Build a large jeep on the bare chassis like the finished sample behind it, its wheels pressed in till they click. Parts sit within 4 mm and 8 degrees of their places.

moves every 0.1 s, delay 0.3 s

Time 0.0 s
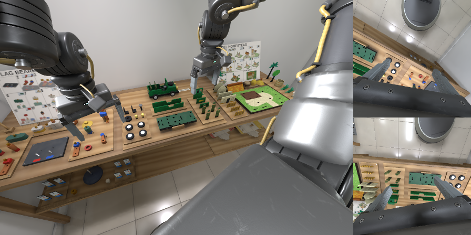C545 R528572374500600500420500440110e580484341 L444573319500600500420500440110e429476259

hold
B500500497
B500500490
B500500480
B500500469
R502500500 B500500459
B500500450
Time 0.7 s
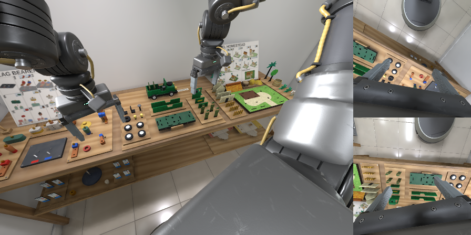C545 R528572374500600500420500440110e579484342 L445573320500600500420500440110e429476258

R502500500 L502500500 B500500443
B500500436
R501500499 B500500429
B500500424
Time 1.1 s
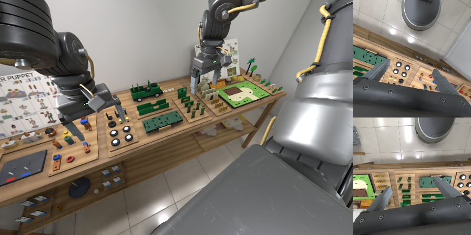C545 R528572374500600500420500440110e578484342 L444573320500600500420500440110e428476257

L501499500 B500500421
R501499499 B500500419
B500500417
B500500418
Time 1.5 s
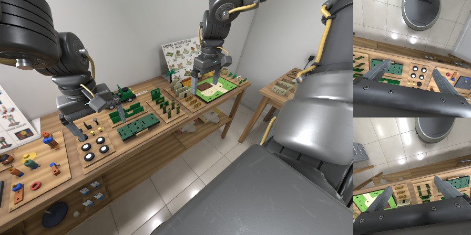C545 R528572374500600500420500440110e577484343 L445574320500600500420500440110e428476257

R500500500 B500500419
B500500421
B500500426
B500500431
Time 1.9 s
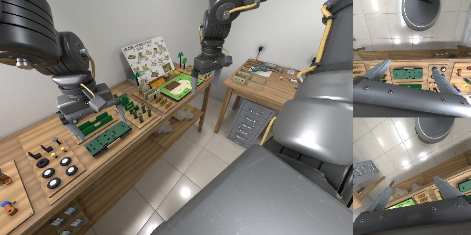C545 R529572374500600500420500440110e577484343 L445573320500600500420500440110e428476256

B500500439
B500500445
B500500454
R498499499 B500500463
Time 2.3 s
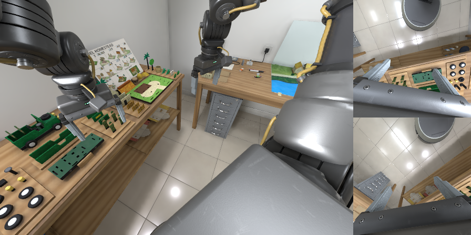C545 R528572374500600500420500440110e578484342 L445573320500600500420500440110e428476257

L498500499 B500500473
B500500483
R498500500 B501500493
B508500499
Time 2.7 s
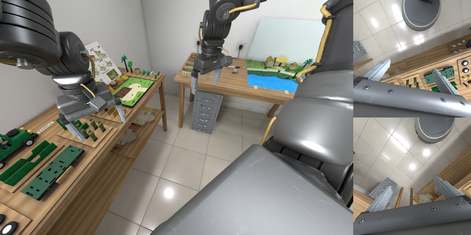C545 R528572374500600500420500440110e579484342 L445573320500600500420500440110e428476258

B522500501
B537500501
B549500500
B556500500
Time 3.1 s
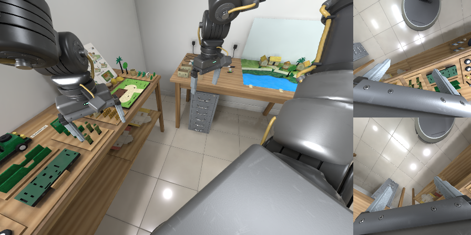C545 R528571374500600500420500440110e580484341 L444573320500600500420500440110e429476259

B559500500
B555500500
B549500500
B536500500
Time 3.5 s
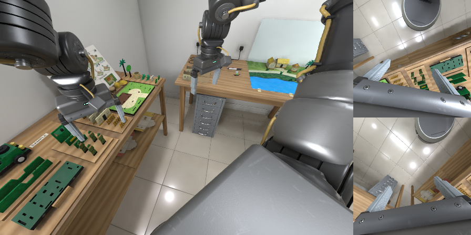C545 R528572374500600500420500440110e582484338 L445574319500600500420500440110e431476256

B522500500
B508500502
B501500510
B499500522
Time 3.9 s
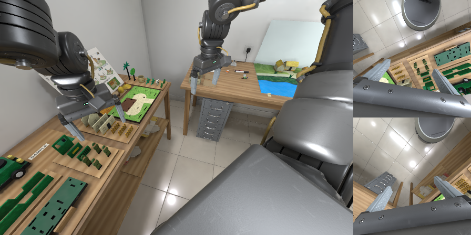C545 R528572374500600500420500440110e582484339 L445574319500600500420500440110e430476257

R498499499 B499500535
L496502501 B500500547
B500500557
R498500500 L498500499 B500500565
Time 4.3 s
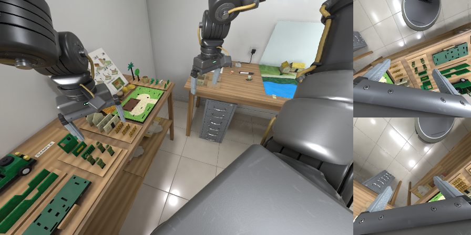C545 R528571374500600500420500440110e580484341 L444573320500600500420500440110e428476261

R499499498 B500500571
B500500575
L499500499 B500500578
B500500578
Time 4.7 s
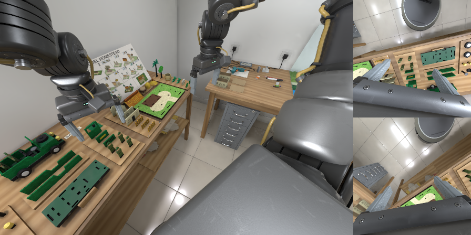C545 R528572374500600500420500440110e583484339 L444573319500600500420500440110e430476260

L499500500 B500500576
B500500572
B500500564
B500500556
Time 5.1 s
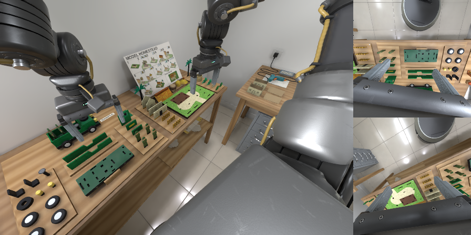C545 R527572374500600500420500440110e583484339 L444574319500600500420500440110e430476260

B500500546
R502500500 B500500534
L502500500 B500500522
hold
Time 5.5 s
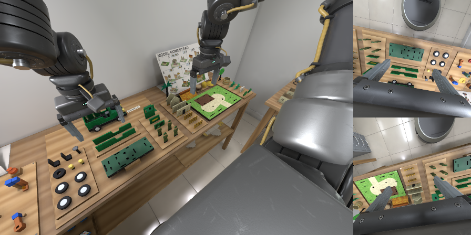C545 R527572374500600500420500440110e582484340 L444573319500600500420500440110e429476260

R502500499 L502500501
R502500500
hold
hold
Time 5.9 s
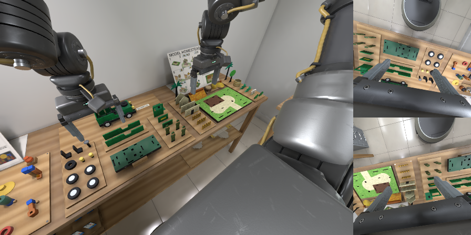C545 R528572374500600500420500440110e580484341 L444573319500600500420500440110e429476259

hold
L500499499
hold
hold
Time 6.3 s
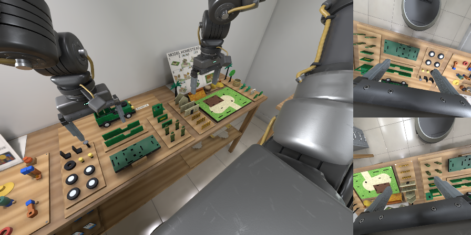C545 R528572374500600500420500440110e580484341 L444574320500600500420500440110e429476259

hold
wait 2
R501500500
R505500502501500502500
R509501504501499504500
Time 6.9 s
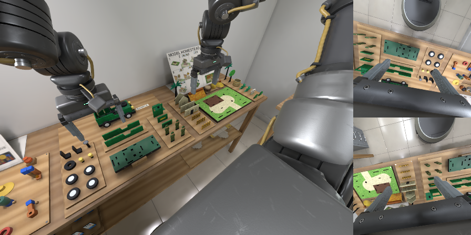C545 R528572374500600500420500440110e580484341 L444573319500600500420500440110e429476259

R514502506502499506500
R518504507503498508500
R521507508503498510500e540520492
R521510508504497511500e544526491
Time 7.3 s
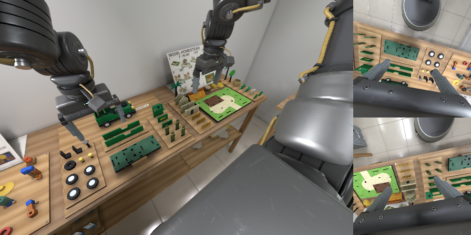C545 R530572375497600501420498439110e583485341 L444573319500600500420500440110e429476259

R519514507504495513500e546533491
R515519505505494514500
R508524503505492516500
R499528501506491517500
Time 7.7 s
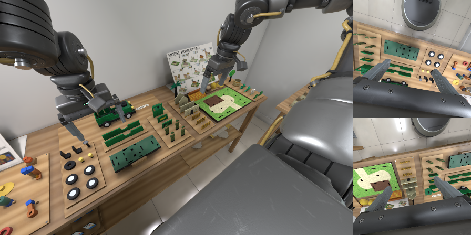C545 R538575378483598505423490437110e597493338 L444573319500600500420500440110e429476259

R489530499507489517500e533566500
R477531497508487517500e524568503
R464529494509485518500e514572507
R453525491509484518500e503575513
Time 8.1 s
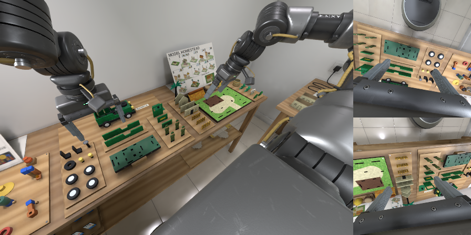C545 R540584379462592508434479428110e615513336 L444573319500600500420500440110e428476259

R444519488510482518500e493572517
R438513486511482517500e482565520
R434507483511482516500e473559522
R433500479512482514500e469551522
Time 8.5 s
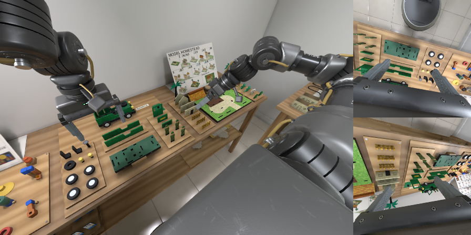C545 R523596376437577507460475412110e620547341 L444573319500600500420500440110e429476259

R436495477512483513500e464542522
R441491476512485512500e464534520
R447488476510486511500e465527518
R456488478509488509500e468520515
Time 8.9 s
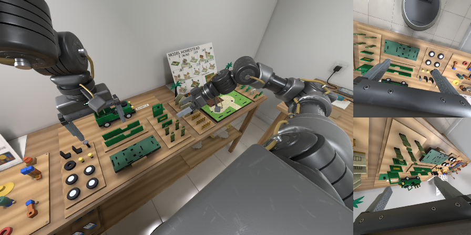C545 R501597369423564502483483403110e612564347 L444573319500600500420500440110e429476259

R465489481508490507500e473514512
R474492485506493505500e480510509
R484494490504495504500
R493497496
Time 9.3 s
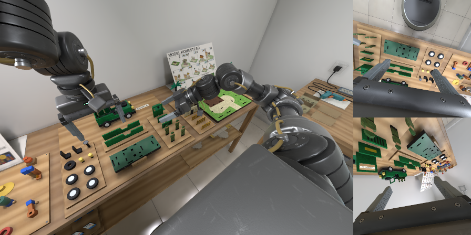C545 R481593360416553495503495400110e599576354 L444573319500600500420500440110e429476259

hold
hold
R500500500
hold
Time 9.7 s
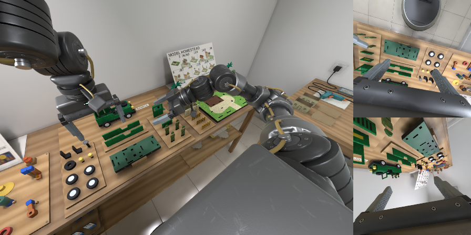C545 R476591357414550493509500400110e593578357 L444573319500600500420500440110e429476259

R498500498 L498501499501496500500
R492503492 L493506498502484501500
R484507485500500500460 L488511496505470501500
R475512477500500500460 L484514495507459500500
R470515472500500500460 L482515495508452499460
R468517470500500500460 L482515495509450498460
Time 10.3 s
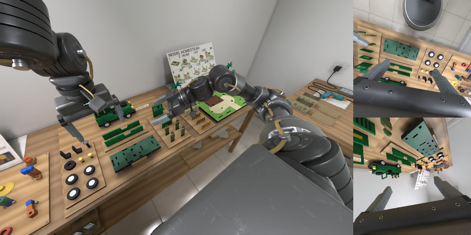C545 R475592356414550493508500400110e591579357 L443574319499600501425500434110e427476258

R468517470500500500470 L482515495510448497460e476507497
R468517470 L483514496510448495460e476507496
R468517470 L483514496510449494470e477508496
R467517469 L483515495511449492500e476510497
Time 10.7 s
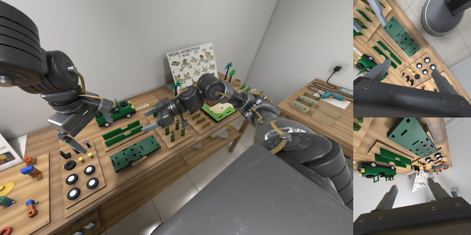C545 R463598345414550493508500400064e576589359 L436580317496599511483511402093e416479257

R467517469 L482515495511449491500e476510496
R468517469 L482515495512449489500e475511496
R468518470 L483515495512450488500e476512496
R469517471 L483514495512451486500e477513496
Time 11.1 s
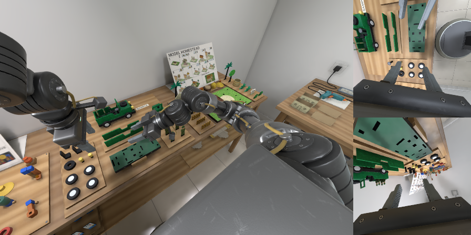C545 R450605333414550493508500400056e560599357 L430586316493597522549522416055e406482256

R468518470 L483514495512451485500e477513496
R468518470 L483514495512452483500e477514495
R468518470 L483515495513452482500e477515495
R469518470 L483515495513453481500e471523494
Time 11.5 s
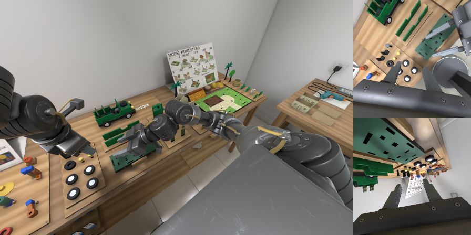C545 R440610323414550493508500400056e549606353 L424591314492595531589521460055e399486255

R469519471 L483514496513453479500e467528493
R470521472501500500500 L483514496513454478500
R472521474 L483514495513455477500
R479520479 L484514495513456475500
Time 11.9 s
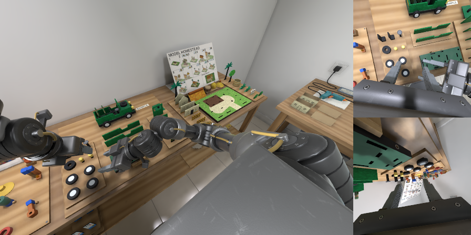C545 R427618312414550492509500400056e536615343 L417597312490591541597499524055e390492253

R487516487500500500500 L485514495513457474500
R494510494 L484515496513458473500e468536484
L484516496513459471500e468537480
L484515496513460470500e470536477
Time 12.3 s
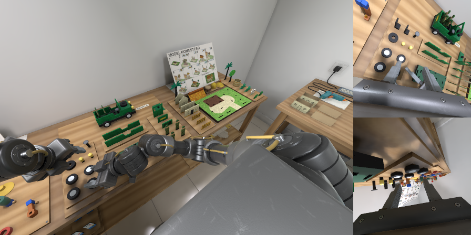C545 R417626302414550493509501400056e528624330 L411602310490585551561465571055e379503249

L484515495513460469500e474534476
L486515495513461467500e475536473
L486515495513462467500e475539468
L486516496512463465500e476542463
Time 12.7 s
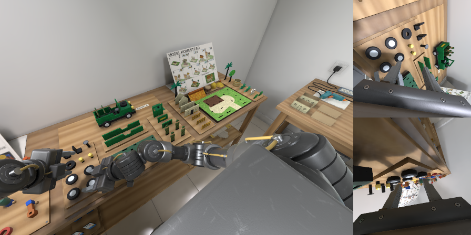C545 R415628300414550493509501400056e528626327 L405608309490579560499440580055e367516242

L486517496512464464500e479544461
R500500500 L486517496512466463500e481546459
L488518496512467462500e485548457
L491518498512468461500e489548460
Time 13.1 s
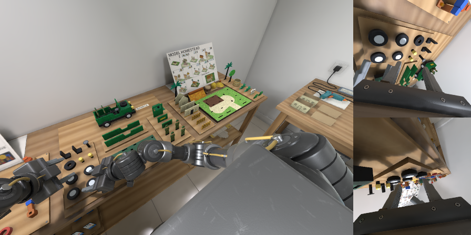C545 R415628300414550493509500400056e528626328 L399614307491572568436443552055e358531230

L493520498511472465500e495545467
L497521499507483479500
L499520500
L501511501501500499500
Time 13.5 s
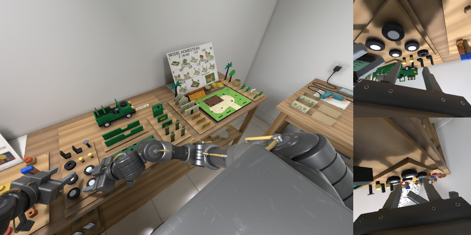C545 R415628300414550493509501400056e528626328 L394621306493565576402481507055e352548215

hold
hold
L501500500500500500500
hold
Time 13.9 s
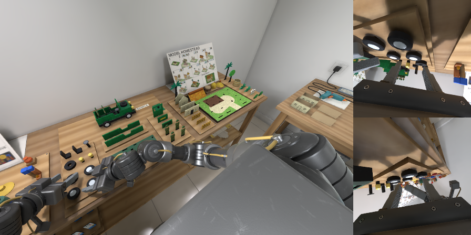C545 R415628300414550493509501400056e528626328 L393628305493562578400500491055e352559210

R500502501 L501502500
R501506501 L500506500
R501511501499500500500 L500511500
R501515500 L501514500
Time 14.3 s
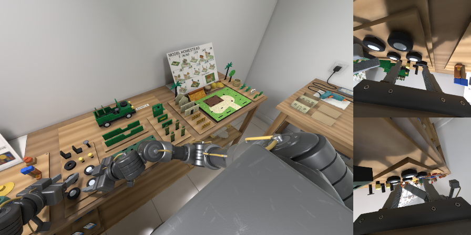C545 R415628300414550493509501400056e528626328 L394628305493561579400500491055e352559210

R500515500 L501514500
R500509500 L500509500
hold
hold
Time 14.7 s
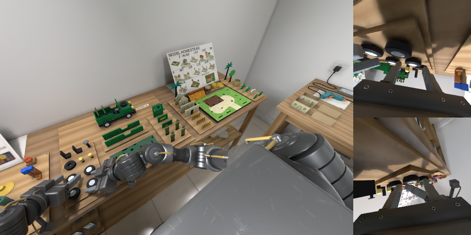C545 R415633300414550492509500400056e531627326 L394633305493562579400500491055e352562210

R500500500500500500460 L501500500500500500460
R500500500500500500460 L501500500500500500460
R500500500500500500460 L500500500500500500460
R500500500500500500460 L500500500500500500460
R500500500500500500490 L500500500500500500490
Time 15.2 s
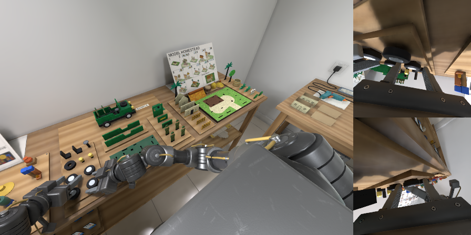C545 R415634300414550492509500400054e532628325 L394634306493561579400500491055e353564210

R500500500500500500490 L500500500500500500490
R501500500500500500490 L500500500500500500490
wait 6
R500491500
R500483500499501498500 L500498500
R500477501494502493500 L500490500
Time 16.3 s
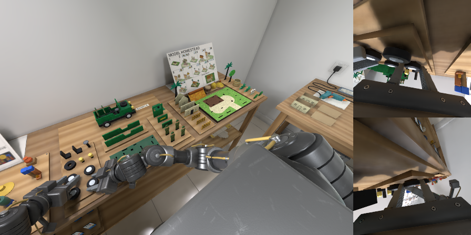C545 R416634300414550492509500400040e532628325 L394634306493561579400500491040e353564210

R502478504490504488500 L500481500
R503480510488505485500e455452539 L501476500499503503500e497477503
R504484515487506483500e460440546 L502476501499506507500e498475505
R505488520487506482500e469434548 L506478501499510511500e499478508
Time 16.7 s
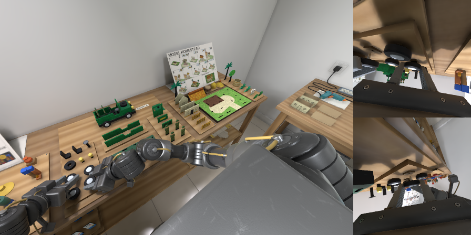C545 R416627301417556491506493400040e523622331 L394631305493561579400500491040e352562210

R506491522487506482500e479436542 L510483501499512514500
R507493523487506483500e488441535 L515487500498514515500
R506494523486506483500e493446529 L517489500498514516500
R506497523486505483500e496451524 L519492501498514516500
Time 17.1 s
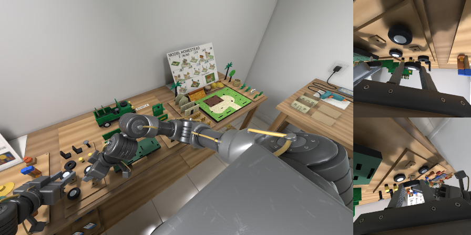C545 R417622307430570486495476403040e511599347 L396623306494562578401487503040e352553212

R506498524487505484500e497455519 L520495501498514516500
R506499524487505484500e499457516 L520497501499514516500
R506500523487506484500e498460512 L520498500499514516500
R506501523487506484500e495462508 L520499500499514516500
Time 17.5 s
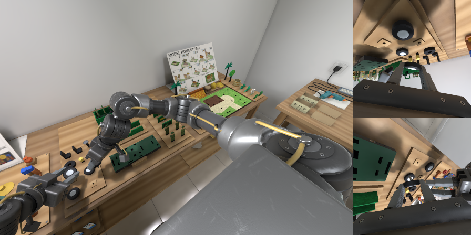C545 R419621315444580479483463409040e509584355 L401619306495563578407469519040e352550217

R506501522487506484500e491465504 L520499500498514516500
R506502523487505484500e489465501 L520500501498514516500
R506503522487505484500e485468497 L520500501498514515500
R507504523488505484500e482471493 L520500501498514515500
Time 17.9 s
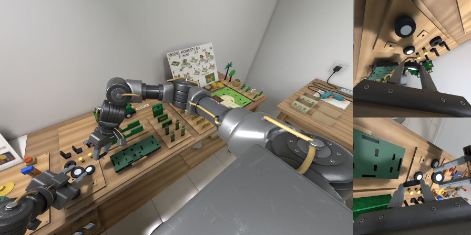C545 R421621324460586468467454418040e508569360 L409619306497563578421451536040e354548225

R507506521488506484500e477474490 L520501500498514516500
R508509519488506484500e473478486 L520501500499514516500
R509513517487506484500e467487479 L520502500499514516500
R509516512487506484500e462497472 L520502500499514516500
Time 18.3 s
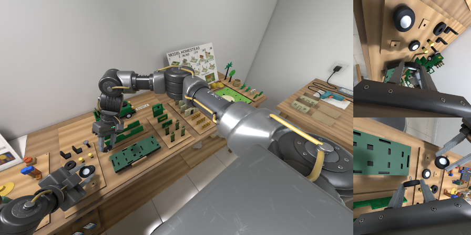C545 R424622333476586455451449429040e502557360 L417619306498565576441438551040e358545235

R508519506488506485500e462506468 L520502500498514516500
R506519500490504488500e468510473 L520503500498514516500
R506517497493503492500e481514481 L520503501498513516500
R505511496e491511492 L520503501498513516500
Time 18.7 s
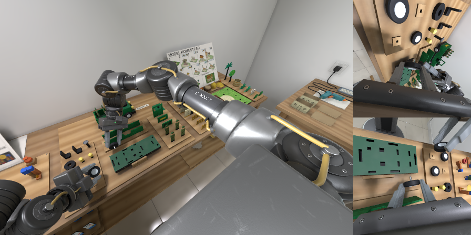C545 R427629339491580441433451444040e487551349 L426620307498566575470428562040e368538253

R503505498499501498500e497505497 L520503502498514516500
Re499500500 L519504501498514517500
L519505501499514517500e568483539
L519505501499514516500e565492534
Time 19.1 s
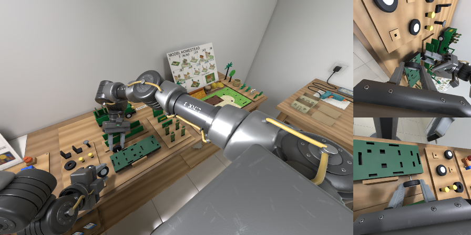C545 R429633338495577436428453449040e482555344 L432621307498567574494426567040e381530267

L519506502498514516500e555502526
L518507502498514516500e550508522
L518508503498514516500e541515518
L517509503499514516500e531519514
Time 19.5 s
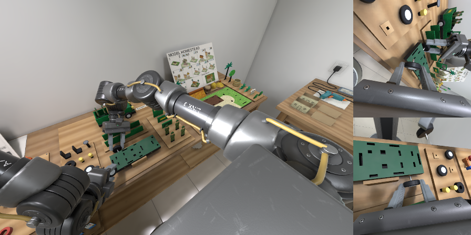C545 R429633338496577436428454449040e482555344 L440623307498568573522429567040e405524282

L515511504499514516500e526518511
L512514505499514516500e519517508
L508516505499513515500e508518505
L504517505499511513500e487527500
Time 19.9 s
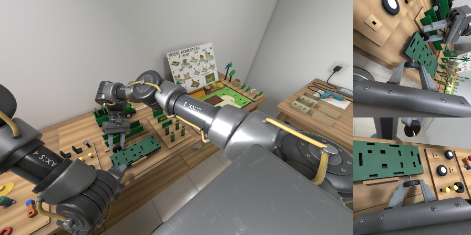C545 R429633338496577436428454449040e482555344 L447626308497569572549438561040e420528289

L500516505499508509500e472529496
R499500500 L498511503499504505500e476523496
L498504501500502502500e488509497
hold
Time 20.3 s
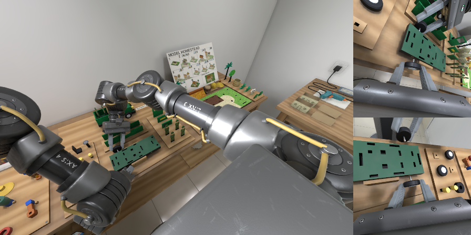C545 R429633338496577436428454449040e481555344 L449632310495570572569451553040e423536291

L501499500
hold
R500501500499500500500
R501501499 L499500501
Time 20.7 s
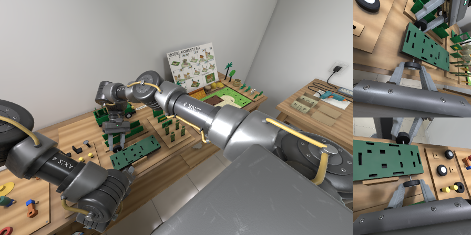C545 R429633338496577436428454449040e482555343 L449634311495570571572453551040e417542290

R502501498499500500500 L499499502
R502500497 L499499503
R503500496 L498499503
R503500496 L498500503
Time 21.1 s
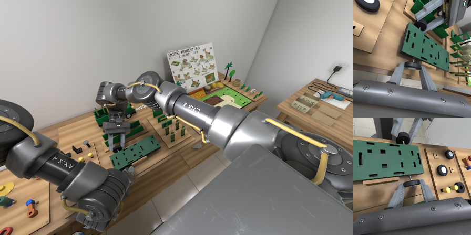C545 R429634338496576435428453449040e482556344 L449634311495570571572453551040e416542290

L498500502
hold
hold
hold
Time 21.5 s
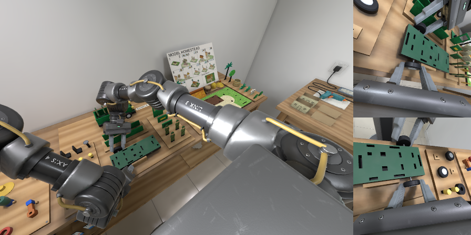C545 R430634337496576435428453450040e483556345 L448634313495570571572453551040e413542289

R498499498 L498500498
R496500497 L496500497
R495500496 L494500496
R495500496 L494500497
R498499495 L495500500
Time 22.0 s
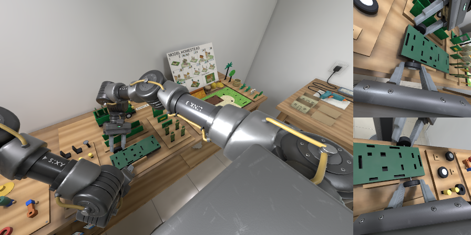C545 R430634336496576435428453450040e483556345 L448634313495570572572453551040e412542288

R501500495 L497500503
R504500495 L497500505
R505500495e510499510 L497499505
R504499494e512498511 L496499506
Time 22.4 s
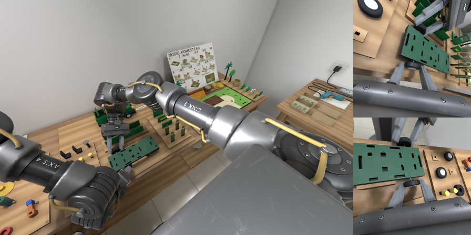C545 R428634335496576435428453449040e482556344 L446634312495570572572453551040e409543287

R505499493e511499510 L495499507
R505500491e509499508 L493500509
R506500490e507501505 L493499510
R505501489e503501502 L492499510
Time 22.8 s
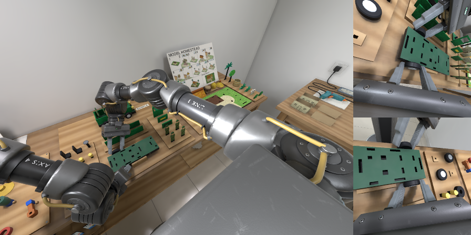C545 R429634334495577436428453449040e486556347 L445634313495570571572453551040e403544284

Re500503500
hold
hold
hold
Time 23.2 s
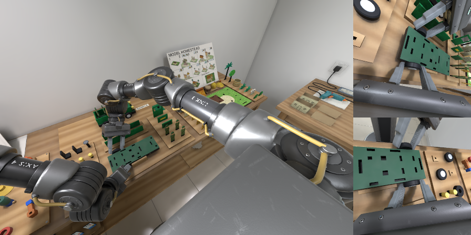C545 R430633334493578437428453449040e489555350 L445634313497571570572453550040e397545281

R504502491 L495500506
R502502494 L498500503
R500502497 L500500500
R499501500 L501500498
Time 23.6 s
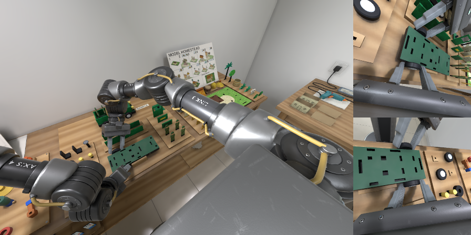C545 R430633334493578437428453449040e489555350 L445634313497571570572453550040e397545281

R498500501 L501500498
hold
hold
hold
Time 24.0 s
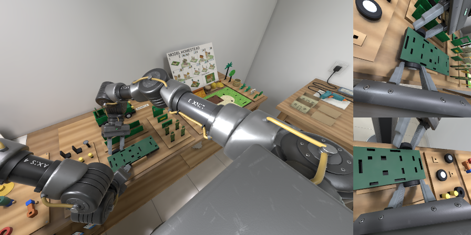C545 R429634333496576435428453450040e485555347 L445634313495570571572453551040e403544284

R500499501500500500510 L501500499500501500510
R501499500500500500506 L501500500500501500506
L500500500
hold
hold
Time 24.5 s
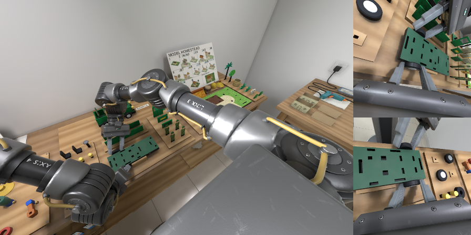C545 R429634333496576435428453449040e485555346 L445634313495570572572453551040e403544284

hold
hold
hold
R500500500 L500495495500498498500
L500490490499495494500
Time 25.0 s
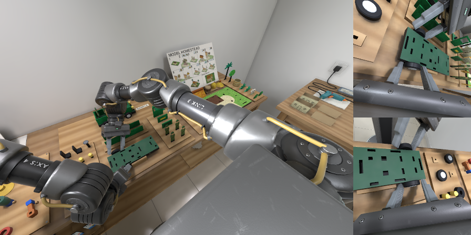C545 R429634333496576435428453449046e485555347 L445634313495570572572453551046e402544284

L500488486499492489500
L498488486498489486500
L494490487498487484500
R499499501 L492490488498487483510
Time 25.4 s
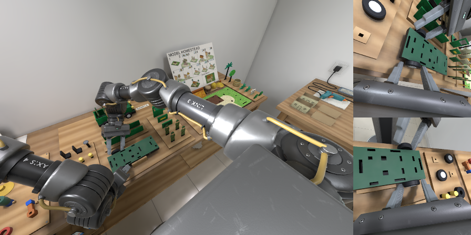C545 R429634333496576435428453449046e485555346 L445631311496570571568450554046e405542285

R500493506 L490492488498487483500
R501487511501500501500 L488493488498488483500
R501482516504500503500 L487494489498487483500
R501481518507499505500 L486495490498487483500
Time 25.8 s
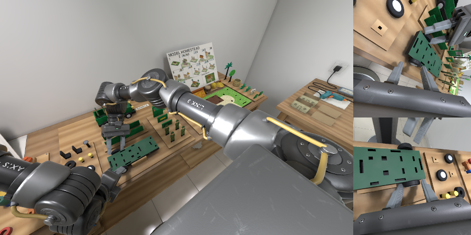C545 R429633333496576435428453449046e485555346 L443627306500572569546439564046e399538282

R498479517511498509500 L486496492498487483500
R497480514514498511510 L485497493498487483500
R492480508516498513500 L484498493498488483500
R489482500516498513500 L484498493499488483500
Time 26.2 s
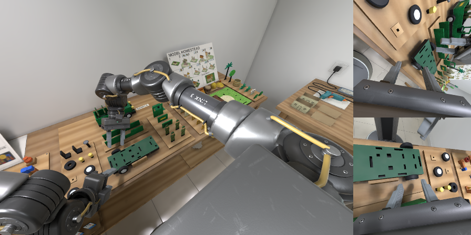C545 R430627340493580440430453446046e487550349 L438625302504574567519433572056e381542269

R486486492516498513500 L484498494499487483500
R485491486516498513500 L484498494499487483500
R486496483515498513500 L484499495498487483500
R486498482515498513500 L483500495498487483500
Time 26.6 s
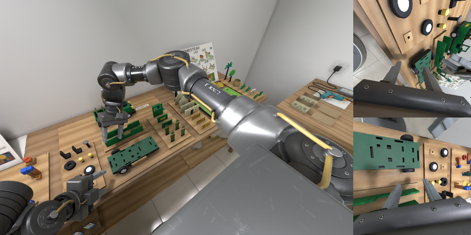C545 R426620342480588457440454434056e499545358 L431625299509574567491433574056e364552248

R486500481516498513500 L483500496498487483500
R486501481516498513500e500500500 L483500496499488483500
R487502481516498512500 L484500496499488483500
R487502481516498512500 L484500496498487483500
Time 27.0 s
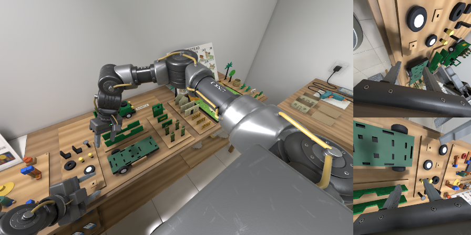C545 R421618335465590475450460424056e504545361 L425624297514573567464440572056e356558229

R487502480516497513500 L483500496498487483500
R487503481515497513500 L483500496498487483500
R488504481516498513500 L483501496498487483500
R487504481516498513500 L483501496498487483500e498499473
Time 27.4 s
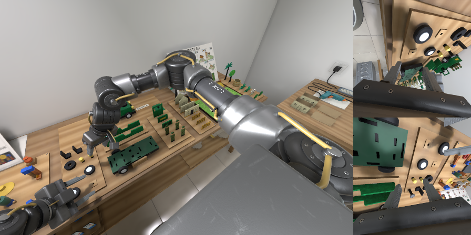C545 R415619328451587493458470415056e503546360 L419625296519570569440453565056e353562214

R488506482516498513500 L483501496498488483500
R488507482516498513500e482514487 L483502497499487483500
R489511484516498513500e484519488 L484503497498487483500
R490513486515497513500e489520490 L484504496498487484500
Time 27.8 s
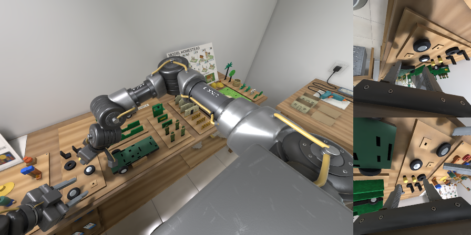C545 R410620319435575510466483408056e497550356 L411625294523567571419473552056e352562200

R494516491513498511500 L486506497498489485500
R497515497510499508500 L490509498499491488500
R500511499 L495507499500494492500
R500505500502500502500
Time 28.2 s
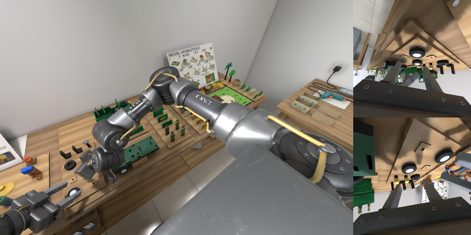C545 R406625314424562521470495405056e492556353 L406626293525564573408491539056e352563194

hold
L500500500
hold
R500503501 L500503500
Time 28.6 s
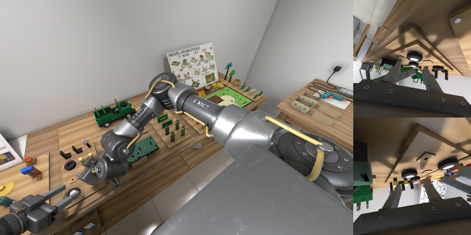C545 R406628314421556525471500404056e492561352 L404628292526561575405500532056e353565190

R500508501 L500508500
R501513501 L500513500
R500515500 L500515501499500500500
R500513500 L500513500
L500507500
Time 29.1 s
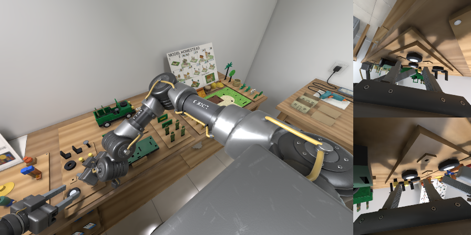C545 R406630314421556525470500404056e492561352 L403630292526561575405500532056e353566190

R501502500
hold
hold
R500500501500500500460 L500500501500500500460
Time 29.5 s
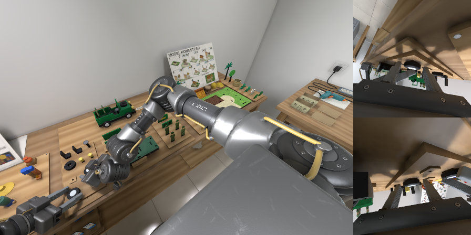C545 R406634314421556525470500404056e492563351 L403634292526562574405500532056e354569190

R500500500500500500460 L500500501500500500460
R500500500500500500460 L500500500500500500460
R500500500500500500460 L500500500500500500460
R500500500500500500460 L500500500500500500460
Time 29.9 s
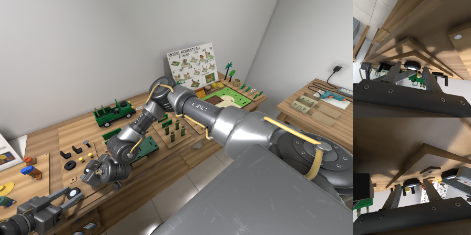C545 R406634314421556524471500404056e492563351 L403634292526562574405500532056e354569191

hold
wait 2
R501491500499500500500e501494502 L501490500
R501482500497500498500e503491505 L501479500500501501500
R504475503493500494500e507487508 L501468500501503504500
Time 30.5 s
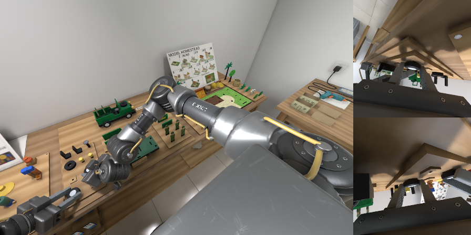C545 R406634314421556525471500404040e492563351 L403634293526562574405500532040e354569191

R509474507488501490500e510482510 L502466500501505507500
R514477514485502487500 L507468503501508511500
R518482519484502486500 L514473506501511514500
R520488522484502486500 L521480509502513516500
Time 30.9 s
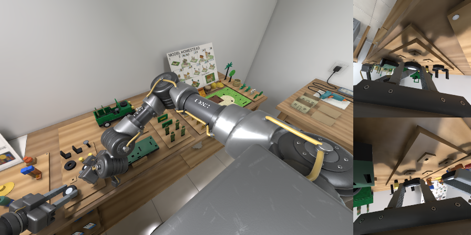C545 R407628315424561521471496405040e493561353 L404626293526562574406497535040e353565190

R521491524484502487500 L525485510502513518500
R522494525484502487500 L528490511502513518500
R523496524485502487500e523486512 L529494512502513517500e503486550
R523497524485501487500 L529497512502513517500e506486553
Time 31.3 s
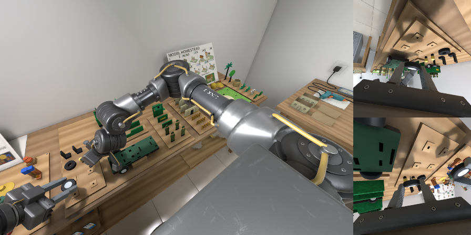C545 R414621322436577508466482408040e500552358 L409617295524565572414480547040e351558197

R523498524484501487500 L529498512502513517500
R523500525484502487500 L529500511501513518500
R523501524484502486500 L530501512501513518500
R523501524484502486500 L529502512502513517500
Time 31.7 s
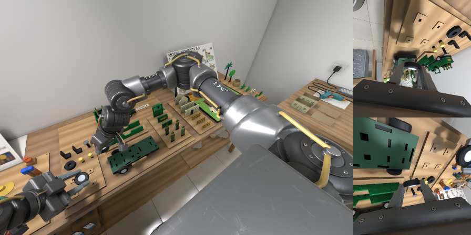C545 R422620331451587493460470414040e509547363 L420614299521569570431460560040e352553215

R523501524484501487500 L529503512502513517500
R523502523485501487500 L528503512502513517500
R524504522485501487500 L529503512502513517500
R525505522485502486500 L529504512502512517500
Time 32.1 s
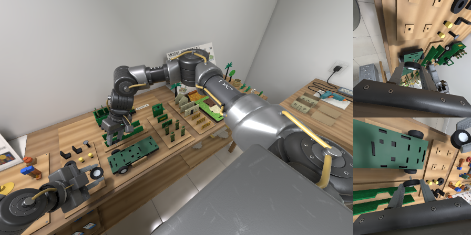C545 R431620341466591475451460422040e514546365 L431615304516572568454445569040e359548238

R525507521484502486500 L529504512502512518500
R524510519484502486500e474497488 L529505512501513518500
R524513516484502487500e469499484 L528505512501513518500
R522517512485502487500e462505479 L527506512502513517500
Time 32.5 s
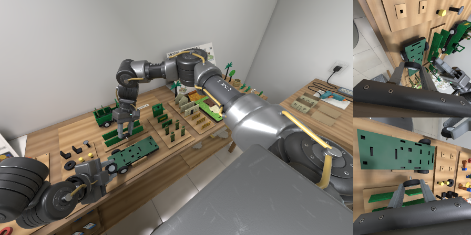C545 R441622351483587454441454434040e511546364 L444616309511573567483435574040e378538266

R519521506485502488500e459516475 L528505512502513517500e559487532
R514522500489501490500e467522479 L527507513502513517500e557491529
R509520496492500493500 L528507513502513517500
R506513496 L527508513502513517500
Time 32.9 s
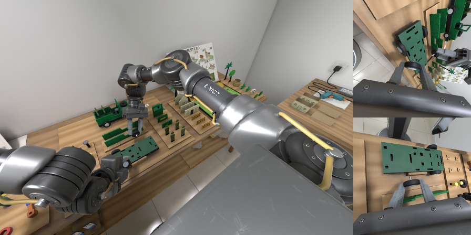C545 R450628356496578437431452445040e498548357 L454619314505574567512433573040e400533281

L527509513502513517500
L525512514502513518500
R500500499 L524514515502513517500
L520517515502513517500e525525508
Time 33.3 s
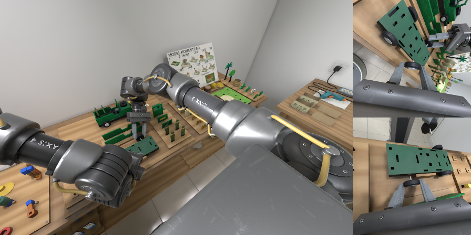C545 R452634355501573432428453449040e492553353 L463621319501573568536436568040e415531288

L515520514502512516500e512540507
L508522512502510513500e502540504
L501521510502507510500
L499514506501504506500
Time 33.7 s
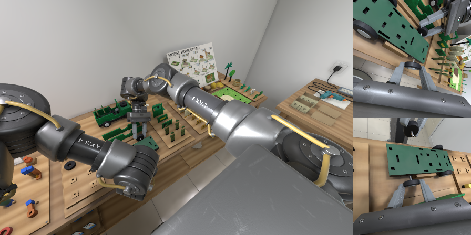C545 R452634355501573432428453449040e492553353 L472627325496571570561446558040e430536292

L499506502500502502500
L500501500
hold
hold
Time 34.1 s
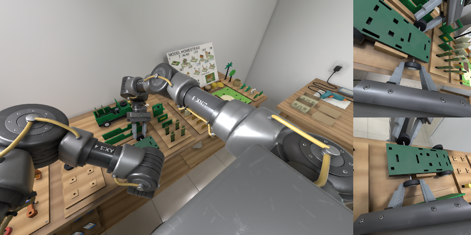C545 R453633355501573432428453449040e493553353 L473634328494569572572453551040e431548293

R500500499500501500500 L499499500
R501501498
R502501497 L498499501501500500500
R502500496 L498500502
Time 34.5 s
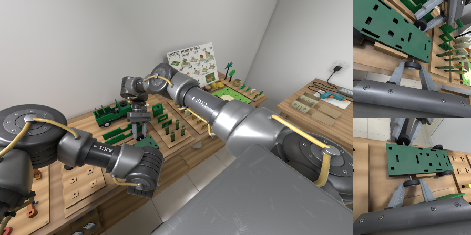C545 R453633355501573432428453449040e493553353 L473634328494570572572453551040e430548293

R502499497 L497500503
R502499497 L498500503
R502500498 L499500502
hold
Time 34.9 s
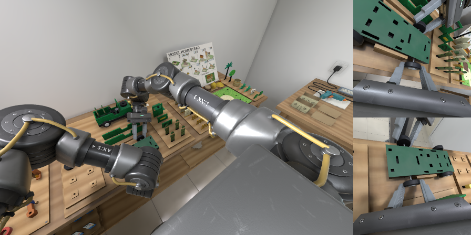C545 R453634353500573432428453449040e494553354 L472634329494569572572453551040e429548293

hold
hold
R503500502 L503499502
R506500504 L506499504
R508500505 L508500505
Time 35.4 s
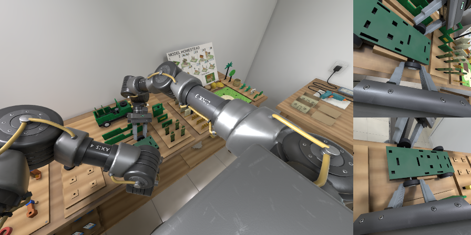C545 R454634353500573432428453449040e495553355 L472634329494569572572453551040e428548293

R508500505 L508500505
R506500504 L506499504
L503499502
R502500498 L500500503
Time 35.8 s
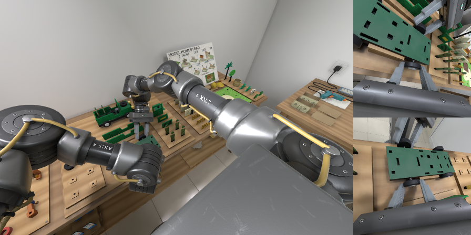C545 R456634354500573432428453449040e496553356 L474634331494569572572453551040e429548293

R503500496 L498500504e491507498
R504500495 L496499505e486510498
R504499495e510498507 L496499505e486510498
R504500494e513498507 L495500507
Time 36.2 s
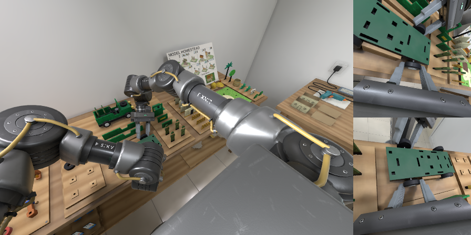C545 R457634355500573432428453449040e498553357 L475634332494569572572453551040e430548293

R504500493e514497507 L495499508
R505500491e512499506 L493499509e489503498
R505500490e509500505 L492499511e487507498
R505501490e505502502
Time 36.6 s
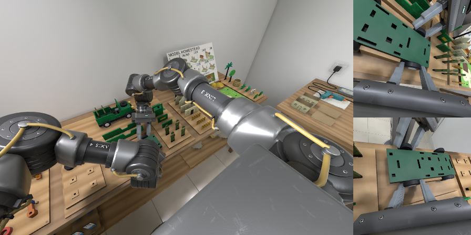C545 R458634354500574433428453449040e502552359 L474634333495570572572453551040e426552292

Re501502502
L492500510
hold
hold
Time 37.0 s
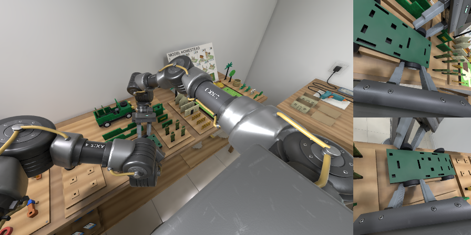C545 R459634354498575434428453448040e505551361 L474634334497570571572453551040e423554292

R503502493 L494499507
R501502495 L497499504
R499502498 L499499501
R498501500 L500500498
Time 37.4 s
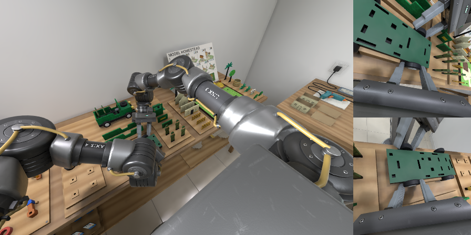C545 R459633354498575434428453449040e505551361 L474634334496570571572453551040e423554292

R497500501499500499500 L501500498
hold
L502499498
hold
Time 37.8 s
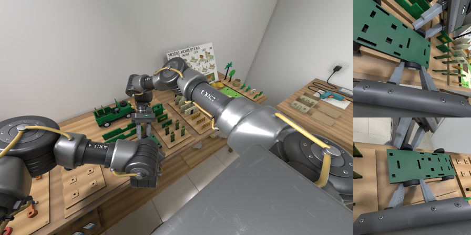C545 R458634353501573432428453449040e501552359 L474634334494569572572453551040e425554292

L502499498500501500500
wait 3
R499500500501501500510 L502500499500501500510
R500499500501501500506 L501500500500501500506
hold
R500500500500500500500
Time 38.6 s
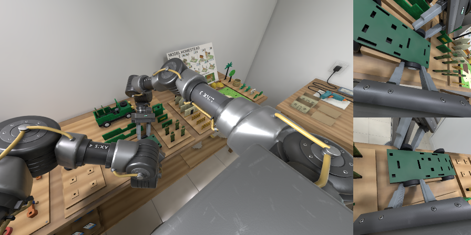C545 R458634353501573431428453449040e500552358 L474634334494569572572453551040e425554292

hold
hold
hold
hold
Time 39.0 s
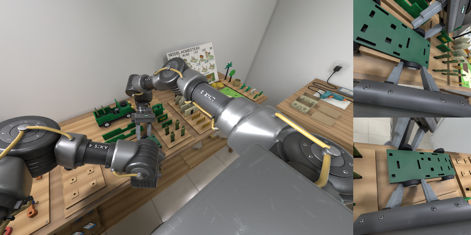C545 R458634353500573432427453449046e501552359 L474634334495569572572453551046e425554292

hold
R500494505 L500492493
R500488510500499501500 L500485485500499499500e512480503
R501485514503494503500 L500476475497495495500e519461505
R503486514506488505500 L495474471494491492500e518450502
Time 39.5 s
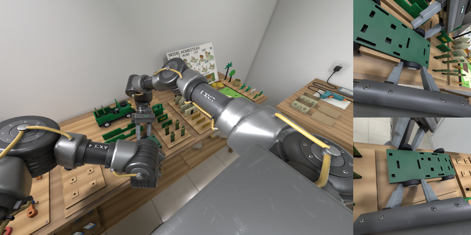C545 R458634353500573432427453449046e501552359 L474634334495569572572453551046e424554292

R505487515508484506500 L486473471492487489500e504444496
R506488516508482506469 L476476475491485487481e485447490
R507490516508482506500 L467481481491485486500e461461485
R508491516508482507500 L461485487491485486500e442477480
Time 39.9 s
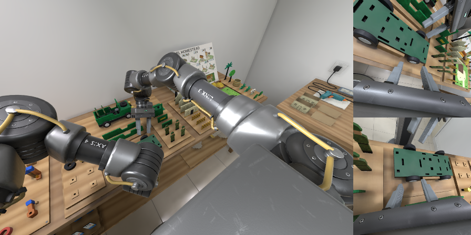C545 R459629359504576436435453440046e498547357 L473625324495573569565450558046e429542293

R509492516508483507500 L457490493491485486500e430492475
R510491517508483507500 L457493497490485486500e429500470
R511492517509483507500 L457496500490485486500e431505466
R511493516509482507500e510483503 L457498502491485486500e437508463
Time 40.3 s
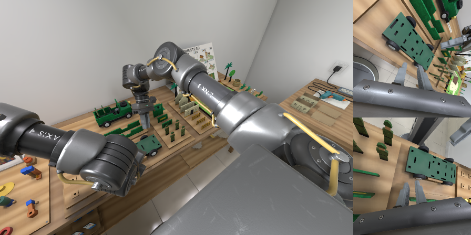C545 R462625365511583446456455422015e497539356 L461618318496581559542448574027e418527288

R511493515508482507500e511487504 L458499504492486486500e444509462
R512493515508482507500e514487505 L458500505491485486500
R513494515508483507500e517488507 L458501506491485486500
R513494515508483507500e520489508 L459501506491485486500
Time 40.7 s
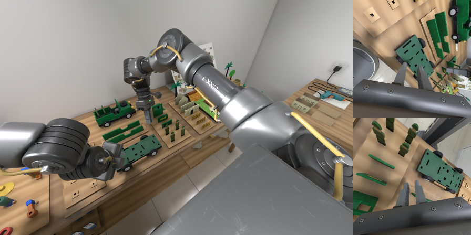C545 R465622371514590458480461410015e501531357 L444616318501587548517452586027e392528276

R514495516508483507500e522491509 L458501506492485486500
R513496516508482506500e524491508 L458502506492486486500
R513497516509482506500e525494509 L459503506491486486500
R513497515509483507500e527495510 L459504507491486486500
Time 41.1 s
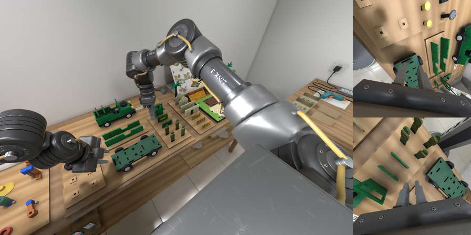C545 R470620377513595471505470405015e507527360 L428617320509592539491462592027e376532262

R513500515508483507500e529498510 L459505507491485486500
R513503515508483507500e529502510 L460507507492485487500
R510509514508482507500e527507510 L461510507492485487500
R508513512508483507500e526511510 L463515506492486487500
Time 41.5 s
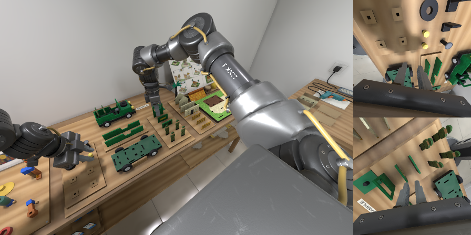C545 R475619383509598485529483406015e517524363 L412618322520593531467477592027e367536252

R504516507506486505500e522517509 L473520504493488489500
R501516503505489504500e515518507 L485521502495492493500
R500510501 L495515501497496496500
hold
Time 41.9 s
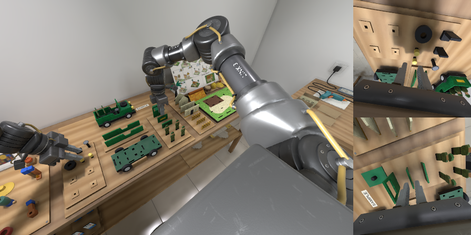C545 R479622389503600497551496414015e528526367 L397623324532591526447494585027e364541248

R500500500 L500500500500499500500
hold
hold
R500505500 L500500500
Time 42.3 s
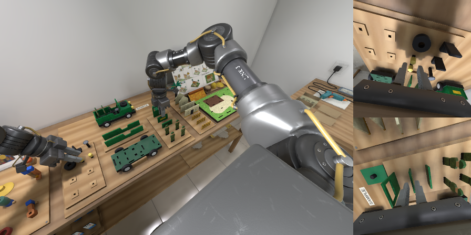C545 R479626389500600500557500418015e531530369 L395628325535590524443501582027e364546248

R501511500
R501516499
R500516500
R500511500
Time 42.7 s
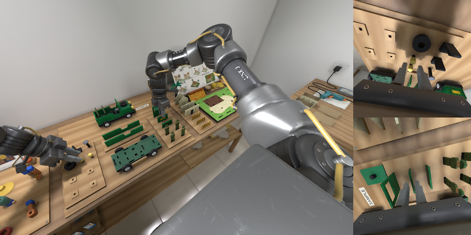C545 R479627389500600500557500418015e531531369 L395627325535591524442500582027e364546248

hold
hold
hold
hold
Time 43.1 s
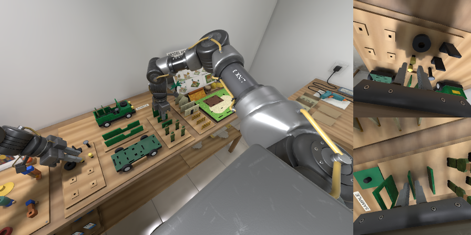C545 R479632389500600500557500418015e531535370 L395627325535591524442500582027e364546248

R500500500500499500485
hold
hold
hold
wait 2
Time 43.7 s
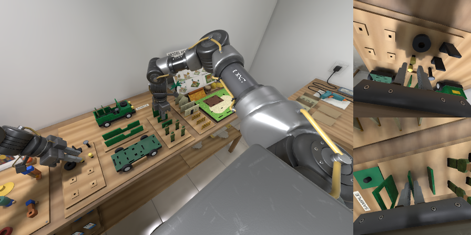C545 R479632389500600500558500418004e531535370 L395627325535591524442500582027e364546248

R500490500
R499481499500499500500
R496471493500493501500
R491470485500485500500
R485472478500480500500
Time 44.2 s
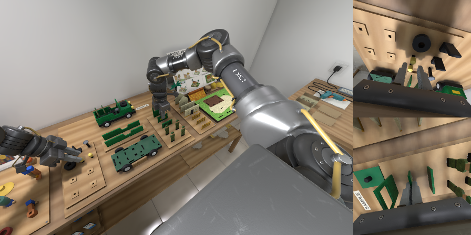C545 R479630389500600500558500418003e531534369 L395628325535591524442500582027e364546248

R481479472500479499500
R479486469500480500500
R478489467500480500500e482486492
R478492467500480500500
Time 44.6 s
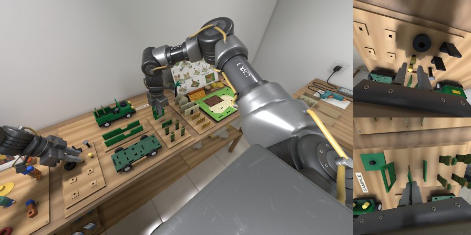C545 R475620383500600500573500431003e530527368 L395627325535591524442500582027e364546248

R477493466500479500500
R477495465500479500500
R477496466500480500500
R477497466499480500500
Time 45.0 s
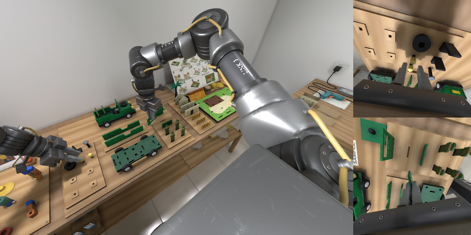C545 R467616371500600501588500453003e524522365 L395628325535591524442500582027e364546248

R477497467499480500500
R477498466500479500500e474493486
R477498466500479500500e473492484
R477498466500479500500
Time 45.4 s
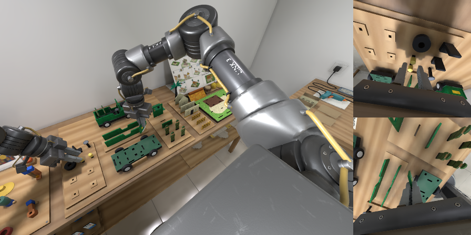C545 R457614356500600500598500482003e513519360 L395628325535591524442500582027e364546248

R478499466500480500500
R477501466500480500500
R477502466500480500500
R477503466500480500500
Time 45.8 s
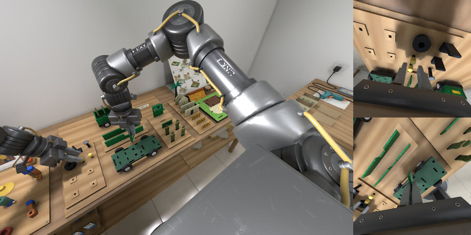C545 R449613344500600500600500507003e505517356 L395628325535591524442500582027e364546248

R477504466500479501500
R478508467500479501500
R480513470500480500500
R485518478500484500500
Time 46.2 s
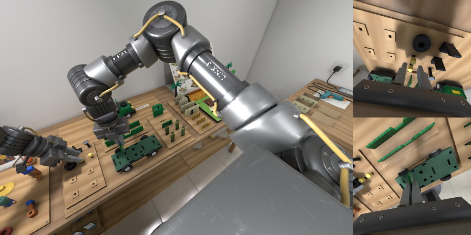C545 R441614331500600501594500533003e495517348 L395628325535591524442500582027e364546248

R492519488500489500500e486510490
R497513496e494506496
R500506499e497503498
hold
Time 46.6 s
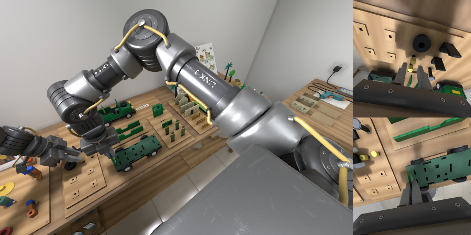C545 R434620321500600501584500555003e485520341 L395628325535591524442500582027e364546249

hold
hold
R500500501 L500506500
R500501501499499500500 L500512500
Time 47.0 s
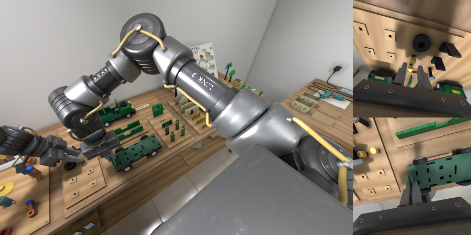C545 R433622320500600501582500557003e483521340 L395627325535591524442500582027e364546248

R500503501 L500516500500501500500
R500504500 L500516500
R500505500 L500511500
R500505499
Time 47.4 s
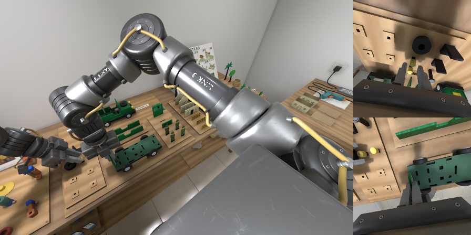C545 R433622320500600500582500558003e483521340 L395630325535591524442500582027e364547249

R501506500
R500505500
R500503500
R500501500
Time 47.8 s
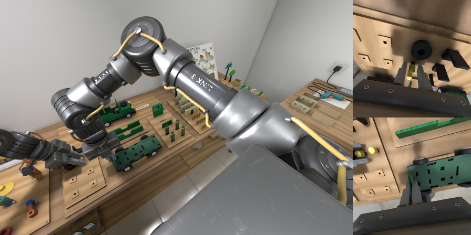C545 R433624320500600500582500558003e483523340 L395634325535591524443500582027e365550249

hold
hold
R500500500500500500511 L500500500500500500484
hold
hold
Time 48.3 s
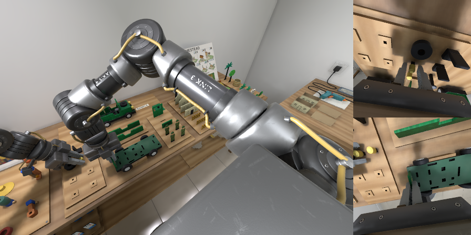C545 R433625320500600500582500558003e483524341 L395634325535591524443500582027e365550249

hold
hold
hold
hold
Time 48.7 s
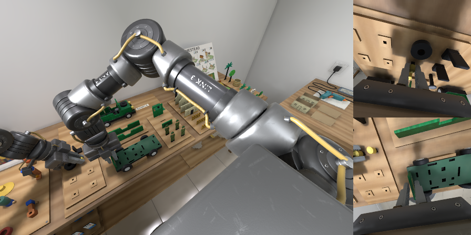C545 R433625320500600500582500558014e483524341 L395634325535591524443500582014e365550249

hold
R500491500 L501490500
R501481500500501500500 L502480500
R504470503500507500500 L508469503
R509465506500513500500 L516465506
R517467512500518500500 L526467510
R525474518500520500500e527481515 L533473513
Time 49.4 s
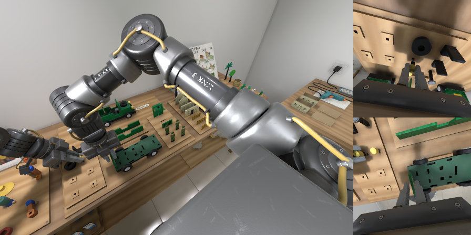C545 R433621320500600500582500557014e484522340 L395630325535591524443500582014e365548249

R530483523500521500500 L539481515
R532488525500521500500 L541486516
R533494525500521499500 L542490517e518495523
R533497525500520499500 L542493516e521493524
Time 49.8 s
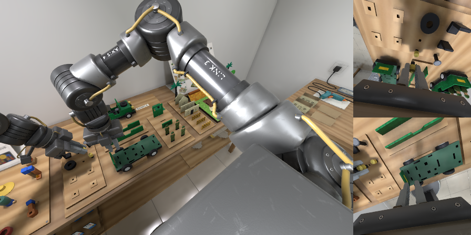C545 R440610326499600500593500536014e492514345 L405618329535591524443500582014e367542252

R534499526500521500500 L543495516e523495525
R534500526500521500500 L543497516
R534502526500521500500 L543498517
R534504526500520500500 L544500517
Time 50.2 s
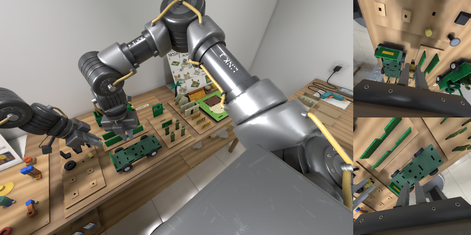C545 R453607335500600500600500509014e504512353 L421614335535591524443500582014e374539261

R534504525500520500500e535503514 L543500517
R534504525500521500500 L543501517500499500500
R534504525500521500500 L543502516
R533505525500521499500 L543503516
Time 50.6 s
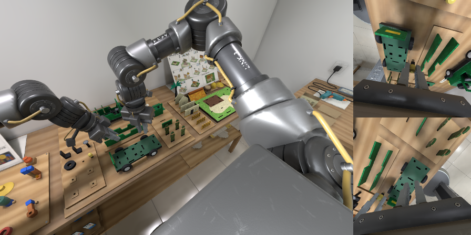C545 R465608345499600500598501482014e518513360 L437613342535591524443500582014e383539270

R533506526500520499500 L543504517
R533506526500520500500 L542507516
R534506525500521500500e536506506 L540511515
R533506524500521500500e534505504 L537515514
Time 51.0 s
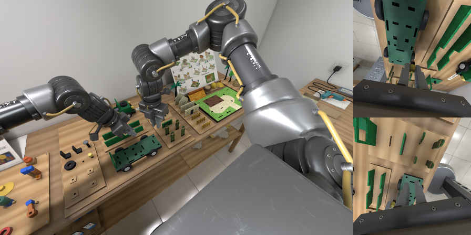C545 R478610355500600500589500455014e532515365 L454614348535591524442500582014e395541280

R533507525500521500500 L526519510
R531508524500520500500 L514520506
R525511520500517500500 L504514502
R517512513500512499500
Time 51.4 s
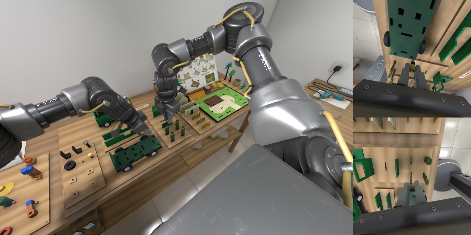C545 R491612365500600500574500432014e545518368 L469619354535591524442501582014e409544287

R509509506500507499500
hold
R500500500501500500500
hold
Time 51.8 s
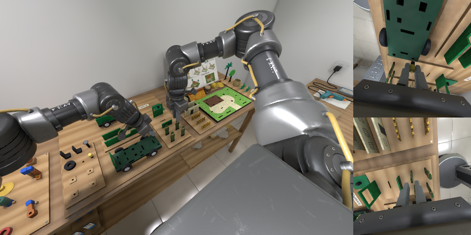C545 R500617372500600499558500419014e556523369 L471624355535591524442500582014e413548288

hold
R500507500 L500501500
R500514500
R500519500 L501503500
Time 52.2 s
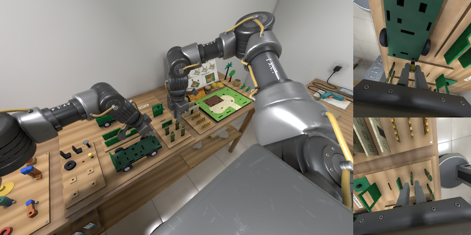C545 R500617372500600500557500418014e556523369 L471624355535591524442500582014e413548289

R499518500 L501504500
R500512500 L500505500
L500505499
R500501500 L500505499
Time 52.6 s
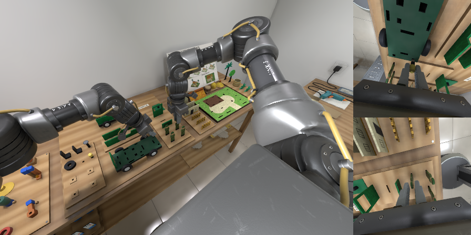C545 R500622373500600500557500418014e556526370 L471625355535591524442500582014e413548289

L500505499
L500504500
hold
L500500500
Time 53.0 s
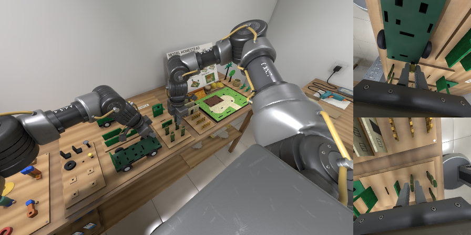C545 R500625373500600500557500418014e555528370 L471627355535591524442500582014e413550289

hold
hold
hold
hold
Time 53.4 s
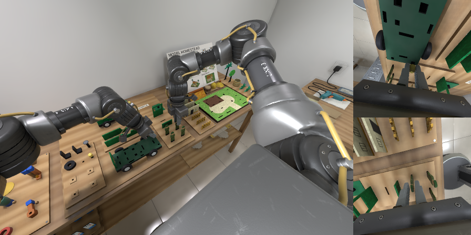C545 R500625373500600500557500418014e555528370 L471627355535591524442500582014e413550289

hold
hold
R500499499500500500485 L500500500500500500512
hold
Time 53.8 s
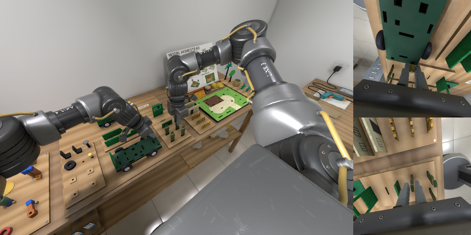C545 R500625373500600500557500418014e555528370 L471627355535591524442500582014e413550289

hold
R500500500
hold
hold
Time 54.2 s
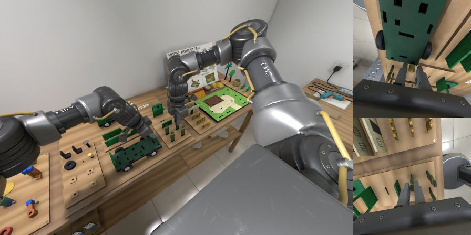C545 R500624373500600500557500418005e555528370 L471627355535591524442500582026e413550289

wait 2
R500490500500499500500e501491498 L498490499e497490499
R499478499500496500500e503484496 L493481497e492483497
R497464497500490500500e503477494 L478476492
R494457494501483500500e501472492 L463479486
R488456489500479500500e495470491 L449486482
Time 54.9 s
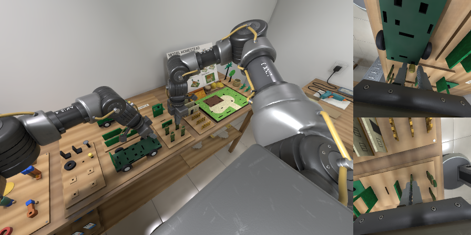C545 R500624372500600500558500418004e555527370 L471627355535591524442500582026e413549289

R481460484500478499500 L443493480
R474468479500478500500 L440500479
R469476475500478500500 L441503479
R467485471500478500500 L441506478
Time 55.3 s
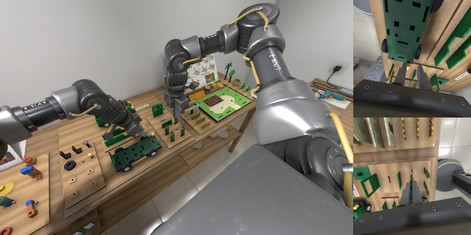C545 R498609371499600501572501431004e555517367 L459619351534591524442500582026e401543284

R465491469500478500500 L442507478
R464497468499478500500e460491492 L442508479e467500469
R463501469499477500500e458492490 L441508480e470499469
R463504469500478500500 L443510480e474500471
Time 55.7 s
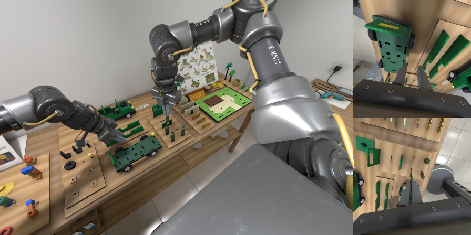C545 R487599362500600501589501455004e546510364 L436619343535591524442500582026e384543272

R463506469500478500500 L448512481
R463507469500478500500 L461514485
R464508469500478500500 L474514491
R464509469500478501500 L488509496
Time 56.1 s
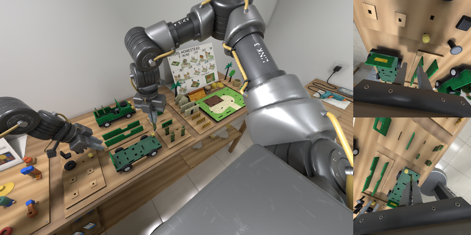C545 R472599348500600500599500486004e526507360 L412623334535591524442500582026e370544257

R465510470500478501500 L496503499
R465511470500478500500
R466513470500478500500
R465515470500478500500e462507478 L500500500
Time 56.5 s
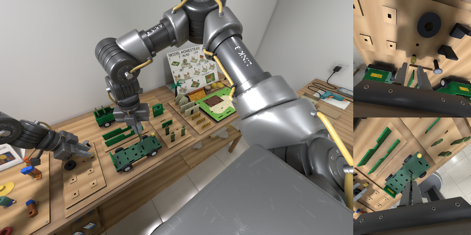C545 R460602337500600500599500513004e513508356 L403627330535591524442500582026e368546254

R468518473500479501500e464509478
R476521480500483501500
R485521488500487501500
R494515495
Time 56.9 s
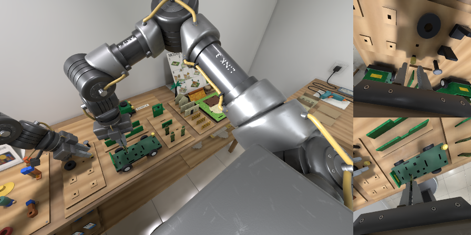C545 R446607326500600500591500541004e498511348 L402627330535591524442500582026e368546254

R498506498500497500500
hold
hold
hold
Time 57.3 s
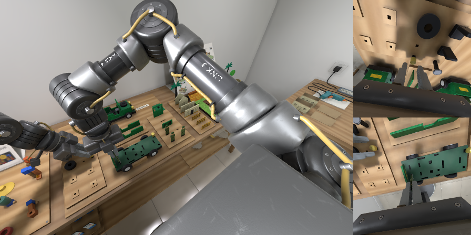C545 R439614320499600500582500557004e489516343 L402628330535591524442500582026e368546254

R501501501 L500506500
R501502501 L500512500
R501503500 L500517500
R500503500 L500516500
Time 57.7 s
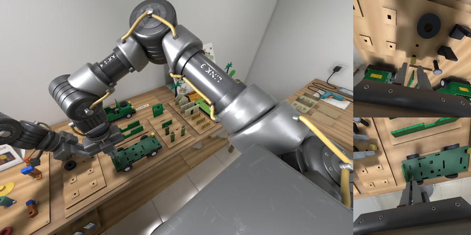C545 R439614320500600500582500558004e489516343 L402628330535591524442500582026e368546254

R500504499 L500510500
R500505500
R500506500
R501505500
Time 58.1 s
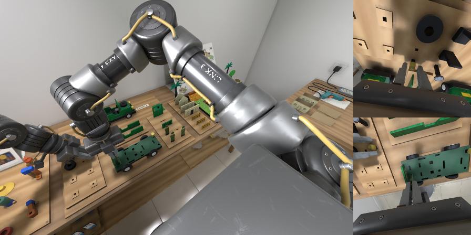C545 R439615320500600500582500558004e489516343 L402633330535591524442500582026e369550255

R500503500 L500500500
R500501500
hold
hold
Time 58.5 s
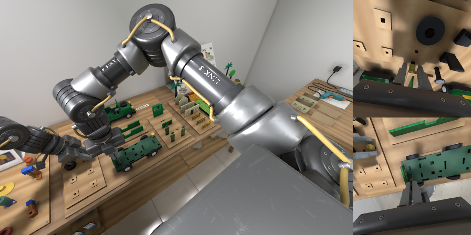C545 R439617320500600500582500558004e488518343 L402634330535591524442500582026e369550255

R500500500499500500511 L501500500501501500485
hold
L500500500500500500500
hold
hold
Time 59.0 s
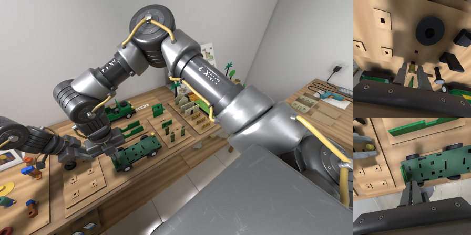C545 R439618320500600500582500558009e488518344 L402634330535590524443500582026e368551255

hold
L500500499500500500496
hold
hold
hold
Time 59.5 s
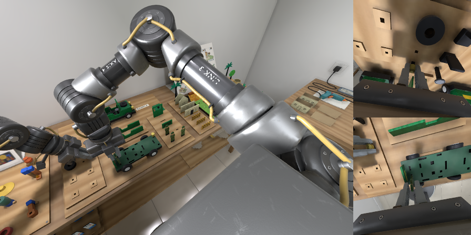C545 R439618320500600499582500558015e488518344 L402634330535591524443500582014e369551255

R501491500 L500490500
R501480500501502500500 L501479500
R502468502501507500500 L507469501
R503463506500513500500 L514468502
R507464516500518500500 L523472504
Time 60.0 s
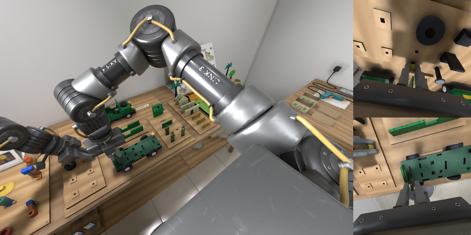C545 R439617320500600499582500558015e489518344 L403634330535590524443500582014e368550255

R511470526500520500500 L529478506e509485510
R515479535500521500500e526487512 L534484506
R516487539499521500500 L536487506
R517494541500521500500 L538490506
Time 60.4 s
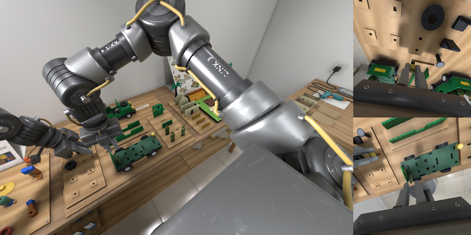C545 R441603324500600500591500542015e496509345 L408621331535591525443500582014e370543257

R517500540500520500500 L537494507
R517504541500520500500 L538496507
R517506541500521500500 L538497507
R517507541500521500500 L538498507
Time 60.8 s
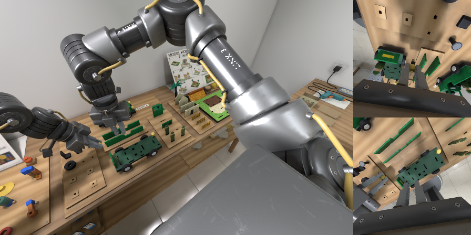C545 R446598337500600500598501518015e503507350 L420616333535591524443500582014e373540260

R517508540500520500500 L538499506
R516510539500520499500 L538500506
R516511539501520499500e513509509 L538500506
R516510540501521500500e512509508 L538501507e522499519
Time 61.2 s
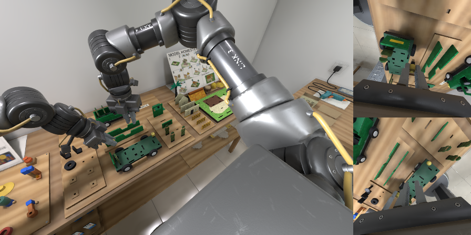C545 R453600354499600500599501487015e513511357 L437615337535591524443500582014e381541269

R517510541501521500500 L538502507
R517510540500520500500 L538502507
R517511540500520500500 L538502506
R516511539500520500500 L537504507
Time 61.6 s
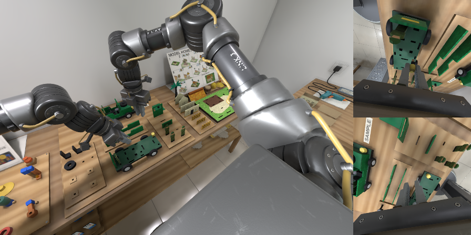C545 R459603368500600500593500464015e517514360 L450615339535591524443500582014e388541274

R516512539501521500500 L537505506
R516513539501521500500 L537508506
R515515537501520500500 L535510506
R512516530500517500500 L527515504
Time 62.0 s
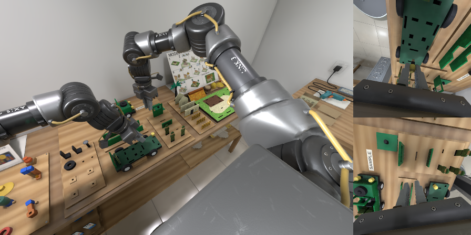C545 R465608383500600499580500441015e520519363 L464616342535591524443500582014e398542281

R508515520500512500500 L517517503
R504510510 L507514501
R501504503501502500500 L502506500
hold
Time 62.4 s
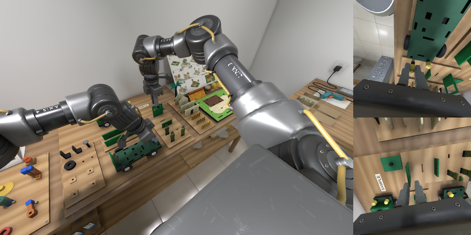C545 R470613397500600500562500422015e520526365 L477620344535591524443500582014e408545287

hold
hold
R499507500 L500501500
R499514500 L500501499
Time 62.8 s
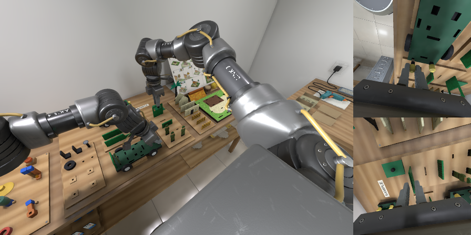C545 R472616400500600500557500418015e521528366 L479624344535591524443500582014e410548288

R500522500 L500503499500500501500
R500524500 L500504499e502497501
R500524500 L500505500
R500521500 L500505500
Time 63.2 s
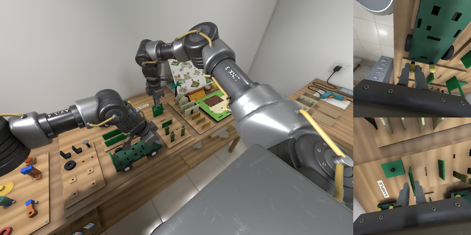C545 R471619400500600500558500418015e520531366 L479624344535591524443500582014e410548288

R500513500 L500505500
L500505500
hold
hold
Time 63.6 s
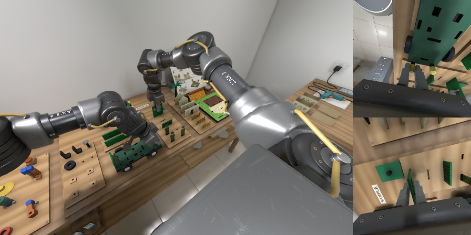C545 R472628400500600500558500418015e519537367 L479626344534591524443500582014e410548288

hold
R500500500500500500485 L500500499500500500512
hold
hold
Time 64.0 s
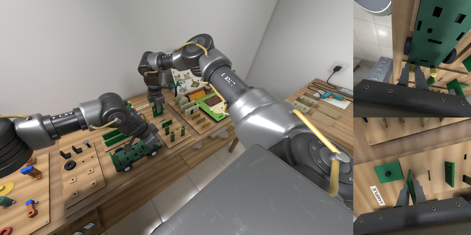C545 R472629400500600500558500418015e519537367 L479627344534591524443500582014e411549288

L500500500
hold
hold
hold
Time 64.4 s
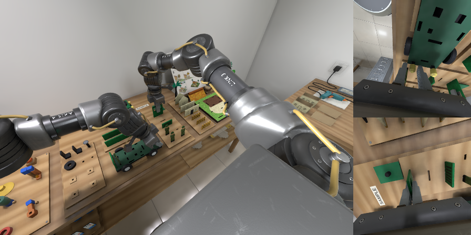C545 R472629400500600500558500418004e519537367 L479627344534591524443500582026e411549288

R500491499 L499490500
R500482499500499500500e501484498 L494480500499500500506
R499474495500494500500 L479472500
R498475488500487500500 L462473499499500501500
R496478480500482500500 L446480499
R495484476500480500500 L440488500499500501500
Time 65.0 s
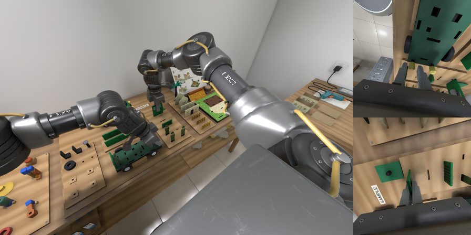C545 R472626400500600500558500418004e520534366 L478624344534591524443500582026e410547287

R495488473500479500500 L436496500499500501500
R495491472499479500500 L436500500499500502500
R494492470499479500500 L435503500e473495481
R494494470500480500500 L436504500499500502500e476494482
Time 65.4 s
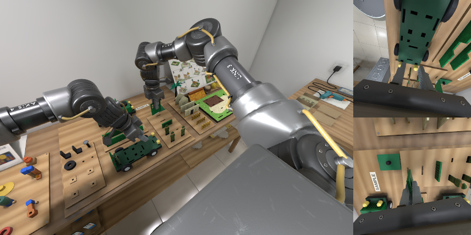C545 R470617394500600501573501432004e522526366 L461616344533592523443500582032e399541282

R494495470500480500500 L437505499e479495483
R495496470500480500500 L436506499499500502500
R494496470500480500500 L436506500
R494496470500479500500 L436507500499500502500
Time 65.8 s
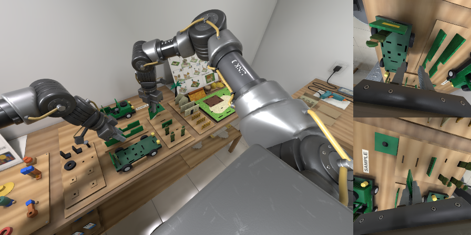C545 R468614381500600500591501458004e524521365 L433617344531593522443500582032e386539273

R494497470499479500500 L438509500
R494498470499480500500 L442511500499499502500
R494499470500480500500 L456513500
R494499470500479500500e489491493 L471513500
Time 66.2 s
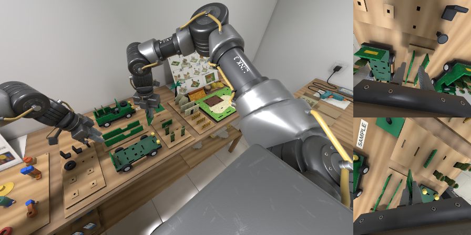C545 R466613371500600501598501481004e523518364 L411619343530593521443500582032e381539269

R495499470500479500500 L487509500
R495499470500480500500 L495504500
R495501470500480500500 L500500500
R494502470500480500500
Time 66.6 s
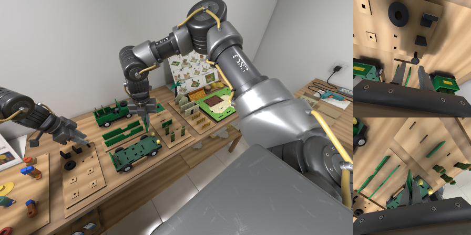C545 R464612358500600500599500512004e519515361 L393624343528594520442500582032e381542268

R494505471499480500500
R494508472499480500500
R496513479500483500500
R498516487500487500500
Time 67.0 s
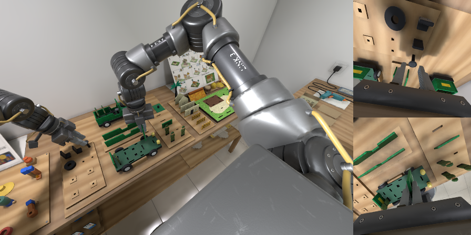C545 R461613347499600500593500538004e514514359 L392624343528594520442500582032e381542269

R499512495500493500500
hold
R500501500
hold
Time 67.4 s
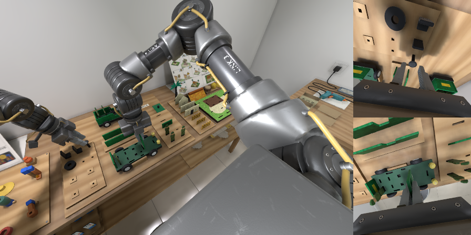C545 R460618340500600500583500557004e510517358 L392624343528594520442500582032e381542269

hold
R500501500 L500504500499501500500
R500502500 L500509500
R500503500 L500513500
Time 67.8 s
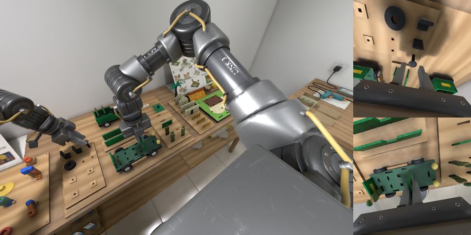C545 R460618339500600500582500557004e510517358 L392624343528594520442500582032e381542269

R500504500 L499513500
R500504499 L499509500
R500505499 L500504499
R500505500
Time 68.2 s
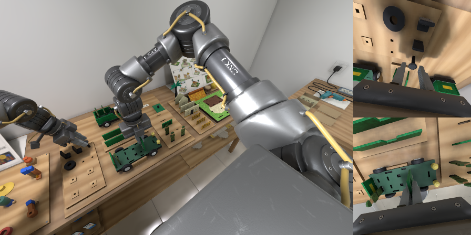C545 R460619339500600500582500557004e510517358 L392627343528594519443501582032e382544270

R500505500
R500503500
L500500500
hold
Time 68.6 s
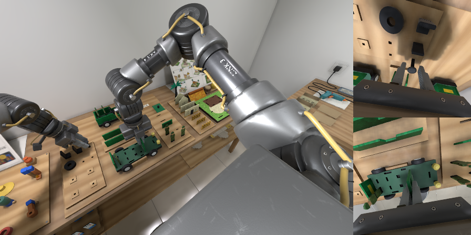C545 R460621339500600500582500557004e509519358 L392630343528594519443500582032e382545270

hold
R500500500500499499511 L500500500500500500487
hold
R500500500501500500500
hold
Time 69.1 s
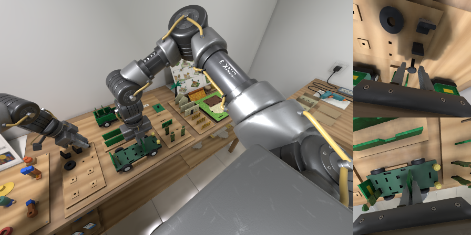C545 R460622339500600500582500557004e509520359 L392630343528594519443500582032e382545270

hold
hold
hold
hold
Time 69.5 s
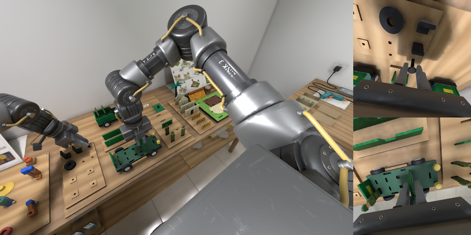C545 R460622339500600501582500558015e508519358 L392630343528594519443500582021e382545270

hold
hold
hold
R501491500 L500490500
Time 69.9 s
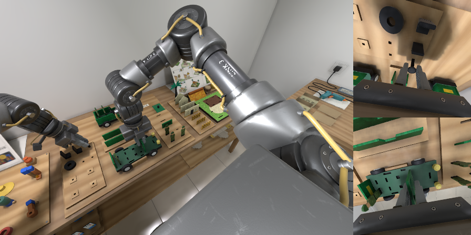C545 R460622339500600501582500558015e509519358 L392630343528594519443500582021e382545270

R501480500e505483496 L503479499
R500470500500505500500e507476494 L515468497
R501465499500510500500 L531466495
R502463500499515500500 L547470492
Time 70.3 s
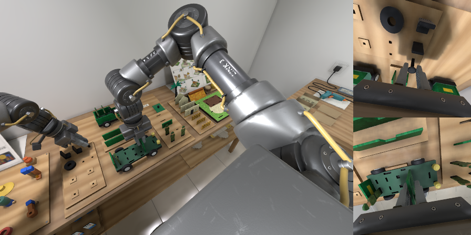C545 R460620339500600501582500558015e509519358 L392628343528594519443501582021e382545270

R503464503499518500500 L556478492e499486497
R505467507500521500500 L560485491e503490501
R507469511500521500500 L561489491e508493506
R511475516500521500500 L562492490e511496509
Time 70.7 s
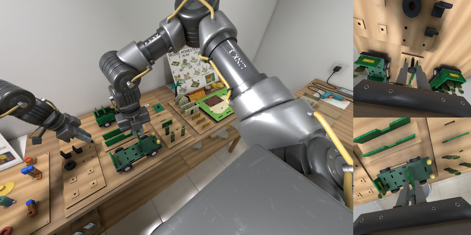C545 R461607340500600500589500545015e513510357 L405616341528594519443500582021e380537268

R514482521500521500500 L563495490
R517494525500521500500 L563497490
R518504527500521500500 L562501491
R518513527500521500500 L559507491
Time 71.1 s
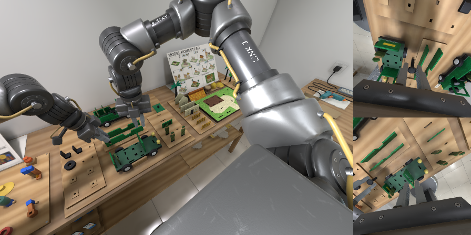C545 R464596344500600500598500519015e519503356 L428612338528594519443500582021e383534269

R517517525500521499500 L553513491
R517520524500521499500 L537518493500499500500
R515521523500521500500e513515510 L519520497
R515523523500521500500e513515510 L506515499
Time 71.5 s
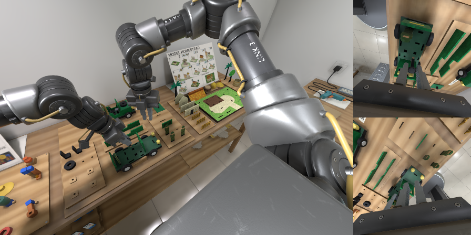C545 R470597354499600500600501491015e527505359 L452613335528594519443500582021e390535276

R514523522500521500500
R514522521500520500500
R515522521500521500500
R515523521501521500500
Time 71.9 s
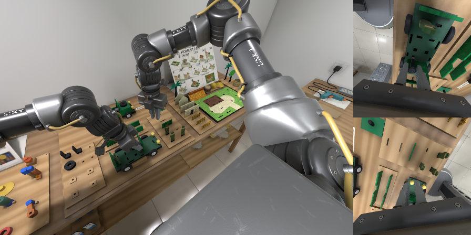C545 R476606363500600500593500463015e532512364 L459620333527594519442500581021e396541280

R514524521501521500500
R513525520500521500500
R512526518500520500500
R509525514500517500500
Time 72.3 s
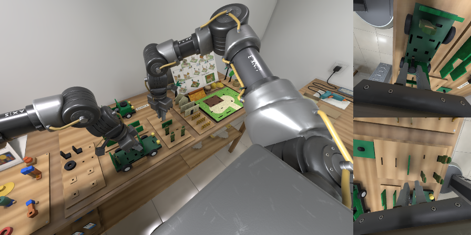C545 R482615372500600500579500439015e537519367 L459620333527594519442500581021e395541280

R507523509501514500500
R503514504
hold
R499500500500500501500
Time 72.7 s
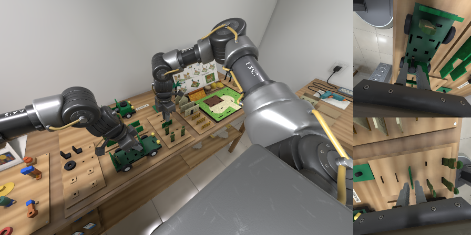C545 R486626378500600500560500420015e540529370 L459620333528594519442500581021e395541280

hold
hold
R500505500 L500501499500501500500
R500510499 L500502499
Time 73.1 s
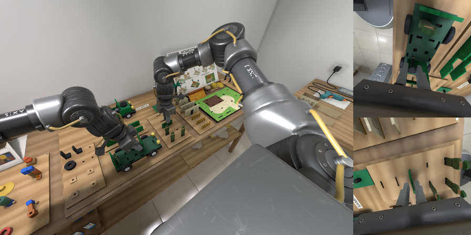C545 R486627379500600500558500418015e540530370 L459620333528594519442500581021e396541280

R500515499 L500503499
R500515500e494506500 L500503500
R500510500e496503500 L500504500
L500505500
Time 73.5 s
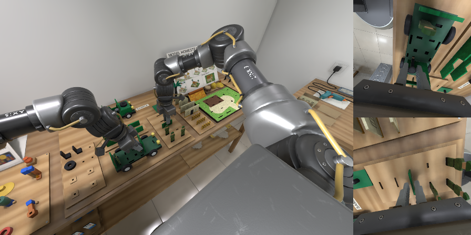C545 R486630379499600500558500418015e540531371 L459620333528594519443500582021e395541280

R500500499 L500506499
L500506499
hold
hold
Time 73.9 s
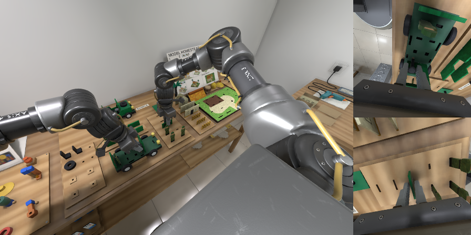C545 R486633379500600500558500418015e539533371 L459622333528594519443500582021e396542280

hold
hold
hold
R500500500500501500485 L500500500500500500512
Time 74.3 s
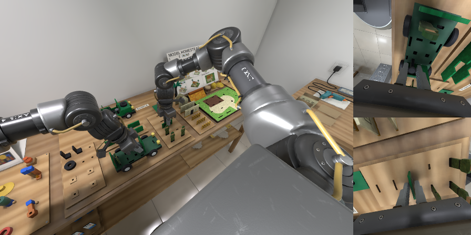C545 R486633379499600500558500418015e539533371 L459623333528594519443500582021e395543280

hold
hold
hold
hold
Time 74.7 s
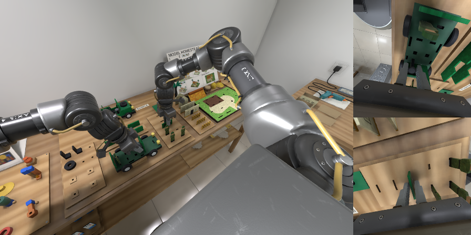C545 R486633379499600500557500418012e539533371 L459623333528594519443500582021e395543280

hold
hold
R500491500 L500491500
R500483500500498500500 L499481501
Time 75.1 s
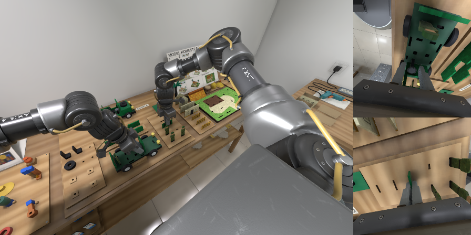C545 R486633379499600500557500418003e539533371 L459623333528594519443500582033e395543280

R499477498500492500500 L493469504499500500500
R498478496500485500500 L486466509499500501482e502470497
R496478493500480500500 L473477520499500502500e502478498
R496480490500479499500 L463496528498500503500e506490502
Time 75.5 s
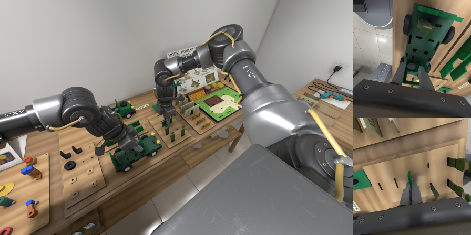C545 R486628379499600500560500420003e540530370 L458617334528594519443501582033e395539279

R494482488500479499500 L456512533498500503500
R493485486500479500500 L456520533498500503500
R492486484499479500500 L459524530499500503500
R492487482500479500500 L464525526499500503500
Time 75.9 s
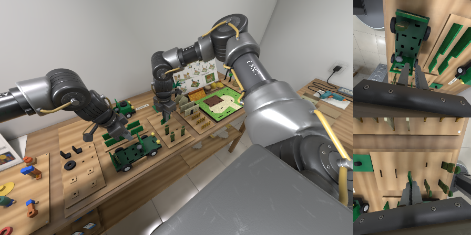C545 R485621376500600500577500436003e540525369 L448612342525595517443501582015e396533279

R492488482500479500500 L474523519
R491489481500479500500e492488495 L484521512
R491490481499479500500e491487494 L493514505
R491491480499479500500
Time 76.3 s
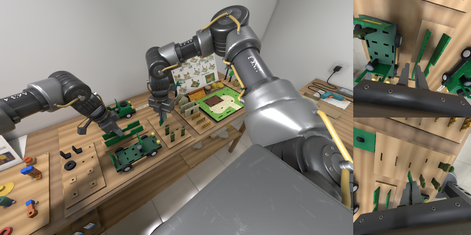C545 R482616370500600500592500460003e538520368 L433621352522596515443501582015e401538283

R491492480500479500500
R490493480500479500500
R490495480500479500500
R490496480500479500500
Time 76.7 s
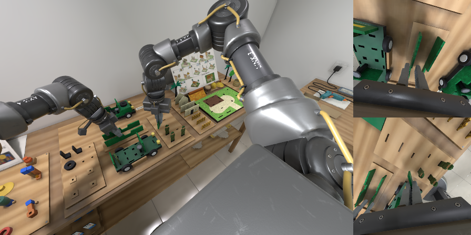C545 R479612362500600499599500487003e535515365 L430625355522596515443500582015e404542285

R491500479500479500500
R491504480500479500500
R492509482499479500500
R493514486499479500500e486504498
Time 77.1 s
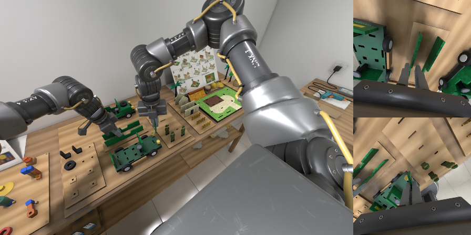C545 R475610354500600500598500519003e529513363 L430625355522596515443500582015e404542285

R495519490499479500500
R497521494500480501500
R499522497500486501500
R500520499500492500500
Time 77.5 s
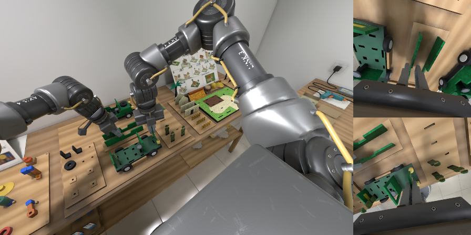C545 R472615348501600499589500546003e523514362 L430625355522596515443500582015e404542285

R500513500
R500505500
hold
hold
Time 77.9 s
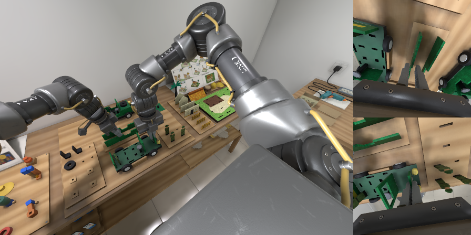C545 R472622347500600499582500558003e521519363 L430625354522596515443500582015e404542285

hold
hold
R500501500 L500505500500499501500
R500502500501500501500 L500511500
R500503500 L501516500
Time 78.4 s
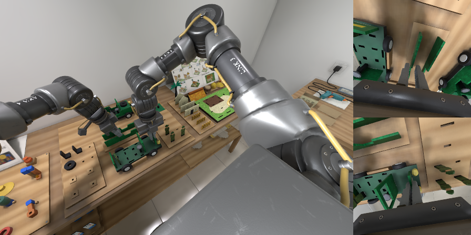C545 R472623347500600499582500558003e520520363 L430625355522596515443500582015e404542285

R500504500 L500516501
R500505500 L500511501
R500505500 L500505500
R500505500
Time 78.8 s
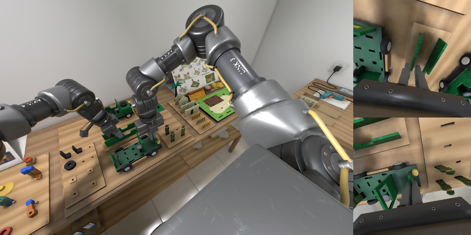C545 R472623347500600500582500558003e521520364 L430628355521597515442500581015e404544285

R500505500
hold
hold
hold
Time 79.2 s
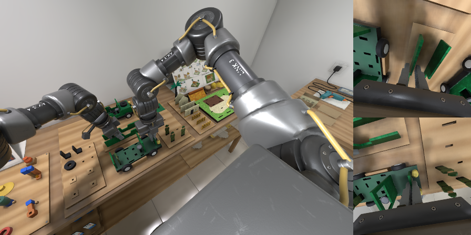C545 R472625347500600500582501558003e520521364 L430631355521597515442500581015e405546285

hold
hold
hold
hold
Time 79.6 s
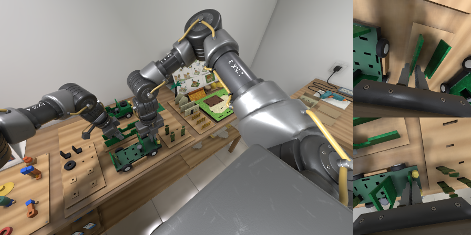C545 R472626347500600500582500558003e520522364 L430631355521597515442500581015e405546285

R500500499500501500511 L500500500500500500485
hold
hold
R500500500
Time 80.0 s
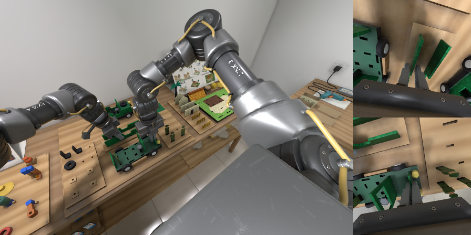C545 R472626347500600500582500558003e520522364 L430631355521597515442500581015e405546285

hold
hold
hold
hold
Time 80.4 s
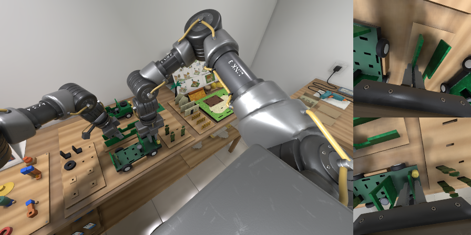C545 R472626347500600500582500557014e520522364 L430631355521597515442500581003e405546285

hold
hold
hold
hold
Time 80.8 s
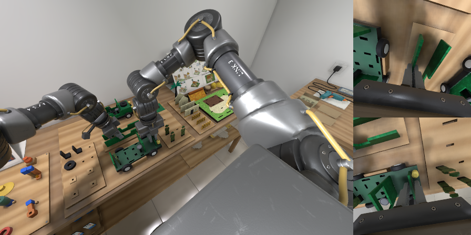C545 R472626347500600500582500557014e520522364 L430631355521597515442500582003e405546285

hold
hold
hold
hold
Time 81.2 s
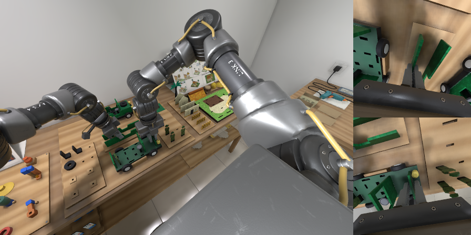C545 R472626347500600500582500557014e520522364 L430631355521597515442500582003e405546285

hold
hold
hold
L500499500500500500500
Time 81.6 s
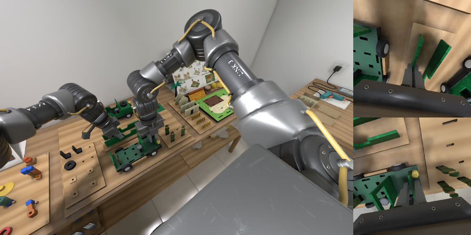C545 R472626347500600500582500557014e520522364 L430631355521597515442500582003e405546285

hold
hold
R500500500 L500500500
hold
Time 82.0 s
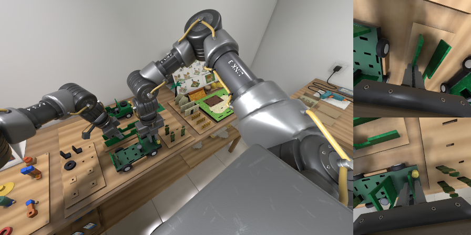C545 R472626347500600500582500557014e520522364 L430631355521597515442500582003e405546285

hold
hold
hold
hold
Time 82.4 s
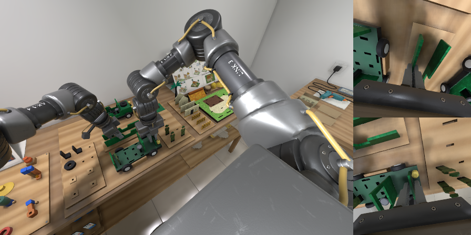C545 R472626347500600500582500557014e520522364 L430631355521597515442500582003e405546285

hold
hold
hold
hold
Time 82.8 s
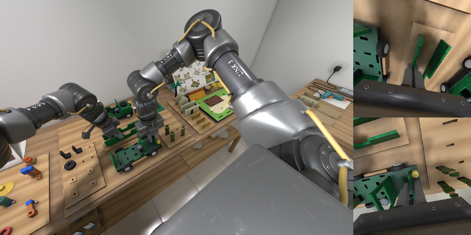C545 R472626347500600500582500557014e520522364 L430631355521597515442500582003e405546285

hold
hold
hold
hold
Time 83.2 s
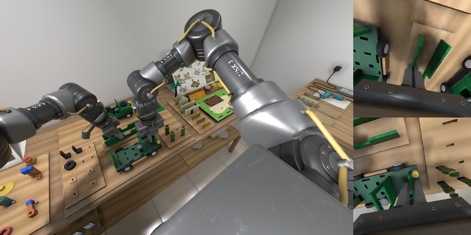C545 R472626347500600500582500557014e520522364 L430631355521597515442500582003e405546285

hold
hold
hold
hold
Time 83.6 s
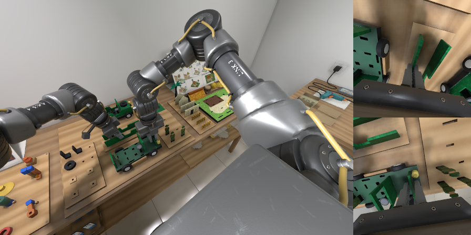C545 R472626347500600500582500557014e520522364 L430631355521597515442500582003e405546285

hold
R500493500
R500485500500501500500
R500481500500508500500
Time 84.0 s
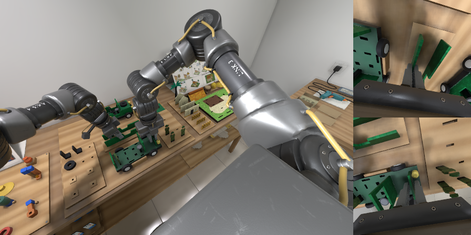C545 R472626347500600500582500557014e520522364 L430631355521597515442500582003e405546285

R501483500500516500500
R502485501500521500500e505489498
R503486503500522499500
R504487504500522499500
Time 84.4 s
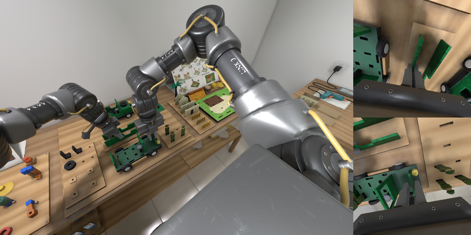C545 R472621347500600500586500552014e522519364 L430631355521597515442500582003e405546285

R505488505500522500500
R507489507500522500500
R508491508500521500500
R509493509500521500500
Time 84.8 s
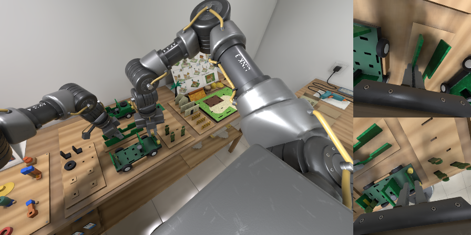C545 R472617348500600500596500528014e523516363 L430632355521597515442500582003e405546285

R510495510500522500500 L500498500
R510497510500522500500 L500490500
R510498510500522500500 L500478499
R511500510500521500500e512500502 L502462497
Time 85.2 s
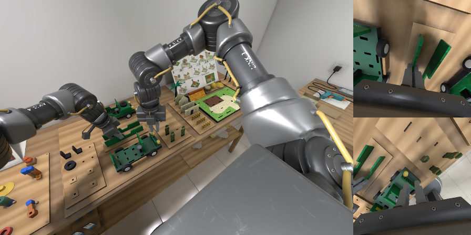C545 R475613351500600500600500500014e528515364 L430632355521597515442500582003e405546285

R511500510500521500500 L505450493
R511501510500522500500 L510444487e491461490
R510501510500522500500 L515444480e490458487
R510502510500522500500 L521450472
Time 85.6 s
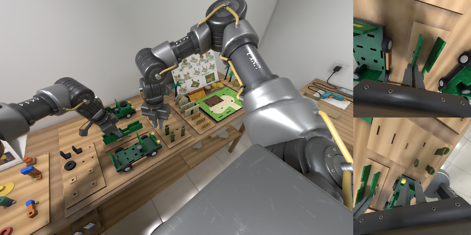C545 R479612355500600500596500471014e534516365 L430624354521597515442500582003e404541284

R510502510500522500500 L525454466
R510504510500522500500 L529462460
R509506509500521500500 L532469456
R507509508500519500500 L534486454
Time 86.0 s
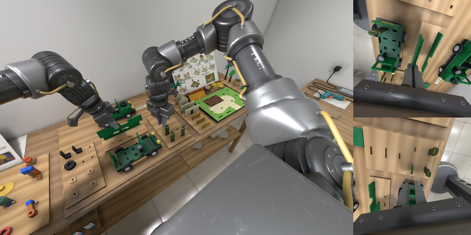C545 R483613359500600500583500444014e538517366 L435603348520597516442499581003e399526279

R505510505500516500500 L532505456
R502508503500510500500 L526531467
L516549480e497531508
L506559492e497539509
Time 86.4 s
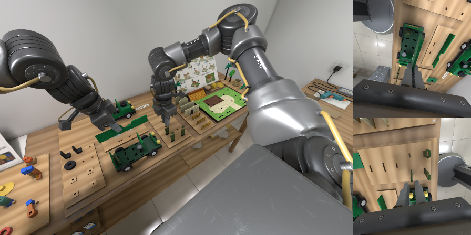C545 R487615363499600500564500423014e542520368 L447591332520597516442499581003e394519274

L501556499e499537508
L499546501
L499534502
L499518501
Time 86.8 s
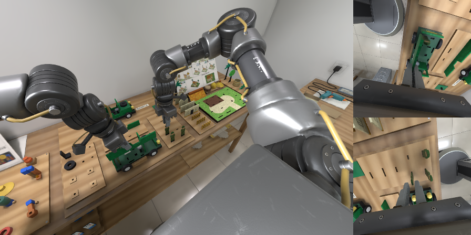C545 R487617364499600500557500418014e543521368 L454609323521597515442500582003e392533277

hold
hold
hold
hold
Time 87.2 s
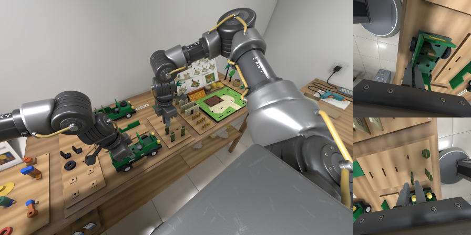C545 R487617364499600500557500418014e543521368 L454621323521597515442500582003e392539278

R500506499500500499500 L500501501
R500513499 L499502501
R500519499 L499504501
R500519500e495509502 L499504500
R500513500 L500505500
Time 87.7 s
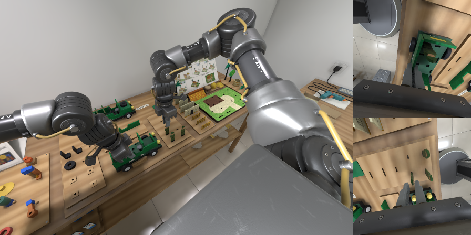C545 R487618363500600500557500418014e542523369 L454621324521597515442500582003e392540278

L500505500
L500506500
L500505500
L500503500
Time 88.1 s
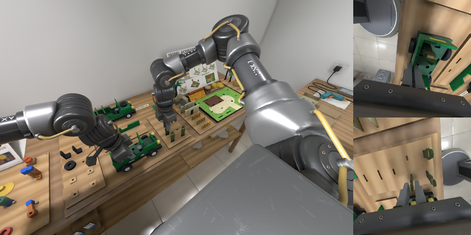C545 R487625363500600500557499418014e540525369 L454623324521597515442500582003e392540278

hold
hold
hold
hold
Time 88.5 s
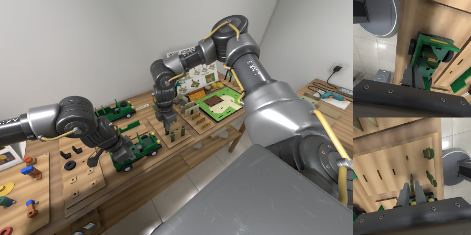C545 R487625363500600500557500418014e540525369 L454625324521597515442500582003e392542278

hold
hold
R500500500501500500485 L500500500499500500511
hold
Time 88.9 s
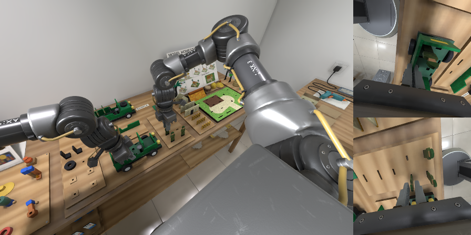C545 R487625363500600500557500418014e540525369 L454625324521597515442500582003e392542278

R500500500500500500500
hold
hold
hold
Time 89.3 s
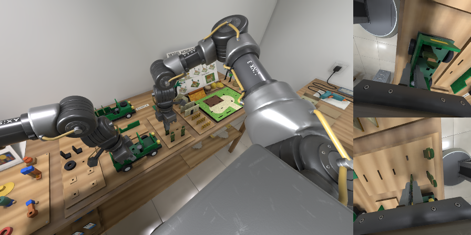C545 R487625363500600500557500418004e540525369 L454625324521597514442500582014e393542278

hold
hold
hold
hold
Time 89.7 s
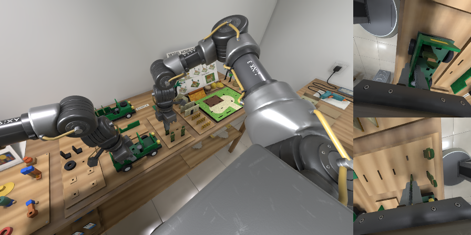C545 R487625363500600500557500418004e540525369 L454625324521597514442501582014e393542278

hold
R500490499 L500491499501501500500
R500480499500498500500 L499481500501503501500
R498471498500492500500 L496471500501509503500
R496468496500486500500 L493467500501515505500
R491466494500483500500 L486468501501519507500
R487467491500482500500 L478471503501520508500
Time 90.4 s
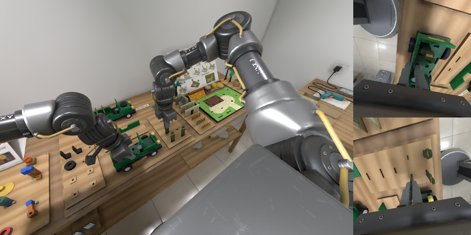C545 R487618363500600500560500420004e542522368 L453619324520597514446499584014e393537278

R483471488500482500500 L470479505501520508500e501472493
R480474485500482500500 L466486505501519507500
R477477484500483500500e478480488 L464493506501519507500
R475479483500482500500 L462498506501520507500
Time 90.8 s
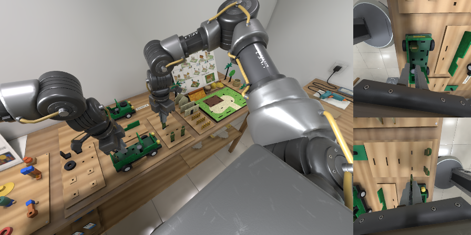C545 R483606360500600500577500437004e539513365 L445608325514598511470493595014e393526276

R474482482500482500500 L462502507502520507500
R473483481500482500500 L462505506502519507500
R472485481500483500500 L462506507502519508500
R472487481500483500500 L463508506501519508500
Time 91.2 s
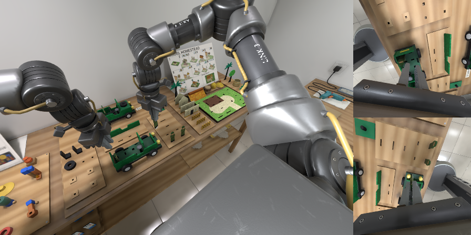C545 R475599355500600500589500454004e533508362 L433606327508599510493491599014e392522273

R472488480500482500500 L464509506501520508500
R472489480500482500500 L464510507501519507500
R471491480500482500500e473490482 L464510507502520507500
R471493480500482500500 L464511507502519507500
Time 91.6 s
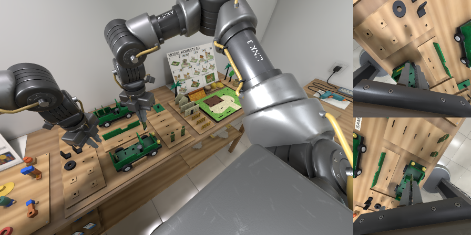C545 R464593347500600500597500476004e523503357 L419609329501599510519490598014e390520271

R470495480500482500500 L464511507502520508500
R471498479500483501500 L464511506502519508500e496500497
R471503479500483501500 L464512507502520508500
R472508480500482500500 L464512507501520507500
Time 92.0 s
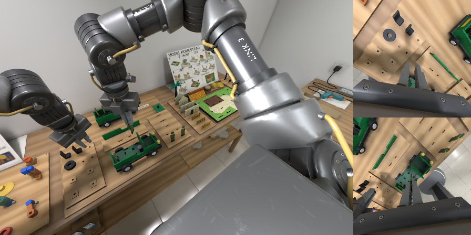C545 R452589338500600501600500503004e510499349 L403613332494599513548491587014e387521270

R474515482500482500500 L466513507501519507500
R477522484500482500500 L466514507502519507500
R482528488500483500500 L473516505502516506500
R487531491500482500500 L480515504501513505500e491516497
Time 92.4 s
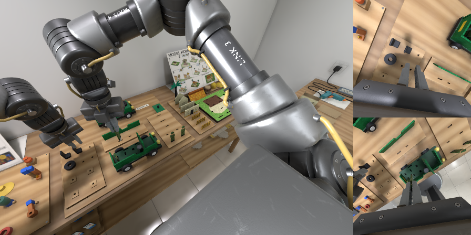C545 R442591331500600501597500524004e501500344 L391617334489598516568495574014e386522269

R492534495500482500500 L490510502
R496535497500483501500 L496504501500503502500
R498531499500489501500e491516501
R500525499500494501500
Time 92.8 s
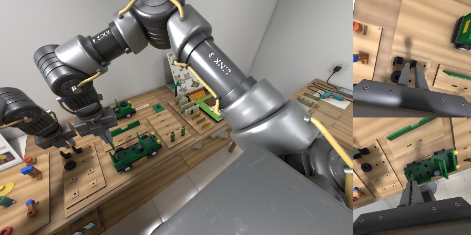C545 R436602327500600500589499546004e492506340 L381623336486597521581500558014e383526268

R501515500
hold
R500501500
hold
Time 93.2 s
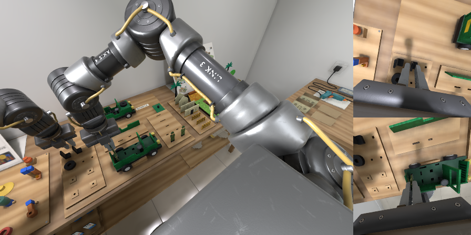C545 R435614326499600500581500558004e488513341 L381624336485597521582501557014e383528268

hold
L501506500501500499500
R500501500500500499500 L500513500
R500503500 L500518500
R500504500 L499518500
R501505499 L500512500
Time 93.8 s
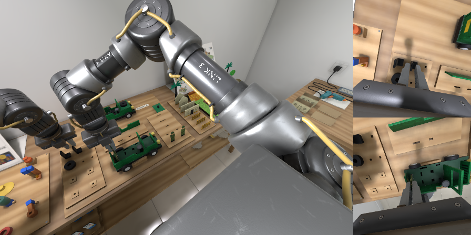C545 R435614326499600500581500558004e488514341 L381624336485597521582500557014e382528268

R501505499
R501506499
R500505500
hold
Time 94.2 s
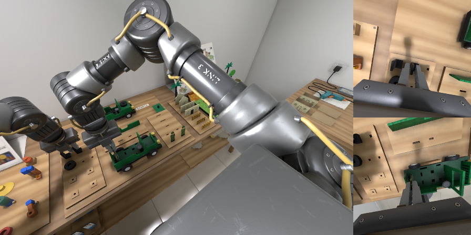C545 R435616326500600500581500558004e487515341 L381631336486597522582499557014e382533268

hold
R500500500
hold
hold
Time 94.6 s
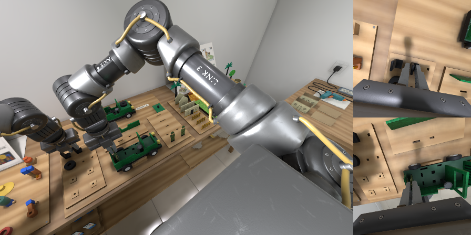C545 R435617326500600500581500558004e487516341 L381631336486597522582499557014e382533268

R500500500500500500511 L500500500500500500485
hold
hold
hold
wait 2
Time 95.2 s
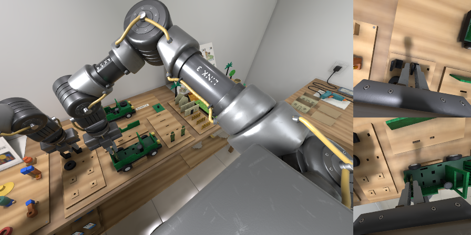C545 R435617326500600500581500558015e487516341 L381631336486597522582499557014e382533268

hold
hold
hold
hold
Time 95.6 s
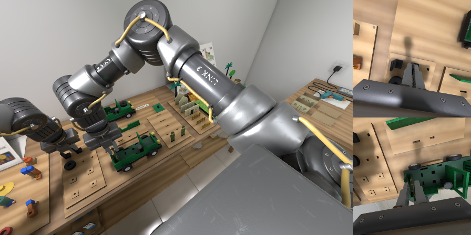C545 R435617326500600500581500558015e487516341 L381631336486597522582499557004e382533268

hold
hold
hold
hold
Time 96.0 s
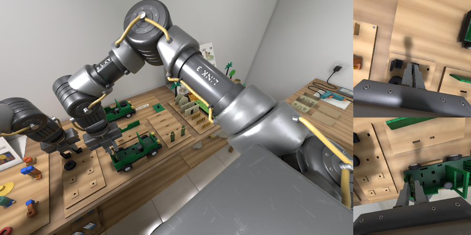C545 R435617326500600500581500558015e487516341 L381631336486597522582499557004e382533268

hold
R500492500499503500500
R500483500499506500500
R500476502498512501500
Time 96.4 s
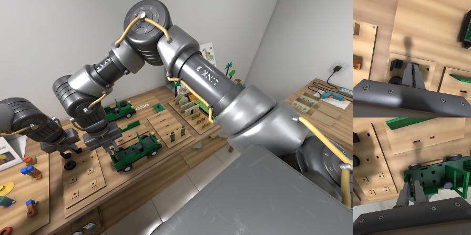C545 R435617326500600500581500558015e487516341 L381631336486597522582499557004e382533268

R500476503497517501500
R498478508497520501500
R496481513497521500500
R494487519497522500500
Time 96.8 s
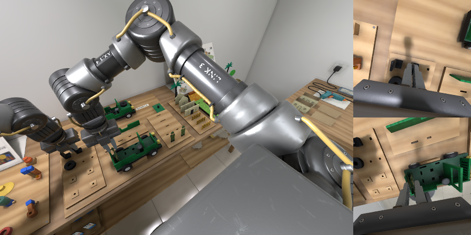C545 R435612326500600499586501552015e489513341 L381631336486597522582499557004e382533268

R494494521497521500500
R494501523497521501500
R494505523497521501500
R494509523497521501500
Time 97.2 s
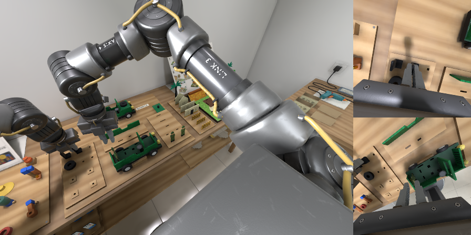C545 R433605332498600495597503522015e493512345 L381631336486597522582499557004e382533268

R493510522497521501500 L500498500
R493512521497521501500 L500490500
R494512521497522501500 L502480500
R494513521497522500500e499513504 L512468499
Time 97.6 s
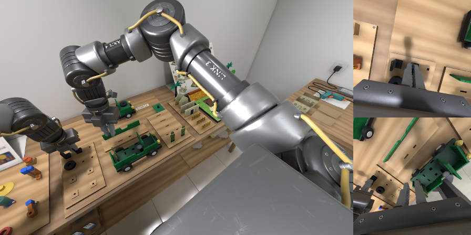C545 R431606340496600492600504498015e493516347 L381631336485597522582499557004e382533268

R494512521497521500500e499514504 L524462496
R494513520497521501500e498516504 L538462495
R495513520497521501500 L547466493
R494514521498521501500 L552471493
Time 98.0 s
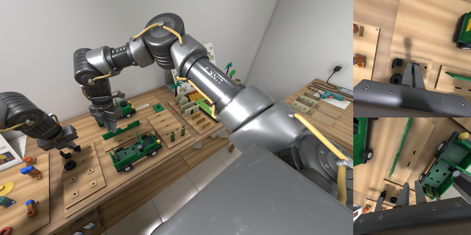C545 R428612349492599489594504466015e493524350 L383622336486596522582499557004e383525267

R494514521498521501500 L554472493
R494515520497521501500 L555475493
R494516519497521501500 L556476493e529478511
R495516515497519501500 L556479493499499500500
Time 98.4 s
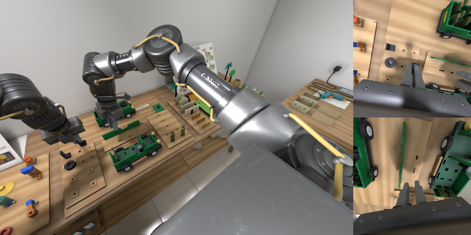C545 R426616356488599488583503444015e493529352 L398611334485596522582499558004e387518268

R497516511498516500500 L557482493
R499511506499509500500 L558489493
R499505502 L559497493
L554513494500500500500
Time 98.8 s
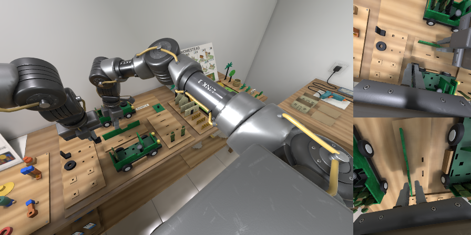C545 R424622363484598488564501423015e492537352 L420601332485596522582500558004e397510272

L548528495
L535541498
L521546500
L510541501e511526513
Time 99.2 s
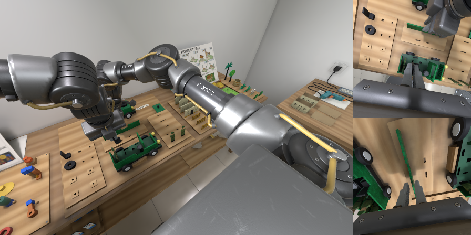C545 R423625365483598488558500418015e492540352 L442600329485597521581500558004e411508278

L504531500e507520509
L501517500
hold
hold
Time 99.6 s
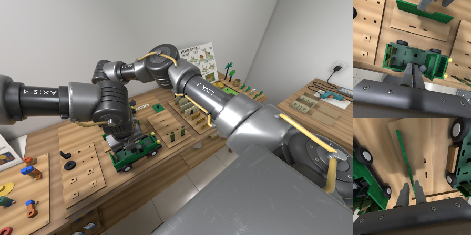C545 R423625364483598488558500418015e492540352 L452616329485597521581500558004e418519286

hold
R500506500500501500500 L500500500
R500511500 L500501500
R500516500 L500503500
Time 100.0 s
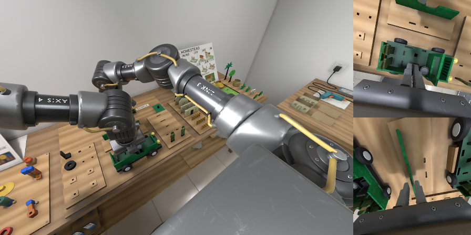C545 R423625365483598488558500418015e492540352 L452621329485597521581500558004e419522287

R499516501 L500504500
R500511500 L500505500
R500504500 L500505500
L500505500
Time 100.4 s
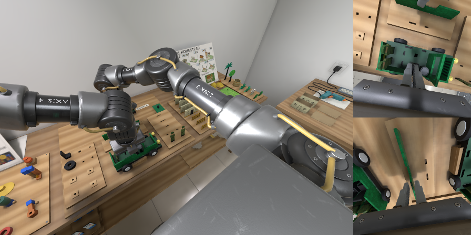C545 R423630365483598488557500418015e491542352 L452622329485597521581500558004e419523287

L501505500
hold
L500501500
hold
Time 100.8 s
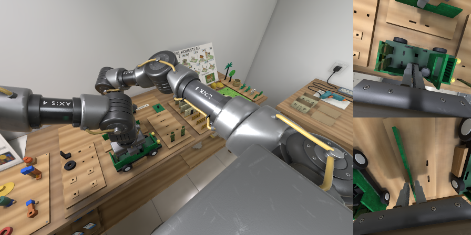C545 R423632365483598488557500418015e491544352 L452624329485597521581500558004e419524287

hold
R500500500500500500485 L500500500500500500510
hold
hold
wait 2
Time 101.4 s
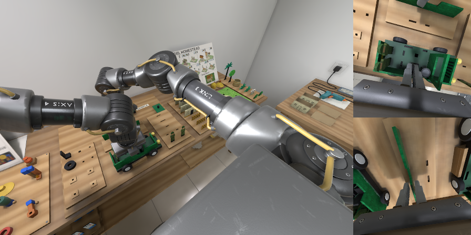C545 R423632365483598488557500418015e491544352 L452624329485597521581500558004e419525288

hold
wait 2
L500491500
L499481500
L493468500
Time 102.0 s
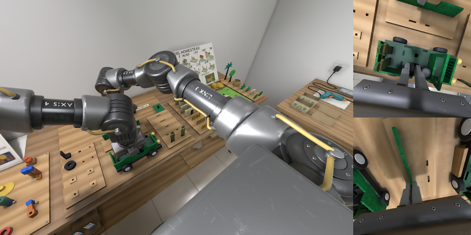C545 R423632365483598488557500418003e491544352 L452624329485597521581500558014e419525288

L484462499
L469464500
R500498500 L455473500
R500491500 L446486500e463488478
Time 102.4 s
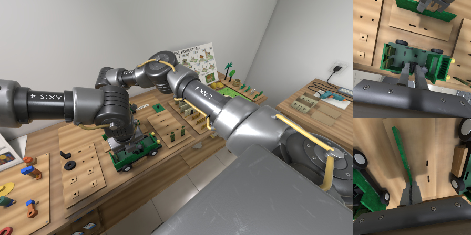C545 R423632365483598488557500418003e491544352 L451616329485597521581500558014e418520286

R501482498 L443495500
R507474491 L443503500
R514471482 L443507500
R521473473 L443511500
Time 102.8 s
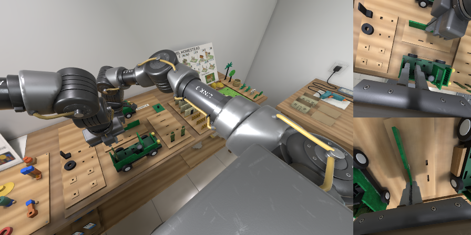C545 R423630365483598488557500418003e491543352 L434607329485597521581500558014e406512278

R525479468e530482516 L443513500500501501500
R527485465500499500500e528486514 L444514501
R528490463e525492512 L444515500
R527497464e521498510 L445515500
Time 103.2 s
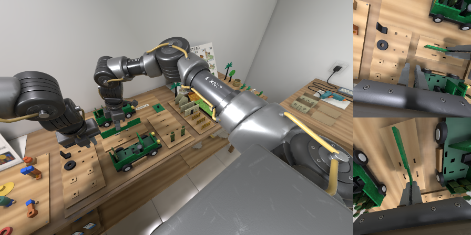C545 R429619357482598489557501418003e499536357 L412610329485597521581500558014e392514271

R526504466e517501508 L444516500
R519512475499499499500e510507506 L447517500
R511517485 L452517500
R504514494 L463517500
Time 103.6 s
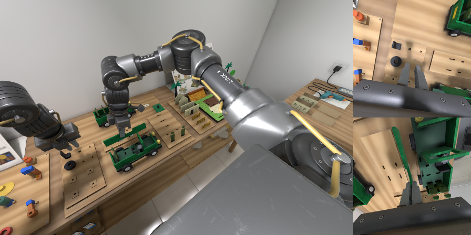C545 R439616344482598489558501418003e509532362 L390615329485597521582500557014e382520264

L476516500
L489510500500500500500
hold
hold
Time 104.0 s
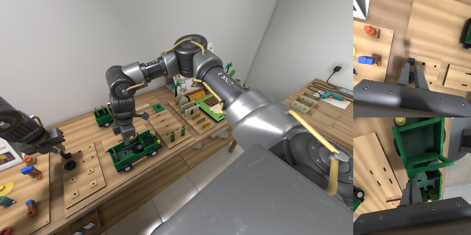C545 R443621339483598488558500419003e511536363 L373622329485597521582500557014e376526260

hold
hold
L500506500
R500501499499501501500 L500512500
R500503499 L500517500
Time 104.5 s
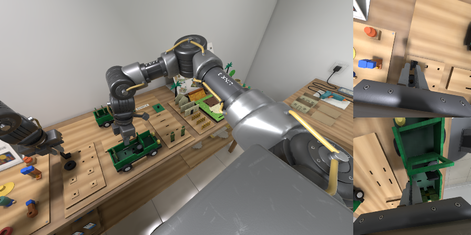C545 R443621339483598488558500419003e511536364 L372624329485597521582500557014e375528260

R500504500 L500517500e496518500
R500505500 L501512500
R500505500 L500506499
R500506500
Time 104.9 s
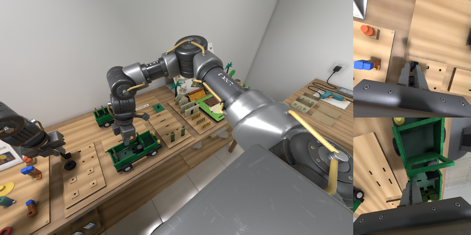C545 R443622338482598488558500418003e512537364 L371628329485597521582500557014e375531261

R500506500
hold
hold
hold
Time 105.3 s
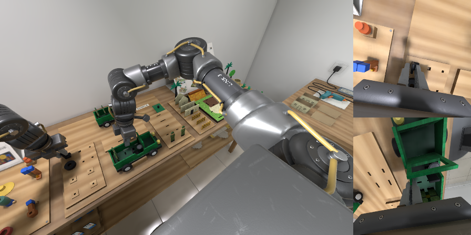C545 R443624339482598487558500418003e511538364 L372631329485597521582500557014e375534261

R500500500500500500500
hold
hold
hold
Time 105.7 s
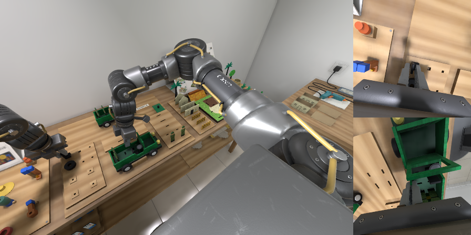C545 R443625339482598488558500418003e511538364 L372631329485597521582500558014e375534261

R500500500500500500511 L500500500500500500485
hold
hold
hold
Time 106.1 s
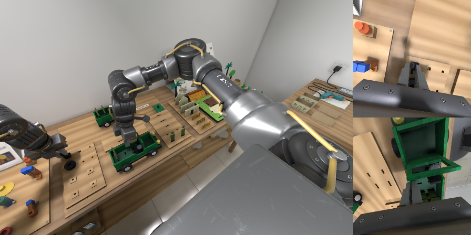C545 R443625339483598488558500418003e511538364 L372631329485597521582500557014e374534261

hold
hold
hold
hold
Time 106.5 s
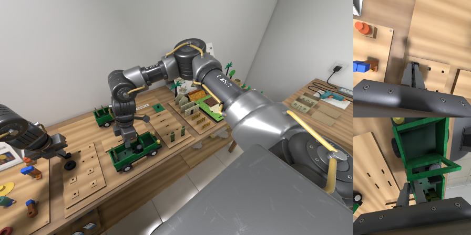C545 R443625339483598488558500418014e511538364 L372631329485597521582500558004e375534261

hold
hold
hold
hold
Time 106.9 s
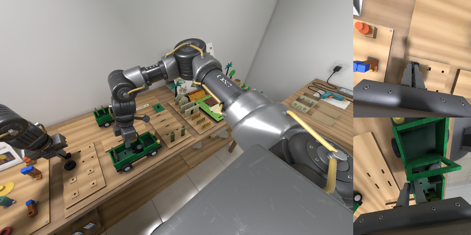C545 R443625339483598488558500418014e511538364 L372631329485597521582500558004e375534261

hold
hold
hold
hold
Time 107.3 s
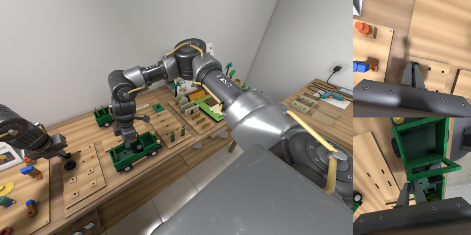C545 R443625339483598488558500418014e511538364 L372631329485597521582500557004e375534261

hold
hold
hold
hold
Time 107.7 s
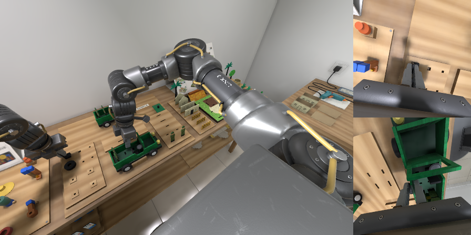C545 R443625339483598488558500418014e511538364 L372631329485597521582500557004e375534261

hold
hold
hold
R500491500 L500490500
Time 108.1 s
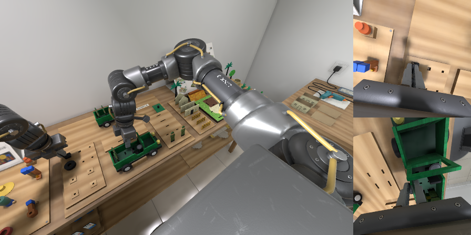C545 R443625339483598488558500418014e511538364 L372631329485597521582500557004e375534261

R501480501500501500500 L502479500
R503465506500504501500 L512466501
R506459515500507501513 L524461501
R510462530500508501500 L539461502
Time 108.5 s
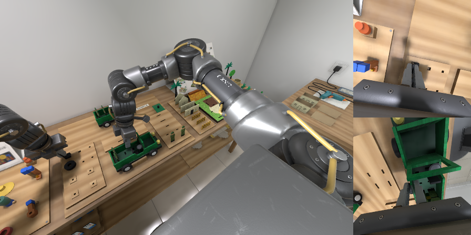C545 R443624338483598488558500418014e511538364 L372630329485597521582500557004e375534261

R514474544500509501500e525482505 L548466503
R517489554499509501500 L554472504
R518500557499510501500 L557476505e526479516
R518509558500510500500 L558479504e529480518
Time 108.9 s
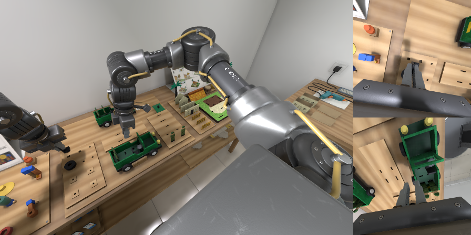C545 R446609346481597489550501414021e519528366 L382615330485596522582500557004e378522262

R518514556500510500500 L559480503
R517517555500510501500 L559482503
R517519554500510501500 L559486503
R517520555500510501500 L560491504
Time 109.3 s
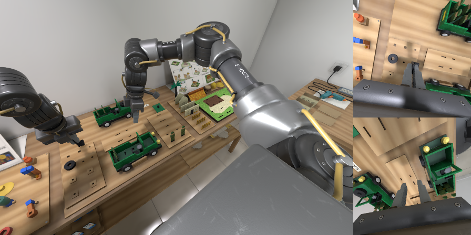C545 R451608365479597491540500408027e526529367 L401607331485597521582500557004e386516266

R517520555501509501500 L560497505
R517520554501509501500 L558509505
R516520553501509501500 L553521505
R515522551500510501500 L541535504e531522522
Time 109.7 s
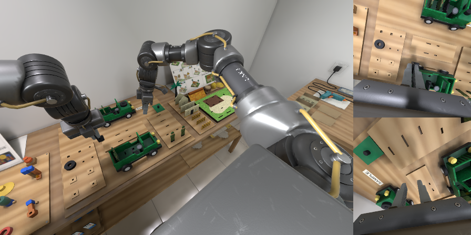C545 R458615387477597493528500404027e530534370 L423601333485597521582500558004e399512274

R514523548500509501500 L527543504
R510522537500507500500 L513541502
R506518523501505500500 L505531501
R501510510 L501516500
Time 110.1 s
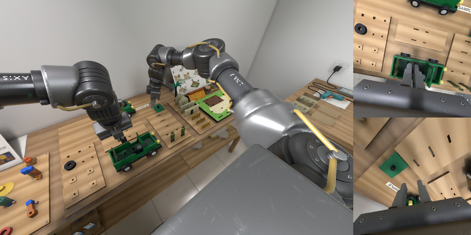C545 R465625409474597496514500401027e524543369 L445610335485597521582501558004e415520285

L500506499500499500500
R500500500
hold
hold
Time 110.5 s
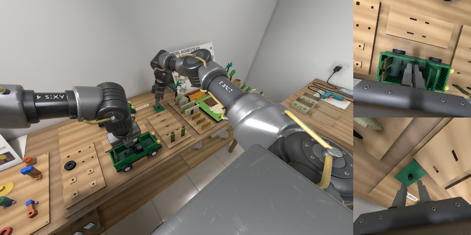C545 R468631418474597498508500400027e520548367 L448621336485597521582500558004e417526287

hold
R500504500 L500501500
R500509500 L500502500501501500500
R500514499499500500500 L500503500
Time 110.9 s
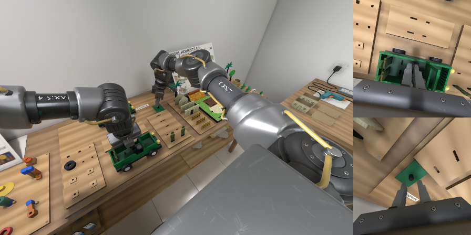C545 R467631418474597498508500400027e519548368 L448621336485597521581500558004e416526287

R500515500 L499504500
R499510500 L500505500
R500504500 L500505500
L500505500
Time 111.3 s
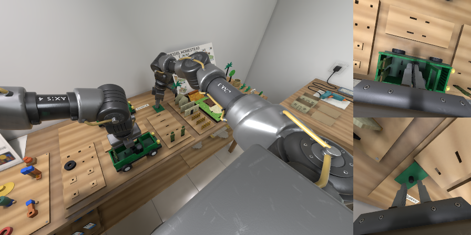C545 R467634418474597498508500400027e518550367 L447621336485596521582500558004e416526287

L500505500
L500504500
hold
hold
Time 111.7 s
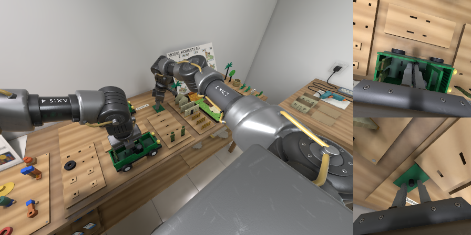C545 R467636418474597497508499400027e517552367 L447623336485597521582500558004e416528287

R500500500500500500482 L500500500500500500510
hold
hold
hold
hold
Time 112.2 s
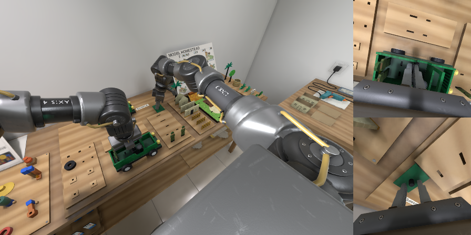C545 R467636418474597497508500400027e517552367 L447624336485597521582500558004e416528288

hold
R500500499500500500497
R500500499500500500497
R500500500500500500497
R500500500500500500505
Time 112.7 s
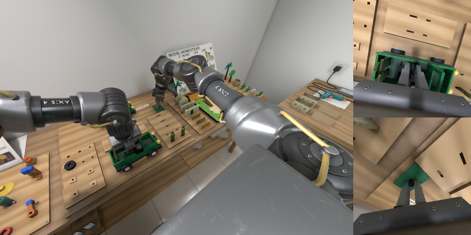C545 R467636418474597497508499400013e517552367 L447624336485597521582500558014e416528288

hold
hold
hold
hold
R500492497 L500490499500499500500
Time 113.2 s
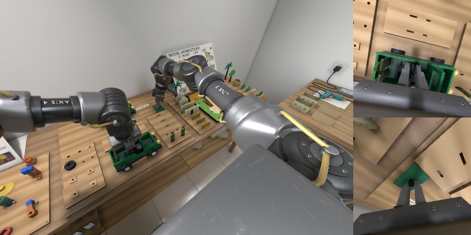C545 R467636418474597497508500400013e517552367 L447624336485597521582500558014e416528288

R500484493 L500480499500497499500
R500476480e533474510 L499469499499492496500
R499475466e542475512 L497465497499486493500
R499475454500500500500e543478508 L491464496499482492500
R498477449 L484466495498481492539e481480486
R498480446 L475474493498480491500e477480483
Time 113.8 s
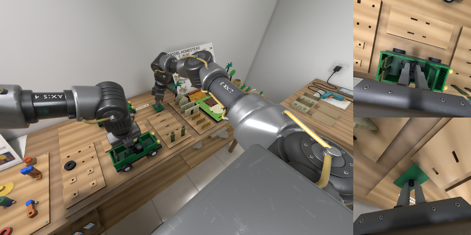C545 R467632415474597498508500400013e523547369 L447618335486597520579499561014e415524286

R498482445 L469481492498480491500e473482481
R498484444 L466493490498481491500
R497485444 L464500490498481491500
R497486444 L464507490498481492500
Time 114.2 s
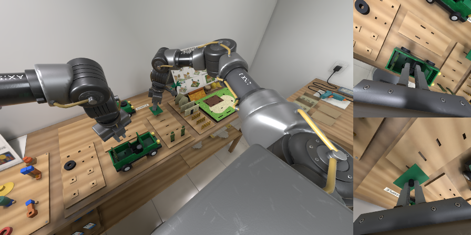C545 R467623397474597498508501400013e538540371 L442605334492598516561492579017e408517281

R498488444499499500500 L464510491499481492500
R498489443 L466513491499481492500
R498491443 L466515491498480492500
R497495445e483493497 L466516491498480492500
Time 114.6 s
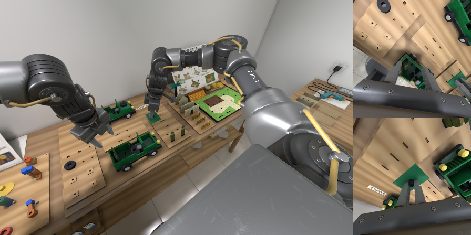C545 R466617375474596498508500400013e544537372 L428604330500599513537488592053e394517273

R496500451 L466517492499481491500
R497508464 L467518492499481491500
R497513479 L468517492499481492500
R498511491 L469517493498481492500
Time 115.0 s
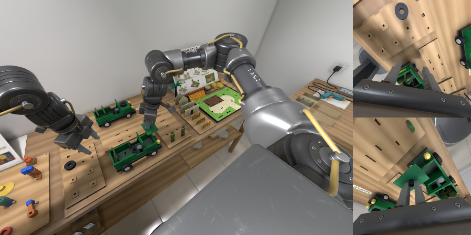C545 R465613354473596498509500400013e541535371 L415609327508599512511488599053e382524266

L468518493498481492500
L467518493498480491500
L467519492499480492500
L468520492499481492500
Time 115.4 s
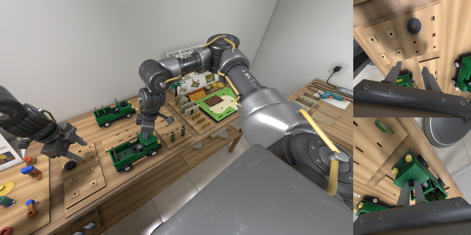C545 R465616344474596497509500400013e536537371 L403616324516598513484489598053e373532258

L470520493499482492500
L476520495499484493500
L483518497499487495500
R501500500 L491512498499492497500
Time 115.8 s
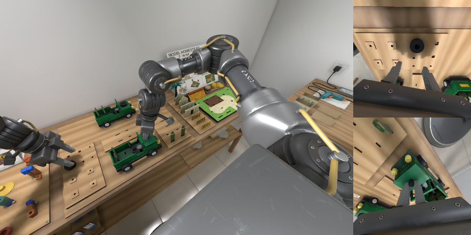C545 R464617344474596497509500400013e536537371 L390623321523596516459495591053e366541250

hold
hold
L501500500
hold
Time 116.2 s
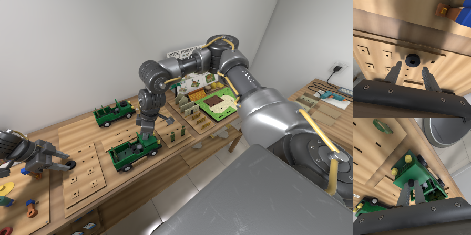C545 R464617344474596497509500400013e536537371 L383630319528594520443500582053e363547246

R499500500 L500503500
R499501499501499500500 L500507500500501500500
R499503499 L500511500
R499504499 L500514500
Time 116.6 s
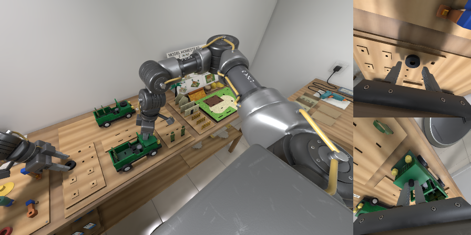C545 R464617344474596497509500400013e536537371 L383631319528594520442500582053e363547246

R499505500 L500512499
R500506500
R500505500 L500501500
hold
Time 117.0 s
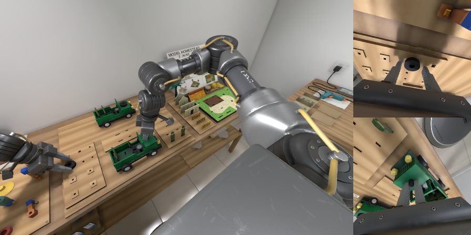C545 R464618344474596498510500400013e535538371 L383635319528594519443500582053e363550246

hold
hold
R500501500500500500515 L500500500501500500484
hold
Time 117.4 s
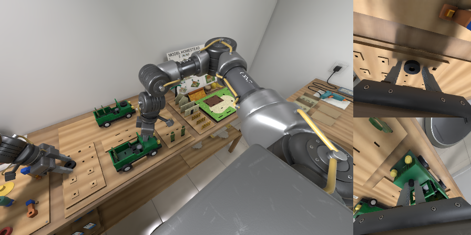C545 R464619344474596498510500400013e535539371 L383636319528594519443500582053e363551247

hold
hold
hold
hold
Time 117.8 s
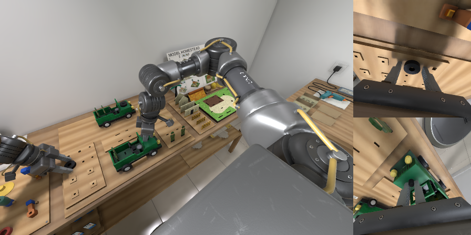C545 R464619344474596497510500400013e535539371 L383636319528594520443499582045e363551246

L500500500500500500497
hold
hold
hold
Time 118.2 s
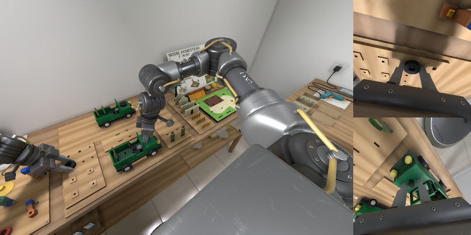C545 R464620344474596498510500400028e535539371 L383636319528594520443499582040e363551246

R500491500 L502491500
R502483500500500499500 L505481501
R508472502501496498500 L515470504
R517469505501491496487e511469496 L527467507
R532474512502487494500e523470497 L539465512
R544486518502486493500e532475497 L546469513499500500500
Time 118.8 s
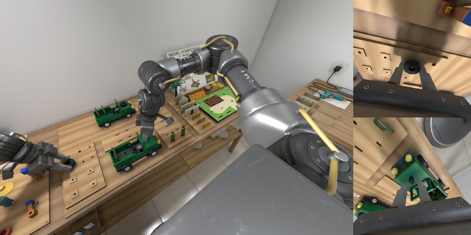C545 R464616344474597498510500401028e536537371 L384631319528594520443499582040e363549246

R551499521503485492500e535481497 L550472515
R552505522503485492500 L552475515
R552509521503484492500e533493497 L552477515e520486525
R550511521503484492500e531494496 L552479515e521486527
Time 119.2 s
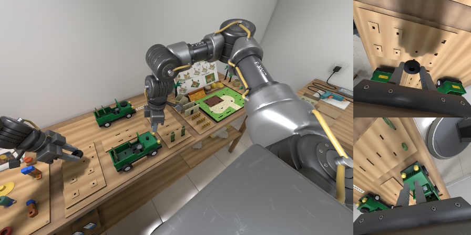C545 R477607349482598497527502404015e544527370 L399619324528594520443499582040e365543250

R547513520503485492500e527497497 L552480515e525487527
R543515518502487493500e523503498 L553479515e528488527
R531515513502490495500e516507500 L554480515e530489527
R519514508502494496500 L554482516e533489528
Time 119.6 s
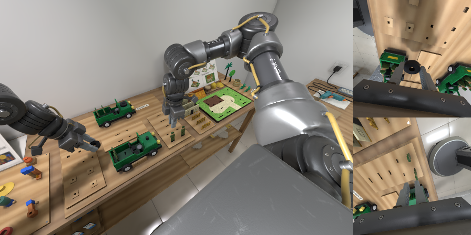C545 R497611357493600498547502412015e557523369 L419610330528594520443500582040e373537259

R508510503501497498500 L554484516e536491528
R502504501 L554488516e537492526
L556495516500499499500
L555503515
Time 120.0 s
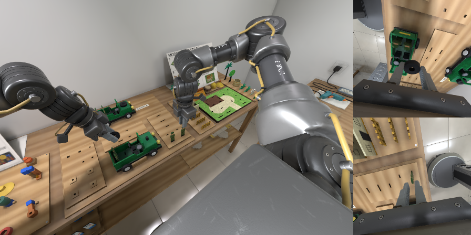C545 R508617362499600500557500418015e564525369 L439603336528594520443500582040e384533270

L544519512
L532531510
L516535505
L506528502
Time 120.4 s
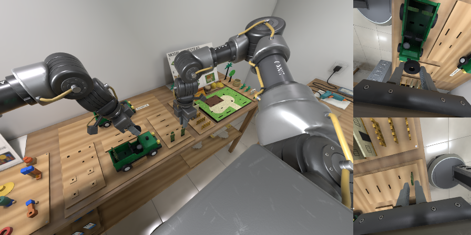C545 R508617362499600500557500418015e564526369 L462603343528594520442500582040e402533283

L500516499
L500506499
hold
hold
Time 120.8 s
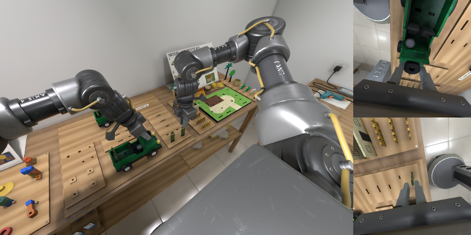C545 R508617362499600500557500418015e564526369 L466614344528594520442500582040e406540285

hold
R500507500 L499500500
R500514499500500499500
R500519499 L499502500
R500518500 L500504500
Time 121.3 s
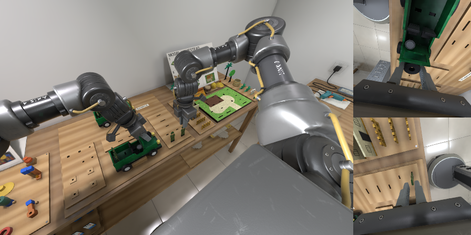C545 R508617362499600500557500418015e564526369 L466615344528594520442500582040e406541286

R500513500 L499505500
L500505500
L500506499
L500506499
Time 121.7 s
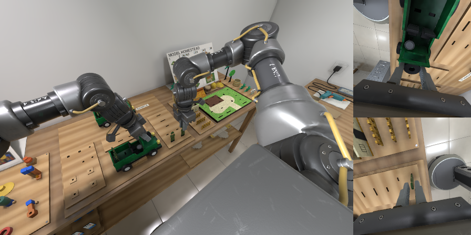C545 R508623362500600500557500418015e562529370 L466615344528594520442500582040e406541286

L500506499
L500506500
hold
hold
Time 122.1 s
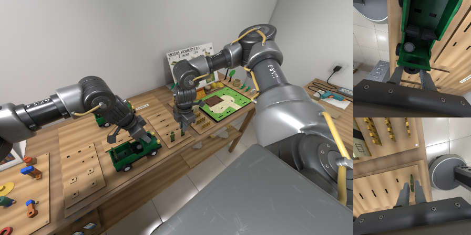C545 R508625362500600500557500418015e562530370 L466617344528594520442500582040e406543286

hold
R500500500500500500485 L500500500500500500514
hold
hold
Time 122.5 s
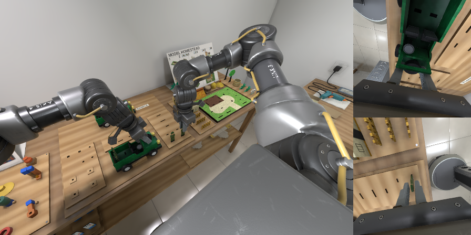C545 R508625362500600500557500418015e562530370 L466619344528594520442500582040e406544286

hold
hold
hold
hold
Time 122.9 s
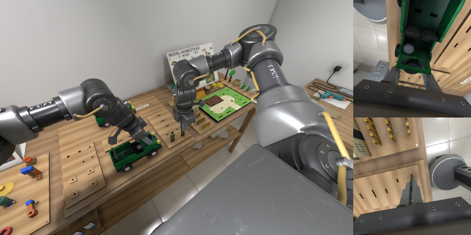C545 R508625362500600500557500418004e562530370 L466619344528594520442500582054e406544286

R500490500500498500500 L499491499
R500480499500496500500 L498480499
R497467498500490500500 L494466495e494475495
R492461496501484500500e498471493 L488458490e487469491
R485458492500480500500e488462491 L475458482e475470482
R479461489500480500500e481463490 L464466475
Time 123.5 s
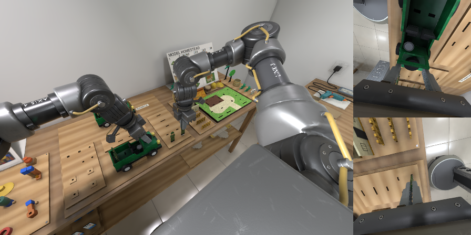C545 R508620362500600500560500420004e563529369 L466615344528594520442500582054e406542285

R472466487500480500500e475468491 L456477470500500500500
R467472485500479500500e470475492 L452486467
R465477484500479500500 L452494466
R463481483500479500500 L451499466
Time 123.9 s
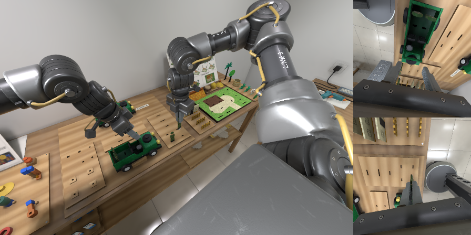C545 R502605359500600500578500438004e559516367 L456600337528594520442500581054e397531279

R461484483500480500500 L451501466
R460487482500479500500 L452503466
R459489481500479500500 L453504467
R460491481500479500500e460489487 L457507470e472503460
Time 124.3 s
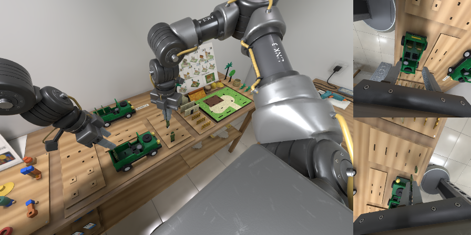C545 R488596353500600500593500462004e547507363 L437597324528594520442500581054e380530265

R459493481500480500500e459490485 L467509477e479504469
R459495482500480501500e460493485 L479511485
R459499482500479501500 L491508493
R459503482500479501500
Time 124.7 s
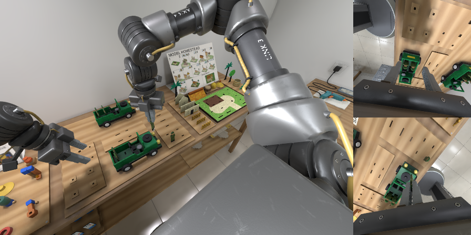C545 R473592346500600500599500489004e532503359 L420599311528594520442500581054e366532249

R460508482500479500500
R461513482500479500500
R466521484500480500500
R470529486500480501500
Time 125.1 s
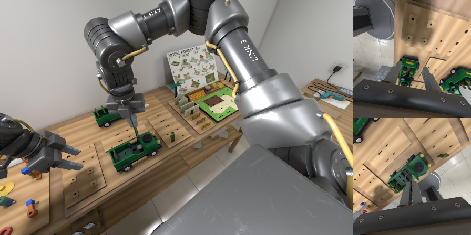C545 R457592338500600500599500517004e516502353 L416602308528594520442500582054e363534244

R479537491500480501500
R487540495501480501500
R494537498500486501500
R498528499500493500500
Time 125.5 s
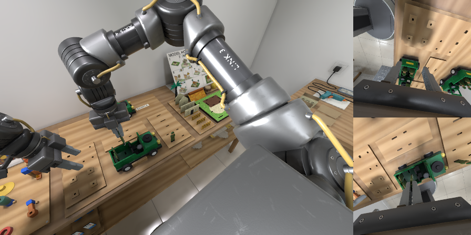C545 R443603332500600500589500546004e499509348 L416602308528594520442500582054e363534244

R500516500500498500500
hold
hold
hold
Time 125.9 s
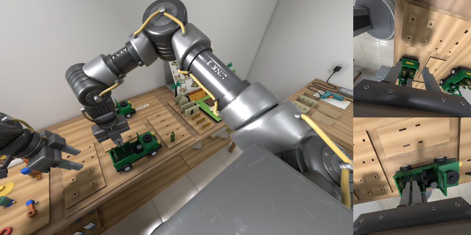C545 R441614331500600500582500557004e495516348 L416602308528594520442500582054e363534244

hold
R501501500
R501502499500499500500
R501503499
R500503500
R500504500
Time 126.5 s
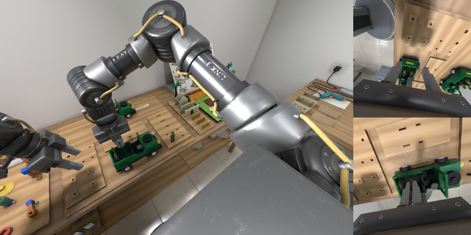C545 R441615331499600501582500557004e494517348 L416602308528594520442500582054e363534244

R500505500
R500506500
R500506500
hold
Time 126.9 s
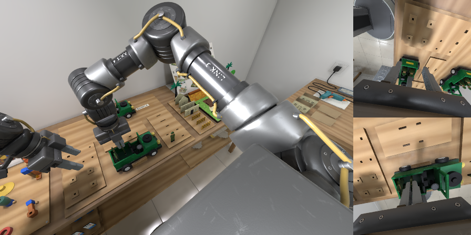C545 R442616331499600501581500558004e494518348 L416602308528594520442500582054e363534244

hold
hold
R500500500500500500511
hold
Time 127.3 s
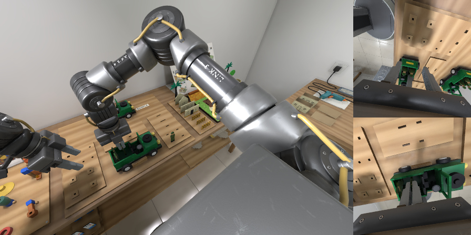C545 R442618331499600501581500558004e494519349 L416602308528594520442500582054e363534244

hold
hold
hold
hold
hold
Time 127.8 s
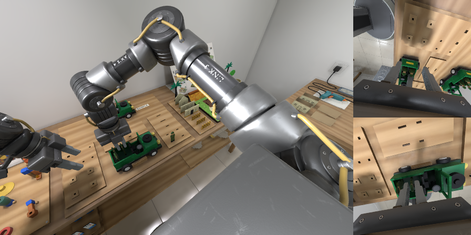C545 R442618331499600501581500558015e494519349 L416602308528594520442500582054e363534244

hold
R500490500
R501480500500502500500
R503471501500508500500
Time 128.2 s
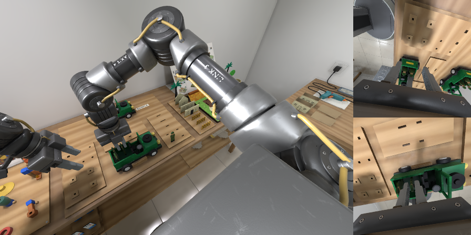C545 R442618331499600501581500558015e494519349 L416602308528594520442500582054e363534244

R506469502500516500500
R512472504500520500500
R518477507500522500500
R525484510499522500500
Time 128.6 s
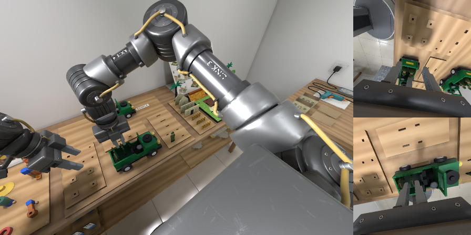C545 R442612331499600501584500555015e496515348 L416602308528594520442500582054e363534244

R529490512499523500500
R530497512500522500500
R531501512500522499500
R530504511500522499500e527501513
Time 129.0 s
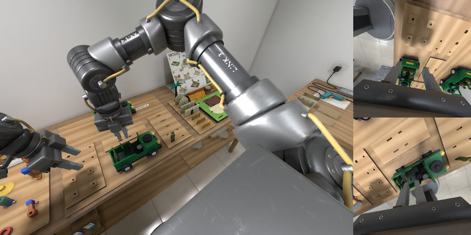C545 R448603334499600501596501530015e503510352 L416602308528594520442500582054e363534244

R530505511500522500500
R530507512500522500500
R530508512500522500500
R529510512500522500500
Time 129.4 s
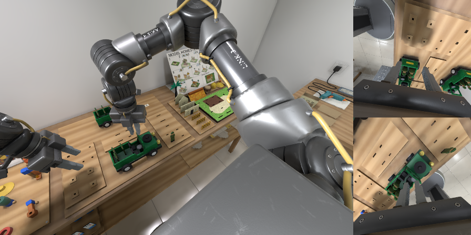C545 R461602339500600500600500496015e517511359 L416602308528594520442500582054e363534244

R529510512500522500500
R529510512500522500500
R529510511500522500500
R529510511499522500500
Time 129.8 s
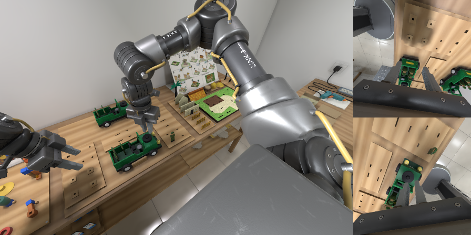C545 R471605343499600501596501471015e525513362 L416602308528594520442500582054e363534244

R529511511499522500500e528507506
R528512511500521500500
R527513510500521499500
R523515508500519499500
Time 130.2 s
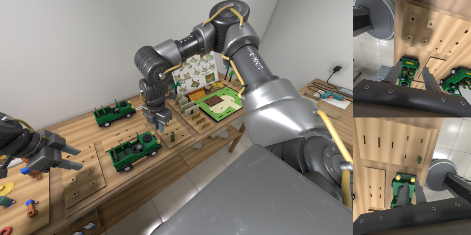C545 R482609348499600500583501444015e536518367 L416602308528594520442500582054e363534244

R517516507500516500500
R509511504500509500500
R504505501500504500500
R500500500
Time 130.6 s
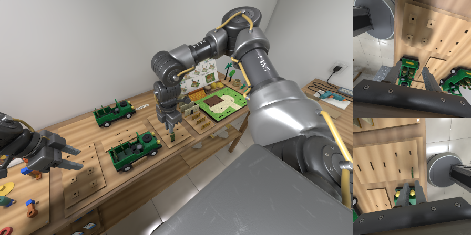C545 R493615352500600500562500421015e547522369 L416602308528594520442500582054e363534244

hold
hold
R500506500
R500513500500499500500
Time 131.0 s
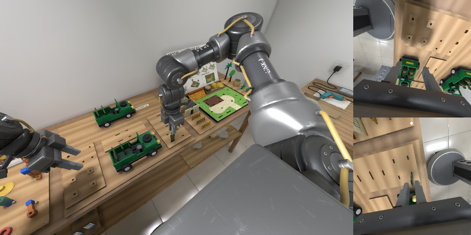C545 R495617353500600500557500418015e548524369 L416602308528594520442500582054e363534244

R500518500
R499518500
R500512500
hold
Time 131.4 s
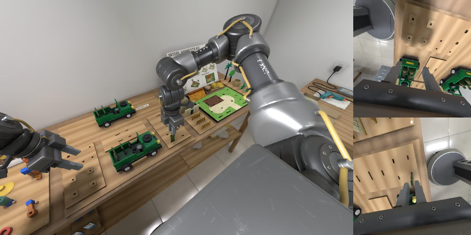C545 R495619353500600500557500418015e548525370 L416602308528594520442500582054e363534244

hold
R500500499
hold
R499500500500500500485
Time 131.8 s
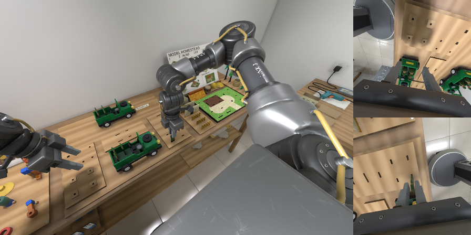C545 R495624353500600500558500418015e547529370 L416602308528594520442500582054e363534244

R500500500
hold
hold
hold
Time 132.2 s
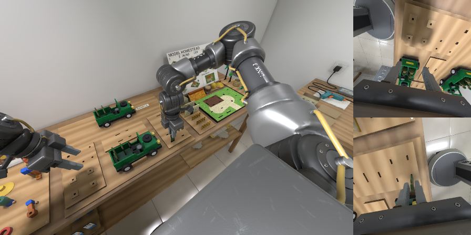C545 R495624353500600500558500418011e547529371 L416602308528594520442500582054e363534244

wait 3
R500491500500499500500
R499481500500496500500
R497470498500490500500
R494466496500484500500e497473492 L500500499
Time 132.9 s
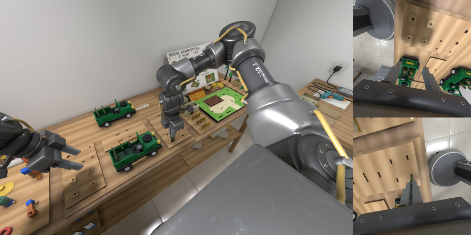C545 R495624353500600500558500418004e547529371 L416602308528594520442500582054e363534244

R489464493500480500500
R484466491500479499500
R480470488500479499500
R477473487500480500500
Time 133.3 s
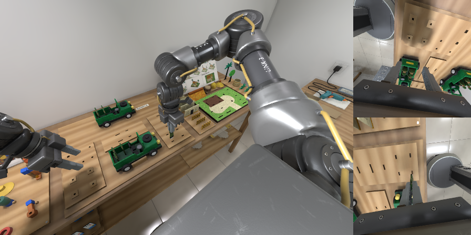C545 R493613352499600500569500428004e547522369 L416602308528594520442500582054e363534244

R474476485500479500500
R472479484500479500500
R471482483500479500500
R470484483500480500500
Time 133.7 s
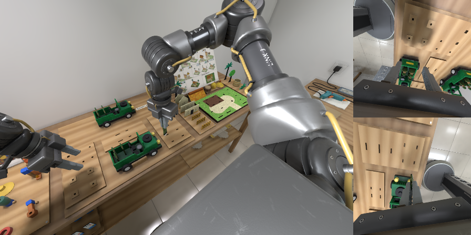C545 R485602347500600500586500450004e541513365 L416602308528594520442500582054e363534244

R469486482500480500500e470486486
R469488482500480500500e470487485
R468490482500479501500e470489485
R467492481500479501500
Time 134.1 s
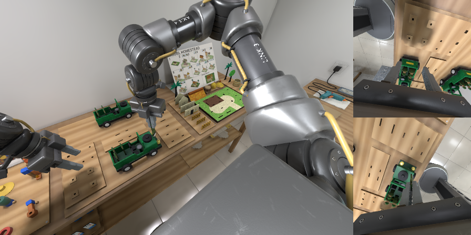C545 R474595341500600500597500476004e530507361 L416602308528594520442500582054e363534244

R467496481500479500500
R468501481500480500500
R470509483500480500500
R472517484500480500500
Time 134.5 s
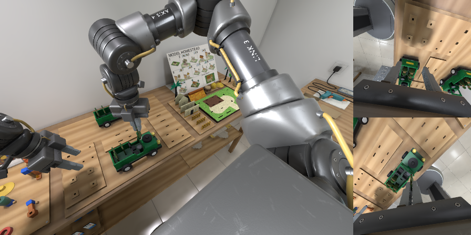C545 R460591333500600500600500507004e515503353 L416602308528594520442500582054e363534244

R477525488500479500500
R483531490500479500500
R489535495500479501500
R494536497500481501500e486520500
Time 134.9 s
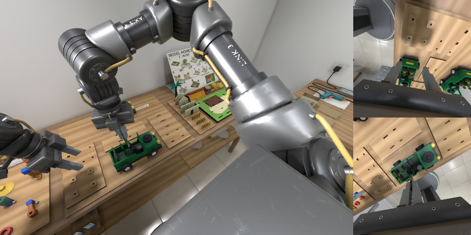C545 R450595327500600500595499530004e506504350 L416602308528594520442500582054e363534244

R498533499500487501500e490518501
R500526499500493500500
R500516499
hold
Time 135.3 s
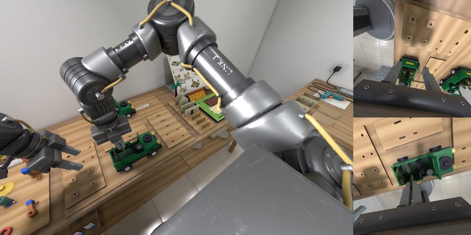C545 R446609325500600500584500554004e498512348 L416602308528594520442500582054e363534244

R500501500
hold
hold
hold
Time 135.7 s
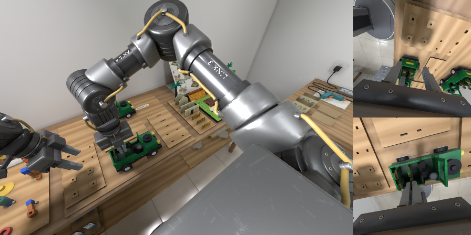C545 R446614325500600500582500557004e495516349 L416602308528594520442500582054e363534244

R500501500
R500502500
R501503500
R501503500
R500504500
R500505500
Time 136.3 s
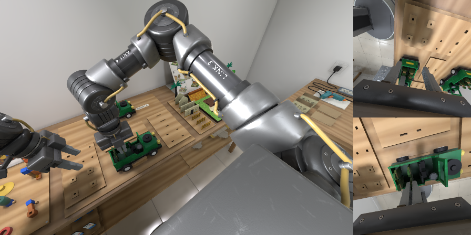C545 R446615325500600500582500557004e495516349 L416602308528594520442500582054e363534244

R500506500
R500506500
R500504500
hold
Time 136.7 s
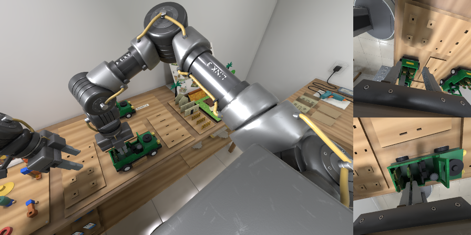C545 R446616325500600500582500557004e495518349 L416602308528594520442500582054e363534244

hold
hold
R500500500499500500511
hold
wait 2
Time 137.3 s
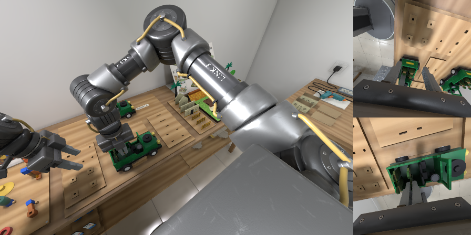C545 R446617325500600500582500557004e495519349 L416602308528594520442500582054e363534244

hold
hold
R500492500
R501482501
R503469502501504501500
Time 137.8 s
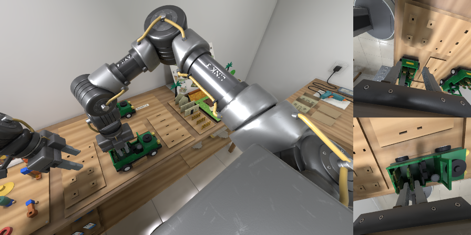C545 R446617325500600499582500557015e495519349 L416602308528594520442500582054e363534244

R507461504501509501515
R517458510500513500500
R526460516500515500500
R535467523500516500500e543477512
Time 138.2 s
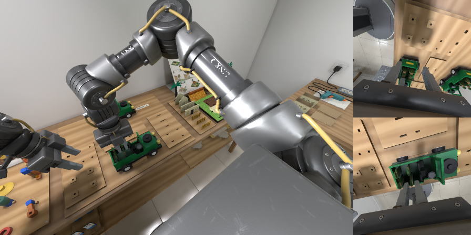C545 R447610325499600500584501555015e497515349 L416602308528594520442500582054e363534244

R541475526500516500500e547482514
R544483529500516499500e550488515
R545487529500516499500e550494515
R544492528500515499500e549498514
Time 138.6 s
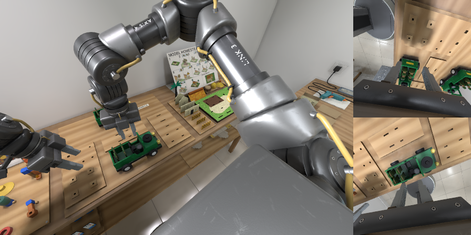C545 R459595333499600500594501535030e514504354 L416602308528594520442500582054e363534244

R540495525500514500500e544500511
R530502519500511500500
R518506512500507500500
R508506505
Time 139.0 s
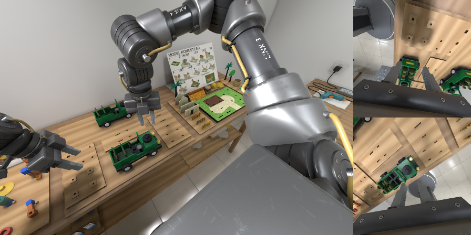C545 R474591343499600500598501517030e529502358 L416602308528594520442500582054e363534244

R502503502500501499500
R500501500
hold
hold
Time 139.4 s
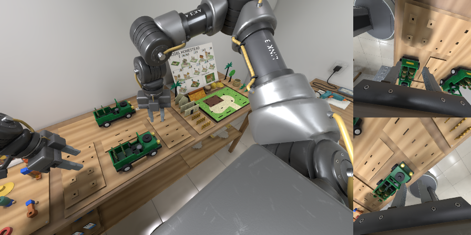C545 R480593347499600500600501509030e538504361 L416602308528594520442500582054e363534244

hold
hold
hold
hold
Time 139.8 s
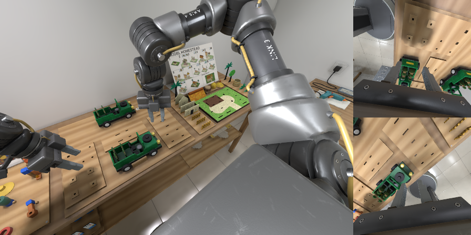C545 R480593347500600500600500509030e537504361 L416602308528594520442500582054e363534244

hold
hold
hold
hold
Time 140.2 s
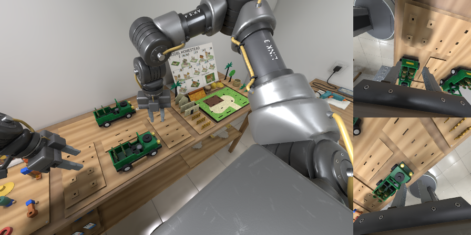C545 R480593347500600500600500509030e538504361 L416602308528594520442500582054e363534244

done
